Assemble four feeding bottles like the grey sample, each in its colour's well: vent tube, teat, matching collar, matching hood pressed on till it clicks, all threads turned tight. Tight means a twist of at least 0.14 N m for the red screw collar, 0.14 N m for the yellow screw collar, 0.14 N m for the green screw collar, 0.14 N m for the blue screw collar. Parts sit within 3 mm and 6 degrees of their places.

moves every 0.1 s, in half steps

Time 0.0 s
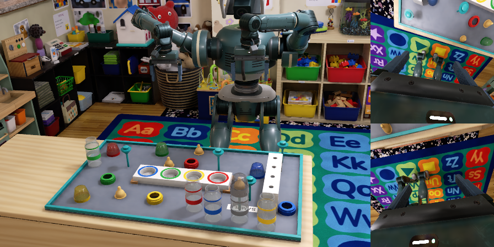C526 R469659681500600501402500521110e441604750 L552642623500600500402500520110e614601664

hold
R500494500 L500494500
R500480500e500482500 L500480500e500482500
R500464500e500464500 L500464500e500464500
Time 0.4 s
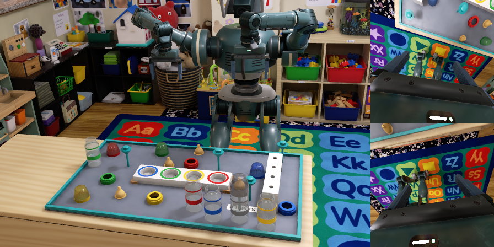C526 R469656681500600501402500521110e441602750 L552639622500600500402500520110e613599664

R500452500e500454500 L500452500e498454501
R500448500e502454501 L500448500e496456501
R500454500e502456499 L498454501e498458501
R500462500e500460500 L500462500e500458500
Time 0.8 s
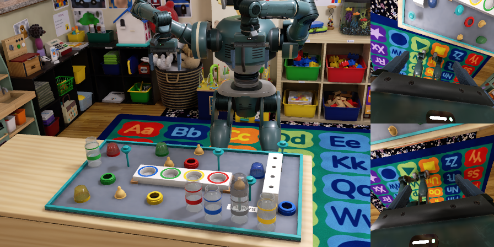C526 R469646681500600501402500521110e441592750 L552629623500600500402500520110e613590665

R500474500e498464499 L500474500e504462499
R500488500e498478499 L500486500e505478496
R500498500e498494499 Le503494497
hold
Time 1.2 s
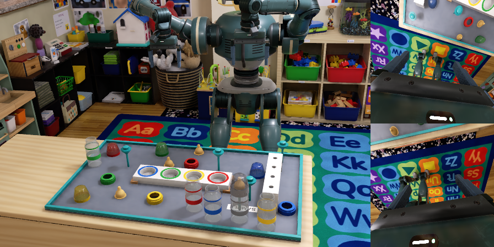C526 R469644681500600501402500521110e441587750 L552627623500600500402500520110e614585664

hold
hold
B500500499
L500500500 B503502493
B508504483
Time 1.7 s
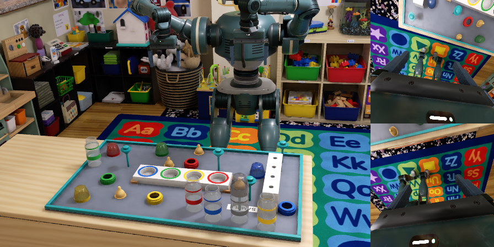C526 R468643681500600501402500522110e441588751 L551626622500600499402500521110e613585663

B514506472
B519509461
B524511450
B529513441
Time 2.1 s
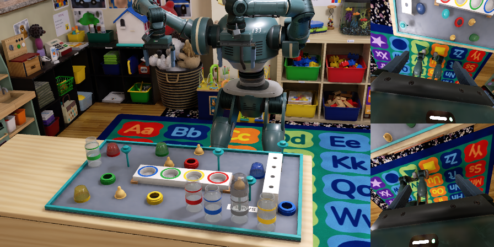C526 R462643685500600501406500534110e443588756 L536626616500600500406500534110e605585650

B532514434
B535515429
B537515424
B538516422
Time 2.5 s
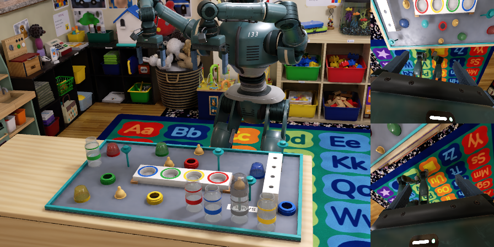C526 R452643692500600501416500554110e449588766 L510626609500600500415500553110e585585629

B538516421
B538516422
B536515425
B534514430
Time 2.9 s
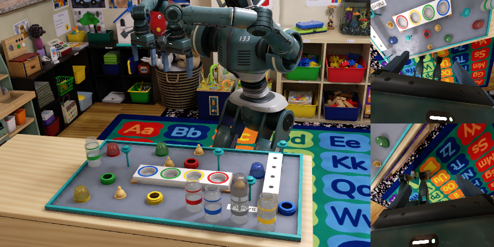C526 R444644702500600501430500572110e458588775 L481627608500600500430500571110e558585610

B531513436
B527512443
B523510452
B518508462
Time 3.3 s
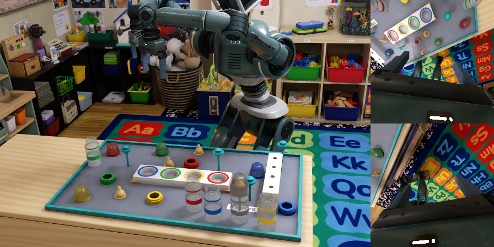C526 R440643711501600501443500582110e466588780 L461626611500600500442500582110e536585601

B513506473
B507504485
hold
hold
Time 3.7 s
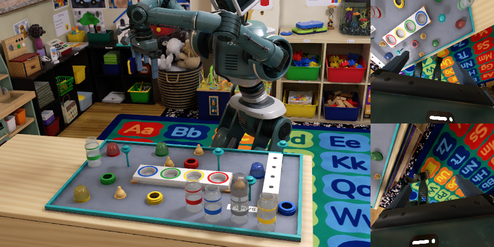C526 R439643713501600501446500584110e468588782 L456627613500600500445500584110e529585598

hold
hold
hold
E504505
E518522
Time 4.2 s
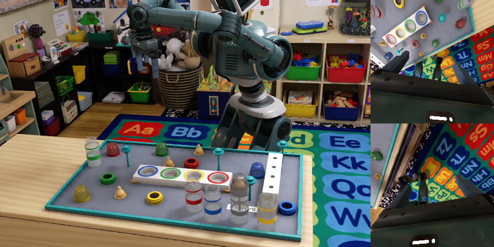C526 R439643713501600501446500584110e468588782 L456626613499600500445500584110e529585598

E535543
E543553
E535543
hold
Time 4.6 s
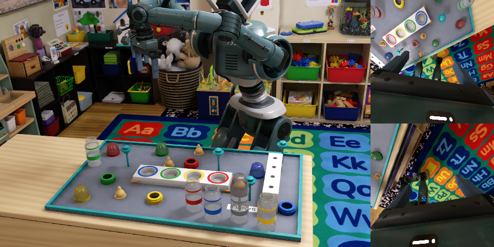C526 R439643713501600501446500584110e468588782 L456626613499600500445500584110e529585598

hold
hold
hold
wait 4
R498500506500502500500
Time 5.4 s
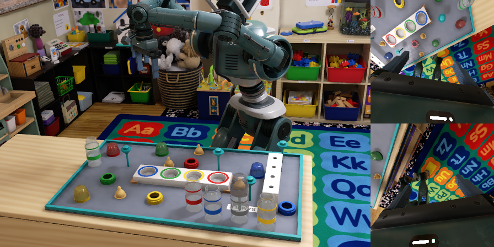C526 R439643713501600501446500584110e468588782 L456626613499600500445500584110e529585598

R496500512499506502500
R494500518497508500500e509508515
R493500522497510500500e514508518
R491500528497514500500e514512524
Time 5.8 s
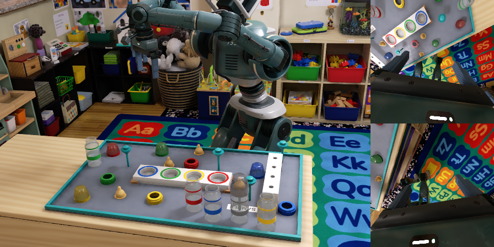C526 R438643716500600499451501587110e470589785 L456627613499600500445500584110e529585598

R491504534496516499500e515518527
R490506535494518498500e517524531
R492508537493520499500e517532534
R493512538494520498500e517534534
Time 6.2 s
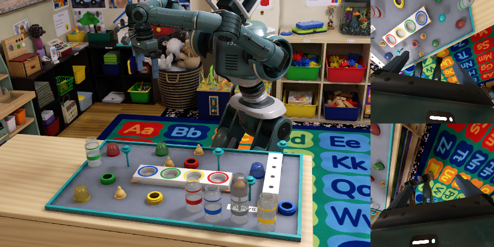C526 R436645724500600495463505593110e474595792 L456627613499600500445500584110e529585598

R494518536492520497500e515538532
R495522532491518495500e512546530
R499526524491518493500e509550527
R501530518491516493500
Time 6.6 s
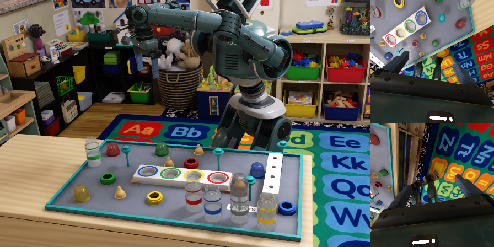C526 R435649731503599488477513596110e476605798 L456627613499600500445500584110e529585598

R501532511491514493500e499558517
R503534500490512490500e493562512
R503534490490508490500e488562506
R505536481492504491500e481558498
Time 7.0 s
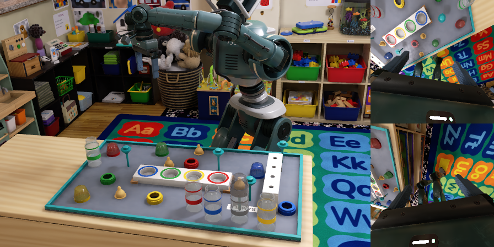C526 R435656731508598480487521597110e475618801 L456626613499600500445500584110e529585598

R507534472495502491500e475556490
R507530462496500492500e468552483
R507526455498496493500e464546474 Le500500500
R508520451498494496500e461538469
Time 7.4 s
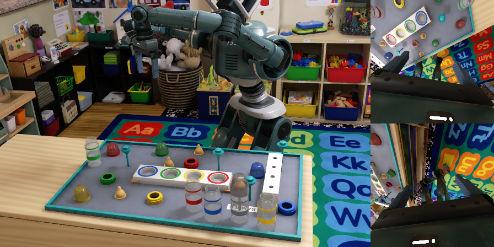C526 R437663724514596477488525596110e469629798 L456626613499600500445500584110e529585598

R510516445501492498500e454530461
R509514446504490501500e455522457
R508506448506488502500e458512460
R508504451508488503500e459502458
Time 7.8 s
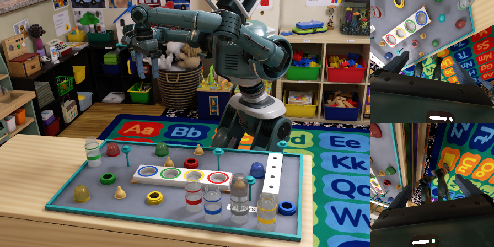C526 R439666712516597480481523595110e459634789 L456626613499600500445500584110e529584598

R507500455508490506500e464494459
R506498459509490507500e467488461
R506496464511492509500e470484464
R503494470510492510500e474482465
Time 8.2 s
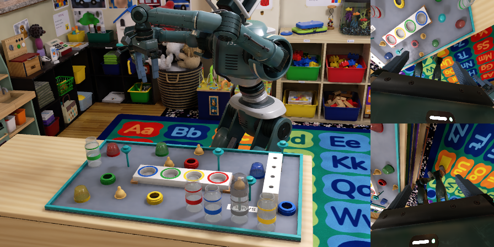C526 R440665703512599488473515595110e452631780 L456626613499600500445500584110e529585598

R503492474510492510500e477480467
R502492478510494510500e481478470 Le503498500
R501494483508496509500e485478473 Le503500502
R500494487508496509500e489480479
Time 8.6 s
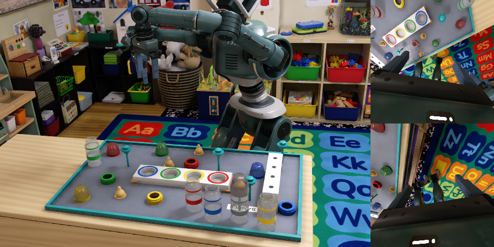C526 R441664698505600496468506594110e448627773 L456627613499600500445500584110e529584598

R500494490507496508500e492480484
R499494492505498507500
R499496494
R500498497502500501500
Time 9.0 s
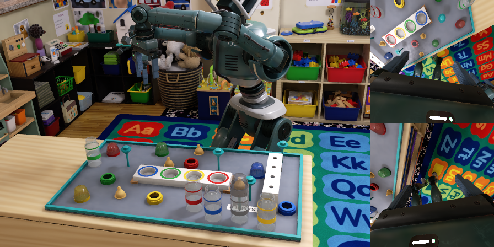C526 R441663696500600500466501594110e446624770 L456626613499600500445500584110e529585599

hold
hold
L512506484500494500500
L528514464500488500494
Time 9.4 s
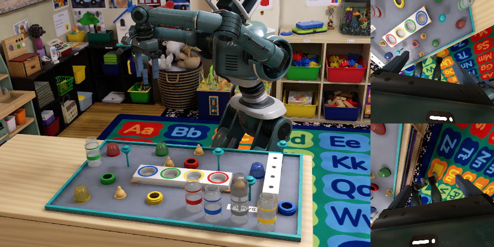C526 R440663696500600500466500594110e446624769 L457627612500600500444500583110e530585598

L549522437500478500500
L564528421500472500489
R500500500 L573532410500468500500
L577532405500466500491e584508438
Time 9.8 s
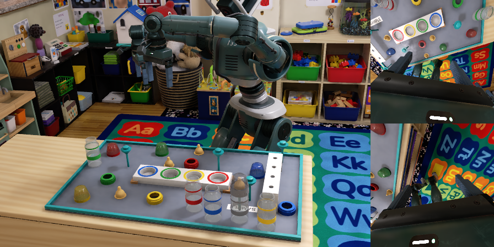C526 R441663696500600500466500594110e446624770 L470633596499600500429500571095e544586585

L577534405500466500500e583510446
L577534405500466500492e580518453
L577534405501466498500e578524459
L575534404501466498491e576528465
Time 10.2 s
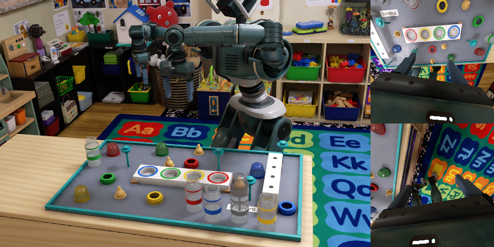C526 R441663696500600500466500594110e446624770 L487640576499600500414499550079e562590574

L576534402498466499500e575530469
L578534404498466499492e573532475
L577534405500466500500e567544476
L575536404500466500500e563550478
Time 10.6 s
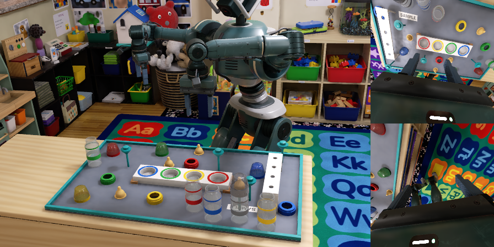C526 R441663697500600500466500594110e446624770 L504648555499600500404499527062e577597568

L575538404498466499500
L577538405498466499500
L577540405500466500500e543546490
L574542405500466500497
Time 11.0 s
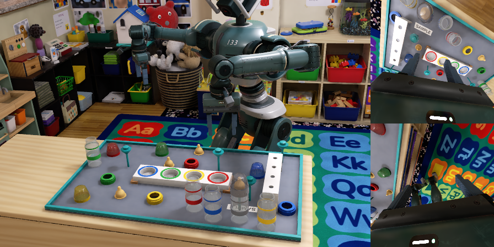C526 R441663697500600500466500594110e446624770 L520656535499600500400499502062e589607566

L574546405498466499500
L573548407498468499500
L572554411498468499500
L571560413500468500500
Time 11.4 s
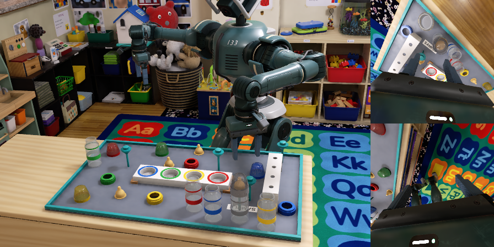C526 R440663696500600500466500594110e446624770 L537667515500600500403500477059e593614565

L560566423500472500500
L549568437498478499500
L528558461497488500500
L512542481497494500500
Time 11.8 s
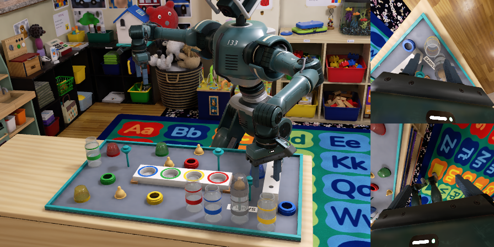C526 R440663696500600500466500594110e446624770 L548681502500600500408500461059e590619563

L504522495
hold
L500500500
hold
hold
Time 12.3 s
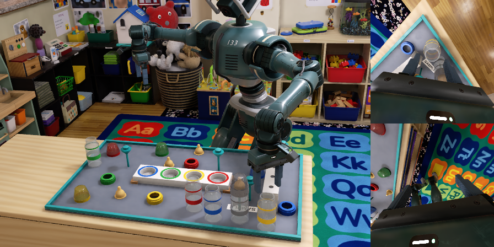C526 R440663696500600500466500594110e446624770 L548683501500600499408500460059e590620563

hold
L500522500
L500542500
L498548499
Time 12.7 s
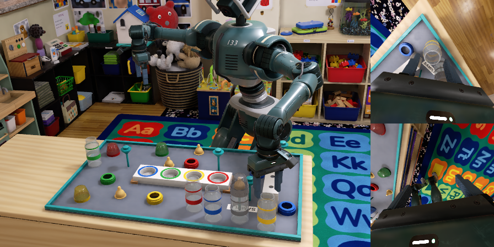C526 R440663696500600500466500594110e446624770 L548689501500600499408500460059e589621563

L498540499
L500524500
L502510501502500501480
L500500500
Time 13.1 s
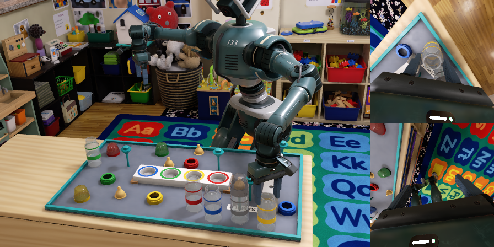C526 R440663696500600500466500594110e446624770 L548694501500600500408500461051e588623563

L500498500500500500500
hold
L500496500
L501478498
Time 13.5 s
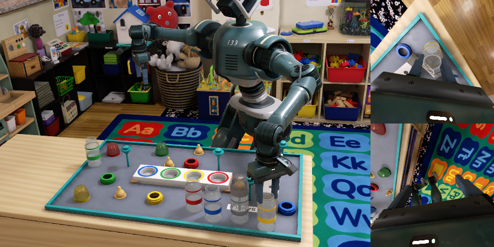C526 R440663696500600500466500594110e446624770 L548693501500600500408500461041e588623563

L500454500
L499420502
L498392503
L495378506
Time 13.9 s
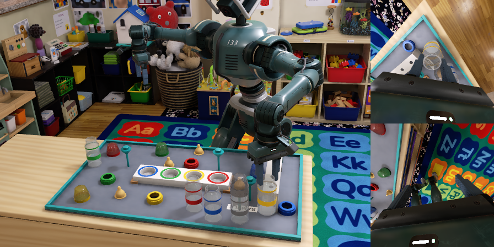C526 R440663696500600500466500594110e446624770 L548674502500600500408500460041e590619563

L491374511
L485376519
L478380528e485450509
L464396546
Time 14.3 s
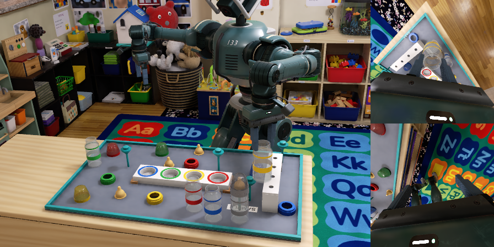C526 R440663696500600500466500594110e446624770 L544648507499600500408499460041e589610565

L452420561
L440470577
L431512588
L429542591
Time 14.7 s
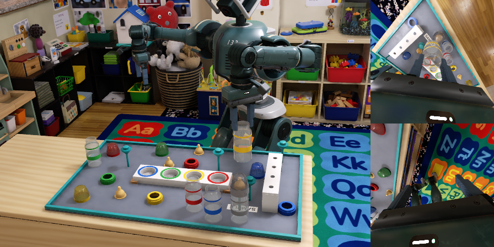C526 R440663696500600500466500594110e446624770 L530643524500600500408500461041e589606566

L429558591
L429564591e490504497
L429564591
L430564590
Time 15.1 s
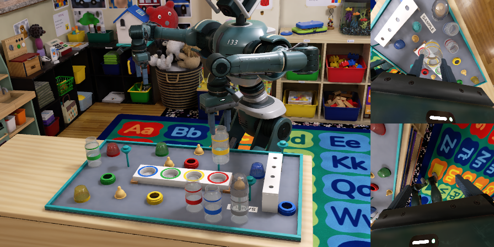C526 R440663696500600500466500594110e446623770 L515656543500600499408500460041e587607565

L431568591
L431568591
L431568588e440496502
L438570579
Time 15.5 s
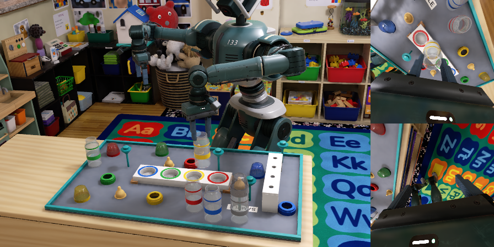C526 R441663696500600500466500594110e446624770 L500670561500600500408500460041e576608565

L447568568
L466554544
L482538524
L493520509
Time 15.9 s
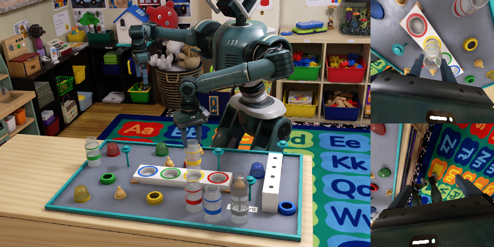C526 R440663696500600500466500594110e446624770 L493681570500600500408500460041e567610565

hold
hold
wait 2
L498516499
L498532499
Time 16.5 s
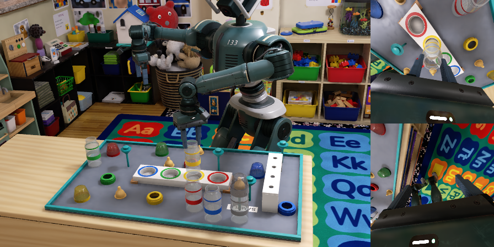C526 R441663696500600500466500594110e446624770 L493682569500600500408499461041e566611565

L501538498
L501536498
L500534500
L500528500
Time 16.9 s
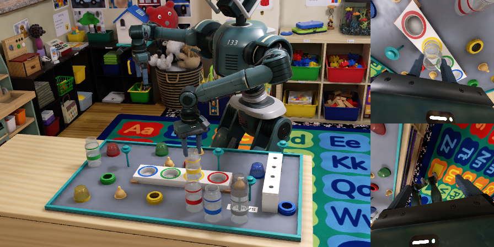C526 R441663696500600500466500594110e446624770 L493690569500600500408500461041e565614564

L500516500
L500506500
hold
hold
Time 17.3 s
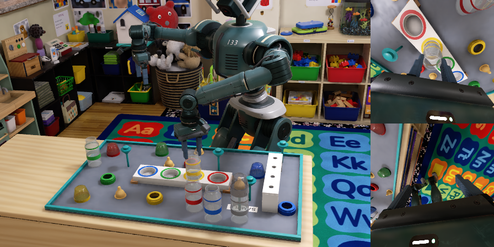C526 R441663697500600500466500594110e446624770 L493692569500600500408500460041e564615564

L500502500500500500514
hold
hold
hold
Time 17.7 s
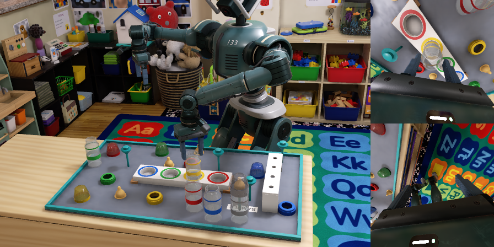C526 R440663696500600500466500594110e446624770 L493693569500600500408500460055e564615564

L500488500
L500466500
L498450486e508476503
L498448460
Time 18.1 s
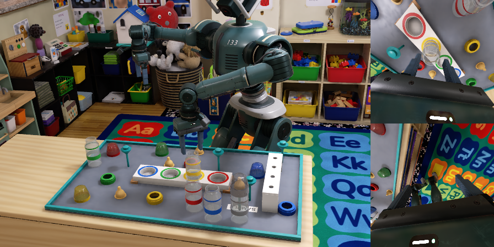C526 R440663697500600500466500594110e446624770 L493685567500600500408499461055e566612565

L498462425500500500505
L498484389
L497502371
L496510372
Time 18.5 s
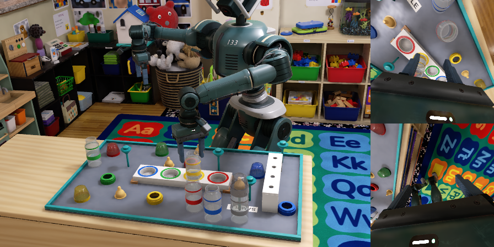C526 R441663696500600500466500594110e446624770 L493682544499600500408500460060e565613565

L496510395
L497508426498500499500
L498506458
hold
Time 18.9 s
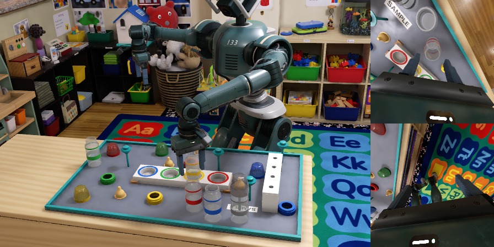C526 R440663696500600500466500594110e446624770 L493683530500600500408500460060e558617565

L500500497
L500500500
hold
hold
hold
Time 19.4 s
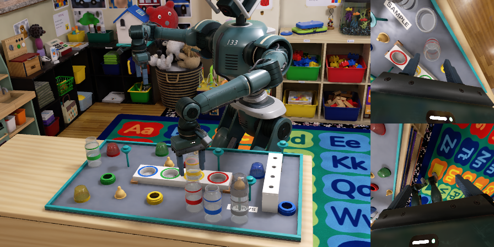C526 R440663696500600500466500594110e446624770 L493683530500600500408500460060e558617565

L500520500
L501542498
L501550498
L500542500
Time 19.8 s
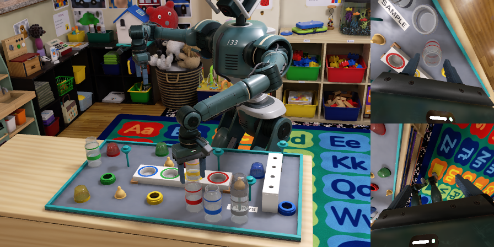C526 R440663696500600500466500594110e446624770 L493691529500600500408500460060e557621565

L499524502
L500508500500500500480
hold
L500500500
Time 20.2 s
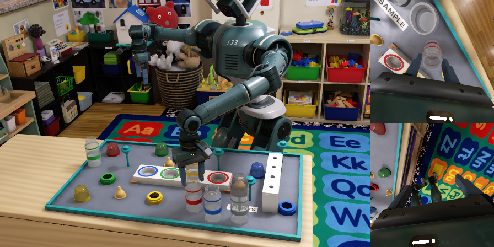C526 R440663696500600500466500594110e446624770 L493693529500600500408500460045e557622565

hold
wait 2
L500496500
L500478500e502484501
L505460507e513472500
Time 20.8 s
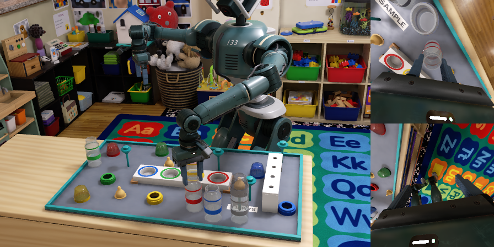C526 R440663696500600500466500594110e446623770 L493692529500600500408500460041e557621565

L520450533
L543452562
L559462587
L568476601
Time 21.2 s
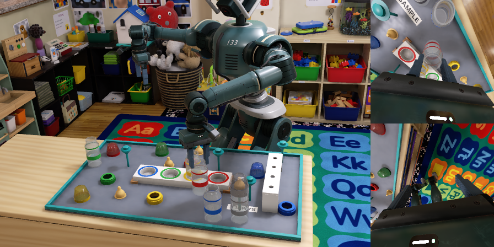C526 R440663696500600500466500594110e446624770 L501682541500600499408500460041e571614564

L570488603
L564496596
L547502573e553502503
L530506543
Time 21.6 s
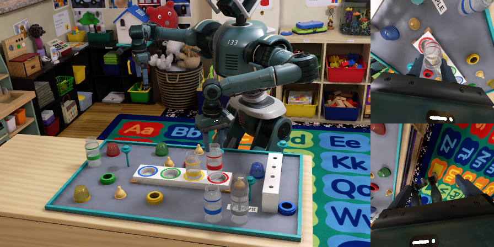C526 R441663697500600500466500594110e446624770 L513681561500600499408499461041e587614564

L514504521
L505502507
hold
hold
hold
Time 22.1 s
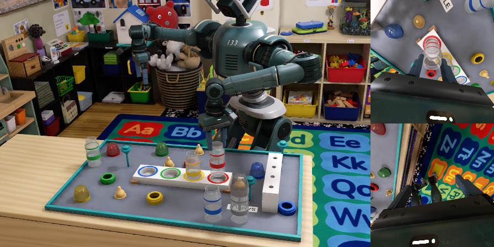C526 R440663696500600500466500594110e446624770 L515682564500600500408500460041e589614564

L500516500
L502532501
L502538501
L500536500
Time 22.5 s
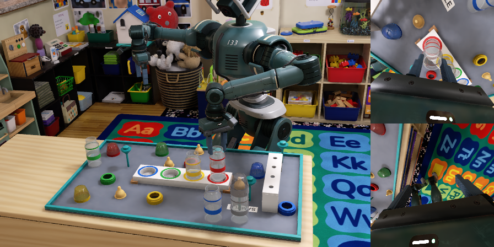C526 R440663696500600500466500594110e446624770 L515687564500600500408500460041e588616564

L500532500
L500528500e500518497
L500518500
L500506500
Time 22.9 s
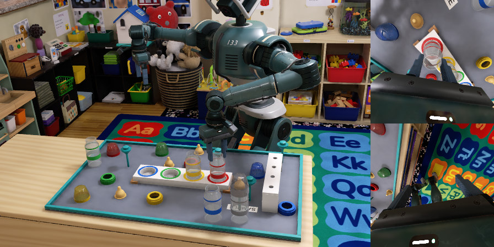C526 R440663696500600500466500594110e446624770 L515693564500600500408500460042e587619563

hold
hold
L500502500500500500513
hold
hold
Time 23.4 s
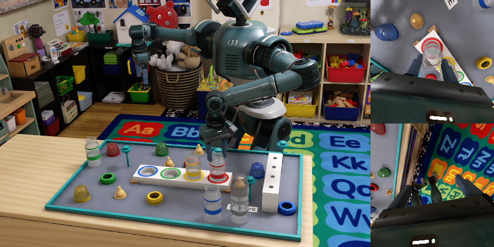C526 R440663696500600500466500594110e446624770 L515693564500600500408500460051e587619563

hold
L500488500
L500468500
L497454490
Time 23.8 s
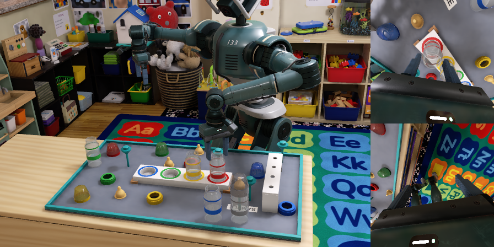C526 R440663696500600500466500594110e446624770 L515690564500600500408500460054e588618563

L495448471
L490460439500500500503
L482476402
L481494381500500500504
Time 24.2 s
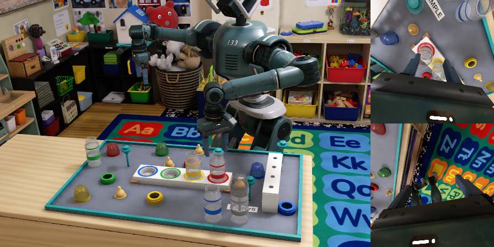C526 R441663697500600500466500594110e446624770 L513681551500600500408500460057e586617563

L479504372
L479510377e436504498
L482512384e428504502
L484510404
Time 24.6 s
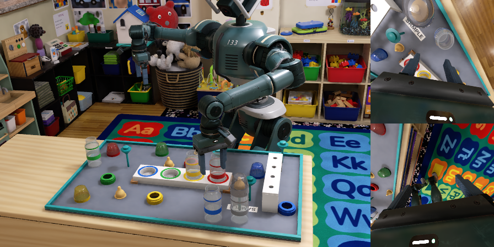C526 R440663696500600500466500594110e446624770 L509682525500600501408500460060e573617563

L489508433
L493504464
L497502485
hold
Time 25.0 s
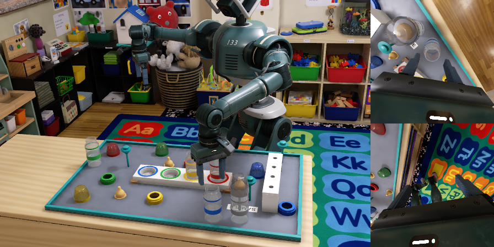C526 R440663696500600500466500594110e446624770 L508683516500600500408500460060e565620564

hold
hold
hold
L502520501
L502540501
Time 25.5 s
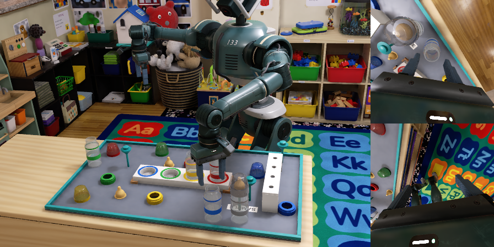C526 R440663697500600500466500594110e446624770 L508685515500600499408500460060e565620564

L502550501
L499542502
L499524502
L498508499500500500479
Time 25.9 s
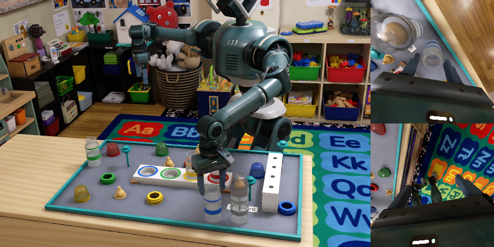C526 R440663696500600500466500594110e446624770 L508693516500600499408500460060e564624563

hold
L500500500
hold
hold
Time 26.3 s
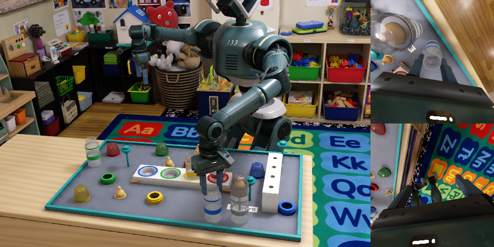C526 R440663696500600500466500594110e446624770 L508693516500600500408500460041e564624563

hold
L500496500
L500482500
L498468503
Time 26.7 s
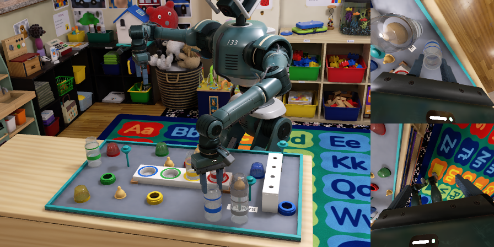C526 R440663696500600500466500594110e446624770 L508691516500600500408500460041e564623563

L483460522
L461462546
L440470570
L428480583
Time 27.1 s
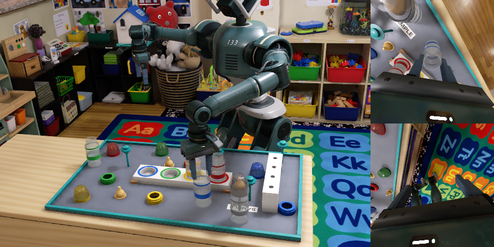C526 R440663696500600500466500594110e446624770 L498684527500600499408500460041e563619564

L421486591e462480513
L420490592e454480517
L422494594
L419498594
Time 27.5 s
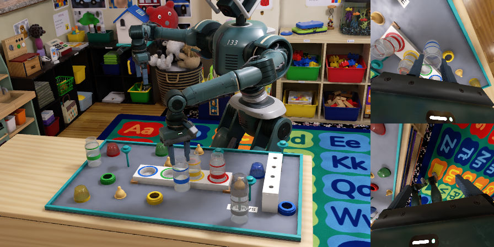C526 R440663696500600500466500594110e446624770 L481682546500600499408500460041e553616567

L419498594
L420498592
L423498592
L423500592
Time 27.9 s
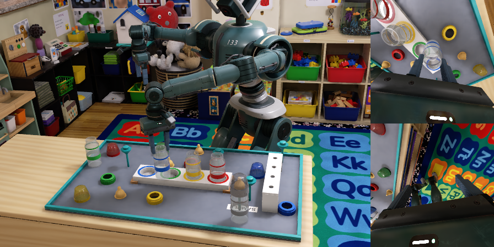C526 R441663696500600500466500594110e446624770 L463682566500600499408500460041e539615574

L426498585
L437498575e439498549
L454500555
L471498533
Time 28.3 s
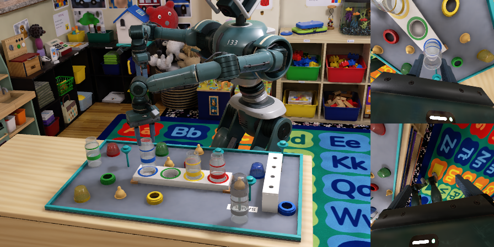C526 R440663697500600500466500594110e446624770 L451681580500600499408500460041e526616584

L486500515
L495500503
hold
hold
hold
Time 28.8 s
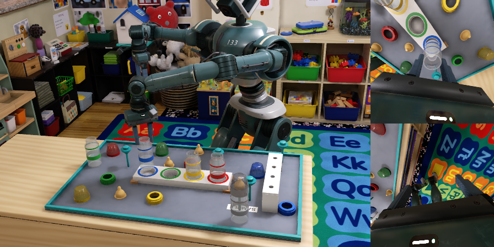C526 R440663696500600500466500594110e446624770 L450681581500600500408500460041e524616585

L500514500
L499530502
L499538502
L500536500
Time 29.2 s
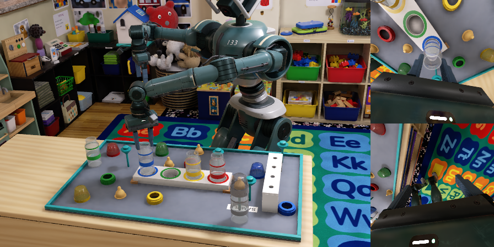C526 R440663696500600500466500594110e446624770 L450687581500600500408500460041e523619585

L500532500
L500528500
L500518500
hold
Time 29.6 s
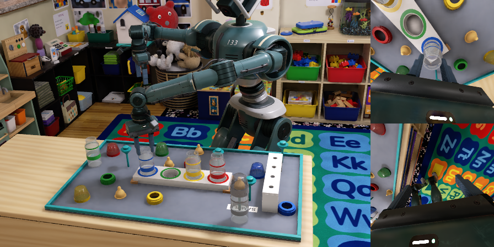C526 R441663696500600500466500594110e446624770 L450692581500600499408500460041e523622585

hold
L500502500500500500514
hold
hold
hold
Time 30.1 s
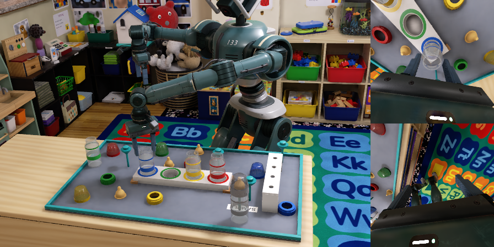C526 R440663696500600500466500594110e446624770 L450692581500600499408500460055e523622585

L500496500
L500478500
L500456500
L500428500
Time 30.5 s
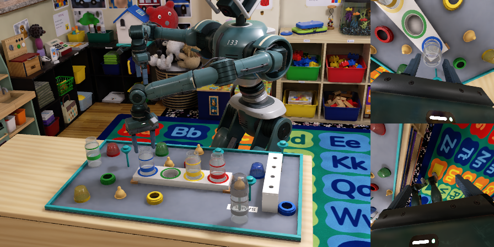C526 R440663696500600500466500594110e446624770 L450688581500600499408500460055e523620585

L500410500
L500416500
L500440500
L500470500
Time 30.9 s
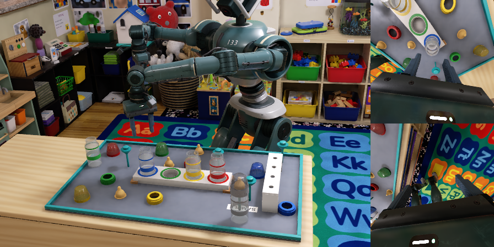C526 R441663697500600500466500594110e446624770 L450671581500600500408500460055e525612586

L500490500
hold
hold
B500500501
B500499506
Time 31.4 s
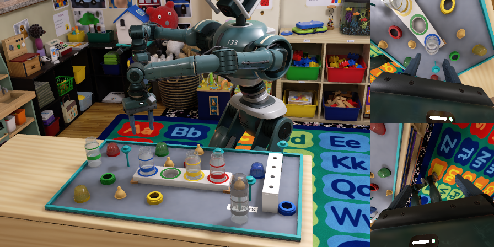C526 R440663696500600500466500594110e446624769 L450670581500600500408500460055e525611586

B501497516
B503495529
B504493541
B505491550
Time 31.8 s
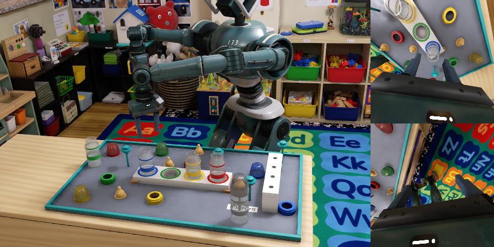C526 R439663688500600500459500591110e439624762 L457670574500600500412500453055e531611585

B505489559
B506488567
B507487573
B508487577
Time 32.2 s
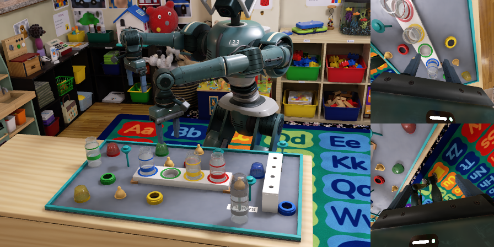C526 R437663668500600500442500581110e423624740 L477670560500600499422500437055e548611584

B507486578
B507486578
B507487577
B507488573
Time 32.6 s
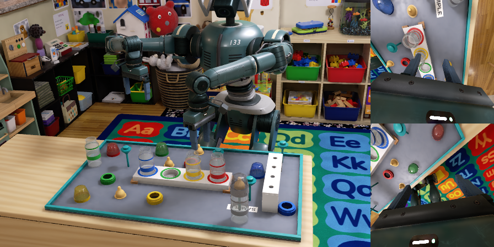C526 R441663644500600500425500566110e410624710 L505670548500600500439500421055e568611588

B507488568
B506489560
B505491550
B503493540
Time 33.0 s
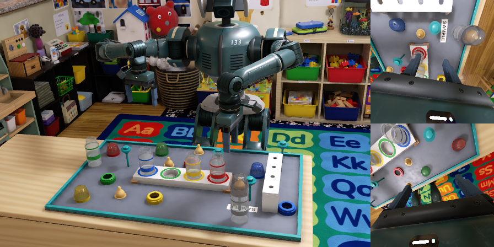C526 R447663625500600500414500551110e405624685 L528670543500600500455500411055e583611594

B502495529
B501497517
hold
hold
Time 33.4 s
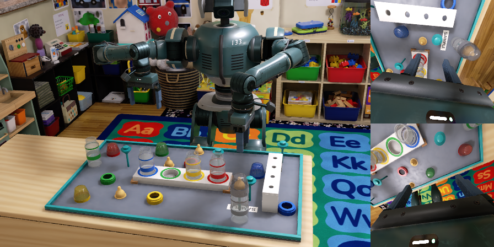C526 R450663620500600500411500546110e405624677 L536670542500600500460500408055e587611597

R480508499500506500497 B500500500
R457516495500516500478
R425528489500526500500
R403536487500534500467
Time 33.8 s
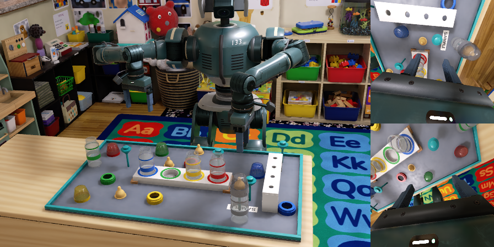C526 R441666619500600500416500555091e403625682 L536670542500600500460500408055e587611597

R389542487500538500500
R382542486500540500478
R380544484500542500500
R382544484500542502500
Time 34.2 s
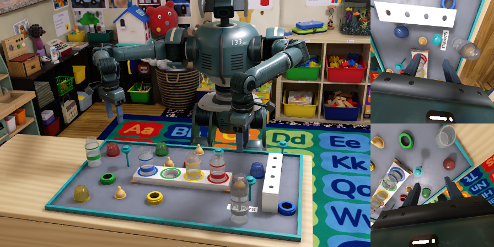C526 R417675616501600501436500577060e402628688 L536670542500600500460500408055e587611597

R388542485500540502500
R401536485500534500500
R425528489498526500500e500500490
R454516491498516502500
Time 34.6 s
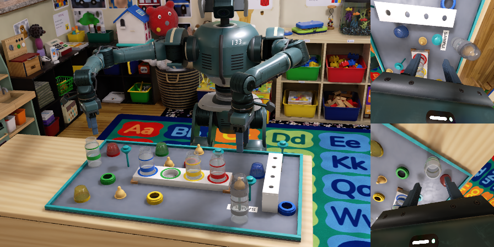C526 R396683613501600501458499591060e402630687 L535670542500600500460500408055e587611597

R479506495498508502500
hold
R500500500500500500500
hold
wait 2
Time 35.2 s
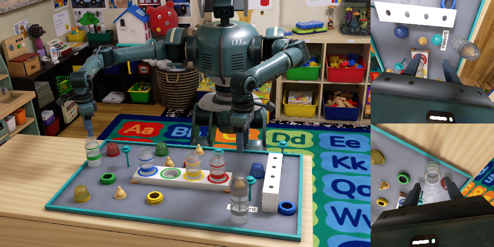C526 R393684613500600501461499592060e402630687 L536670542500600500460500408055e587611597

R500522502
R501542504
R498550502
R500544500
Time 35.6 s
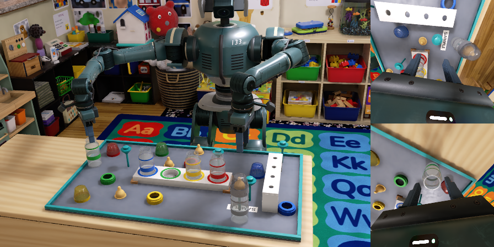C526 R393692613500600501461499592060e402632687 L536670542500600500460500408055e587611597

R500528500
R500508500500500500479
R500500500
hold
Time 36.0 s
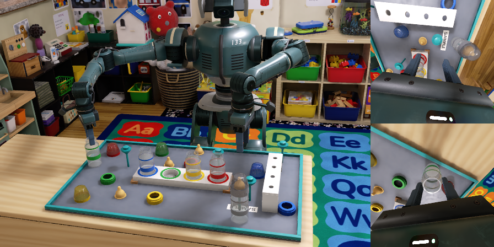C526 R393695613500600501461499592044e402633687 L536670542500600500460500408055e587611597

hold
R500496500
R500476500
R504452497
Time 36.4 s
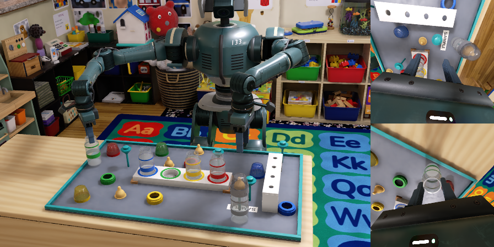C526 R393691613500600501461499592041e402632687 L535670542500600500460500408055e587611597

R524424488
R549406478
R574404466
R592416457
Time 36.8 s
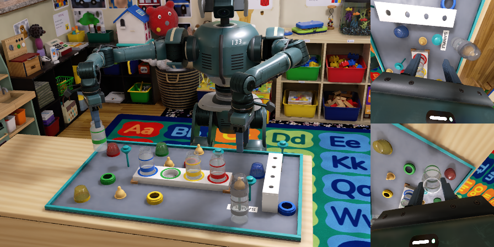C526 R405673608500600501461499592041e403628683 L536670542500600500460500408055e587611597

R602428452e518472436
R608436451e524468432
R610444450
R611450448
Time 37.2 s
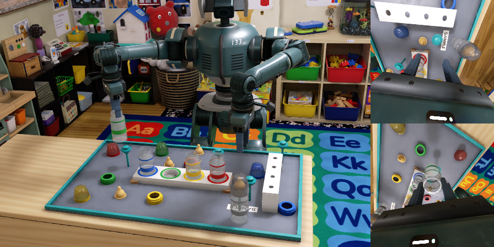C526 R428659597500600501461499592041e408622669 L536670542500600500460500408055e587612597

R613456446
R617464445e553462423
R619484445e558464428
R617504445
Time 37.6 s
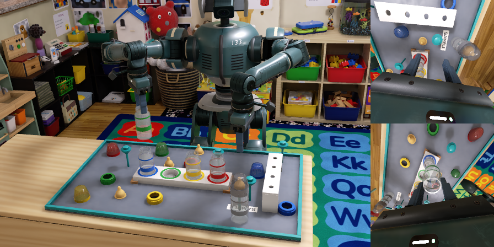C526 R453654585500600501461499592041e419615652 L536670542500600500460500408055e587612597

R604542451500500500500
R587576458
R560604470
R536612482
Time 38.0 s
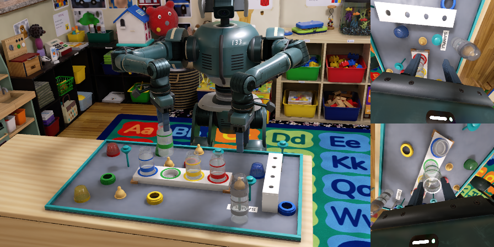C526 R470671577499600501461499592041e430621641 L536670542500600500460500408055e587612597

R515594492
R506566497
R502532500
R500510500
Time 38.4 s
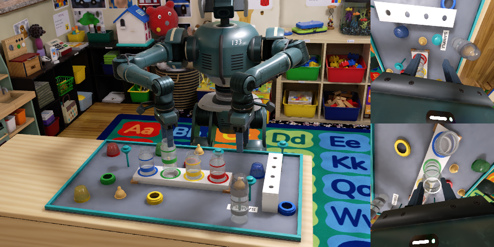C526 R472683577500600501461499592041e431628639 L536670542500600500460500408055e587612597

R498500500
hold
hold
hold
R500516500
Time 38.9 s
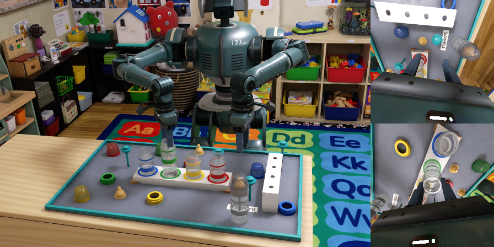C526 R471683577500600501461499592041e431628640 L536670542500600500460500408055e587612597

R500532500
R500538500
R500534500
R500534500
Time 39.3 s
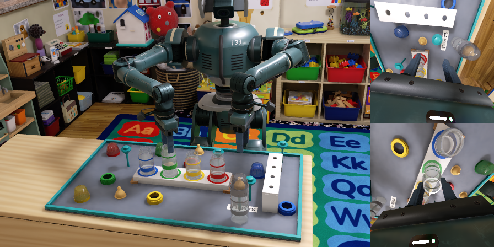C526 R471690577500600501461499592041e431631640 L536670542500600500460500408055e587612597

R500530500
R500518500
R500506500
hold
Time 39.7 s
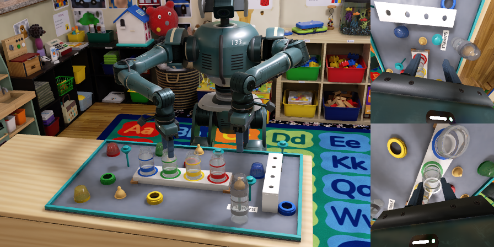C526 R471694577500600501461499592041e431633640 L536670542500600500460500408055e587612597

hold
R500502500500500500513 L512506514
L527512532500500500495
L549518553500498500500
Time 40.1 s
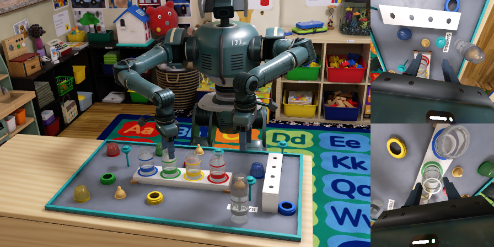C526 R471694577500600501461499592054e431633639 L539672547500600499460500408050e593611597

R500496500 L564524573500498500494
R500478500 L574528584
R504460499 L577532589502498500495
R519452505 L579532591e601498537
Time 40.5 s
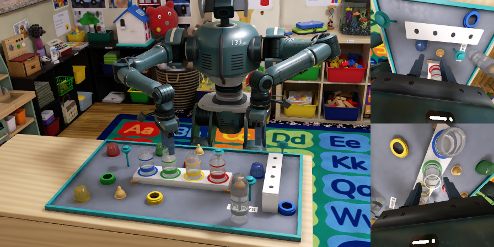C526 R472689577500600501461499592054e431631639 L555678565500600499462499408040e615609602

R540456510500500500491 L579532591502498500500e598502543
R576472518 L579532591e593510548
R605492526500500500489 L577532591500498500500e592520554
R618508530 L572530584e582520556
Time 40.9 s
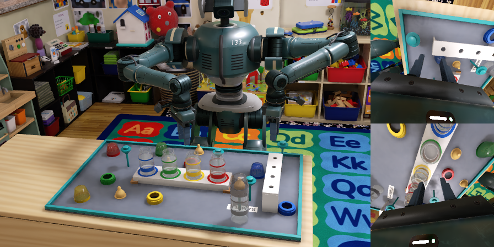C526 R490684582500600500461499592040e436628636 L571685584500600499463499407040e636611612

R622516531 L564526573502498500500
R616520528 L547518553
R603522524 L530512534
R576522519 L515506516
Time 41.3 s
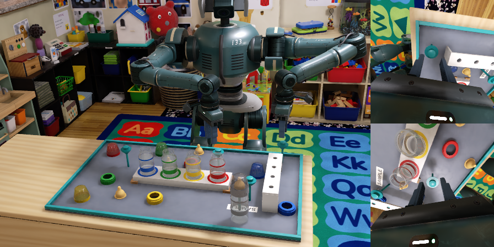C526 R513688588500600500461499592040e449630629 L580689595500600499464499407040e647615622

R547518513
R521510505
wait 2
R500500500
hold
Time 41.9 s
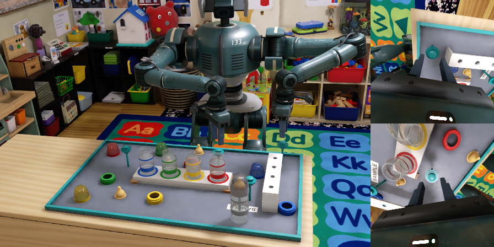C526 R517690589500600501461499592040e453632627 L580689595500600500463500407040e648616622

hold
R500520500
R500540500
R500548500
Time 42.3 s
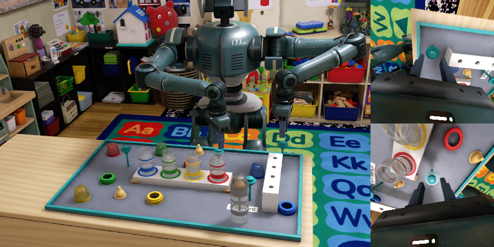C526 R517695589500600501461499592040e453634627 L580689595500600500463500407040e648616622

R500542500
R500526500
R500510500500500500480
hold
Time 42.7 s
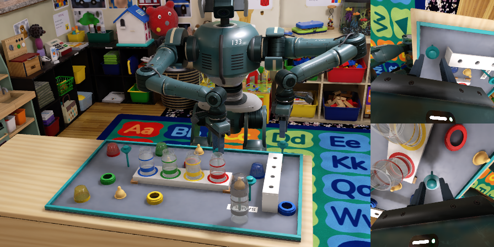C526 R517700589500600501461499592030e454637628 L580689595500600500463500407040e648616622

hold
hold
R500496500
R500480500
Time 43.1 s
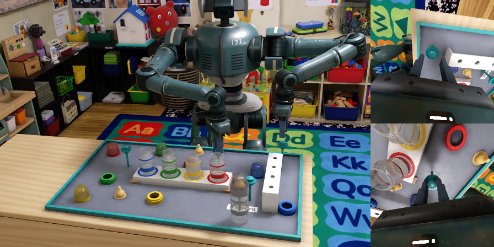C526 R517699589500600501461499592022e454637627 L580689595500600500463500407040e648616622

R498458498
R493428497
R483404497
R467396493
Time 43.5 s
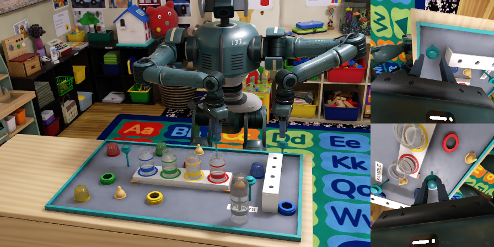C526 R515683588500600500461500592022e452629628 L580689595500600500463500407040e648616622

R446400488
R420416482
R403436477
R393458474
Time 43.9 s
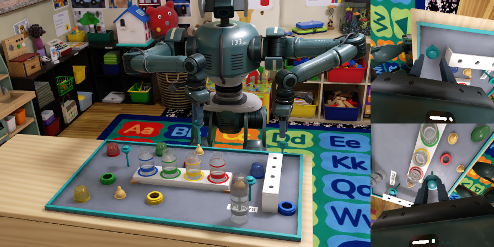C526 R497666583500600500461500592022e443621632 L580689595500600500463500407040e648616622

R388472473
R392486472
R403496475
R433510484
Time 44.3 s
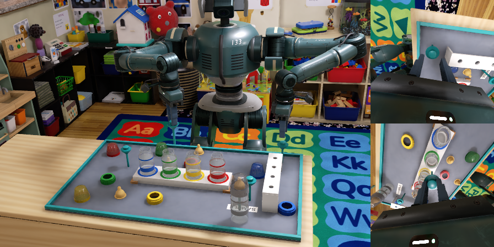C526 R475664578500600501461499592022e434620638 L580689595500600500463500407040e648616622

R462518492
R485514496
hold
hold
R500500500
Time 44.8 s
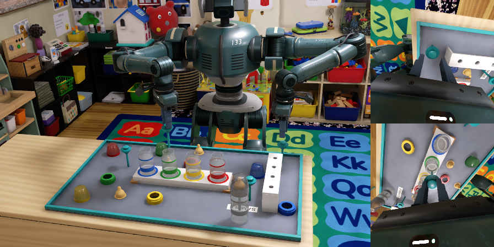C526 R472666577500600501461499592022e432621639 L580689595500600500463500407040e648616622

hold
hold
R498516500
R496538499
R494564499
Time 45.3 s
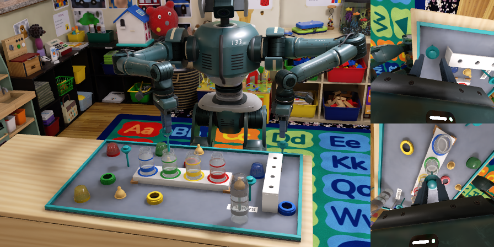C526 R472671577500600501461499592022e431623639 L580689595500600500463500407040e648616622

R496580499
R498576498
R500562500
R500544500e498514502
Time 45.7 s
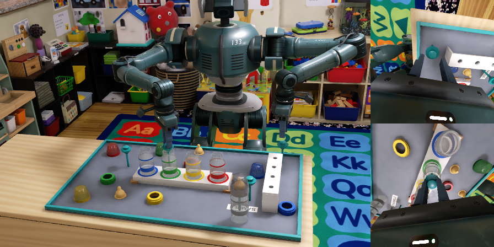C526 R471686577500600501461499592022e431630640 L580689595500600500463500407040e648616622

R500532500
R500516500
hold
R500500500
hold
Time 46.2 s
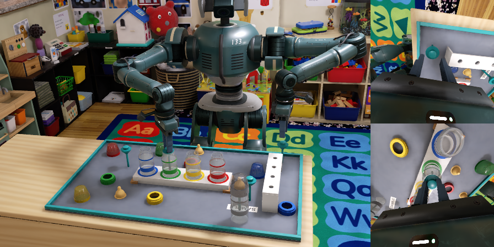C526 R471689577500600501461499592022e431631640 L580689595500600500463500407040e648615622

R500500500500500500513 L500504500
L500520500
L498540500
L498546500
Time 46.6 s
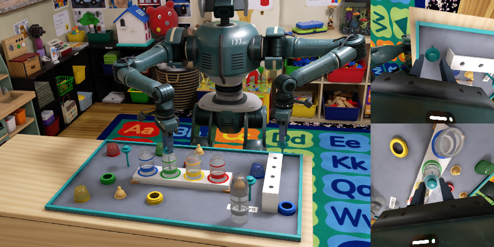C526 R471689577500600501461499592035e431631640 L580694595500600500463500407040e647617621

R500498500 L500542500
R500482500 L502524500
R500464502500498500500 L500508500500500500480
R498456514500488500503
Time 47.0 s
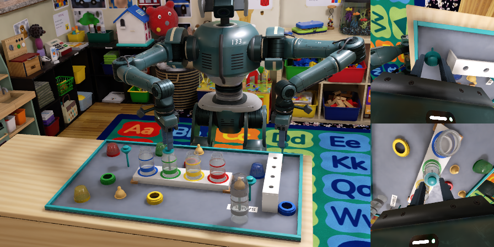C526 R472684578500600501459499591035e430630640 L580699595500600500463500407033e646619620

R497460533500474500511 L500500500
R493480558500454500500
R492506578500438500503
R493542586500432500500
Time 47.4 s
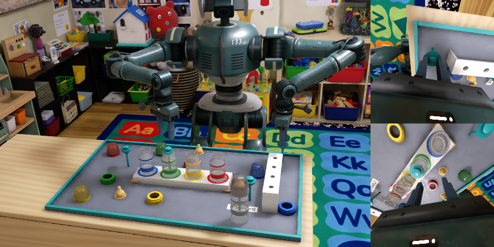C526 R470682591500600500429500571048e423628647 L580699595500600500463500407022e646619620

R494570580502436500500 L500496500
R495590557502454500500 L500478500
R497596535502472500500 L496454499
R499580518500486500500 L480426491
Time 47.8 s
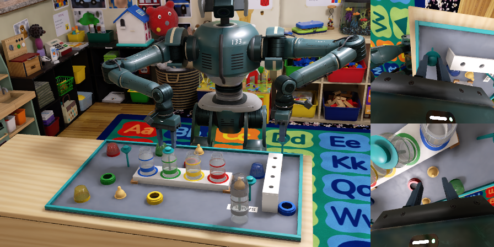C526 R469701602500600501411500546048e417636654 L579692595500600500463500407022e647617621

R499554506 L460408480
R498528500 L434408468
L413422461
L400440455
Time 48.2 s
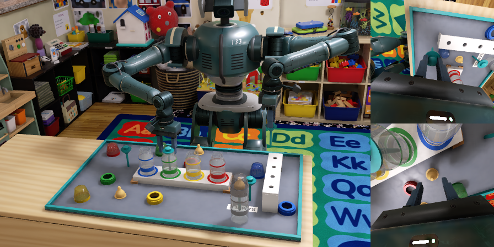C526 R469706603500600500411500545048e417639655 L564674587500600500463500407022e636609614

L391452452e395462448
Re500494498 L387462451e390468455
L387468449e387480461
L386474447e384490468
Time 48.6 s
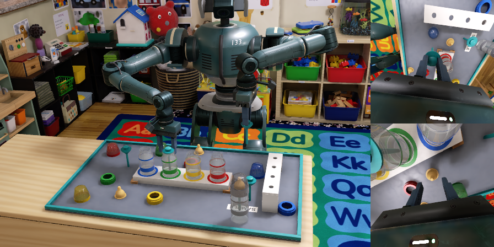C526 R469706603500600500411500546048e417638655 L540665576500600500463500407022e613602603

L386478447
L391486450
L402494455
L430506466
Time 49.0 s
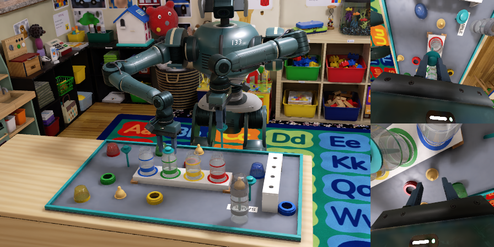C526 R469706603500600500411500546048e417638655 L518663566500600500463501407022e587603599

L460512478
L486512488
L497506494
hold
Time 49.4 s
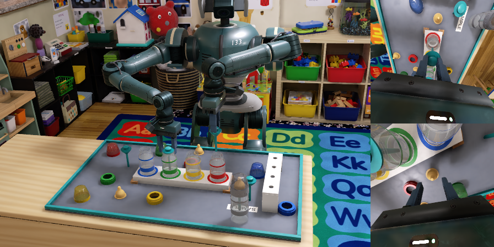C526 R469706603500600500411500546048e417638655 L515664564500600500463500407022e581606599

L500500500
hold
hold
L502518498
L502538498
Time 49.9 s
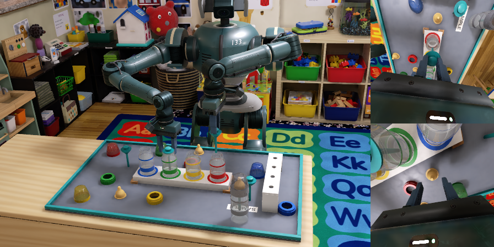C526 R469706603500600500411500546048e417638655 L515667564500600500463500407022e581606599

L504564497
L502578500
L502576500
L502564500
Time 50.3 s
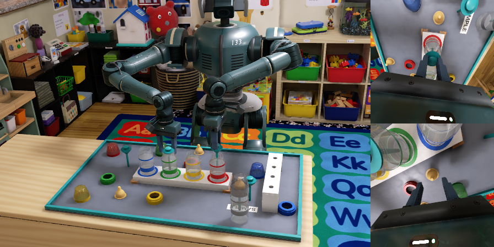C526 R469706602500600500411500546048e417638655 L515682564500600500463500407022e581614597

L500544500
L500532500
L500516500
hold
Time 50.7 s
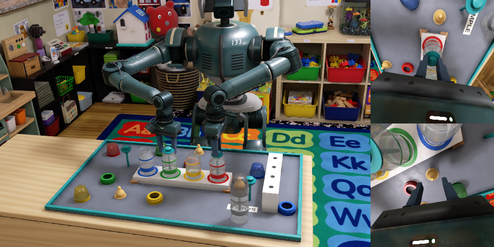C526 R469706603500600500411500546048e417638655 L515688564500600500463500407022e581617596

hold
R502514502 L500500500500500500513
R502532502
R500548500
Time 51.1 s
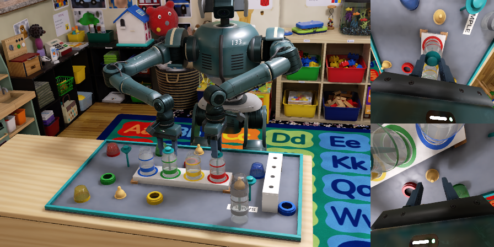C526 R469710603500600500411500546048e417640655 L515688564500600500463500407035e581617596

R500556500502500500500 L500496500
R500550500 L500478500
R502536500 L501460496e505474505
R500516500 L517458481
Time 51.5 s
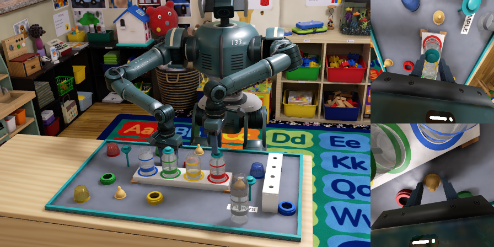C526 R470720603500600501411499545048e419644654 L516682563500600499463500407035e581615597

R500504500498500500482 L538470460500500500505
L560496432
R500500500500500500500 L575522413
L581536410
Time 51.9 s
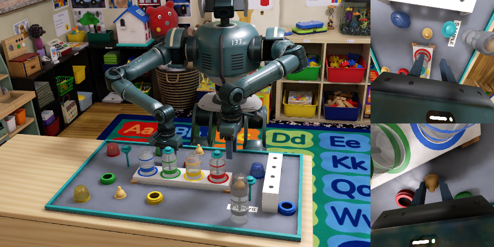C526 R469720603500600501411500545032e419645654 L529683548500600500463500407040e586616596

L576538417
L555528441
R500496500 L535518462
R500480500 L513506482
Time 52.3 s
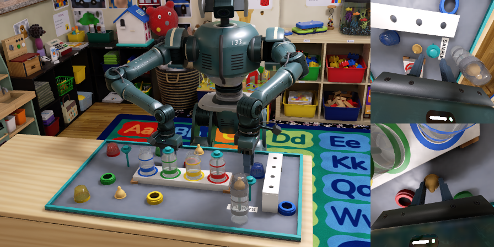C526 R469719603500600501411500545032e419645654 L540688537500600500463500407040e587622595

R500456500 L503502493
R500426498
R501400494 L500500500
R501384484
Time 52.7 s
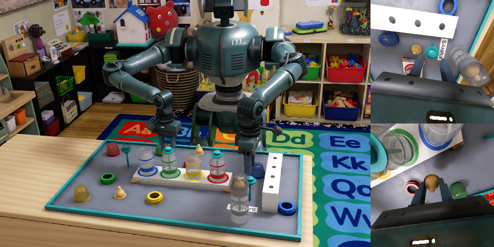C526 R469701602500600500411500546032e417638654 L540688537500600500463500407040e586623595

R500386472
R502400449
R503420427
R504450408
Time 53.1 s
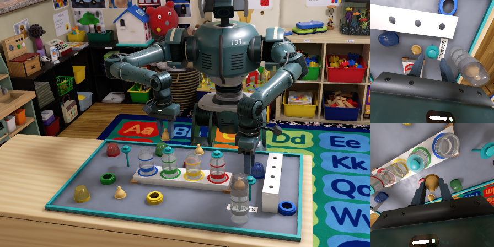C526 R470682589500600501411500546032e421629648 L540688537500600500463500407040e586623595

R503476402
R502496423500498500500
R500506451
R501508478
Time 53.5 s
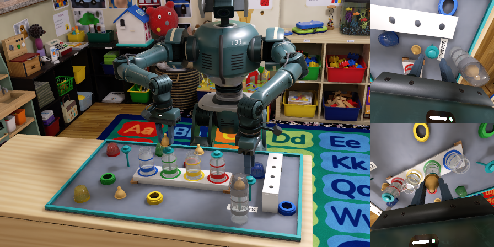C526 R470681575500600502411500545032e432628639 L540688537500600500463500407040e586623595

hold
hold
hold
hold
R504512510498500500500
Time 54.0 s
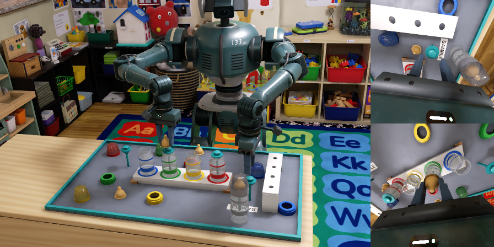C526 R471681575500600501411500545032e432628638 L540688537500600500463500407040e586623595

R507522517
R504528515e489502508
R501526508e496502503
R500522502e500512500
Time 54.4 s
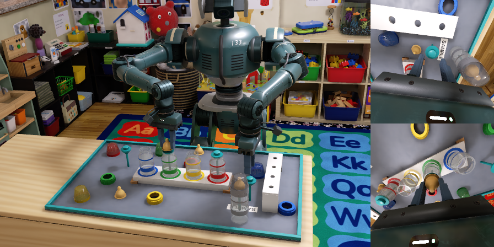C526 R471687577500600500411500545032e430629640 L540688537500600500463500407040e586623595

R500520500e500510500
R500512500e500502500
Re500502500
R500502500
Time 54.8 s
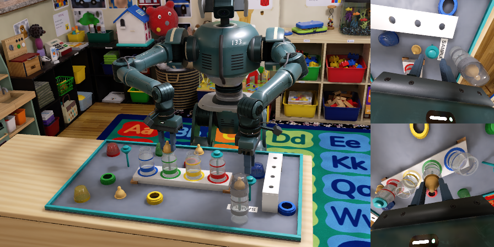C526 R471689577500600500411500545032e430631640 L540688537500600500463500407040e586623595

R500502500
R500502500500500502512 L500504500
L500522500
R500500500500500500500 L500540500
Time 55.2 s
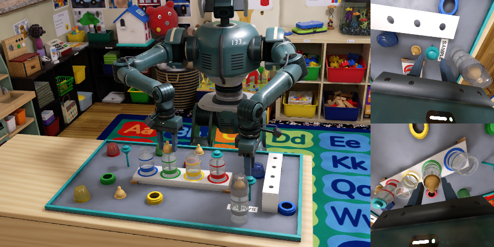C526 R471689577499600500411499545044e430631640 L540691537500600500463500407040e586624595

L500546500
R500496500 L500542500
R500476500 L500524500
R500452500 L500508500500500500480
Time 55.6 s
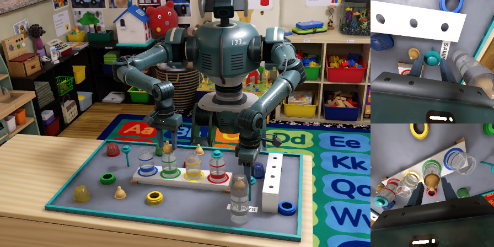C526 R471686577499600500411499545044e430630640 L540698537500600500463500407040e585628595

R496430501500502500500
R484422501500506500508
R450448504500516500500
R416488505500524500516
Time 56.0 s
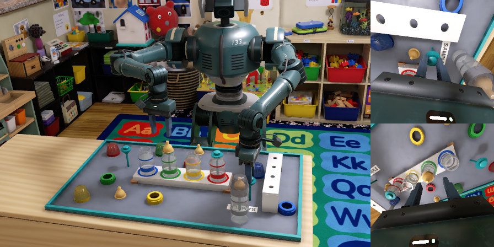C526 R464673578499600500415499552056e428624642 L541698537500600500463500407022e585628595

R392526507500532500500
R382550508500534500513 L500496500
R378564509500536500500 L500480500
R382568508500534500500 L498458500
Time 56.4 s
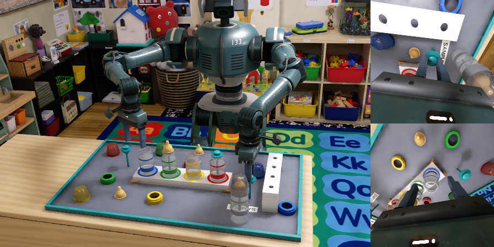C526 R439684579500600500430499572074e419628650 L540695537500600500463500407022e585627595

R386574508500534500500 L495428505
R392578507500532500500 L487404510
R402584507500528502500 L473392520
R418584507500524502500 L456396531e486438512
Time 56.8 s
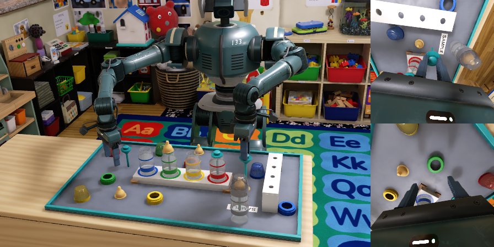C526 R417701581499600501448499586074e416635655 L536675540500600499463499407022e586617596

R450570504498516500500 L438412544
R476550500498508500500 L424428554
R492526499 L413448564
L407466567
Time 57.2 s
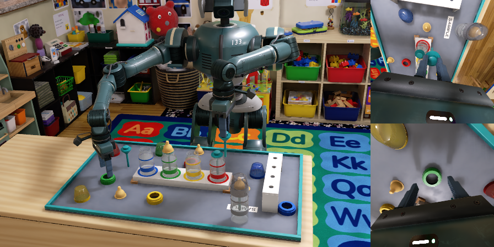C526 R411711581499600501453499588074e417640654 L519661552500600500463500407022e579608598

L402480572
L402490572
L409502565
L420514557
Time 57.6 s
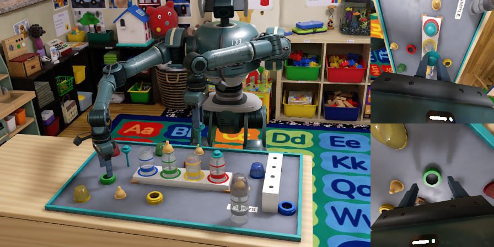C526 R411711581499600501453499588074e417640654 L498659566500600500463500407022e566606602

L445526539
L473528520
L491520505
hold
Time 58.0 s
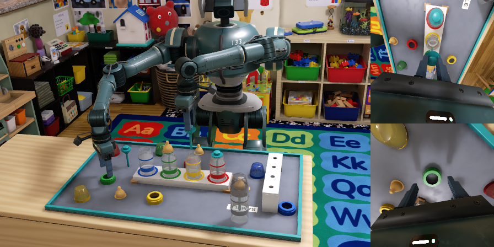C526 R412711581499600501453499588074e417640654 L493664570500600500464500407022e560608604

hold
L500500500
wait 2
L502516500
L504538497
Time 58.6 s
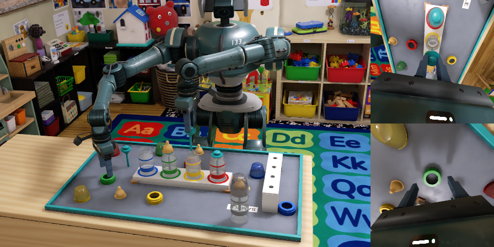C526 R411710581499600500453499588074e417640654 L493667570500600500463500407022e560609603

L506564497
L504580497
L502576498
L500562500
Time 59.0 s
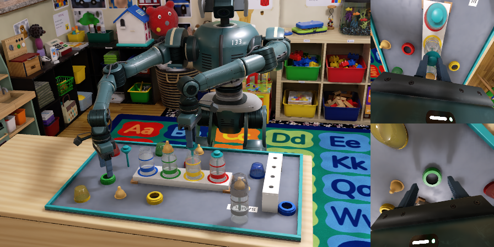C526 R412711581499600501453499588074e417640654 L494682569500600500463500407022e561616601

L500546500
L500532500
L500516500
hold
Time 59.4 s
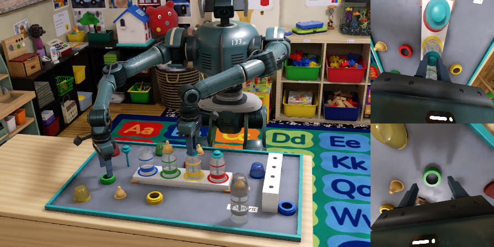C526 R412710581499600500453499588074e417640654 L494688570500600500463500407022e560620601

hold
R500522500 L500502500500500500513
R500542500
R500550500
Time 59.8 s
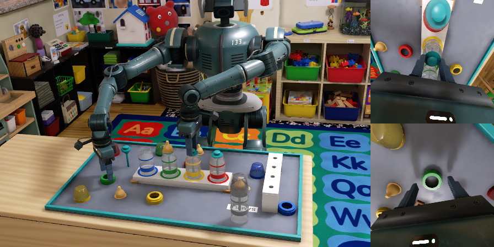C526 R411716581499600501453499588074e418642654 L494688570500600500463500407035e561620601

R502542498 L500496500e498490502
R500524500 L500478500
R500508500500500500478 L504462497
L521454493500494500500
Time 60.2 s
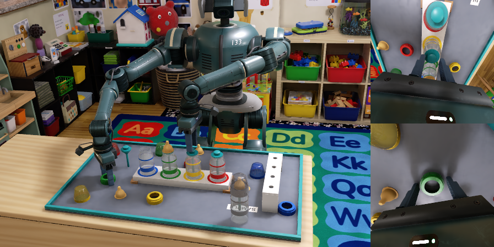C526 R411721581499600501453499588064e420645653 L494682569500600499464499407035e561617601

L544458485500486500508
L577472472500478500500
L603488462500472500507
L615506458500468500500
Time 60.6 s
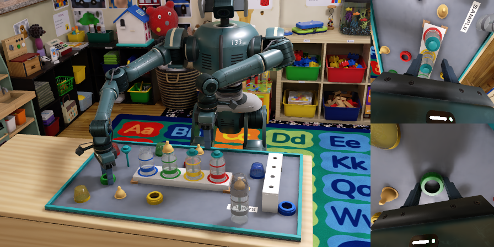C526 R412721581499600501453499588055e420645653 L512678563500600499481499402048e575612598

R500496500 L615520460500466500500
R500480500 L606544463502470500500
R502456500 L592566465502474500500
R512424498500494500500 L567588475500480498500e538532496
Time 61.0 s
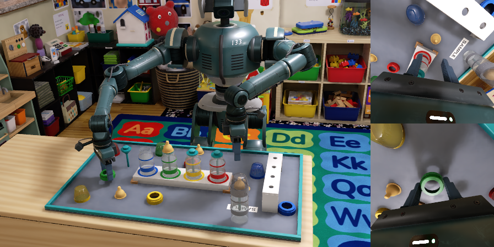C526 R412714581499600501453499588055e418643654 L534689555500600500502500400048e593615596

R524402498500484500500 L544596485500488498500
R546396495500472500500 L523582494500494500500
R566402494502460500500 L510556496
R587412488502450500500 L502528498
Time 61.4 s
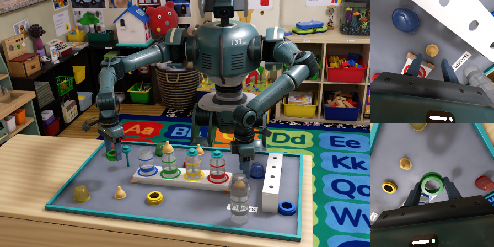C526 R423692580499600500433499574055e416634655 L538704554500600500506500400048e595622595

R597424487500444500500e514460475 L498508500
R605436488500438500500e522466470
R611442487502434500500 L498500500
R613450486502432500500
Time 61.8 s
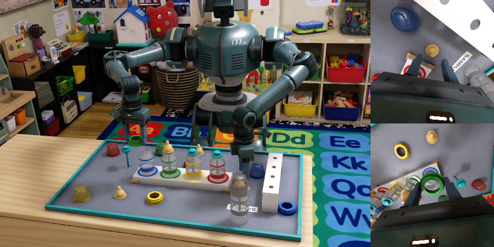C526 R446679577499600500407499536055e421627649 L538705554500600499506499400048e595623595

R615458484500432500500 L500502500
R611470487500434500500
R601482488500440498500
R569504491500460498500
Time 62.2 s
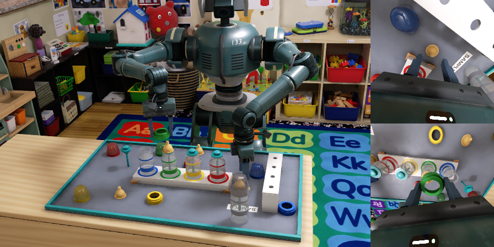C526 R469673574500600500401500490055e430624640 L538705554500600499506499400048e595623595

R538520494500478500500
R514518498
R502506500500498500500
R500502500
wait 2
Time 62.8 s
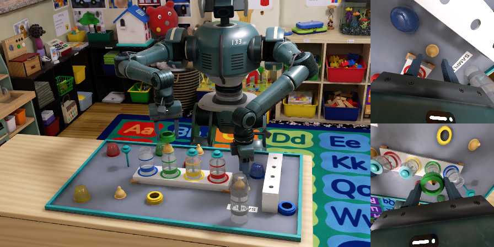C526 R472676574499600500401499484055e433625638 L538705554500600499506499400048e595623595

hold
R498516510
R497534519500500500490
R497550517
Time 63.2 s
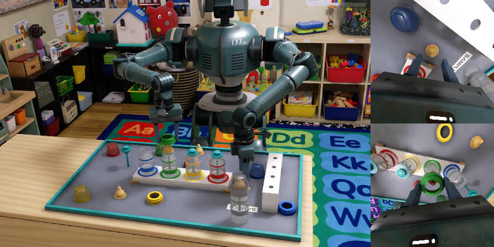C526 R471681576499600500401499484055e431627639 L538705554500600499506499400048e595623595

R497554509
R498548502
R500534500
R500526500
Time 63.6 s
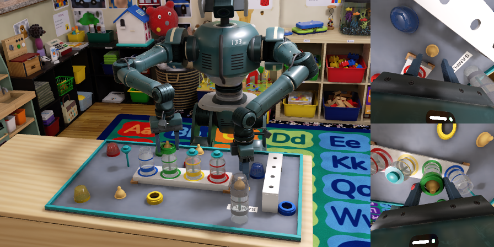C526 R471690577499600500401500484055e431631640 L538705554500600499506499400048e595623595

R500520500
R500512500
hold
hold
R500510500500534500500
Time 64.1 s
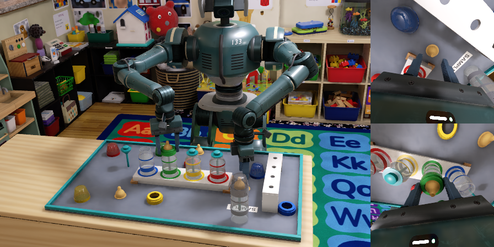C526 R471691577500600500401500484055e431632640 L538705554500600499506499400048e595623595

R500512500500570500500
R500514500500596500500
R500514500500610500500
R498514500500616500500
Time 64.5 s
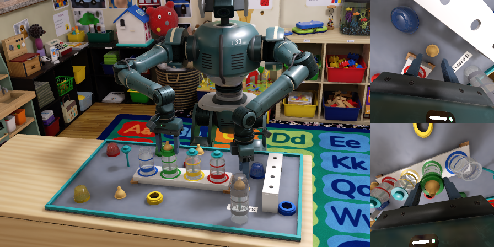C526 R471692577499600500411499546055e431633640 L538704554500600499506499400048e595623595

R498514500500620498500
R498514500500620500500e500502500
R500514500500620500500
R500514500500620500500
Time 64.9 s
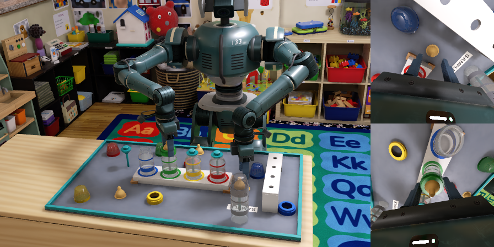C526 R471692577499600501478499598055e431633639 L538704554500600499506499400048e595623595

R498514500500620500500
R498514500500620500500
R498514500500620500500
R498514500500618500500
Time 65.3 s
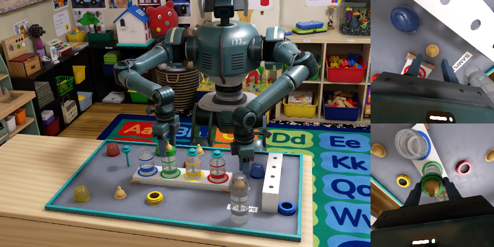C526 R471692577499600501561500579055e431634639 L538704554500600499506499400048e595623595

R498514500500618500500
R498514500500618500500
R498514500500620500500
R498514500500622500500
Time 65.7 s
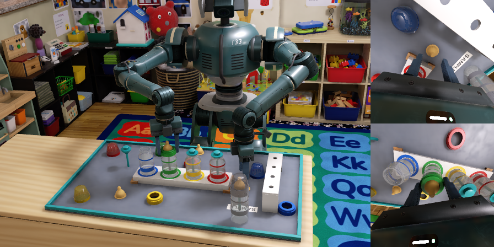C526 R471692577500600501600500506055e431635640 L538704554500600499506499400048e595623595

R500514500500620500500
R500514502500620500500
R500514502500620500500e496502503
R498514500500620500500e498506502
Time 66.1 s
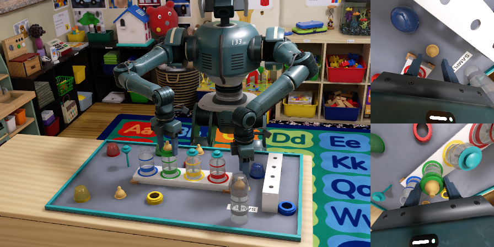C526 R471692577500600501568500427055e431636640 L538705554500600499506499400048e595623595

R498514500500620500500e498506502
R500514500500620500500e500510502
R500512500500616500500e500512502
R500510500500600500500e498506502
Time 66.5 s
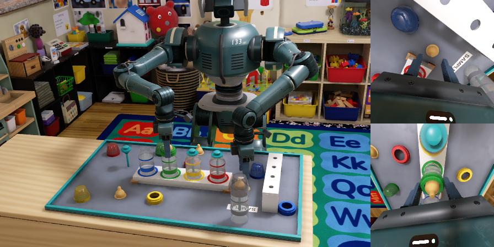C526 R471692577500600500489500401055e431637640 L538704554500600499506499400048e595623595

R500506500500578500500e498504502
R498504500500544500500
R500502500500516500513
R500502500500504500500
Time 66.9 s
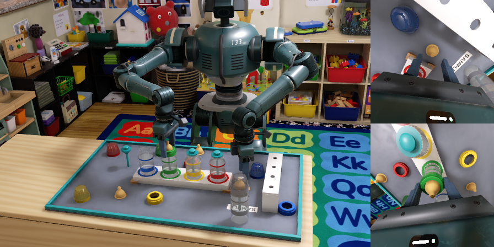C526 R471692577500600500454500411055e431637640 L538704554500600499506499400048e595623595

hold
hold
R500500500500494500500
R500500500500466500500
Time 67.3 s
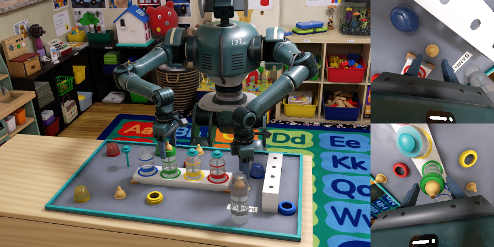C526 R471693577500600500455500411068e431637640 L538705554500600499506499400048e595623595

R500502500500434500500
R500502500500408500500
R500502500500394500500
R500502500500386500500
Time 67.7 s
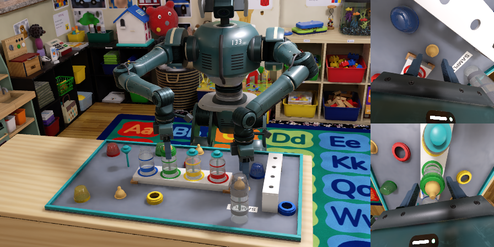C526 R471693577500600501516501401068e431637640 L538705554500600499506499400048e595623595

R500502500500384500500
R500502500500384500500
R498502500500382500500
R500502500500382500500
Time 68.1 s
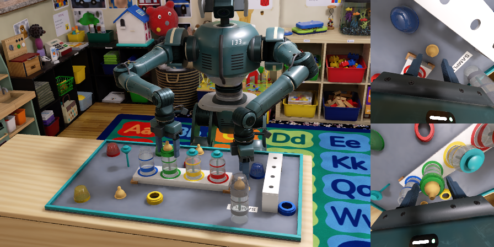C526 R471693577500600501585500448068e431636640 L538705554500600499506499400048e595623595

R500502500500382500500
R500500500500384500500
R500500500500384500500
R500500500500382500500
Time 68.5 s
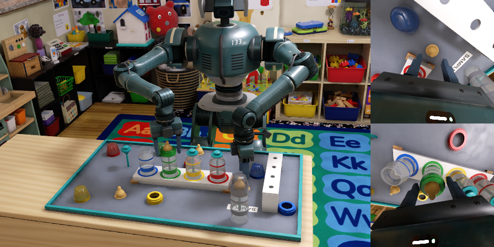C526 R471693577500600501595500530068e431636640 L538705554500600499506499400048e595623595

R500500500500382500500
R500500500500384500500
R500500500500384500500
R500500500500384500500
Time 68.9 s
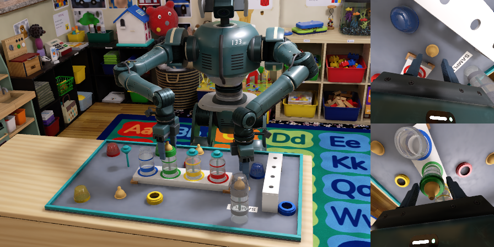C526 R471694577499600501538499592068e431635640 L538705554500600499506499400048e595623595

R500500500500384500500
R500500500500384500500
R500500500500386500500
R500500500500402500500
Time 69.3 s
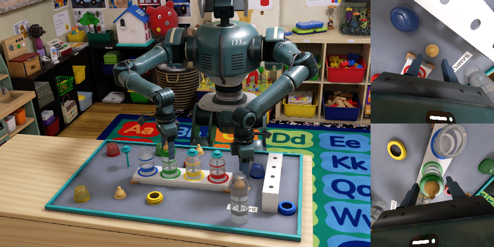C526 R471693577499600500456499590068e431634640 L538705554500600499506499400048e595623595

R498500500500426500500
R498500500500456500500
R500500500500484500476
hold
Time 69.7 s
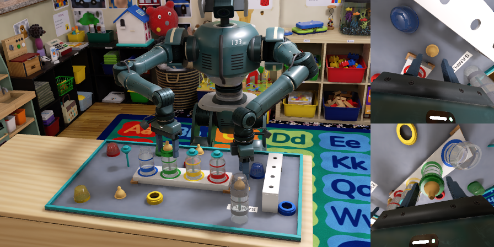C526 R471693577500600500427500568067e430634640 L538705554500600499506499400048e595623595

hold
hold
hold
hold
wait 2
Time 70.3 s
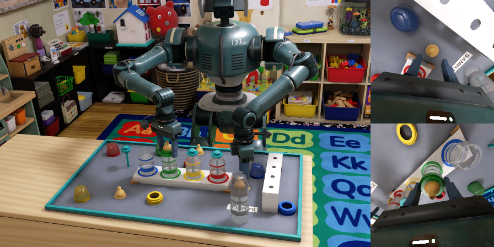C526 R471693577500600500427500568057e431634640 L538705554500600499506499400048e595623595

R500508500500534500500
R500514500500570500500
R500516500502598500500
R498516500502612500500e502506500
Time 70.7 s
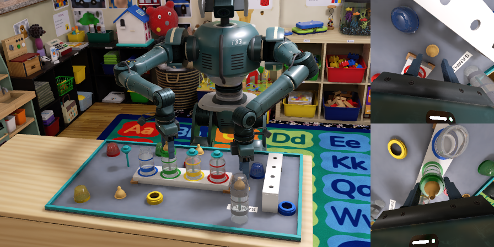C526 R471694577499600501473499596057e431635640 L538704554500600499506499400048e595623595

R498516502500618500500e500504500
R498516502500618500500e498508502
R498516502500618500500e498510502
R498516502500620500500e500510500
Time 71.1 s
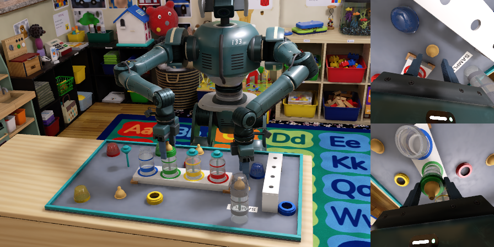C526 R471694577499600501556500583057e431635640 L538705554500600499506499400048e595623595

R500516502500620500500e500506500
R498516500500620500500e498508502
R498516500500618500500
R498516500500618500500
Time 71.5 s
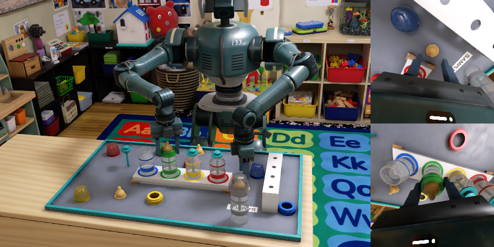C526 R471694577500600501599500511057e431636640 L538704554500600499506499400048e595623595

R500516502500620500500
R500516502500620500500
R498516502500620500500
R498516500502618500500
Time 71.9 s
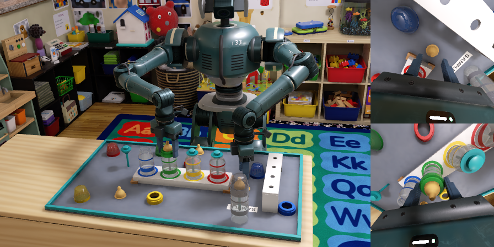C526 R471694577500600500572500431057e431637640 L538704554500600499506499400048e595623595

R498520500502620500500
R500522502500618500500
R500524502500600500500
R498526500502580500500
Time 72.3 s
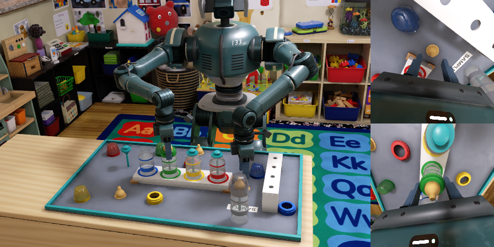C526 R471694577500600500503500400057e431638640 L538704554500600499506499400048e595623595

R498530500502564500500
R500532502500554500500
R498536502500544500500
R498538502502536500500
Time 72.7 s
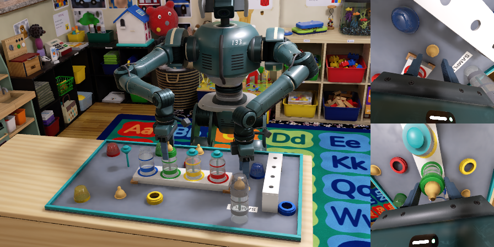C526 R472694577501600499468499405057e431639640 L538704554500600499506499400048e595623595

R498538502502532500500
R496536503502528502500
hold
hold
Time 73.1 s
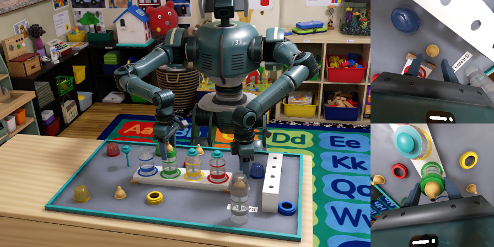C526 R472695577500600499455499411057e431640640 L538704554500600499506499400048e595623595

R496534503504504499500
hold
R498534502502502502500
hold
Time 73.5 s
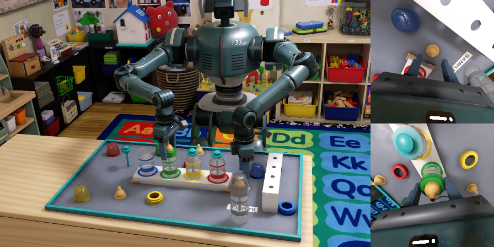C526 R472695577500600499454500411057e431640640 L538704554500600499506499400048e595623595

hold
R496538503502512500500
R496540503502524500500
R496540503502528502500
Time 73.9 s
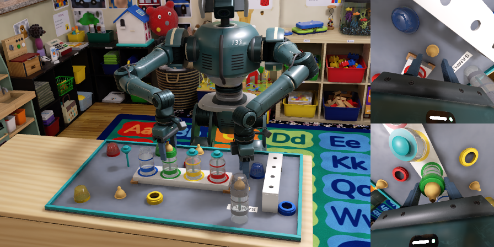C526 R472695577501600499445499416057e431640640 L538704554500600499506499400048e595623595

R496538503502528502500
R496534503504524501500
R496532503504520499500
R496530503502512500500
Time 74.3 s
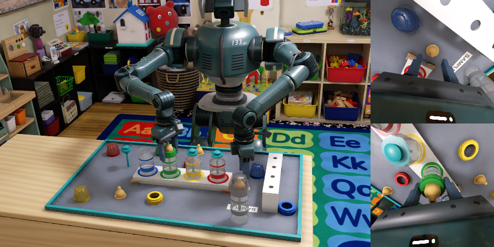C526 R472696577501600499433500425056e431641640 L538704554500600499506499400048e595623595

hold
R496530503
R496530503502502502500
hold
R496528503
R496516503
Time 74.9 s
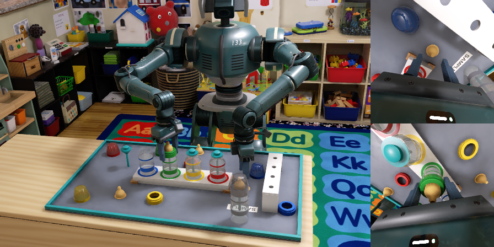C526 R472696577501600499433500426056e431641640 L538704554500600499506499400048e595623595

R496504503502502502512
R496502503
hold
hold
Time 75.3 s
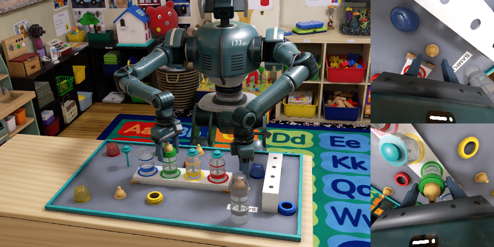C526 R471696577500600500432500427068e431641640 L538704554500600499506499400048e595623595

R500498500500494500500
R500498500500466500500
R500496500500434500500
R500496500500406500500
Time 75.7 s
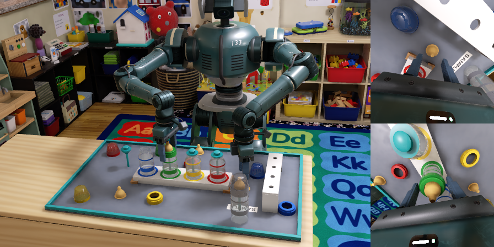C526 R471695577500600500460500408068e431640640 L538704554500600499506499400048e595623595

R500496500500394500500
R500496500500402500500
R500496500500424500500
R500498500500456500500
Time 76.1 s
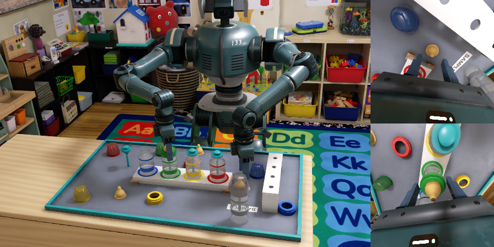C526 R471694577500600501523500403068e431639640 L538705554500600499506499400048e595623595

R500500500500484500476
hold
hold
hold
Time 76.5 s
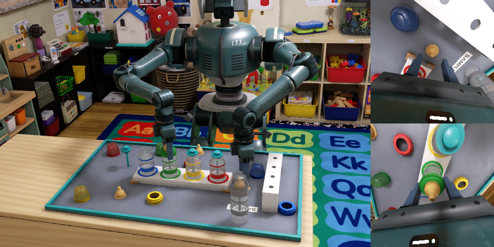C526 R471694577500600501526500403056e431639640 L538705554500600499506499400048e595623595

hold
hold
R500520500500514500500
R500534500500528500500
R500538500500532500500
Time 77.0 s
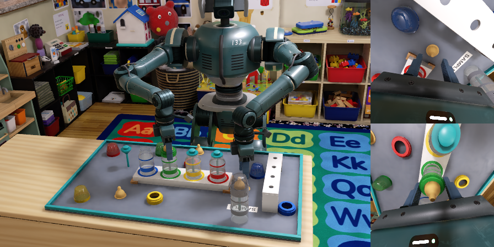C526 R471695577500600500516500401056e431639640 L538704554500600499506499400048e595623595

R498536500502530500500
R498532502502524500500
R499532504502522500500
hold
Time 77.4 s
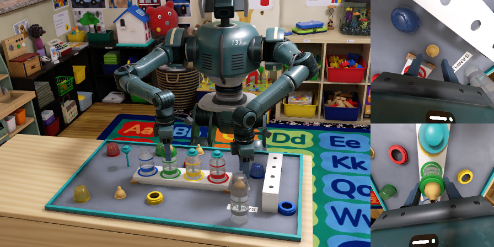C526 R472695577500600499498499400055e431640640 L538704554500600499506499400048e595623595

R498532502504506499500
hold
hold
R499516504 L499516496
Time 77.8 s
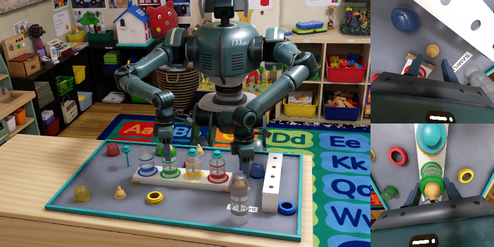C526 R472695577500600499496499400055e431640640 L538704554500600499506499400048e595623595

R496504503502502500514 L499532496
R498500502 L498548498
L498554500
L500548502
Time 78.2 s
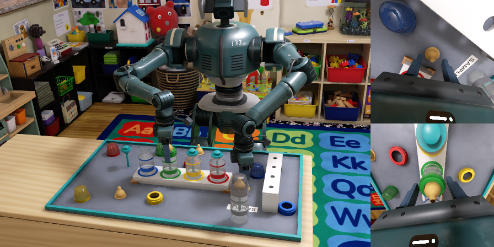C526 R471695577500600500495500400069e431640640 L538713554500600500506500400048e593629595

R500496500 L500536500
R500482500 L500518500
R500462500 L500506500500500500481
R500434500
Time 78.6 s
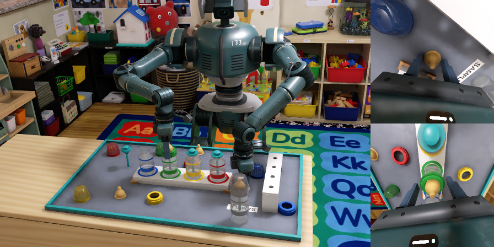C526 R471691577501600500495500400069e431638640 L538718554500600500506500400047e592631595

R498416500e499456496
R493422505e494454501
R482446513500500500490e487470508
R456476529
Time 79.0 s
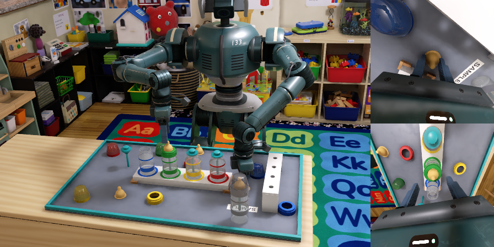C526 R469676578500600500495500400069e429630641 L538718554500600500506500400032e592631595

R432500543500500500477 L500498500
R416524556 L500482500
R406534561502498500489 L500458500
R405540564 L498428500
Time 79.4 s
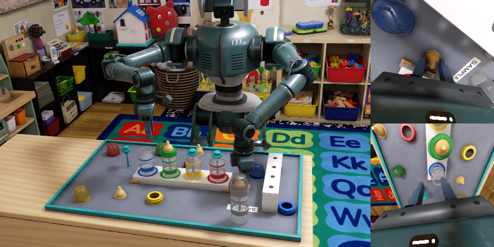C526 R452679589501600500496500400040e416632654 L538714554500600499506499400032e593629595

R406542561 L496406503
R412542558 L491390505e509436505
R421538553 L483386509
R441528538 L466398517
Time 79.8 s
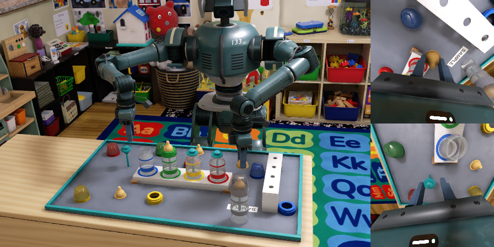C526 R434688601501600501496501400040e407635671 L536691555500600499506499400032e595616596

R463518524 L451414526
R481508511 L438444532
L433474535
L446496529
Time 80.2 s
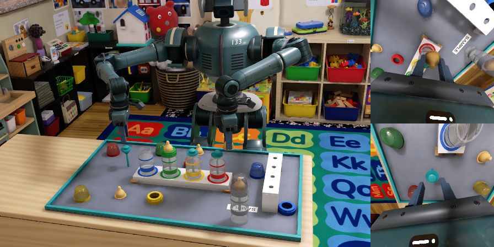C526 R428690605501600501496501400040e405635676 L523679561500600500506500400032e588610597

R500500500 L464504518
L485504508
R500500500 L494502503
hold
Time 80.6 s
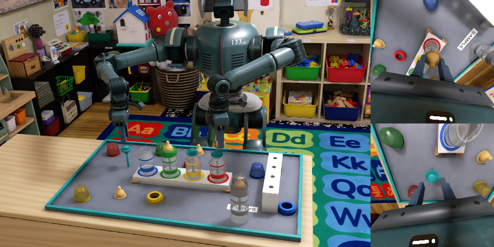C526 R428690605501600501496501400040e405635676 L518679564500600500506500400032e584610597

hold
hold
L490514498
L479524497
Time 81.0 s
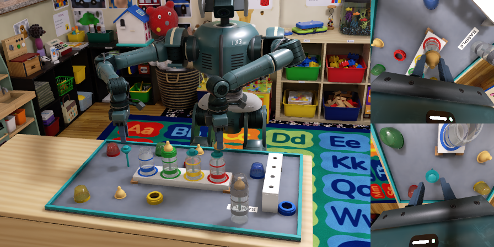C526 R428690605501600501496501400040e405635676 L517681564500600500506500400032e583611597

L482530499
L492526499
L498526500
L500520500498500500500
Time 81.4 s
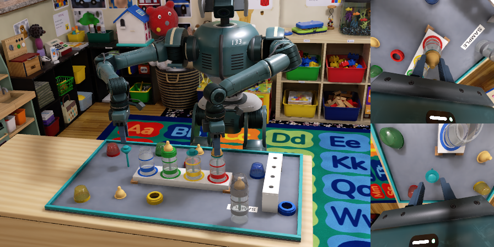C526 R428690605501600501496501400040e405635676 L515686563500600500506500400032e580614597

L500512500
hold
hold
R498522500 L500504500500500500512
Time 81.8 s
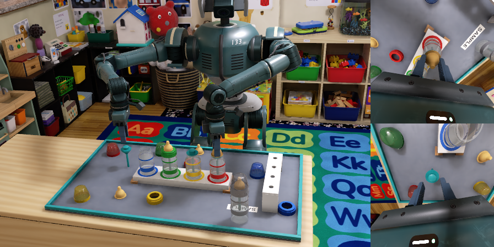C526 R428690605501600501496501400040e405635676 L515687563500600499506499400032e580615597

R498542500
R498548500
R500540500 L500498500
R500524500 L500478500
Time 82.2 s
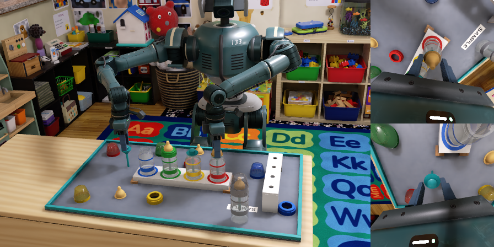C526 R428699605501600501496501400040e406638676 L515687563500600499506499400044e580615597

R500510500500500500480 L500454502
L499434504500498500500e501462508
L498426512500492500500e502456510
L490452542502474500500e504458512
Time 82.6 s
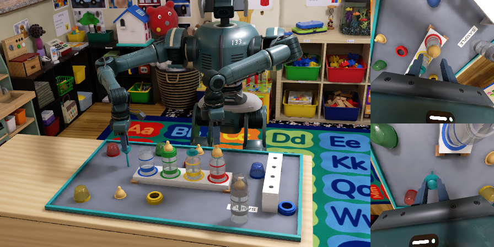C526 R428700605501600501496501400023e406639676 L514673566500600499511499401044e581608598

L481488574502456500503e504468510
L475524599500442500500
R500496500 L473544612500434500503
R500480500 L474558615502432500500
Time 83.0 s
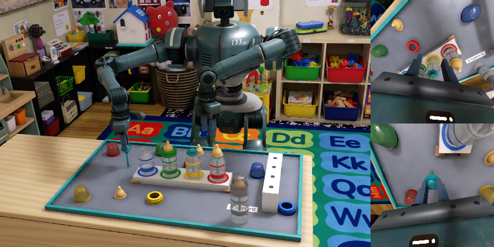C526 R428699605501600501496501400022e406638676 L509679587500600499552499415047e580602600

R502458498 L473562614500432500500
R505428495 L473566614500432500500
R510404488 L475566609502434500500
R524394474e511462466 L475570601502438500500e430504521
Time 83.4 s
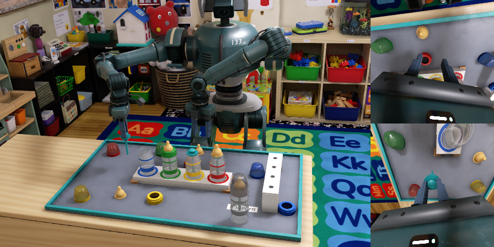C526 R430682603501600501496501400022e406634674 L503694611500600499586499449047e569602602

R538398460e520460446 L479568588500446500500
R554412443 L486556563500462500500
R564432431 L491540536500478500500
R566456431 L496522515
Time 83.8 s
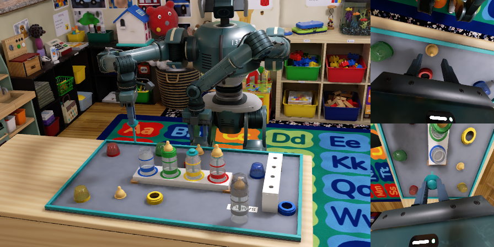C526 R442665590501600501496501400022e413627660 L500705623501600499596499471047e557604606

R557478440 L498508502500496502500
R536500460
R517516479 L500500500
R505518493
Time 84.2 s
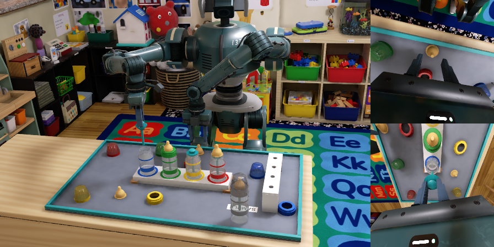C526 R449666583500600501496501400022e420625650 L499705623500600499596500472047e556604606

hold
hold
hold
hold
R500516500
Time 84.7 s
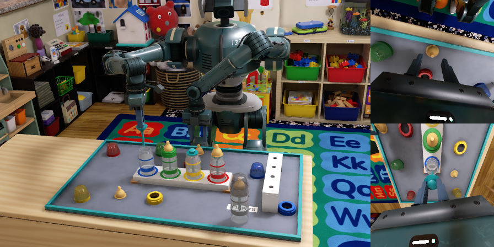C526 R449666583501600501496501400022e420626650 L499705623500600499596500472047e556604606

R504538499
R504564499
R502580500
R500576500
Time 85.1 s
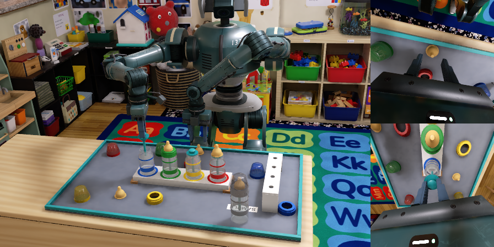C526 R449678583500600501496501400022e419631650 L499705623500600499596500472047e556604606

R502562502
R502544500
R500532500
R500516500
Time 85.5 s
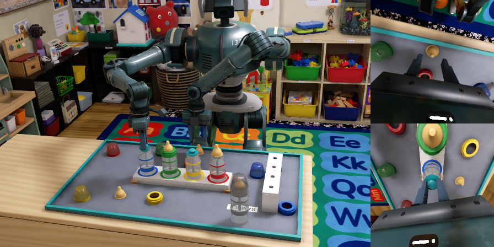C526 R450689583501600501496501400022e419636651 L499705623500600499596500472047e556604606

hold
R500500500
hold
R500500500500500500513 L500502500
L500514500
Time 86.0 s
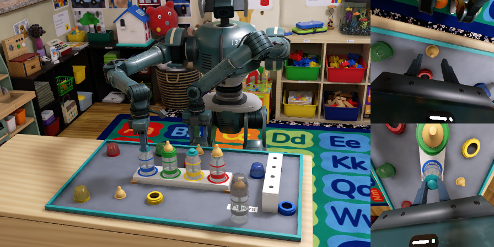C526 R450690583501600501496501400029e419636651 L499705623500600499596500472047e556605606

L500528500e495530493
L500544500e498548486
R500498500 L500554498e501560484
R500482500 L500548498e500558488
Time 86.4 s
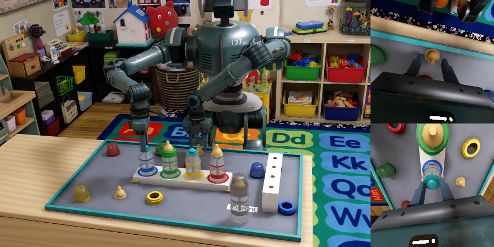C526 R449689583500600501496501400035e419636651 L500715623500600499596500472047e556614604

R498464502 L500534500e499538494
R490458512 L500516500e498518498
R478466528500500500513 L500504500500502500482
R456486553
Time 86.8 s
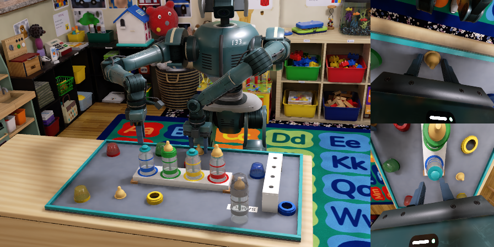C526 R446681587500600501496501400040e417633654 L500718622500600499596500471043e556619603

R439510576500500500525 L500500500500500500500
R431528588
R431536588500500500518
R431544588
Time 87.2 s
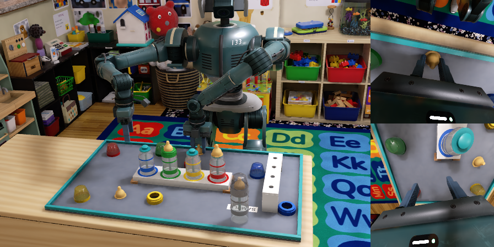C526 R431687605500600500496500400072e406634673 L500719622500600499596500472032e556619603

R429546588 L500496500
R430546586 L500480500
R432546585 L500460498
R437546579 L497438478
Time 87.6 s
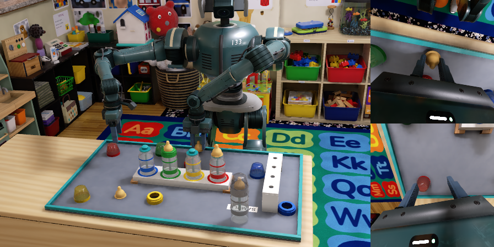C526 R416697624500600500496500400072e401634694 L500713622500600499596500471032e557616603

R444542569 L495424454
R459532549 L491418429
R476522530 L490420412
R490512514 L489426403
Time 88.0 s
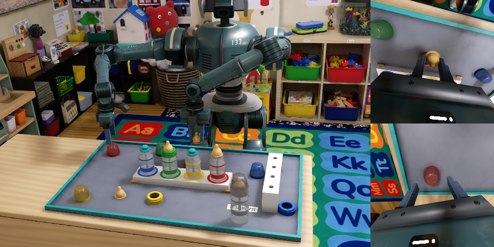C526 R409704633500600501496501400072e401633706 L498695606500600499596500472032e565609602

L488428397
L488432397
L488436397
L487448401
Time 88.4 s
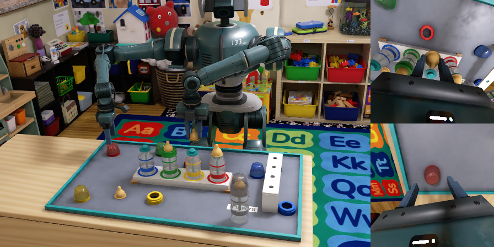C526 R409704634500600501496501400072e401633706 L496681584500600500596500472032e567608601

L488462411
R500502500 L493488440
L496506464
L498512484
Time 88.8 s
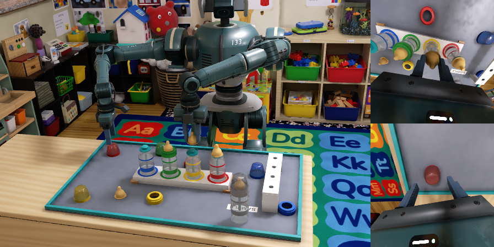C526 R409704634500600501496501400072e401633706 L495678572500600500596500472032e563611602

hold
hold
hold
hold
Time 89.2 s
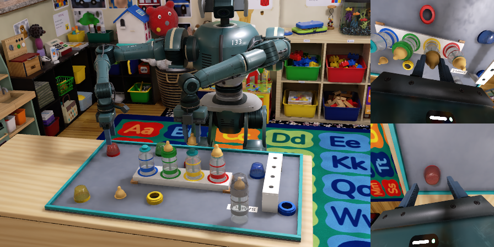C526 R409704634500600501496501400072e401633706 L494679572500600500596500472032e562612602

L498512490
L495524481
L496530485
L497528494
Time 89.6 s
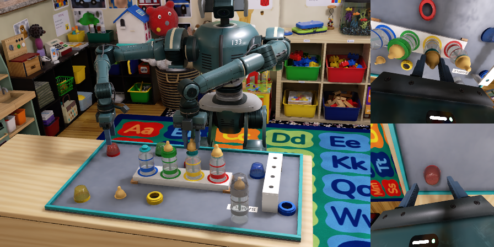C526 R409704633500600501496501400072e401633706 L494684569500600500596500472032e560615602

L498524500
L500520500
L500512498
hold
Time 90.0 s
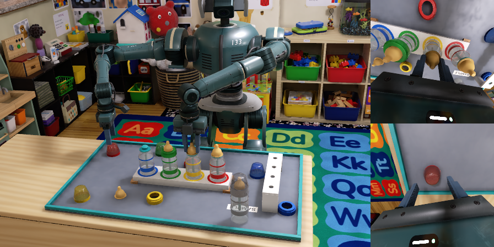C526 R409704634500600501496501400072e401633706 L494687569500600499596500472032e560617602

hold
L500502500500500500512
hold
hold
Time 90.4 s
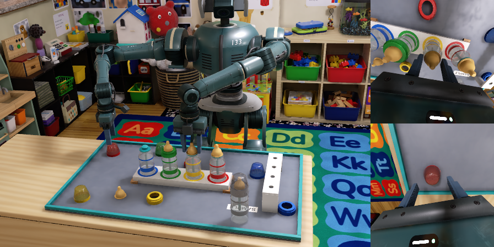C526 R409704634500600501496501400072e401633706 L494687569500600500596500472044e559618602

hold
L500496500
L500480500
L500462502
L501440506500496500500
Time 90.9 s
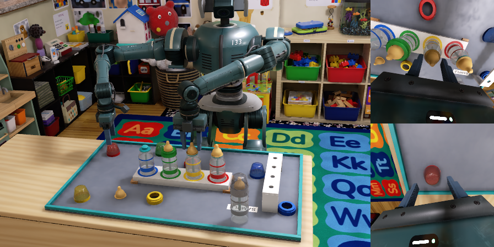C526 R409704633500600501496501400072e401633706 L494683569500600499596500472044e560615602

L498430514500488500512
L497454535500474500500
L496490553500458500525
L497532571500444500500e509478503
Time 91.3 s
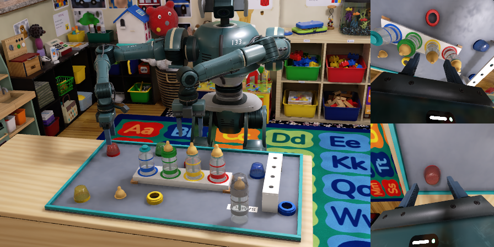C526 R409704634500600501496501400072e401633706 L493674576500600499599500490065e562608603

L495564582500436500500
L497588582502438500500
L497596571502444500500
L496600553500456500500
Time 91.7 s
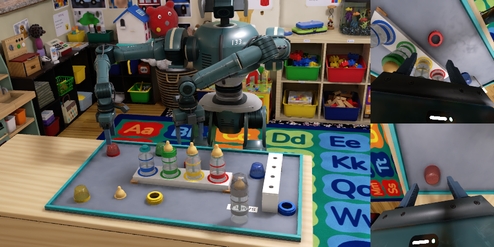C526 R409704634500600501496501400072e401633706 L492691593500600499594500533073e561609603

L496598539500468500500
L499578522500482500500
L500552510
L500526502
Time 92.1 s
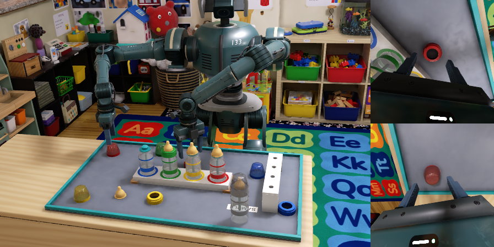C526 R409704633500600501496501400072e401633706 L491708598500600499588500548073e556616603

hold
L500502498
hold
hold
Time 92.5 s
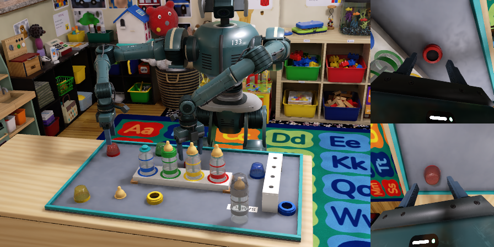C526 R409704634500600501496501400072e401633706 L491709598500600499588500547073e556617603

hold
L500520500
L502540500
L500546500e501542496
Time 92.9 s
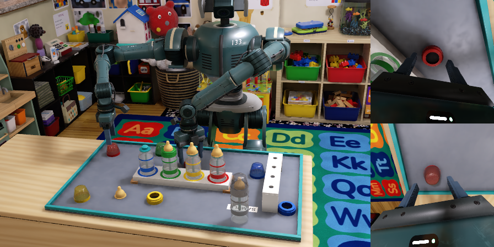C526 R409704634500600501496501400072e401633706 L491715598500600499588500547073e555620603

L500540500e505540495
L500526500
L500510500500500500479
hold
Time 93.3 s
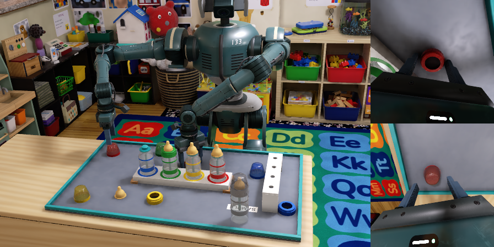C526 R409704634500600501496501400072e401633706 L491719598500600499588500547064e555626603

hold
hold
L500494500
L500476500
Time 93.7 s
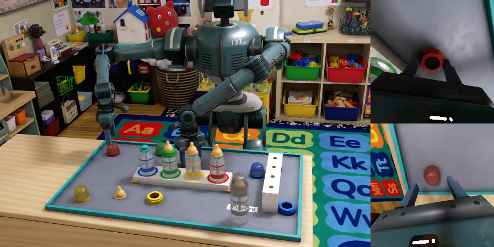C526 R409704634500600501496501400072e401633706 L491718598500600499588500547057e555625603

L500452500
L502418498500496500500
L505390493500494500500
L510376484500488500500
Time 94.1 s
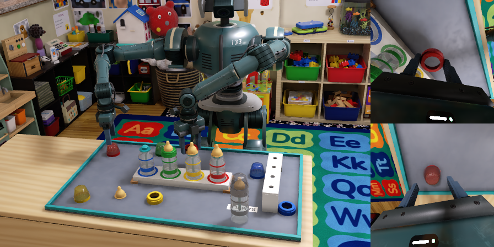C526 R409704634500600501496501400072e401633706 L492699597500600499586501550057e559615602

L516374473502478500500
L527382455502462500500
L536398436500448500500
L548432418500434500500
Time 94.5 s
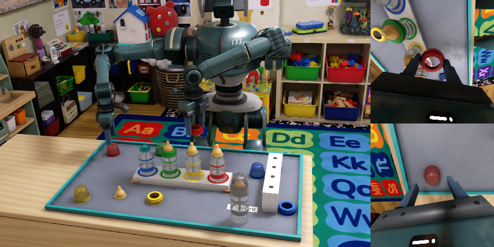C526 R409704634500600501496501400072e401633706 L499675586499600499567501575057e568602603

L556462404500422500500
L557486400500420500500
L551498411500428500500
L536508436500448500500
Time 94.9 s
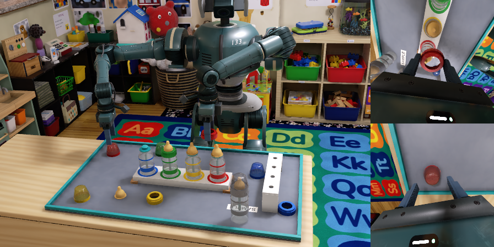C526 R409704633500600501496501400072e401633706 L510672567499600500517500598057e575601601

L522514462500470498500
L509510482500486498500
L503504495
hold
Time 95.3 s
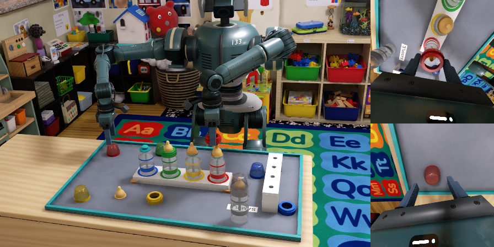C526 R409704634500600501496501400072e401633706 L513674564500600500508500600057e576603601

L500500500
hold
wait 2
L510516500
L518534499500500500490
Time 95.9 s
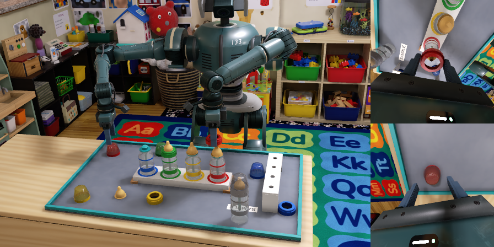C526 R409704634500600501496501400072e401633706 L514676564500600500508500600057e576603600

L516550498
L508558499
L502548500
L500534500
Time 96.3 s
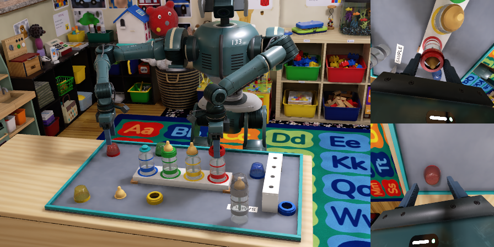C526 R409704633500600501496501400072e401633706 L515687563500600500508500600056e577608599

L500524500
L500522502
L500514500
hold
hold
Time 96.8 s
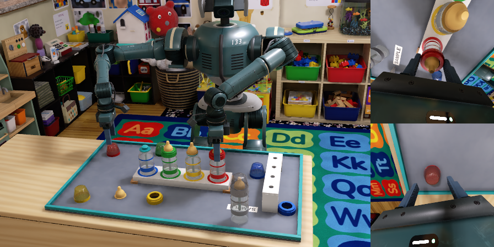C526 R409704634500600501496501400072e401633706 L515690563500600500508500600056e577610598

L500508500500534500500
L500512500500570500500
L500512500500596500500
R500500498 L500512500500612500500
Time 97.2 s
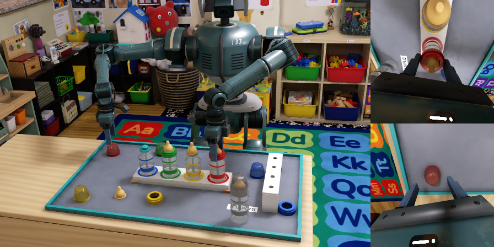C526 R409704634500600501496501400072e401633706 L515690563500600500549500587056e578612598

L500512500500618500500e506514497
L500512500500618502500
L500512500500620500500
L500512500500620500500
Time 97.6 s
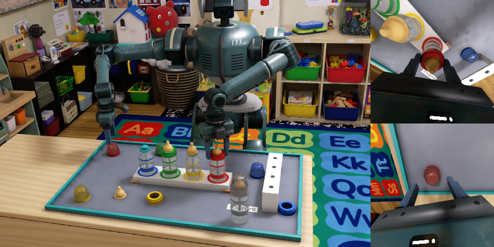C526 R409704634500600501496501400072e401633706 L515690563500600499598500519056e579614597

L500512500500618500500
L500512500500618500500
L500512500500620500500
L500512500500620500500
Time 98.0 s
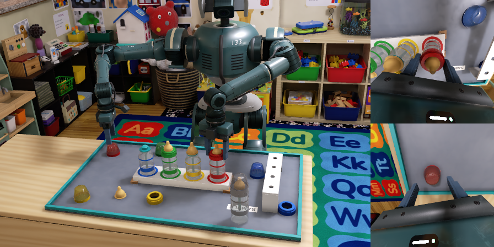C526 R409704634500600501496501400072e401633706 L515690563500600499578499438056e580617596

L500512500500620500500e502510498
L500512500500620500500
L500512500500620500500
L500512498500620500500
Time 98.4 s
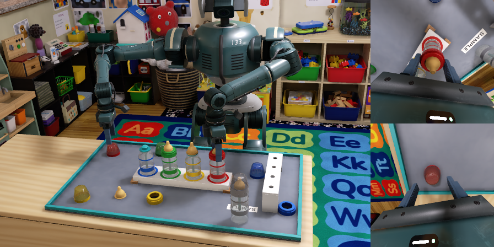C526 R409704634500600501496501400072e401633706 L515690563500600499502499400056e581619596

L500512498500620498500
L500512498500620500500
L500512500500618500500
L500512500498620500500
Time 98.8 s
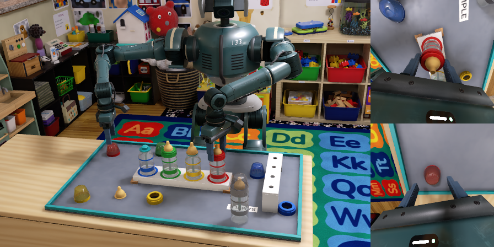C526 R409704634500600501496501400072e401633706 L515690563500600499425500434056e581622596

L500512500498620500500
L500512498500620500500e502508500
L500512498500620500500e502508500
L500512498498616500500e500508498
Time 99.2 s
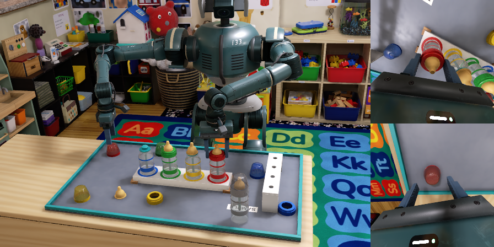C526 R409704634500600501496501400072e401633706 L515691564500600499401500515056e582623595

L500508498498600500500
L500504500500578500500
L500502500500544500500
L500500500500518500511
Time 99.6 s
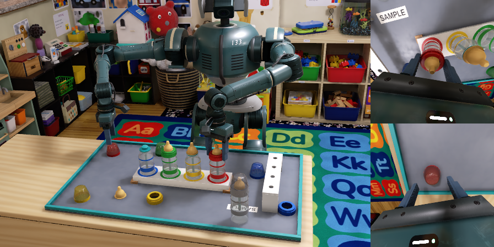C526 R409704633500600501496501400072e401633706 L515691563500600499424500565056e582624595

hold
hold
hold
L500500500500494500500
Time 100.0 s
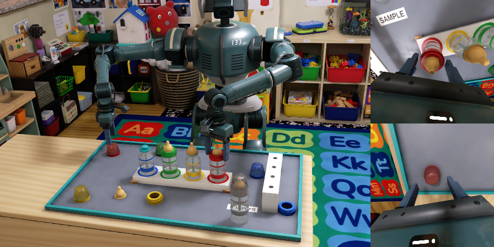C526 R409704633500600501496501400072e401633706 L515691563500600499425500567067e582624595

L500500498500466500500
L500502498500434500500
L500502500500408500500
L500502500500392502500
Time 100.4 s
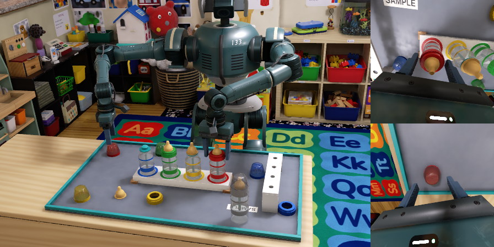C526 R409704633500600501496501400072e401633706 L515691563500600499404500529067e582623595

L500502500500386502500
L500502500500382500500e494488501
L500502500500382500500
L500500500500384500500
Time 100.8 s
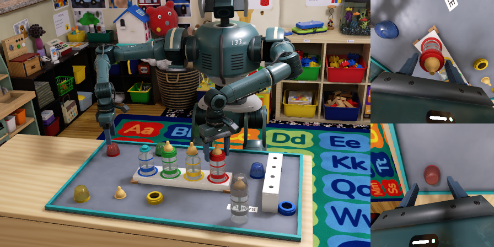C526 R409704633500600501496501400072e401633706 L515691563500600499416499446067e582621596

L500502500500384500500
L500500500500384500500
L500500500500382500500
L500500500500382502500
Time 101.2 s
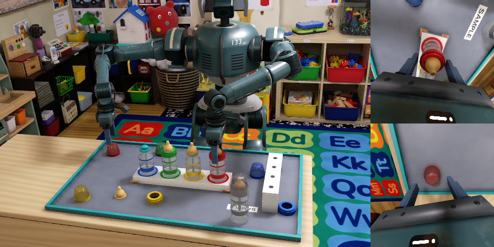C526 R409704633500600501496501400072e401633706 L515691563501600499485499401067e581620596

L500500500500384502500e494486501
L500500500500384500500
L500500500500382500500
L500500500500382500500
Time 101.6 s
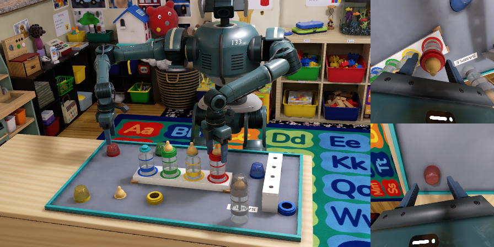C526 R409704633500600501496501400072e401633706 L515691563500600499566499425067e580618596

L500502500500384500500
L500502500500384500500
L500500500500384500500
L500498500500386500500e495482505
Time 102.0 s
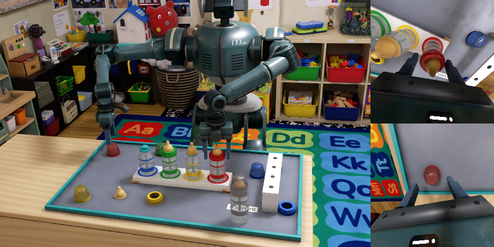C526 R409704633500600501496501400072e401633706 L515692563500600499600500501067e579616597

L500500500500402500500
L500500502500426500500
L500500500500458500500
L500500500500484500476
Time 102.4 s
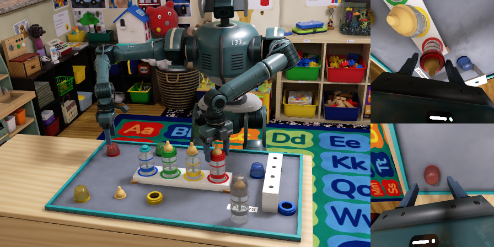C526 R409704633500600501496501400072e401633706 L515691563500600499585500553067e578614597

hold
hold
hold
hold
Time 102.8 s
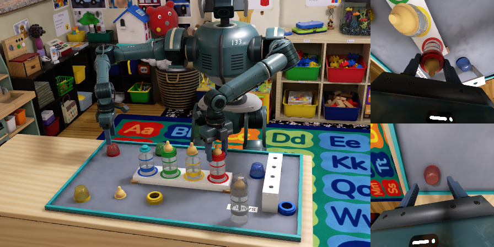C526 R409704633500600501496501400072e401633706 L515691563500600499584500555055e578614597

hold
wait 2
L500508500500534500500
L500514500500572500500
L500516500500598500500
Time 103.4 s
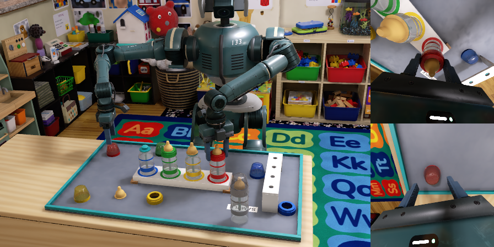C526 R409704634500600501496501400072e401633706 L515692563500600499597500523055e579615597

L500516500500610500500
L500516500500616500500
L500516500500620500500
L500516498500620498500
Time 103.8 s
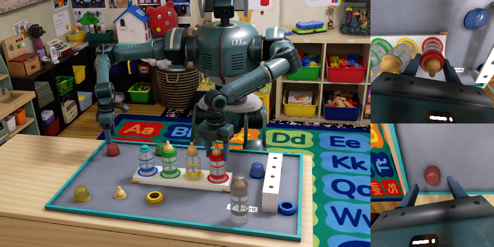C526 R409704634500600501496501400072e401633706 L515692563500600499581499442055e580618596

L500516500500620498500e500514498
L500516500502618500500e498510498
L500516498502620500500e504514499
L500516500500620500500
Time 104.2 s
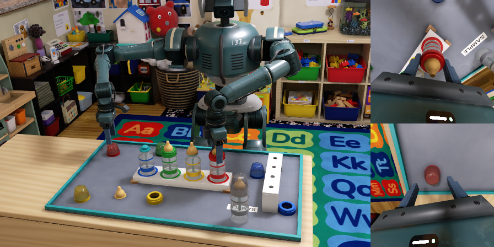C526 R409704634500600501496501400072e401633706 L515692563500600499508499400055e580619596

L500516500500618500500
L500514498500620500500
L500516498500620500500
L500516500500618500500
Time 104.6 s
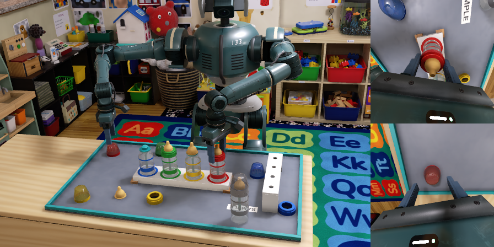C526 R409704634500600501496501400072e401633706 L516692563500600499429499430055e581622596

L498516500498620500500
L498520500500620500500
L500524500500618500500e502514500
L500528500500600500500e500510500
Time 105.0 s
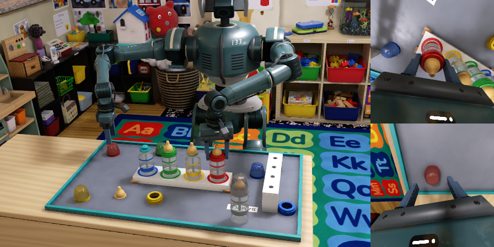C526 R409704634500600500496501400072e401633706 L515692563500600499400500507055e582624595

L500530500500580500500
L500534500500564500500
L500538500500554500500
L500540500500544500500
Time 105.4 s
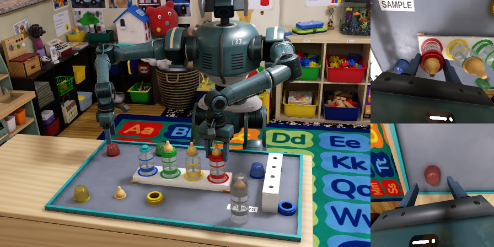C526 R409704634500600500496500400072e401633706 L515692563499600499412500548055e582624595

L500542502502538500500
L500542502502532500500
L500542502502528500500
L502542502502518500500
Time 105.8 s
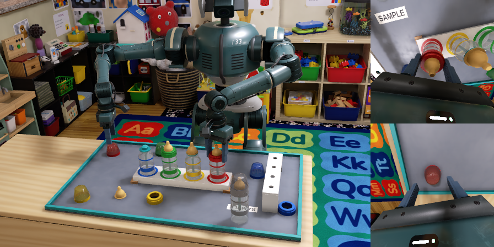C526 R409704634500600500496500400072e401633706 L515692563499600499424500565055e582625595

hold
hold
R497516496 L500522502502504498500
R497532496 L500504502502504498514
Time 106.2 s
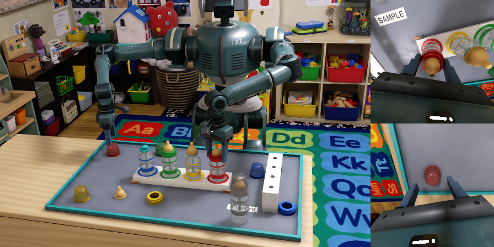C526 R409706634500600501496501400072e401633706 L515692563499600499425500566055e582625595

R499550496 L500500502
R500554498
R500548502
R500536500 L500496500
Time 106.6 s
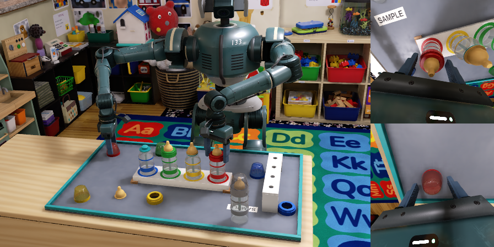C526 R409716634500600501496501400072e401636704 L515692563500600500425500567069e582624595

R500518500 L500482500
R500506500500500500478 L502460500
L509430503500496500500
L521412505500490500500
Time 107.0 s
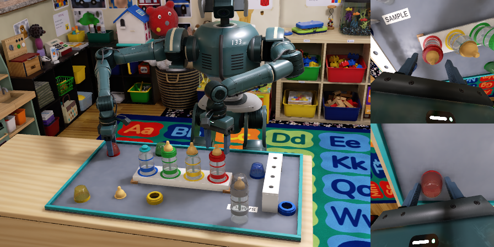C526 R409718633500600501496501400057e401636703 L516681564500600499424500565069e583620596

L555418514500474500500
L589438523500460500500
L610464527500450500500e614466517
R500496500 L618482530502446500500
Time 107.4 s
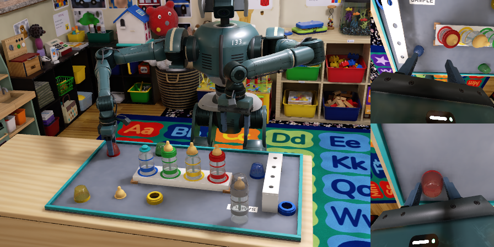C526 R409718633500600501496501400054e401636703 L536670569500600499408500539069e601611598

R502478500 L618494530502446500500
R507458495 L610500527502450500500
R531436481500498500500 L587506523502460500500
R557426463e497488470 L555508516500474500500
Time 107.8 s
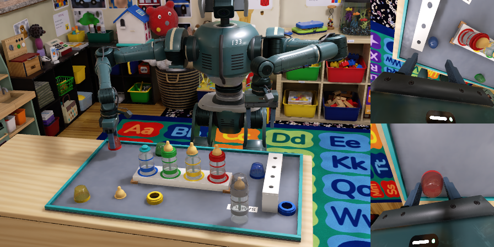C526 R413707631500600500497500400054e401635703 L556669575499600499400499507069e623611605

R579428449500498500500e500496447 L527508506500486498500
R590434441500496500500e503506431
R598444438e509506414 L500502500502500500500
R601446436500496500500
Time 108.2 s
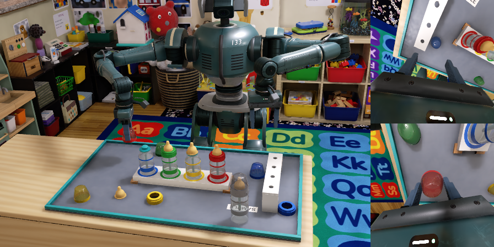C526 R433693618500600500499500400054e402635689 L558670575500600500400500503069e626611606

R603450435
R603452435500496498500
R601456436
R601456436500498500500
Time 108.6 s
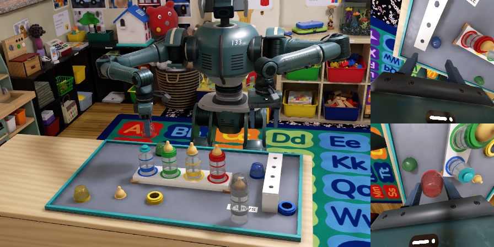C526 R455683604500600501501501400054e409635667 L558670575500600500400500504069e626611606

R605456433500496500500
R607458433e571478400
R605460433500496500500e577474409
R603462435
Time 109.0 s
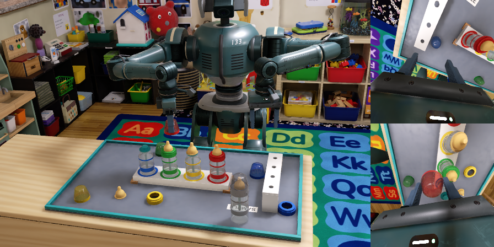C526 R478674590500600502504502400054e424630645 L558670575500600500400500504069e626611606

R605466435498496498500
R609468432498496498500
R609474430
R609482430498496500500
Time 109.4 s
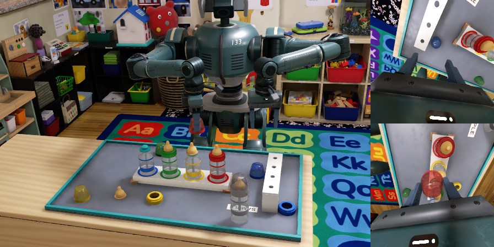C526 R501668576500600501506501400054e447625630 L558670575500600500400500504069e626611606

R603498433498496500500
R592514441
R561528460498498498500
R527536480
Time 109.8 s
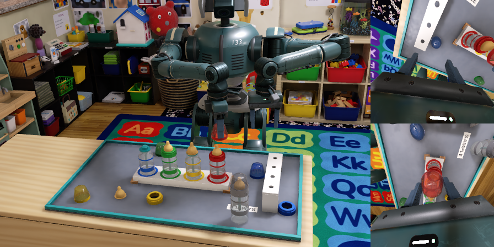C526 R518671565500600501508501400054e470624623 L558670575499600500400499504069e626611606

R505526493
R500510498500500500500
hold
hold
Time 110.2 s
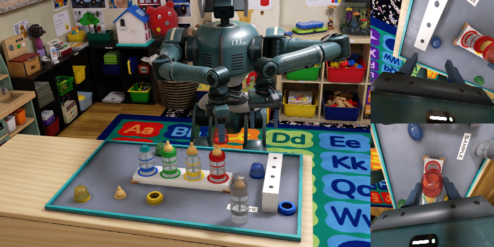C526 R518673565500600501508501400054e471626623 L558670575499600500400499504069e626611606

hold
R490514498
R481530497500500500490
R481548497
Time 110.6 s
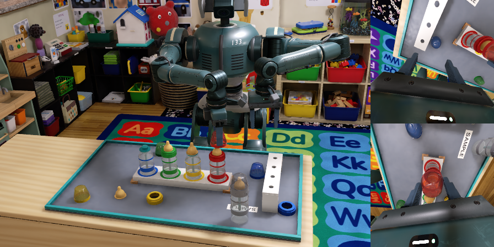C526 R515678565500600501508501400053e470627623 L558670575499600500400500504069e626611606

R490554498
R496546501
R500534500
R500528500
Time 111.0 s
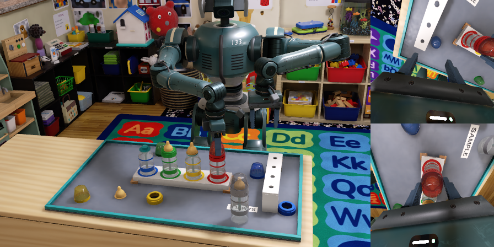C526 R515687564500600501508501400053e469632624 L558670575500600500400500504069e626611606

R500526500
R500534500
R500542500
R500546500
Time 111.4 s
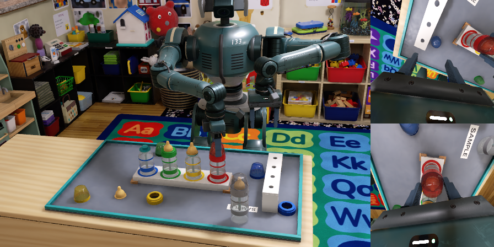C526 R515687564501600499508499400054e469633624 L558670576499600500400500504069e626611606

R498546500
R498544500502500502500
hold
hold
hold
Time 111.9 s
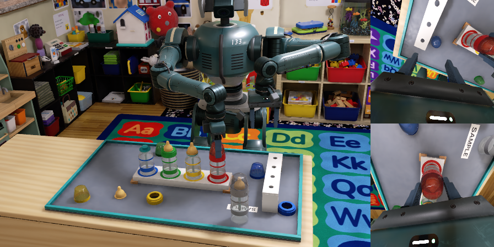C526 R515688565500600499508499400053e469634624 L558670576499600500400500504069e626611606

R498520500
R498506500502500500514
R498502500
hold
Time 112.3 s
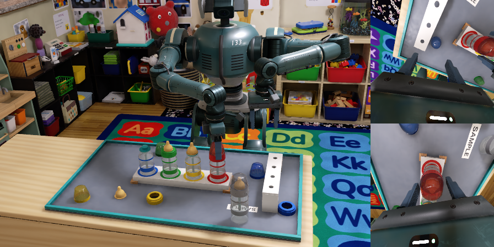C526 R515689565501600500508500400067e468634624 L558670575500600500400500504069e626611606

hold
R500494500
R500482498
R500464498
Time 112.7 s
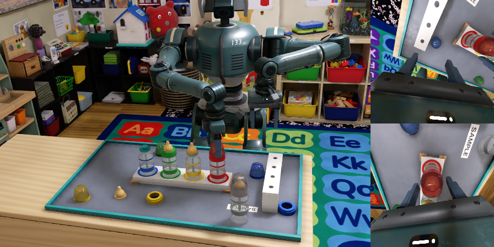C526 R514686564501600500508500400067e468633624 L558670575499600500400500504069e626611606

R500442500
R502428502
R500438502
R500464500
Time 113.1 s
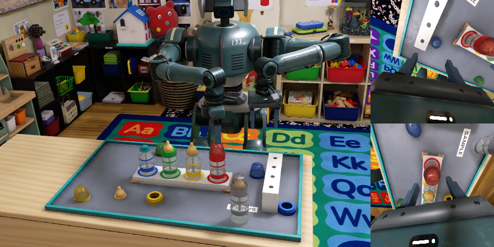C526 R515673565500600500508500400067e469626624 L558670575499600500400499504069e626611606

R500484500
hold
R500500500
hold
B500500501
B499497507
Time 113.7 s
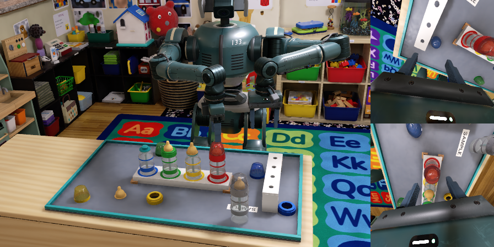C526 R515672564501600500508500400067e469625624 L558670575500600500400500504069e626611606

B497491519
B495484532
B494478545
B493473556
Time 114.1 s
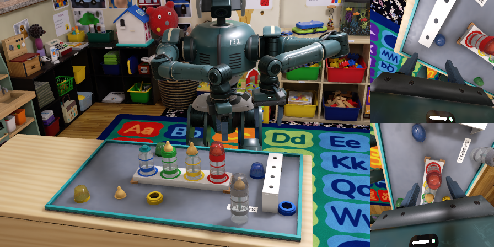C526 R521672566500600500516500401067e471625621 L564670581499600500400499495069e629611618

B492468564
B492466569
B492465572
B492464574
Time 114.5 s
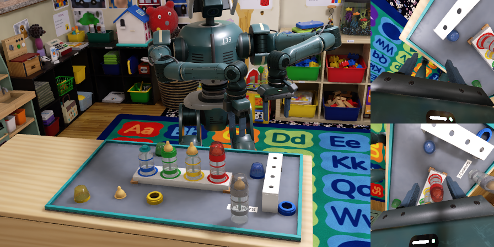C526 R535672572500600500536500407067e475625615 L574670595500600500403499475069e630611644

B492466570
B492468566
B493472558
B494477549
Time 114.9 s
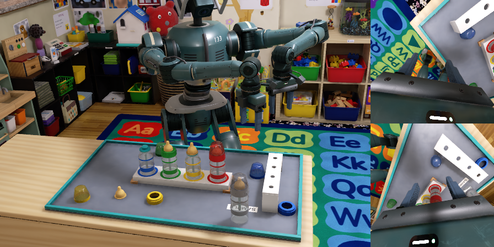C526 R547672580500600500554500416067e479625611 L581670610500600499410499456069e626611670

B495483537
B496489524
B498495510
hold
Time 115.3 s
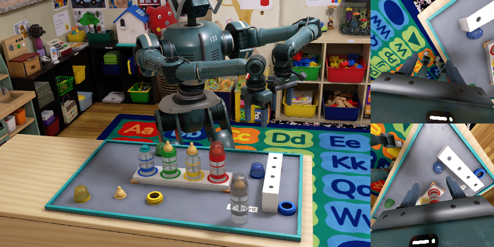C526 R552672584500600500560500420067e482625609 L583670617500600499414499449069e623611680

hold
hold
hold
E499500
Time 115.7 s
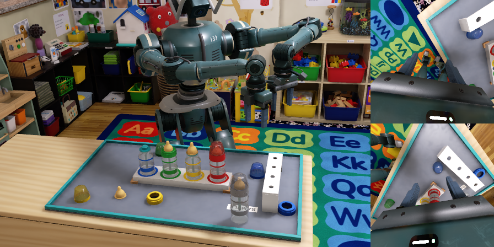C526 R552672584500600500560500420067e481625609 L583670617500600500414500449069e623611680

E488500
E472500
E462500
E468500
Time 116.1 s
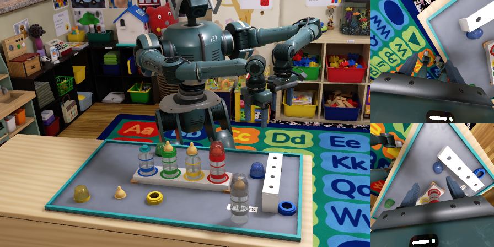C526 R552672584500600501560500420067e481625609 L583670617500600500414500449069e623611680

hold
hold
hold
hold
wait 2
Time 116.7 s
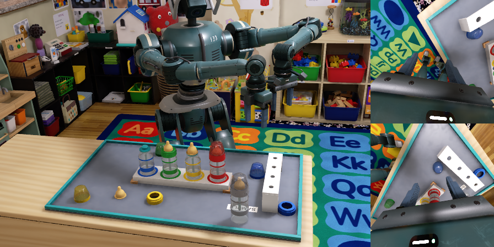C526 R552672584500600501560500420067e481625609 L583670617500600500414500449069e623611680

R483496493500486500500
R460494485500470500500
R433496472500448500500
R414498465500430500503
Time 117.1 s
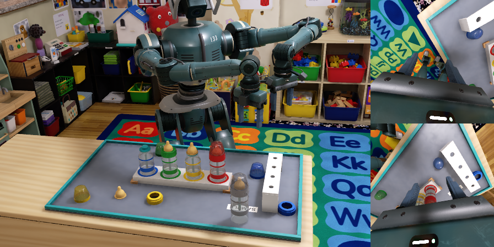C526 R544671581500600500576500435067e474625606 L583670617500600500414499449069e623611680

R403500462502422501500
R399502461502418501500
R397504460500416500500
R395504458499416502500
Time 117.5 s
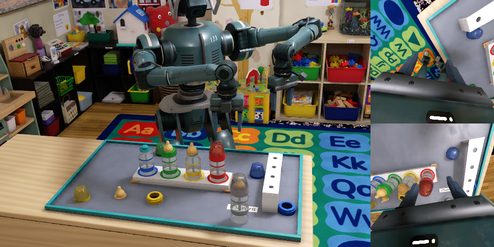C526 R522671572500600501599500489070e454626602 L583670617500600500414499449069e623611680

R395502458499416502500
R397504458500416500504
R397506458500416500500
R397510458500414500500
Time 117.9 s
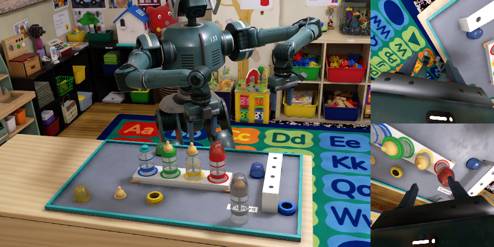C526 R500672563499600501587500549074e437627603 L583670617500600500414499449069e623611680

R399518461500416500500
R397526458500416500500
R397538458500416500500
R399552459500416500500
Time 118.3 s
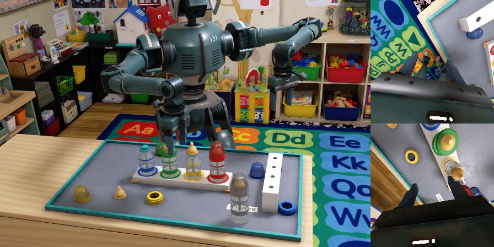C526 R478678554500600501542499591074e424629605 L583670617500600500414499449069e623611680

R406572463500422500500
R418590468500432500500
R438604475498450499500
R461608483498466501500
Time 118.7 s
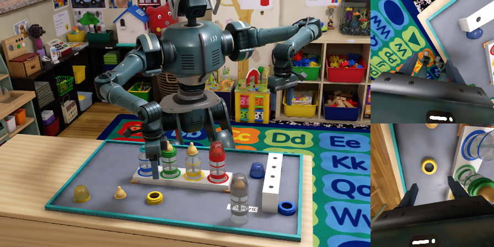C526 R460696547500600501495499600074e418636608 L583670617500600500414499449069e623611680

R479590492499482502500
R495560497500492500500
R498530499
R500510500
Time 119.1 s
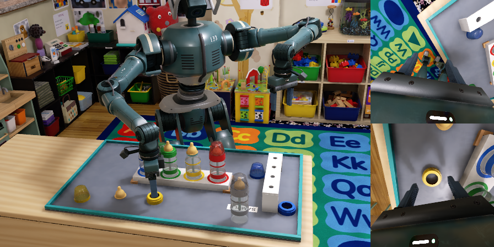C526 R458711546499600501486499599074e419642609 L583670617500600500414500449069e623611680

hold
hold
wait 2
R500520500
R502540501
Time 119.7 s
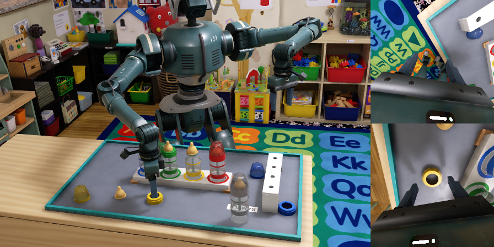C526 R458712546499600501486499599074e420643609 L583670617500600500414499449069e623611680

R502550501
R500542500
R499526502
R500508500500500500478
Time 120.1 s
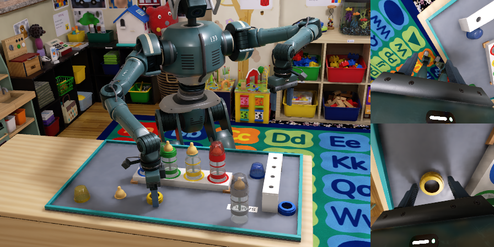C526 R458721546499600501486499599074e422646609 L583670617500600500414500449069e623611680

hold
hold
hold
hold
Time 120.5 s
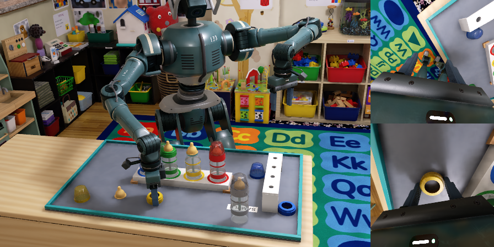C526 R458721546499600501486499599057e422646609 L583670617500600500414500449069e623611680

hold
R500496500
R500480500
R500456500500498500500
R505424503500492500500
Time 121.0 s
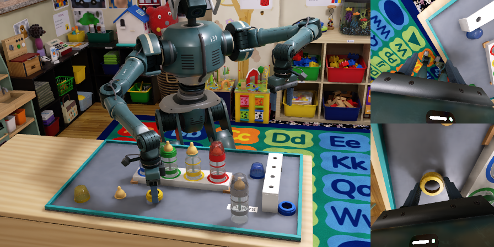C526 R458716546499600501485499599057e421644609 L583670617500600500414500449069e623611680

R512400507500480500500
R525390515500460500500
R536396522500440500500
R545412526500428500500
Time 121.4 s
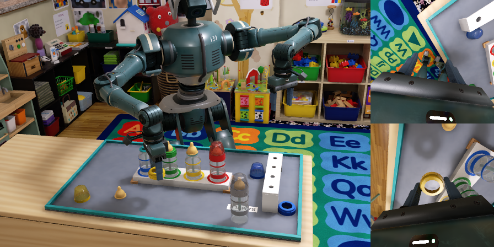C526 R463694549499600500459500591057e417636608 L583670617500600500414500449069e623611680

R548428529502422501500
R550446530502420501500
R548456529502422501500
R548462529500422500500e514478493
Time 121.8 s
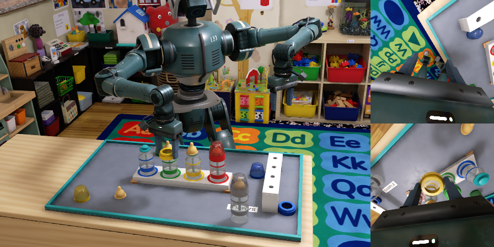C526 R473681555499600501415499553057e420631607 L583670617500600500414500449069e623611680

R548468529500420500500
R548472529500420500500
R547476527502422501500
R549478527500422500500
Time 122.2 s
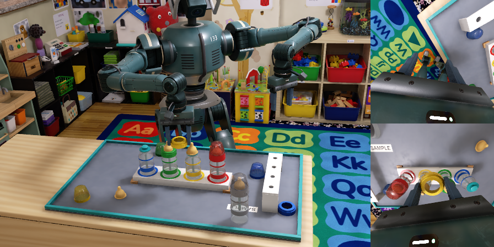C526 R483675562499600501400499497057e424627606 L583670617500600500414500449069e623611680

R546482529500422500500
R544492528500428500500
R537502522502438499500
R527514515502456499500
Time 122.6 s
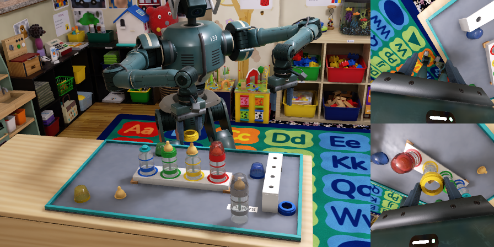C526 R493673567499600501416500446057e429627604 L583670617500600500414500449069e623611680

R514522508500476500500
R507518504498490499500
hold
R498500499500500500500
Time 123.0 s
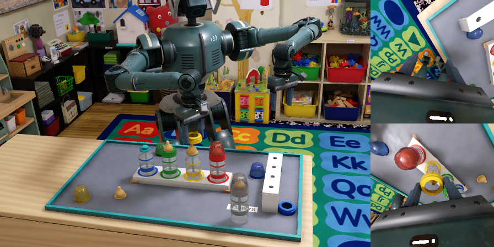C526 R495676569500600500422500437057e429628604 L583670617500600500414500449069e623611680

hold
R500500500
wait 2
R494516507
R489534511500500500490
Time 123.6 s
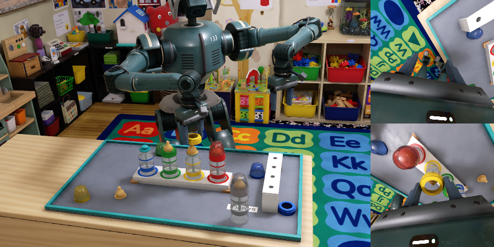C526 R494678570499600500422500437057e429628604 L583670617500600500414499449069e623611680

R489550511
R494556507
R499546502
R500534500
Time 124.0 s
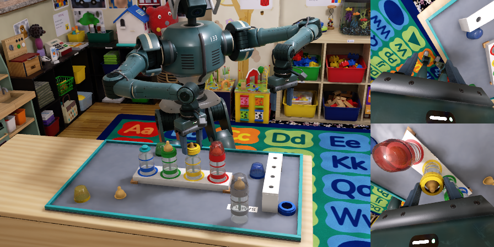C526 R493688571500600501422500437056e427633605 L583670617500600500414500449069e623611680

R500524500
R500522500
R500514500
hold
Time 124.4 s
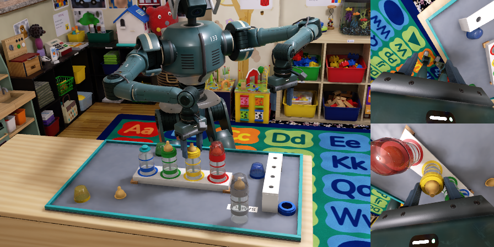C526 R493691571500600500422500437056e427635605 L583670617500600500414499449069e623611680

R500506500
hold
R500506500500504500500
R500508500500532500500
R500512500500568500500
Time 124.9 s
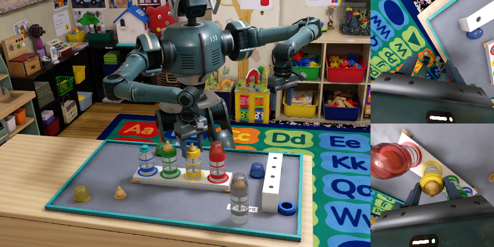C526 R493691571500600500413500450056e427635605 L583670617500600500414499449069e623611680

R500512500502596501500
R498512499502610501500
R498512499500618500500e500504500
R498512499500618500500e498504501
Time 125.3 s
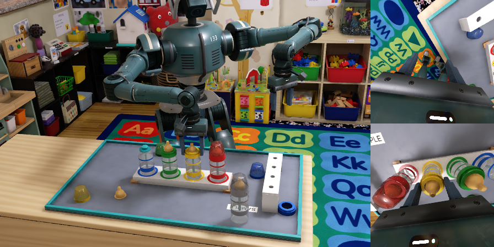C526 R493692571499600500404499528056e427636605 L583670617500600500414499449069e623611680

R498512499501620498500e498508501
R498512499501618498500e498508501
R498512499500620500500e498506501
R500512500500620500500
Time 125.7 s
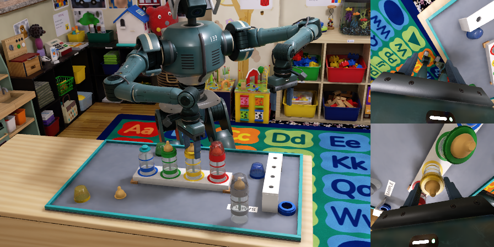C526 R493692571499600500459499591056e427636605 L583670617500600500414499449069e623611680

R498512499500620500500
R498512499501620498500
R498512499500620500500
R498512499500620500500
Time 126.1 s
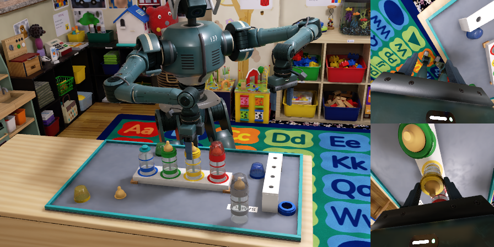C526 R493692571500600501543500590056e427637605 L583670617500600499414499449069e623611680

R498512501500620500500
R498512501500620500500
R498512501500620500500
R498512499502618501500
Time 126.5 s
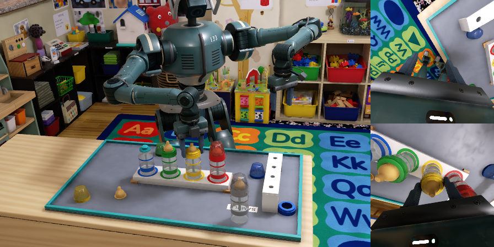C526 R493692571500600500597500524056e427639606 L583670617500600500414499449069e623611680

R498512499502620501500
R499512502502620501500
R499512502500620500500
R499512502502620501500
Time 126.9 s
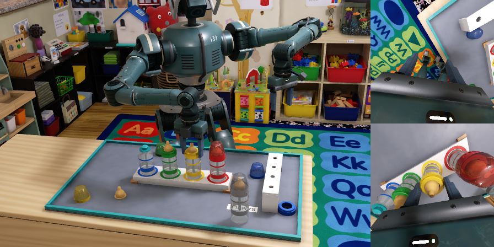C526 R493692571500600500581500441056e427641606 L583670617500600500414499449069e623611680

R500512500502618501500e502506501
R499512502502616501500
R498508501500600500500
R498504501500578500500
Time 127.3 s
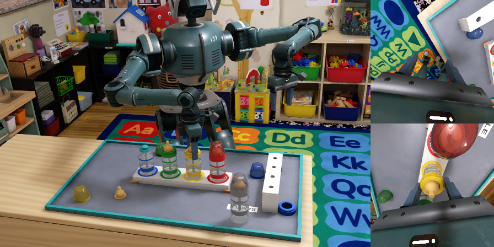C526 R493692571500600500517500402056e427642606 L583670617500600500414499449069e623611680

R498502499502544501500
R500502500502518501512
hold
hold
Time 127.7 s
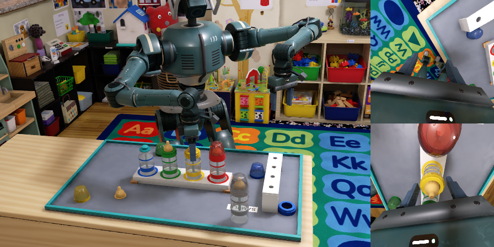C526 R493693571499600501504501400068e427642606 L583670617500600500414500449069e623611680

hold
R500500500500494500500
R500500500500466500500
R500500500500434500500
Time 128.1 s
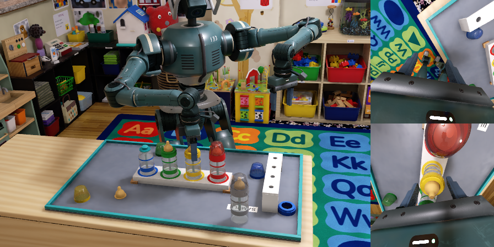C526 R493693571499600501521501402068e427642606 L583670617500600500414500449069e623611680

R500502500500408500500
R500502500500392500500
R498502499500386500500
R498502499500384500500
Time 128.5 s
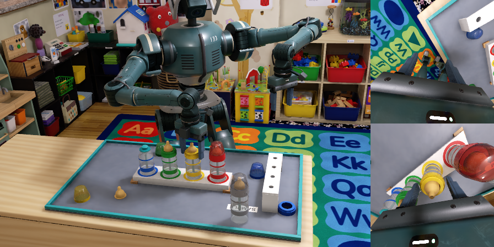C526 R493693571499600501584501446068e427641606 L583670617500600500414500449069e623611680

R500502500500384500500
R502502501500382500500
R500502500500382500500
R500500500500384500500
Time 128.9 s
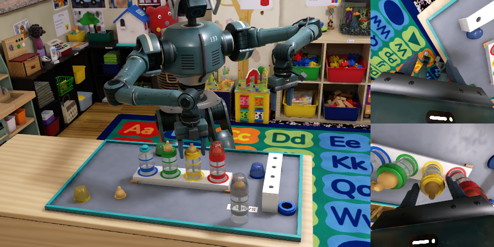C526 R493693571499600500596501529068e427640606 L583670617500600500414500449069e623611680

R500500500500384500500
R500500500500384500500
R500500500500384500500
R500500500500382500500
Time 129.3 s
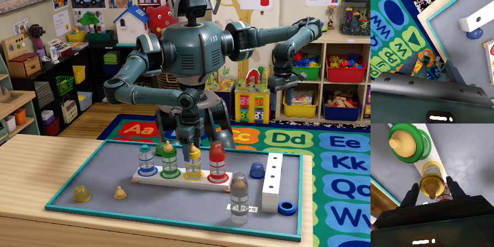C526 R493693571499600500540500592068e427639605 L583670617500600500414500449069e623611680

R500500500502384501500
R500500500502384501500
R500500500500384500500e498488499
R500500500500384500500
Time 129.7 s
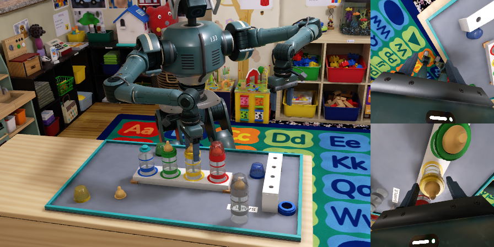C526 R493693571499600500457499590068e427637605 L583670617500600500414500449069e623611680

R500500500500384500500
R502500501501386498500
R500500500500402500500
R498500499500424500500
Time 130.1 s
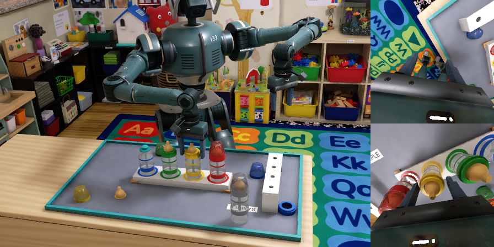C526 R493693571499600500406499535068e426636605 L583670617500600500414500449069e623611680

R500500500500456500500
R500500500500484500476
hold
hold
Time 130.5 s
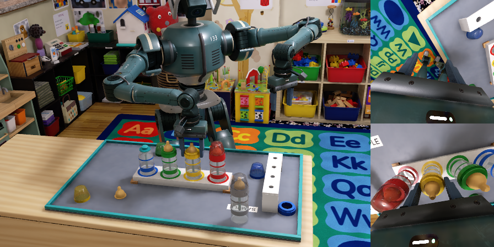C526 R493693571500600500403500522056e426636605 L583670617500600500414500449069e623611680

hold
hold
hold
R500508500500534500500
R500514500500572500500
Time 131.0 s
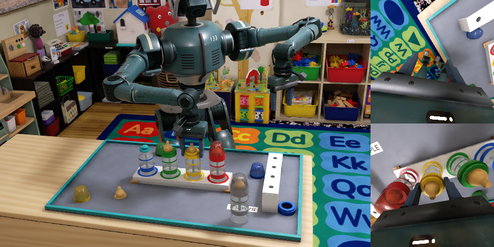C526 R493693571500600500408500539056e426636605 L583670617500600500414499449069e623611680

R500516500502598501500
R500516500502610501500
R500516500500618500500
R498516501500618500500
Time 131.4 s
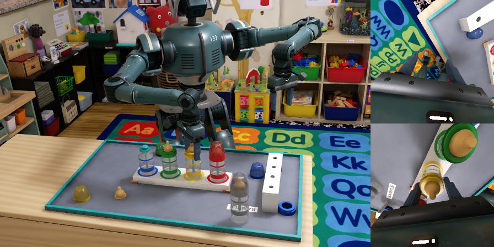C526 R493693571499600500464500593056e427638605 L583670617500600499414499449069e623611680

R498516501500618500500
R498516499502620501500
R500516500502620501500
R499516502500620500500e498506501
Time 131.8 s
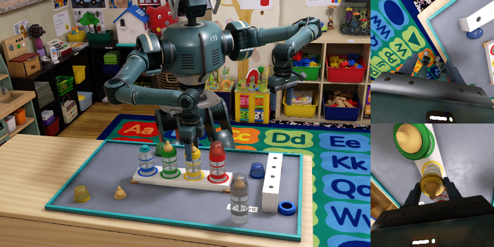C526 R493694571499600500549500587056e427639605 L583670617500600500414499449069e623611680

R499516502500618500500
R498516501501618498500
R499516502502620501500
R499516502502620501500
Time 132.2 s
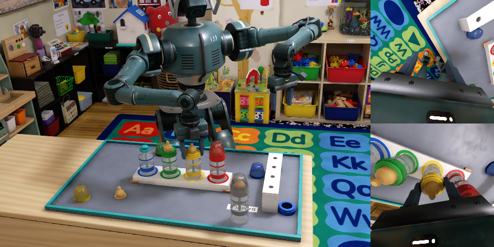C526 R493694571499600500598501519056e427640606 L583670617500600499414499449069e623611680

R499516502502620501500
R499516502501618498500
R499520502501620498500
R499524502502616499500
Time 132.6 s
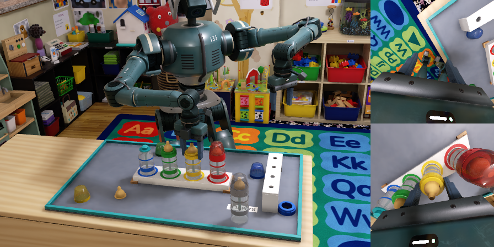C526 R493694571500600500578500438056e427642606 L583670617500600499414499449069e623611680

R499526502502600501500
R499530502502582501500
R499532502502564501500
R498536501502554501500
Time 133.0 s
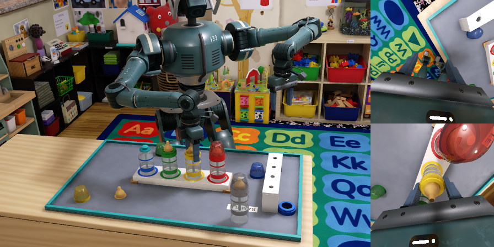C526 R493695571499600500533500406055e428644606 L583670617500600499414499449069e623611680

R498534501502542501500
R498536501502536501500
R498536501502532501500
R498536501502528501500
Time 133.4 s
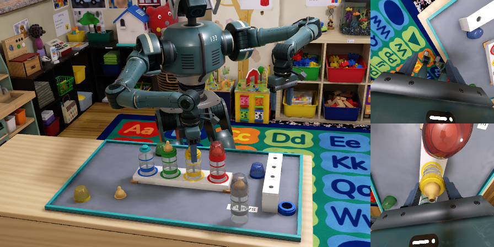C526 R493695571500600500509500400055e428644606 L583670617500600499414499449069e623611680

R498536501502518501500
hold
hold
R496518501
R496504501502502501514
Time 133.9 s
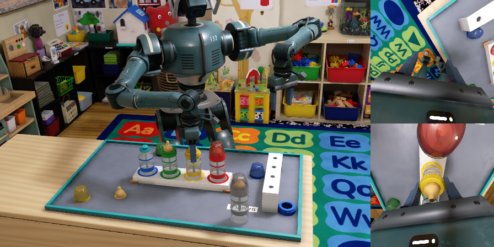C526 R493695571500600500504500400055e428645606 L583670617500600499414499449069e623611680

R498500501
hold
hold
R500496500
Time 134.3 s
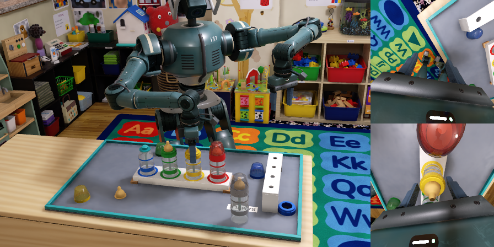C526 R493694571499600500504500400069e427644606 L583670617500600500414499449069e623611680

R500480500
R498456499e499476496
R496430499e500464494
R488416497500500500496e495458495
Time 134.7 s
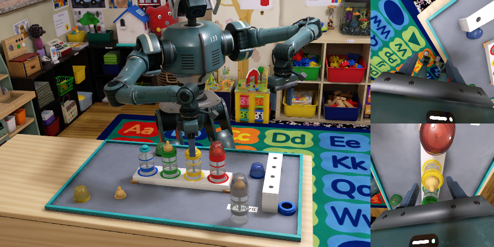C526 R493686571499600500504500400069e427640606 L583670617500600500414500449069e623611680

R459426491
R424448484500498500492
R395476476
R381496472502498501492
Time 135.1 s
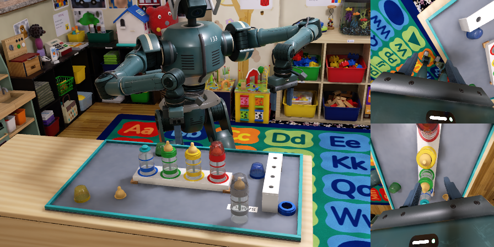C526 R478674567500600500504500400057e418634608 L583670617500600500414499449069e623611680

R375512471
R375520471
R377530471
R381542472
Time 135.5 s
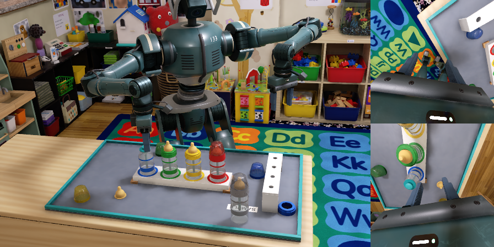C526 R451678561500600501505501400049e403635616 L583670617500600500414499449069e623611680

R391556475
R400572478
R422588481
R445598488498498499500
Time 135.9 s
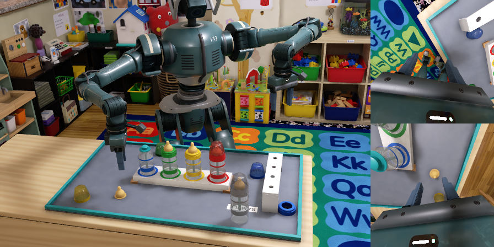C526 R430693556500600501505501400049e397638622 L583670617500600500414499449069e623611680

R470584494
R488556497
R499528498
R502510501
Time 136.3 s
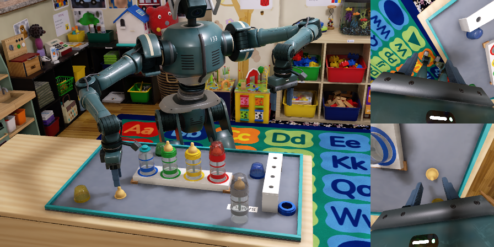C526 R426706555500600501506501400049e396642623 L583670617500600500414499449069e623611680

hold
R500500500
hold
hold
hold
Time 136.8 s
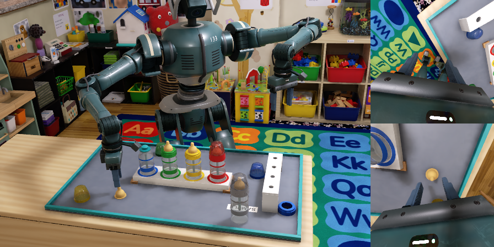C526 R426706555500600500506500400049e396642623 L583670617500600500414500449069e623611680

R500514500
R500530500
R498548501
R498556499
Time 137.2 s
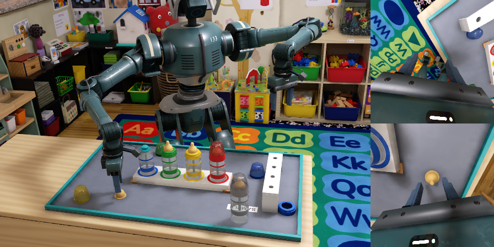C526 R426713555500600501506501400049e397644623 L583670617500600500414500449069e623611680

R500550500
R500536500
R500518500
R500506500499500502480
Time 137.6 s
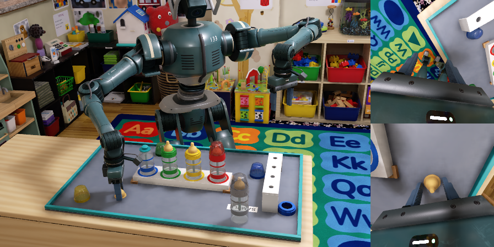C526 R426720555500600501506501400048e399647623 L583670617500600500414500449069e623611680

hold
R500498500500500500500
hold
R500494500
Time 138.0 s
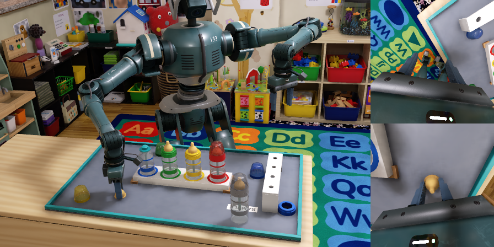C526 R426720556499600501506501400032e399647622 L583670617500600500414500449069e623611680

R500476500
R502450501
R508416508500498500500e484464504
R518390519500494500500
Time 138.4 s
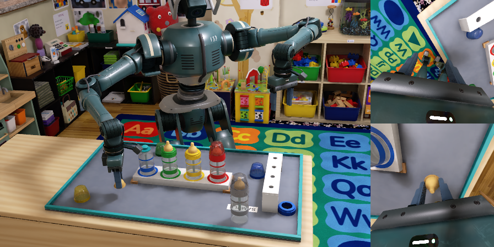C526 R427706556499600500507500400032e396643623 L583670616500600500414500449069e623611680

R531384537502490501500
R548392552502486501500
R562410568502480501500
R574426580502476499500
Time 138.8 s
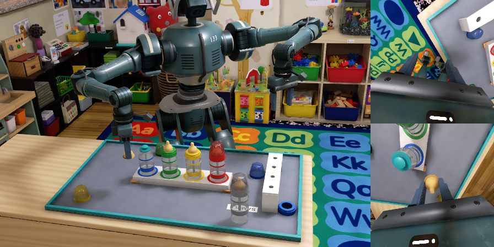C526 R439684569499600500519500402032e392636626 L583670617500600500414500449069e623611680

R577446585502476499500
R574466580500478500500
R553494556500484500500
R531514531502490499500
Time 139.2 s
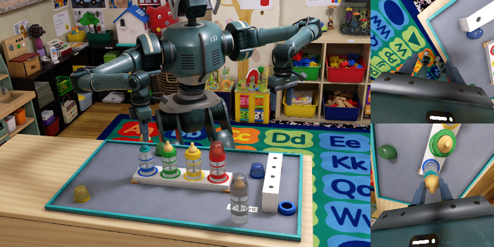C526 R451679583499600500532500405032e392635626 L583670617500600500414499449069e623611680

R515516514
hold
R502502501
hold
hold
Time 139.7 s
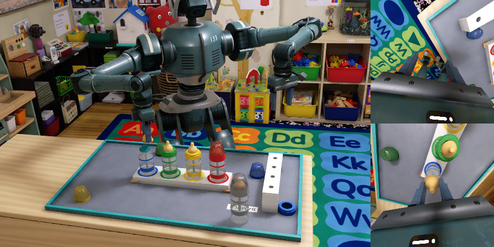C526 R453680584500600501533501406032e392635626 L583670617500600500414500449069e623611680

hold
R488512497
R479524494
R483530495
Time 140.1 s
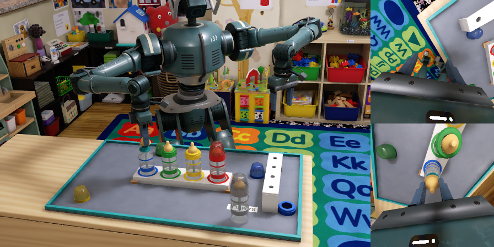C526 R450684583500600501533501406032e391636627 L583670617500600500414500449069e623611680

R492528498
R498524499
R500520500
R500512500
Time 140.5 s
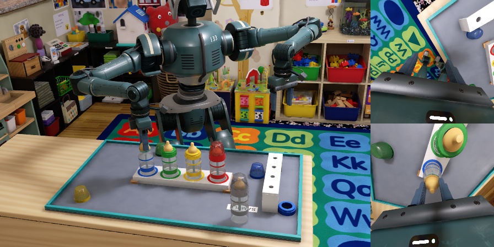C526 R449689583499600501533501406032e390637628 L583670617500600500414500449069e623611680

hold
hold
R500502500500500500512
hold
hold
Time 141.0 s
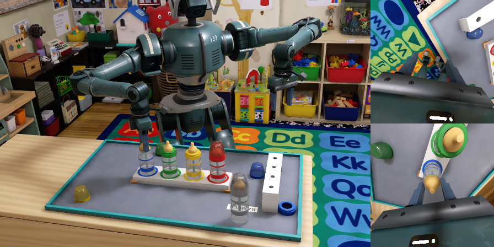C526 R449689583499600501533501406044e390637628 L583670617500600500414500449069e623611680

hold
R500488500
R500470500
R495450497
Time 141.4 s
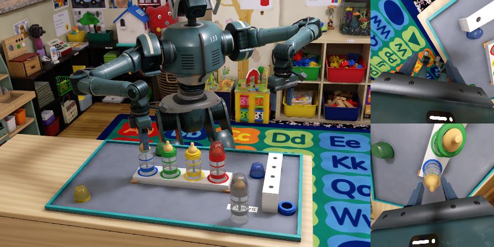C526 R449686583499600501533501406044e390637628 L583670617500600500414500449069e623611680

R486434492500498500500
R461446481500498500509
R432478467500498500500
R408512457500498500517
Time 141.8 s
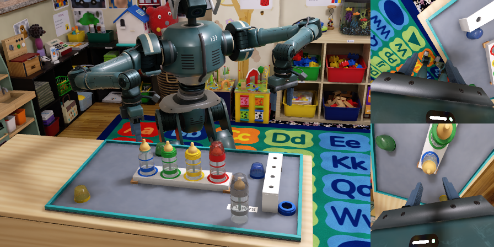C526 R441676579500600501535501406053e388634630 L583670617500600500414499449069e623611680

R397538452500498500500
R397552450500496500510
R401560451
R401564453499496502500e497500503
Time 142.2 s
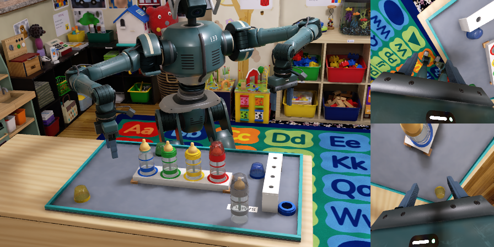C526 R420686568500600501537501407072e385634634 L583670617500600500414499449069e623611680

R401566453e503502497
R407562454498498501500e509512490
R412562456
R429550464500498500500
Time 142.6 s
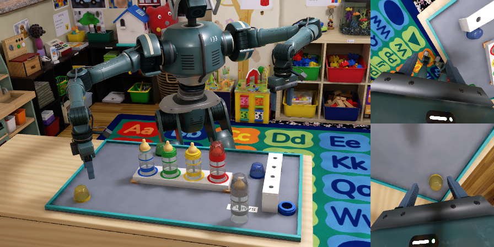C526 R399699559500600501538501408072e387636632 L583670617500600500414499449069e623611680

R450534476
R474518487498498501500
R491508494
hold
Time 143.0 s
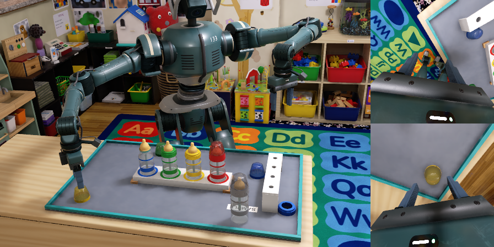C526 R392704555499600501540501408072e390638629 L583670617500600500414499449069e623611680

R501502498
hold
R500500500
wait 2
R500514500502500501500
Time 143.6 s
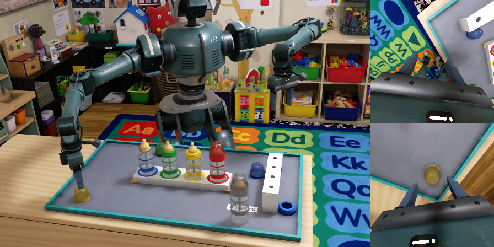C526 R392704555499600500540501408072e390638629 L583670617500600500414500449069e623611680

R502530499
R502548499
R500554500
R500548500
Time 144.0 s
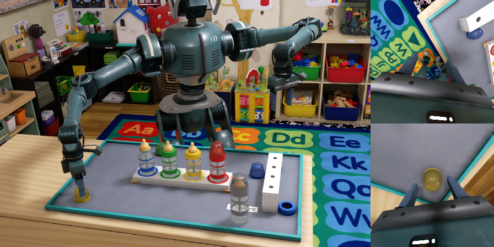C526 R392713555499600501540502408072e392642628 L583670617500600500414500449069e623611680

R500534500
R500518500
R500506500500500500478
hold
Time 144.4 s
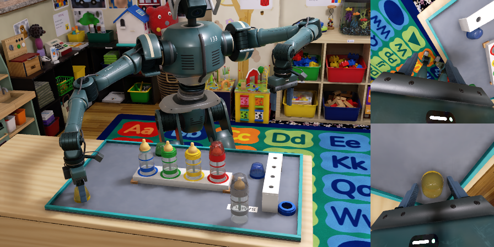C526 R392718555499600501539502408071e393643627 L583670617500600500414500449069e623611680

hold
hold
hold
hold
R500496500
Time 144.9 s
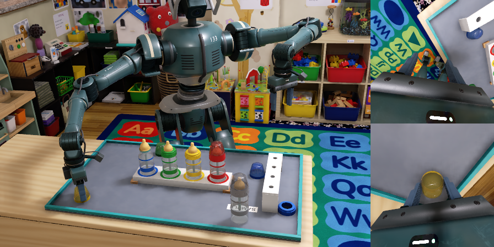C526 R392718555499600501540502408055e393643627 L583670617500600500414500449069e623611680

R500480500
R506458502
R531438506
R560426510500498500500
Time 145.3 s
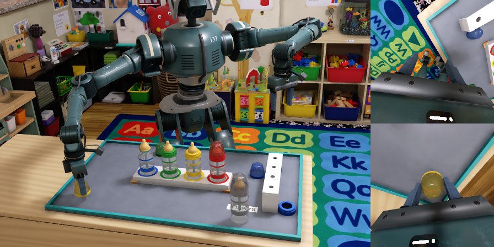C526 R395710556499600501539501408055e391640628 L583670617500600500414500449069e623611680

R584424512
R597428516501498498500
R605436518502496499500
R607438518
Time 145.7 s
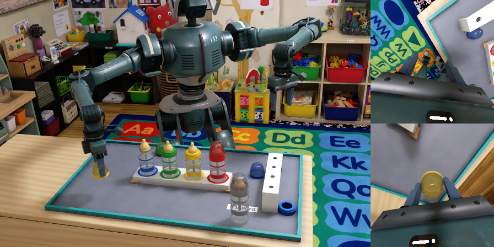C526 R415694559499600501541501409055e390637629 L583670617500600500414500449069e623611680

R611442517500496500500
R611444517500496500500
R611448517
R613448518501496498500
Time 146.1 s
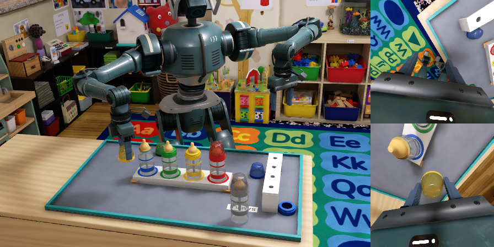C526 R438682563499600501543501410055e396636623 L583670617500600500414500449069e623611680

R613450518e549484457
R613452520500496500500
R615454520
R617460519502496499500e570480456
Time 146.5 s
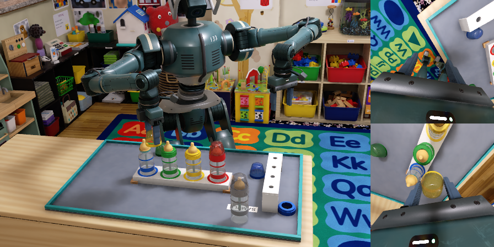C526 R463672567499600501546501411055e408633613 L583670617500600500414500449069e623611680

R618466517e575470458
R619476519500496500500e578468465 Le500500500
R609498519e574476472
R591518514
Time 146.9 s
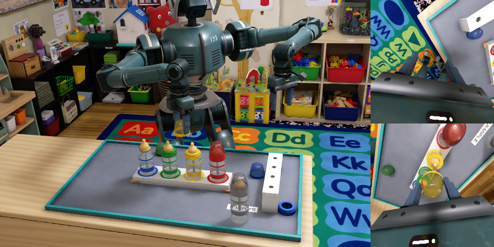C526 R488667571498600501548502412055e424627606 L583670617500600500414500449069e623611680

R556532509501498498500
R524534504
R506524502
hold
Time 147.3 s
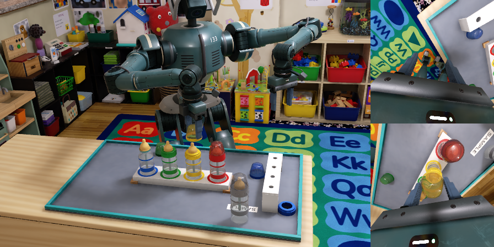C526 R495673572499600501549502413055e429629604 L582670617500600500414500449069e623612680

hold
hold
hold
R493516494
R487532488500500500490
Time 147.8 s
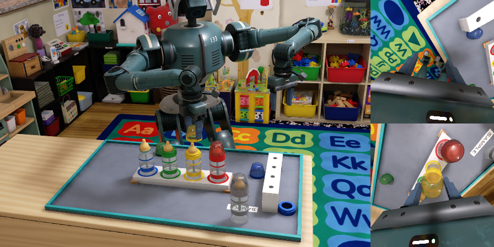C526 R495674572499600501549501413055e429629604 L583670617500600500414499449069e623612680

R488548491
R493552496
R498544499
R500532500
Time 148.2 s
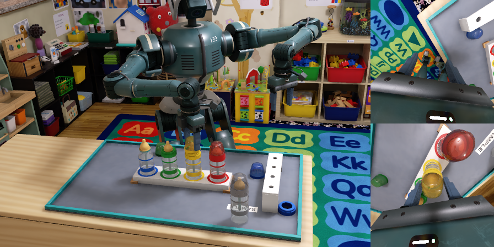C526 R493684571499600501549502413055e427634605 L583670617500600500414500449069e623612680

R500528500
R500528500498502499500
R500532500
R498540499
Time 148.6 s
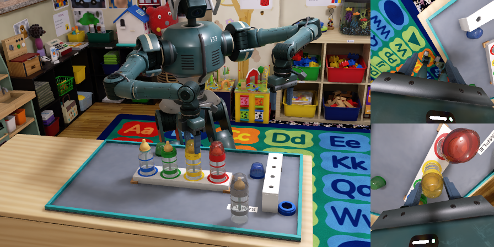C526 R494687571500600500548500412055e427635605 L583670617500600499414499449069e623612680

R498544499
R498546499
hold
R498542501
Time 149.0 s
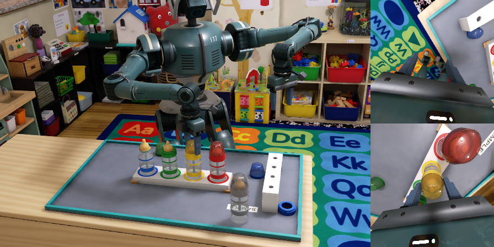C526 R494688571500600499548499412055e427636605 L583670617500600499414499449069e623612680

hold
hold
R498522501
R498506501506500502513
R498502501
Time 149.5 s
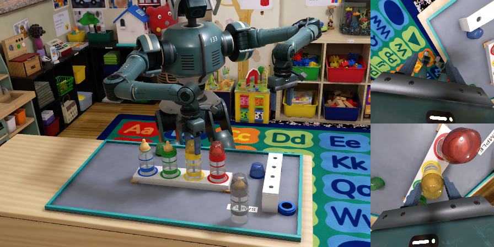C526 R494688570500600500548500412055e427636605 L583670617500600500414499449069e623612680

hold
hold
R500496500
R501482498
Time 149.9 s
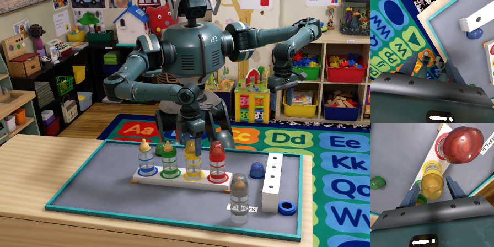C526 R493688571500600502548502412068e427636605 L583670617500600500414499449069e623612680

R501464498
R500440500
R499430502
R500440500
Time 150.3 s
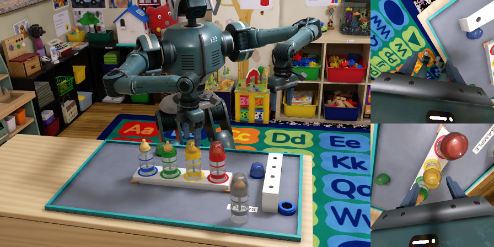C526 R493677571500600501548501412068e428631605 L583670617500600500414500449069e623612680

R500464500
R500484500
hold
hold
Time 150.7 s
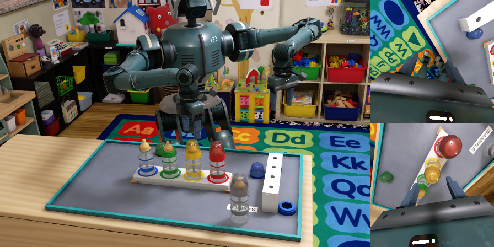C526 R493672571500600502548502412068e428629604 L583670617500600500414500449069e623612680

hold
B500501498
B500502491
B501505480
B502507469
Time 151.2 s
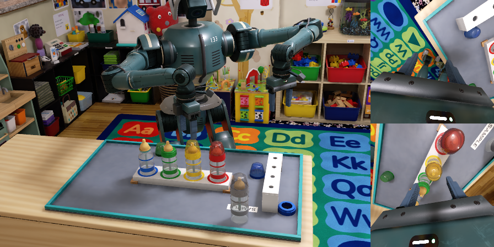C526 R489672571500600501545501411068e426629607 L580670614500600500412500453069e623612676

B502510460
B502512451
B502513443
B503515436
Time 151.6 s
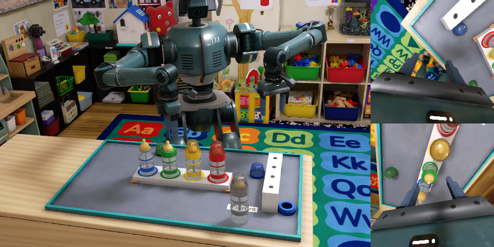C526 R473672575500600502530501405068e417629618 L570670603500600500406499467069e622612660

B504516431
B504518426
B504518422
B504519419
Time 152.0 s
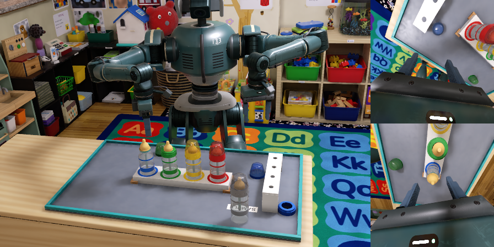C526 R452672584500600501508501400068e407629639 L552670590500600500401500489069e616612634

B504519420
R500500500 B504519419
B504518422
B504517426
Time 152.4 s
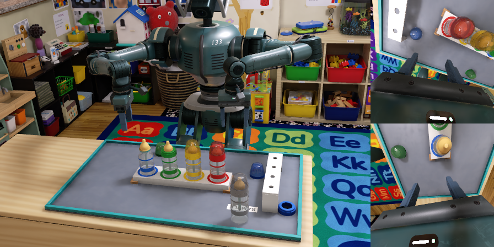C526 R432672599501600501485501401068e401629663 L530670581500600500401500513069e603612609

B503516430
B503515436
B503514443
B502512451
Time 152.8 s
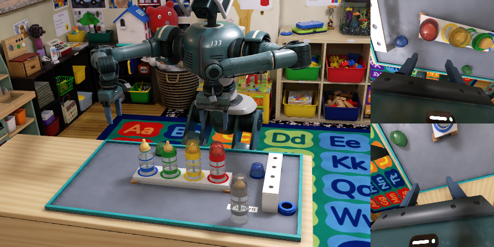C526 R419672614501600501467501406068e400629683 L513670578500600500405500531069e588612591

B501509460
B501507469
B501505480
B501502490
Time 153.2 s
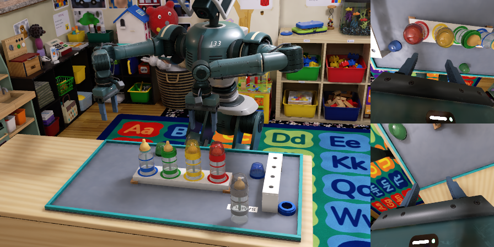C526 R414672621501600501459501409068e402629693 L504670578500600500408500538069e579612583

hold
hold
hold
hold
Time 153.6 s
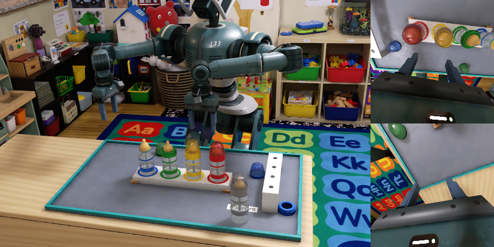C526 R414672621501600501459502409068e402629694 L504670578499600500408500538069e579612583

L513490487500490500500
L531482471500476500500
L558488447500454500500
L580504427500436500503
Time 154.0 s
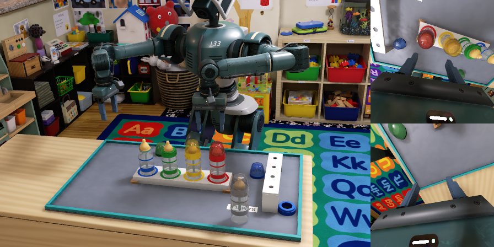C526 R414672621501600501459501409068e402629694 L513668570499600500401499515069e585612584

L593518414500426500500
L594526413500424500500e558518515
L594530413500422500500e552512518
L594530413499424498500
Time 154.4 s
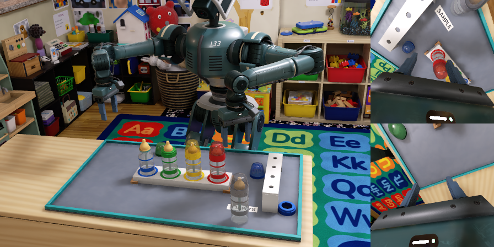C526 R414672621501600501459501409068e402629694 L534674551499600500409499458072e598616588

L594534413499424498500
L593540414500426500500
L593544414500426500500
L590550417499428498500
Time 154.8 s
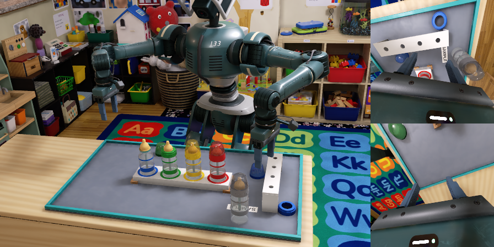C526 R414672621501600501459501409068e402629694 L555682533499600500445500416072e603620589

L583562422499432498500
L571574432499442498500
L548586454499462498500
L521592478498482501500
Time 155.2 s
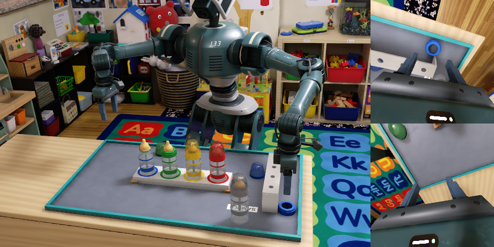C526 R414672621501600501459501409068e402629694 L568699521500600500479500402072e600626587

L502578493498494501500e483522491
L499554498
L497528500
hold
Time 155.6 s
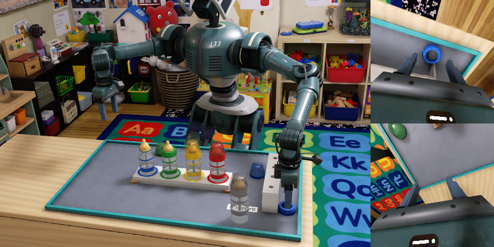C526 R414672621501600501459502409068e402629694 L568709520500600500480500402072e597630586

hold
hold
hold
L500482500500496500500
L501462502500490500500
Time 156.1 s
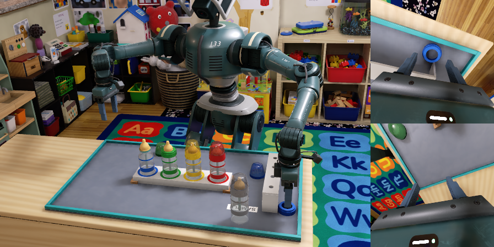C526 R414672621501600501459502409068e402629694 L568706521500600500482500402072e597630586

L501444502500484500500
L503440500500480500500
L500464500500482500500
L501498502500486500500
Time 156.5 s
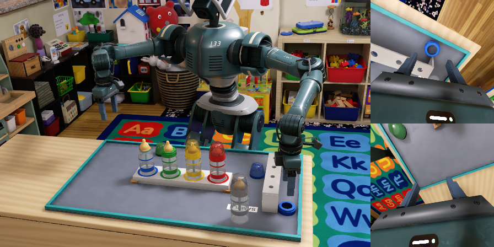C526 R414672621501600501459502409068e402629694 L569697521500600499495499400072e600626587

L500536500
L502558499
L500554500
L500538500
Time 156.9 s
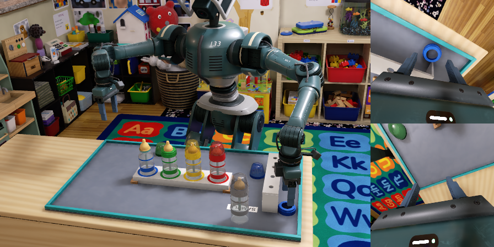C526 R414672621501600501459502409068e402629694 L569707521500600500497500400072e598630586

L500518500
L500506500
hold
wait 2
L497520500
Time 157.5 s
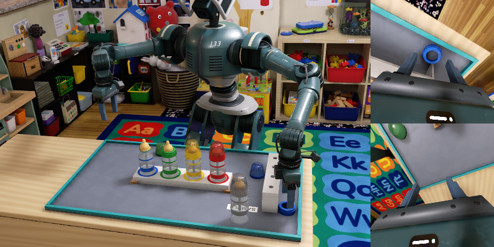C526 R414672621501600501459502409068e402629694 L569709521500600499497499400072e598631586

L497542500
L497548500
L497542500
L498524501
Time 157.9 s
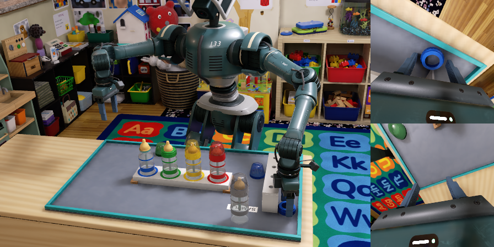C526 R414672621501600501459502409068e402629694 L568718521500600499497499400072e595635585

L500508500500500500480
L500500500
L500500500
hold
hold
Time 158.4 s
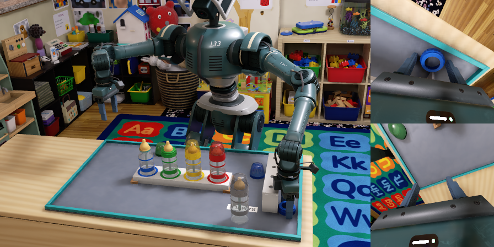C526 R414672621501600501459502409068e402629694 L568719521500600499497499400072e594635585

hold
hold
hold
L500498500
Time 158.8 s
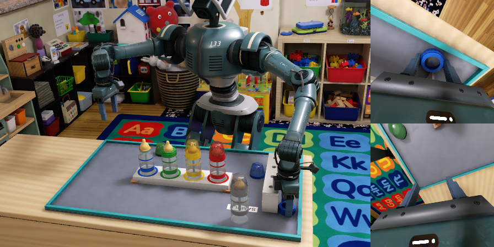C526 R414672621501600501459502409068e402629694 L568719521500600499497499400056e594635585

L502488499
L506478498
L506470498
L504462499
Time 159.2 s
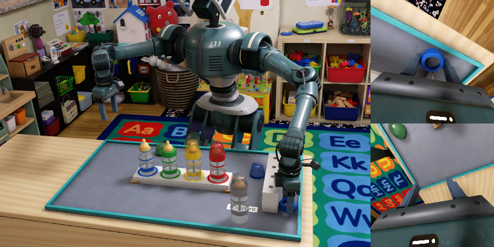C526 R414672621501600501459502409068e402629694 L569715520500600499497499400056e596634586

L502438499
Re499500498 L498414501500498500500e518460506
L491394505500494500500
L479390512502486499500
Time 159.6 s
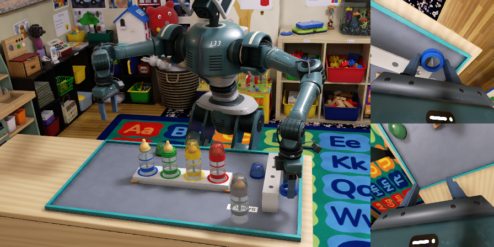C526 R414672621501600501459502409068e402629694 L568698521499600499499499400056e600626587

L451402526502466499500
L423420541500448500500
L404438550500436500500
L397454553501432502500e470470491
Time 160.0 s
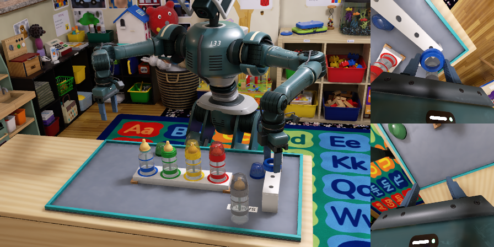C526 R414672621501600501459502409068e402629694 L554680528500600499533499405056e600619588

L392466557503428500500
L390472558502424499500
L389478559500424500500
L388482558500424500500
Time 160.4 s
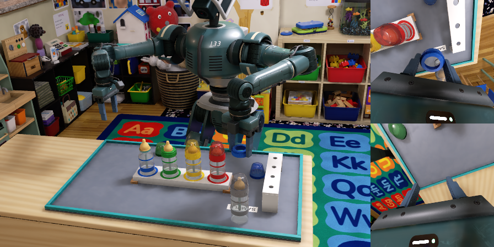C526 R414672621501600501459502409068e402629694 L530673540500600500577499436056e590614585

L386484559501422502500
L389488559501422502500e425474492
L389490559498422501500
L388490558500424500500
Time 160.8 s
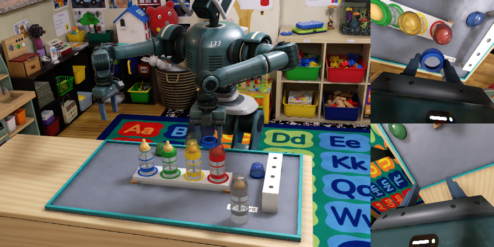C526 R414672621501600501459501409068e402629694 L506670553500600499599500487056e574609583

L386492559500424500500
L388494558500424500500
L386496559498422501500
L389498559500422503500
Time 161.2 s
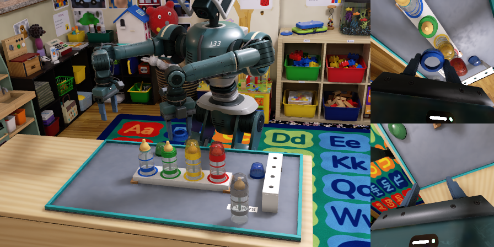C526 R414672621501600501459502409068e402629694 L481669565500600499591500543056e552606585

L389500559501422502500e394492537
L388504558500424500500e389500547
L392510554500428500500
L407518550498436501500
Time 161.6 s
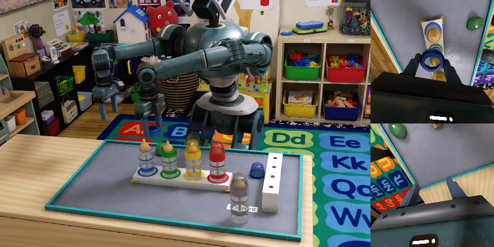C526 R414672621501600501459502409068e402629694 L457670577500600500555500584056e529607594

L436524535498456501500
L464524518498476501500
L487516506501490502500
hold
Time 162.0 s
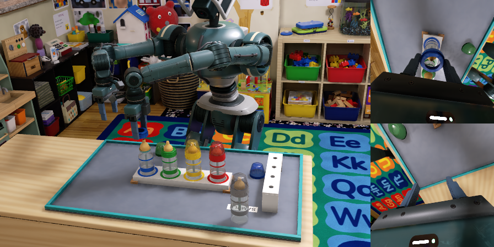C526 R414672621501600501459502409068e402629694 L447674582500600500534500594056e520611600

hold
L500500500500500500500
hold
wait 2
L510516497
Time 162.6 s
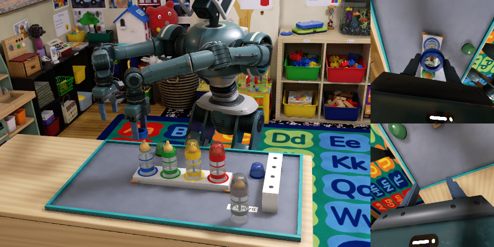C526 R414672621501600501459502409068e402629694 L447674582500600500534500594056e520611600

L518534494500500500490
L516552495
L509556498
L504546499
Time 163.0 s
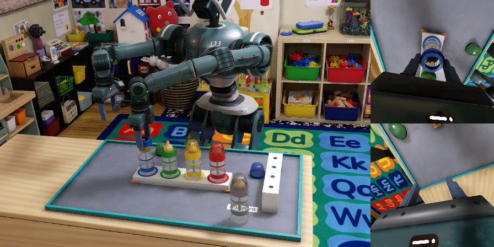C526 R414672621501600501459502409068e402629694 L450684581500600500534500594056e522614597

L502532499
L500524500
L500522500
L500514500
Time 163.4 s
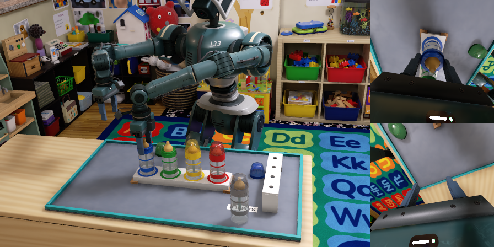C526 R414672621501600501459502409068e402629694 L450690581500600500534500594056e522617596

hold
hold
L500510500500534500500
L500514500500570500500
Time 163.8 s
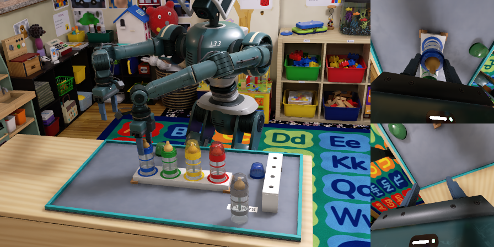C526 R414672621501600501459501409068e402629694 L450690581500600499542501591056e522618596

L499514498500596500500
L499514498500612500500
L499514498500620500500
L499514498500620500500
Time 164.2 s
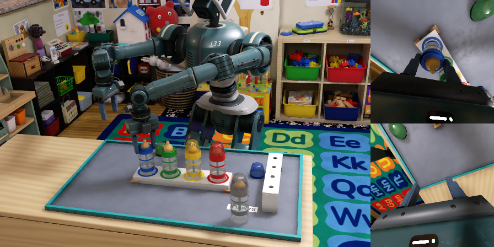C526 R414672622501600501459501409068e402629694 L450690581500600499594500535056e522620596

L497514500500618500500
L500514500500618500500
L500514500500620500500
L498514501500622500500
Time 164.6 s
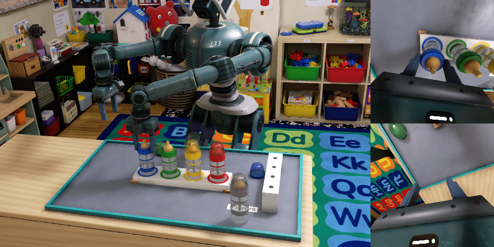C526 R414672622501600501459501409068e402629694 L450690581500600499587500451056e522622595

L498514501500620500500
L498514501500618500500
L500514500500618500500e502504499
L500514500500618500500
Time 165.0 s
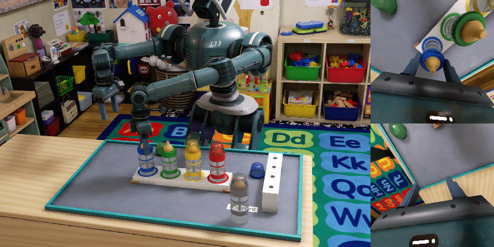C526 R414672622501600501459501409068e402629694 L450690581500600499519499402056e523623595

L500514500500620500500
L500514500500622500500
L500514500500620500500
L500514500500620500500
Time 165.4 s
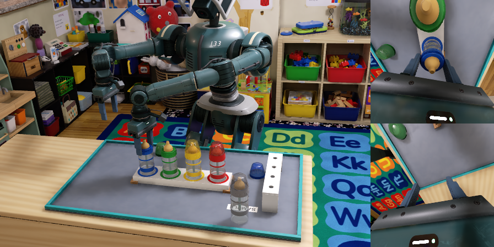C526 R414672622501600501459501409068e402629694 L450690581499600500437499423056e523625595

L500514500500618500500
L500512500500618500500
L500512500500618500500
L500512500498620501500
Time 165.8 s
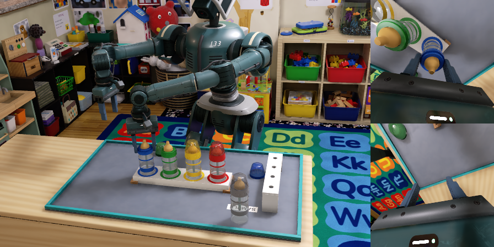C526 R414672621501600501459501409068e402629694 L450691581500600500400500498056e523626594

L500512500498620501500
L500512500500618500500
L500508500500600500500
L500504500500578500500
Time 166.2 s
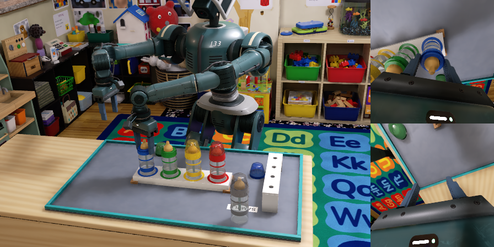C526 R414672621501600501459501409068e402629694 L450691581500600500430500571056e524627594

L500502500500544500500
L500502500500516500512
L500502500500504500500
hold
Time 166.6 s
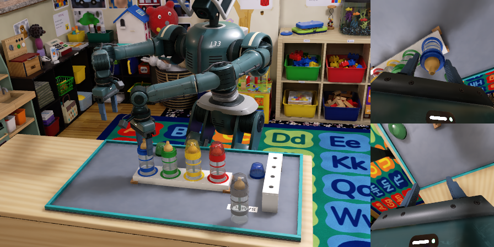C526 R414672621501600501459502409068e402629694 L450691581500600500445500584067e524628594

hold
L498498501500494500500
L500500500500466500500
L500502500500434500500
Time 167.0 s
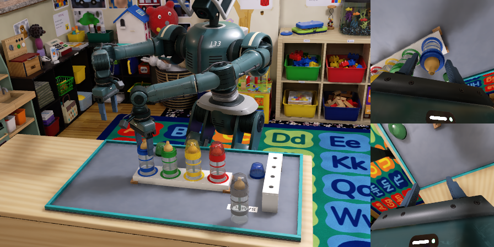C526 R414672621501600501459502409068e402629694 L450691581500600500437500578068e524627594

L500502500500408500500e498492501
L500502500500392500500
L499502498500386500500
L500502500500382500500
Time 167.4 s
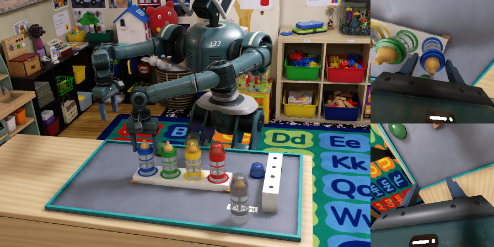C526 R414672621501600501459501409068e402629694 L450691581500600500401500514068e523626594

L500502500500384500500
L500502500500384500500
L500502500500384500500
L500500500500384500500
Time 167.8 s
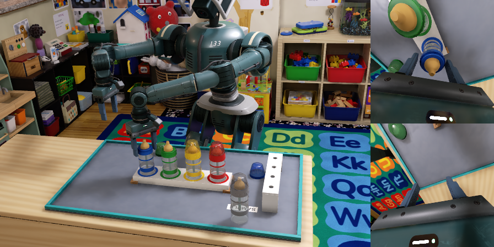C526 R414672621501600501459502409068e402629694 L450692581500600500425500434068e523626594

L500500500500382500500
L500500500500384500500e497488502
L500500500500384500500
L500500500498384501500
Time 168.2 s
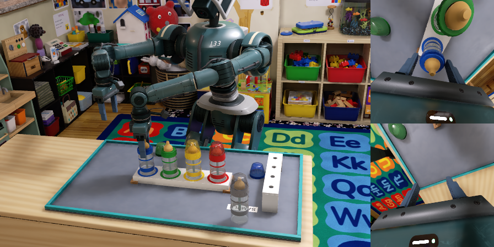C526 R414672621501600501459502409068e402629694 L450692581500600500501500400068e523624595

L500500500500384500500
L500500500500384500500
L500500500500384500500
L500500500500384500500
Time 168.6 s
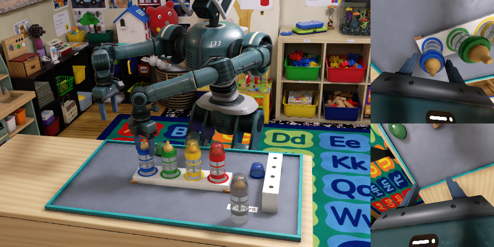C526 R414672621501600501459502409068e402629694 L450692581500600499577500436068e523623595

L500500500500384500500
L500500500500386500500
L500500500500402500500
L500500500500426500500
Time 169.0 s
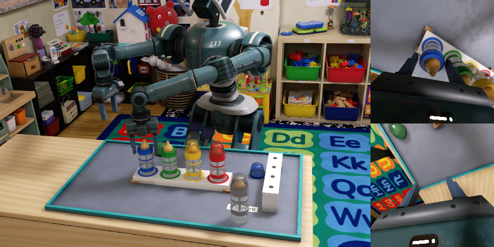C526 R414672621501600501459502409068e402629694 L450692581500600499599500511068e522622595

L500500500500458500500
L500500500500486500476
L500500500500498500500
hold
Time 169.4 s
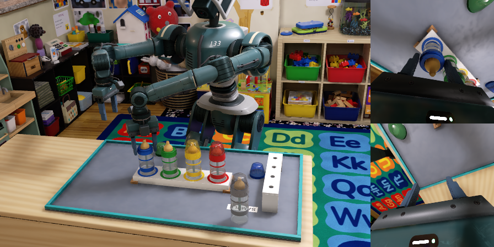C526 R414672621501600501459502409068e402629694 L450692581500600499595500530058e522621595

hold
hold
hold
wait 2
L500508500500534500500
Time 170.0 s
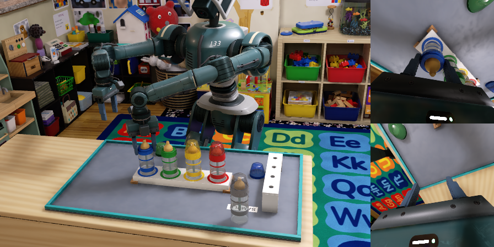C526 R414672621501600501459502409068e402629694 L450692581500600499596500528056e522621596

L500516500500570500500e498506501
L500516500500596500500
L500516500500610500500
L500518500500618500500
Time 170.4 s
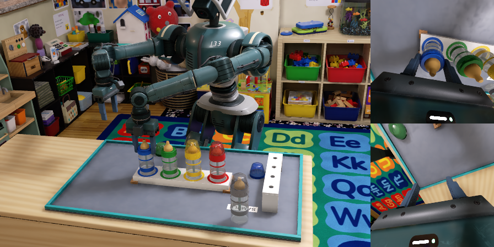C526 R414672622501600501459501409068e402629694 L450692581500600499590500457056e522622596

L500516500500622500500
L500516500500620500500
L502516499500620500500
L502516499500620500500
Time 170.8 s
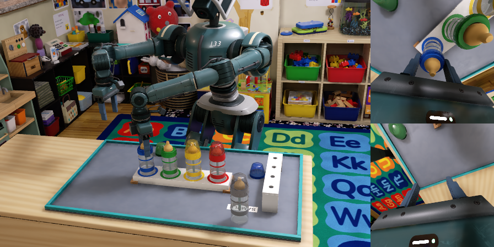C526 R414672622501600501459501409068e402629694 L450692581499600499525499403056e523624595

L500516500500620500500
L500516500500620500500
L502516499500620500500
L502516499500618500500
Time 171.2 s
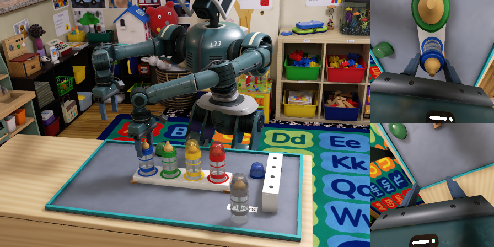C526 R414672622501600501459501409068e402629694 L450692581499600499441499419056e523626595

L502516499500618500500
L502516499500618500500
L500518500500620500500
L500520500500620500500e498508501
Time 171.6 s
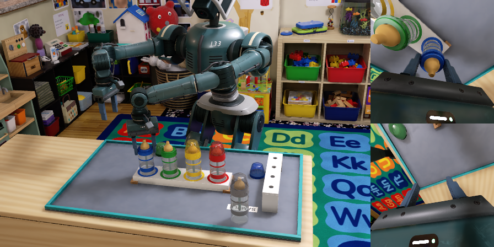C526 R414672622501600501459501409068e402629694 L450692581500600500400500492056e523627594

L500524500500618500500
L500528500500600500500
L500530500500582500500
L502532499500564500500
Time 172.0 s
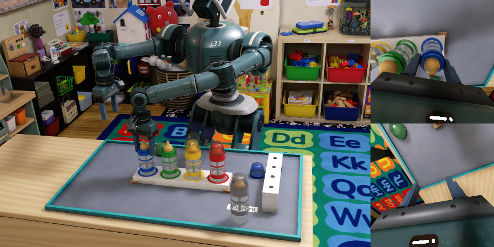C526 R414671622501600501459501409068e402629694 L450693581500600499418500557056e523628595

L502536499502552499500
L501538502502544499500
L501540502502538499500
L501540502502534499500
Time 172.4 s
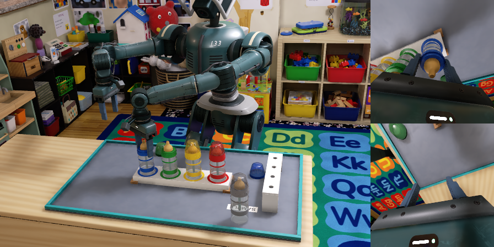C526 R414671622501600501459501409068e402629694 L450693581499600499437500578056e523628594

L501538502503528498500
L501536502503518498500
hold
hold
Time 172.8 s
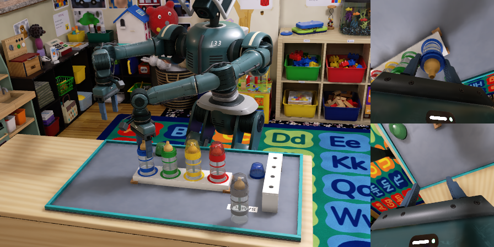C526 R414671622501600501459501409068e402629694 L450693581499600499445500583056e523629594

R513514497500492500500 L502518503
R533526500498480501503 L502504503502502499513
R558544505500466500500 L501502502
R580554511500456500500 L501500502
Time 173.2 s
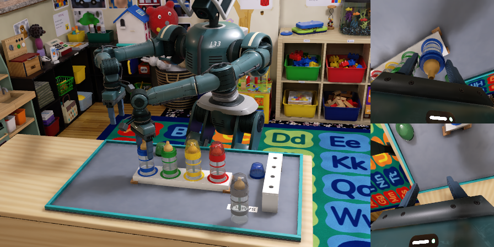C526 R423678623500600501476501403071e402632694 L450694581499600499445500584069e524628594

R594564513500450500500 L501498502502500499500
R598568512500446500500 L500496500
R600570511500444500500 L500480500
R598568512500446500500 L500458500
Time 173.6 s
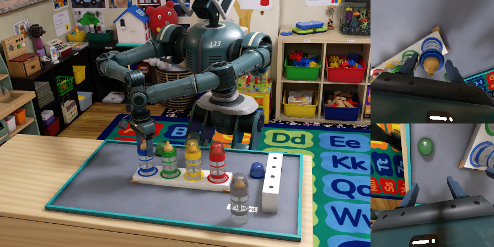C526 R444693625500600501516501401071e404639690 L450690581500600500445500584069e523627594

R593562511500450500500 L502434499
R584556510500454500500 L507420499500496500500
R559540507500466500500 L537422499500478500500
R537526504499478498500 L572436494500460500500
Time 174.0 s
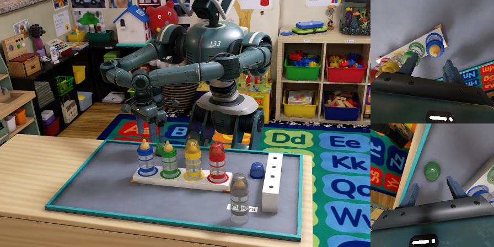C526 R460703627500600500545501411071e409645683 L455674581500600499437500578069e528619592

R520512502 L602454491500444500500e605458456
R506506501500498500500 L619468490502434499500e620466459
L626480492502428499500e625474468
L626488492502428499503
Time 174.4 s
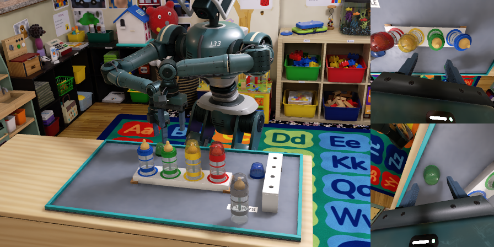C526 R461704628500600500547500412071e410646682 L480668580499600499408500539070e552612584

R500500500 L628492491502428499500
L629496490502426499500
L629502490502426499500
L628506491502428499500
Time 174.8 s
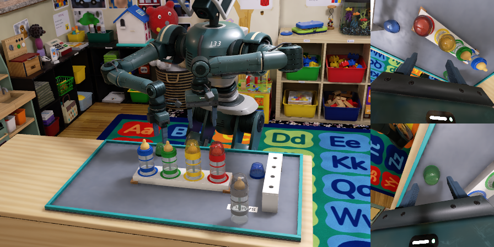C526 R461704628500600500547500412071e410646682 L507667578499600500401499487072e579611583

L628514491502428499500e623514528
L628522491502428499500
L621534492502430499500
L616550493502434499500
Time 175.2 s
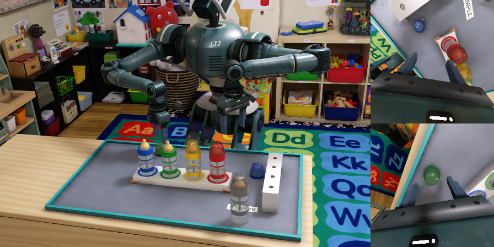C526 R461704628500600500547500412071e410646682 L534673576499600500421499439072e605617591

L603570492499442498500
L588588495499450498500
L563600496502464499500
L540604496502478499500
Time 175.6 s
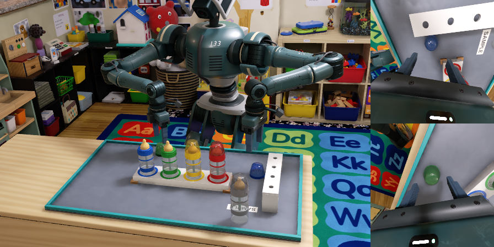C526 R461704628500600500547500412071e410646682 L551692576499600500445500416072e620626601

L522586498500488500500
L509558498
L503530500
hold
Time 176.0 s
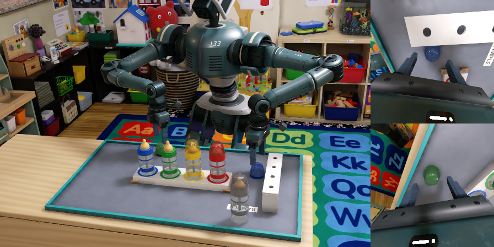C526 R461704628500600500547500412071e410646682 L553703575500600500448500415072e621628601

hold
L499500498
hold
L500500500
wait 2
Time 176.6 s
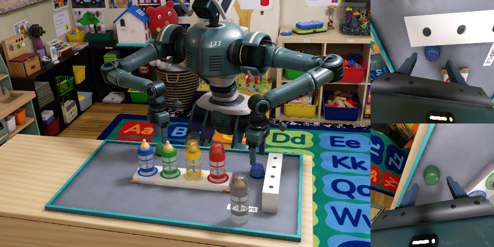C526 R461704628500600500547500412071e410646682 L553703575500600500448500415072e621628601

R501514502
R500530503
R501548502
R500554500
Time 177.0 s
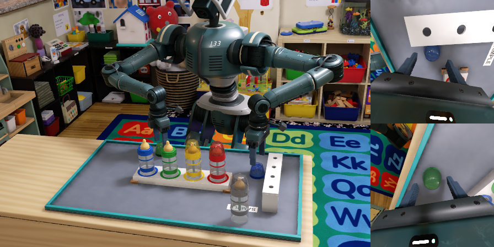C526 R461711628500600500547500412071e410649683 L553703575500600500448500415072e621628601

R500548500e506518501
R500534500e503508500
R500518500
R500506500500500500479
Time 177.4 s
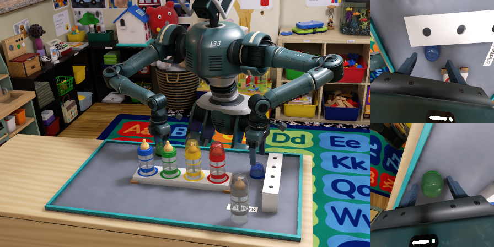C526 R461718628500600500547500412071e411651683 L553703575499600500448500415072e621628601

hold
hold
hold
R500496500
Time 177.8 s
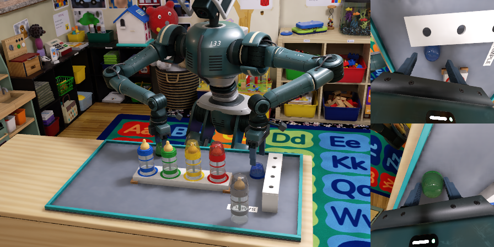C526 R461718628500600500547500412055e411652683 L553703575500600500448500415072e621628601

R500480500
R501460494
R505434478
R512414457
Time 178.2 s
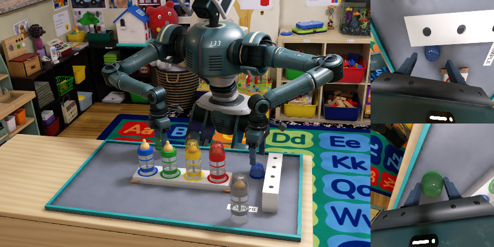C526 R462707625500600500547500412055e411648681 L553703575500600500448500415072e621628601

R516406439
R519410427
R521412417
R523416416
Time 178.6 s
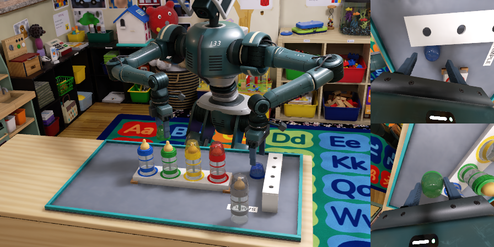C526 R466688609500600501547501412055e419638669 L553703575500600500448500415072e621628601

R522420414
R522422411
R524428407
R524440407
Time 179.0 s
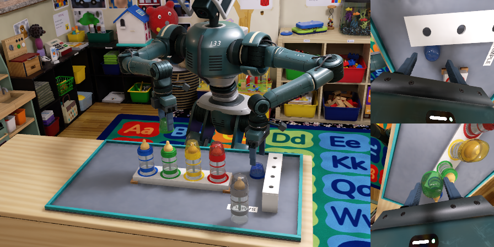C526 R472672589500600501547501412055e434628656 L553703575500600500448500415072e621628601

R519470421
R515498438
R507520464
R500526484
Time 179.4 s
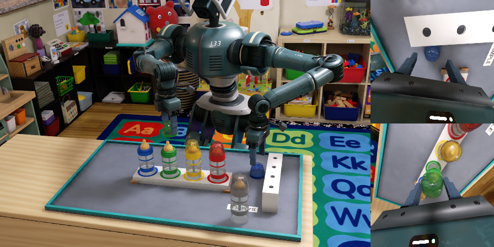C526 R475672578500600501547501412055e451624649 L553703575500600500448500415072e621628601

R498520494
R499508498
hold
hold
hold
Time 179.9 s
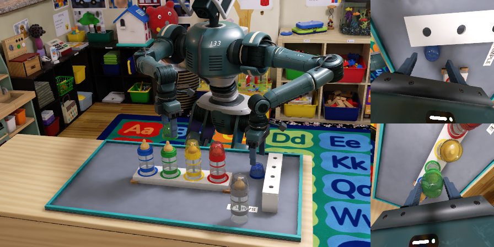C526 R474673578500600500547500412055e451625649 L553703575500600500448500415072e621628601

R492516496
R485534491502500499490
R487550493
R493554495
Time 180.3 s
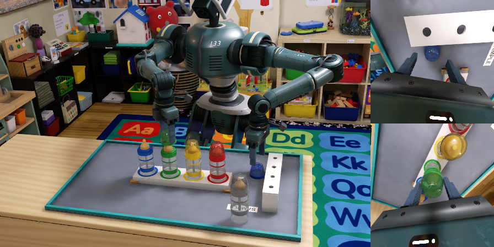C526 R472679577500600501547501412055e452628648 L553703575500600500448500415072e621628601

R496546498
R500534500
R500526500
R500526500
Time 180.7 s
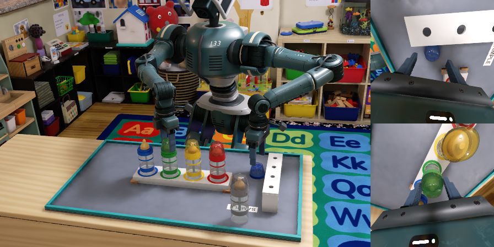C526 R472687577500600501547500412055e452632649 L553703576499600500448500415072e621628601

R500534500
R498544501
R500546500
R498548501502502499500
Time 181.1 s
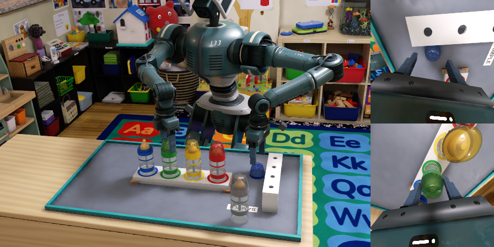C526 R472688577500600500547500412056e452633649 L553703576499600500448499415072e621628601

hold
hold
R500534500
hold
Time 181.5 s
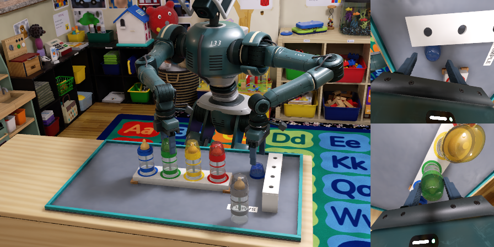C526 R472689577500600499547499412055e452633649 L553703576499600500448500415072e621628601

hold
R500518500 L498516497
R500506500502500499513 L498532497
R500504500 L500548497
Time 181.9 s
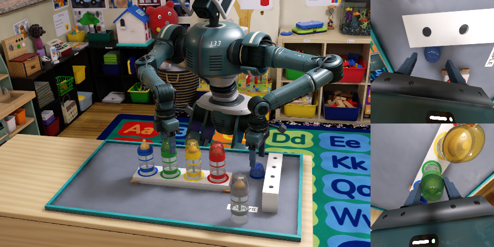C526 R472689577500600500547500412056e452633649 L553706576500600500448500415072e620629600

R500504500502500499500 L502554499e483500485
L500548500
R500496500 L500534500
R500482500 L501520502
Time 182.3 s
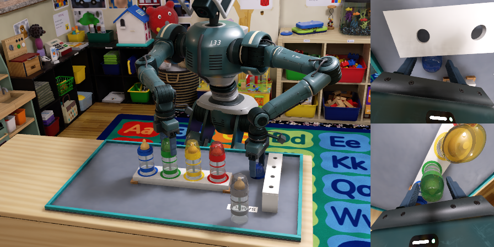C526 R472690577501600501547500412068e452633649 L553716575500600500448500415072e617629598

R500460500 L500506500499500498478
R500438500 L500500500
R497428502 L500500500500500500500
R486434514
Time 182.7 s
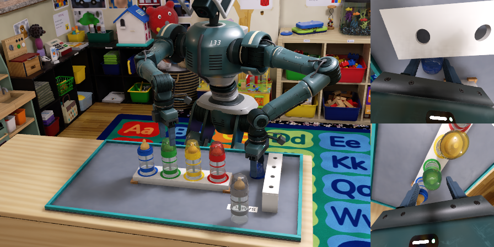C526 R472678577501600501547500412068e452627649 L553717575500600500448500415054e617629598

R464452528 L500500500
R436470551
R417484566 L500496500
R405494577 L500476500
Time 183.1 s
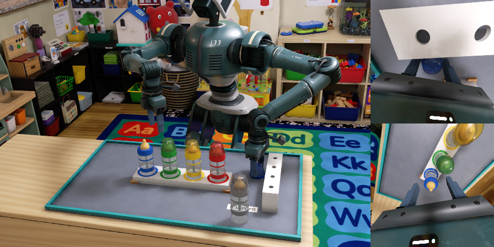C526 R460670586500600500547500412068e434624656 L553717575500600500448500415054e617629598

R404500578 L498452501
R404504578 L498418501
R404506578 L497390500
R404506578 L490374500
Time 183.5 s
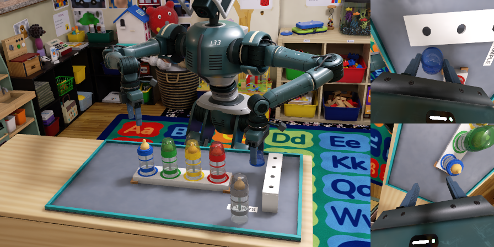C526 R439670603501600500546500411068e414626673 L552700575500600500448499415054e621627601

R405506577 L476374501
R408508574 L447384504e466462473
R415506570 L420402505e432452452
R432504553 L394424504e410446444
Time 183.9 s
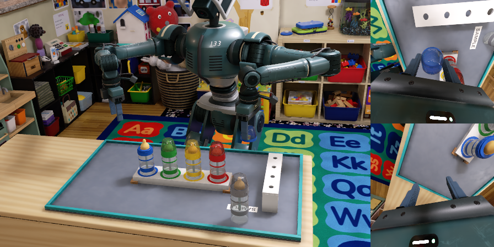C526 R419672619501600500547500412068e403629691 L542675576500600500448500415054e614620596

R454502536 L378446507e393448444
R478504517 L373468506e380456452
L368480507e375468461
L368490507e374474472
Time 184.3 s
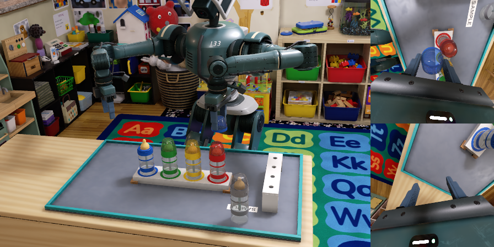C526 R413672624501600501547500412068e401629696 L515667577501600500448501415054e589611585

L367498505e372482483
L367502505e370490493
L365504507e370498503
L365508507e369504514
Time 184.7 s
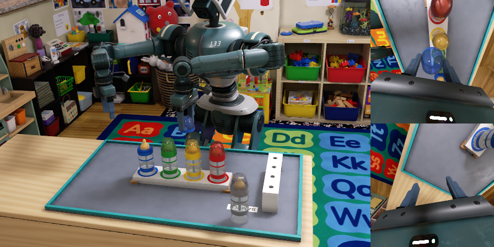C526 R413672624501600501547500411068e401629696 L486666578501600500448501415054e560608583

L368510507
L373514506
L386518503
L417522501
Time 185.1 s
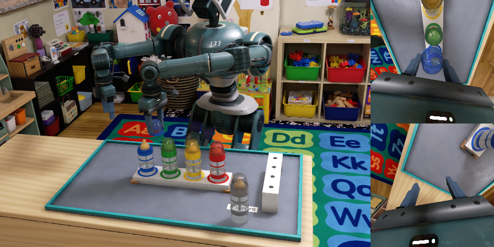C526 R413672624501600501547500411068e401629696 L459669580501600501448501415054e533612591

L453522499
L479516496
hold
hold
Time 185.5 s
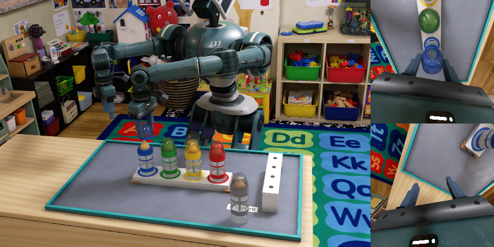C526 R413672624501600501547500411068e401629696 L453672580500600500448500415054e526614594

hold
hold
L492514503
L485530507500500500490
L486548508
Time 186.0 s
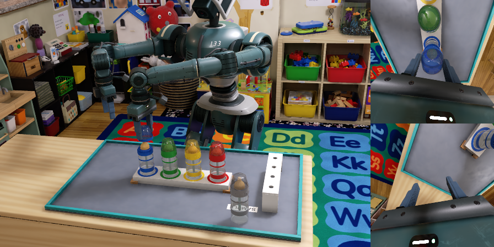C526 R413672624501600501547500411068e401629696 L451675581500600500448500415053e525616594

L492554503
L497546502
L500532500
L500526500
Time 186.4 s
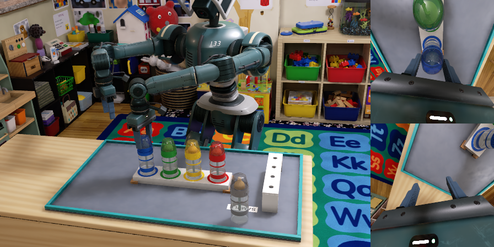C526 R413672624501600501547500411068e401629696 L450684581500600500448500415053e524621595

L500526500
L500532500500502500500
L502542499
L502544499
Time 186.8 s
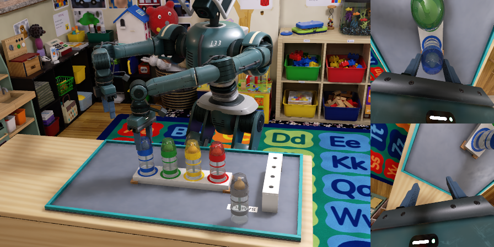C526 R413672624501600501547500411068e401629696 L450685581499600499447498415053e523622595

L503546500
hold
R496502495
hold
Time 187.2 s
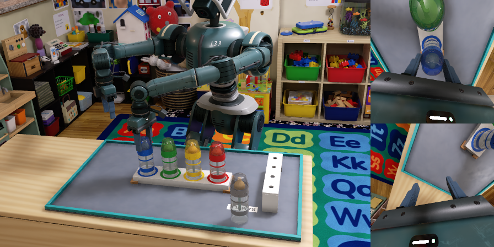C526 R413672624501600501547500411068e401629696 L450686581498600499447498415053e523622594

hold
L503522500
L503506500502500496514
L503502500
hold
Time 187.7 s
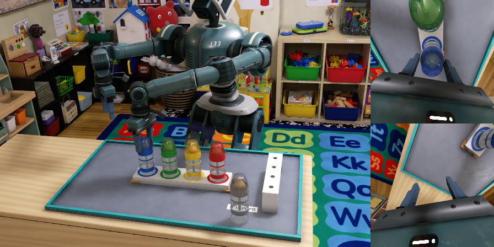C526 R413672623501600501547500411068e401629696 L450687581500600500447500415065e523623594

hold
L500494500
L499478498
L499456498
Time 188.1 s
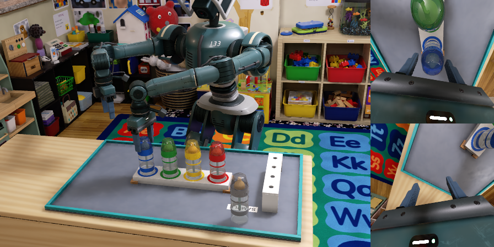C526 R413672623501600501547500411068e401629696 L450685581500600500447500415067e523622595

L502436499
L508430501498500501503
L535440506
L567458508500500500509
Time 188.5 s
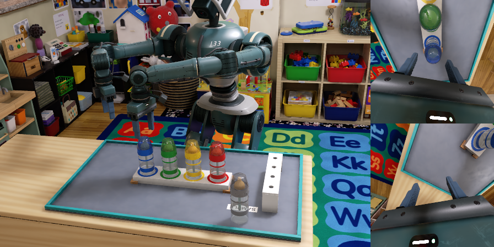C526 R413672624501600501547500411068e401629696 L453671582499600499447499415070e528614593

L601472512e602460458
L624482515502500499508e623466459
L633490517
L636494518502500499508
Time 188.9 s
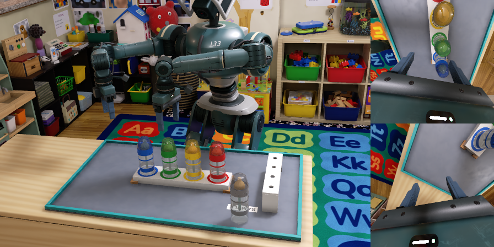C526 R413672623501600501547500411068e401629696 L477667585499600499447499415087e552607585

L633498517
L633500517502500499505
L636502518
L635500516
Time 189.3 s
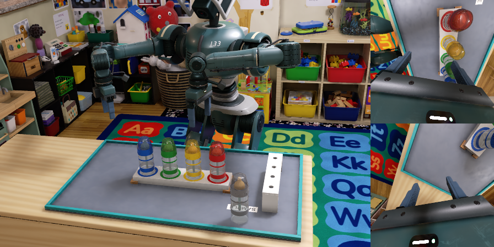C526 R413672623501600501547500411068e401629696 L506666589499600499447499415100e581608584

L635502516
L633502517e633528546
L630502517
L622500516
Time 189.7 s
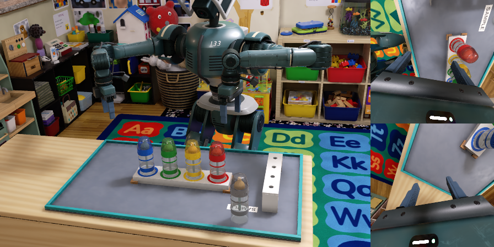C526 R413672623501600501547500411068e401629696 L534666593499600500447499415100e609615594

L597502513
L566502509
L534502504
hold
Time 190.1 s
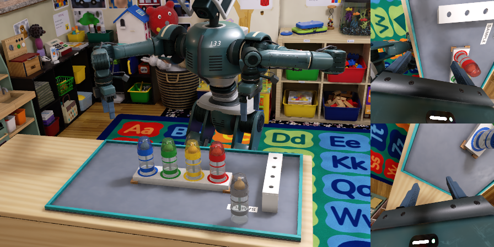C526 R413672624501600501547500411068e401629696 L549667595499600500447499415100e623623604

L502500499
hold
hold
hold
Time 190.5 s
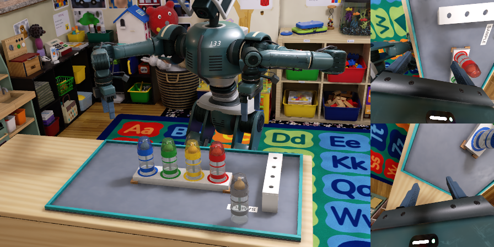C526 R413672623501600501547500411068e401629696 L549667595500600500447500415100e623623604

hold
hold
hold
hold
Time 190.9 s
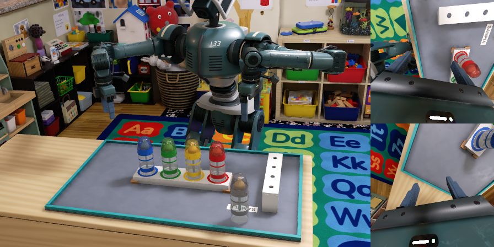C526 R413672623501600501547500411068e401629696 L549667595500600500447500415100e623623604

hold
hold
hold
hold
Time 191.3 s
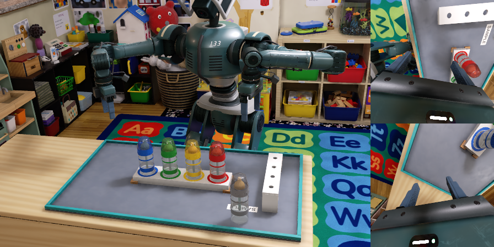C526 R413672623501600501547500411068e401629696 L549667595500600500447500415100e623623604

done
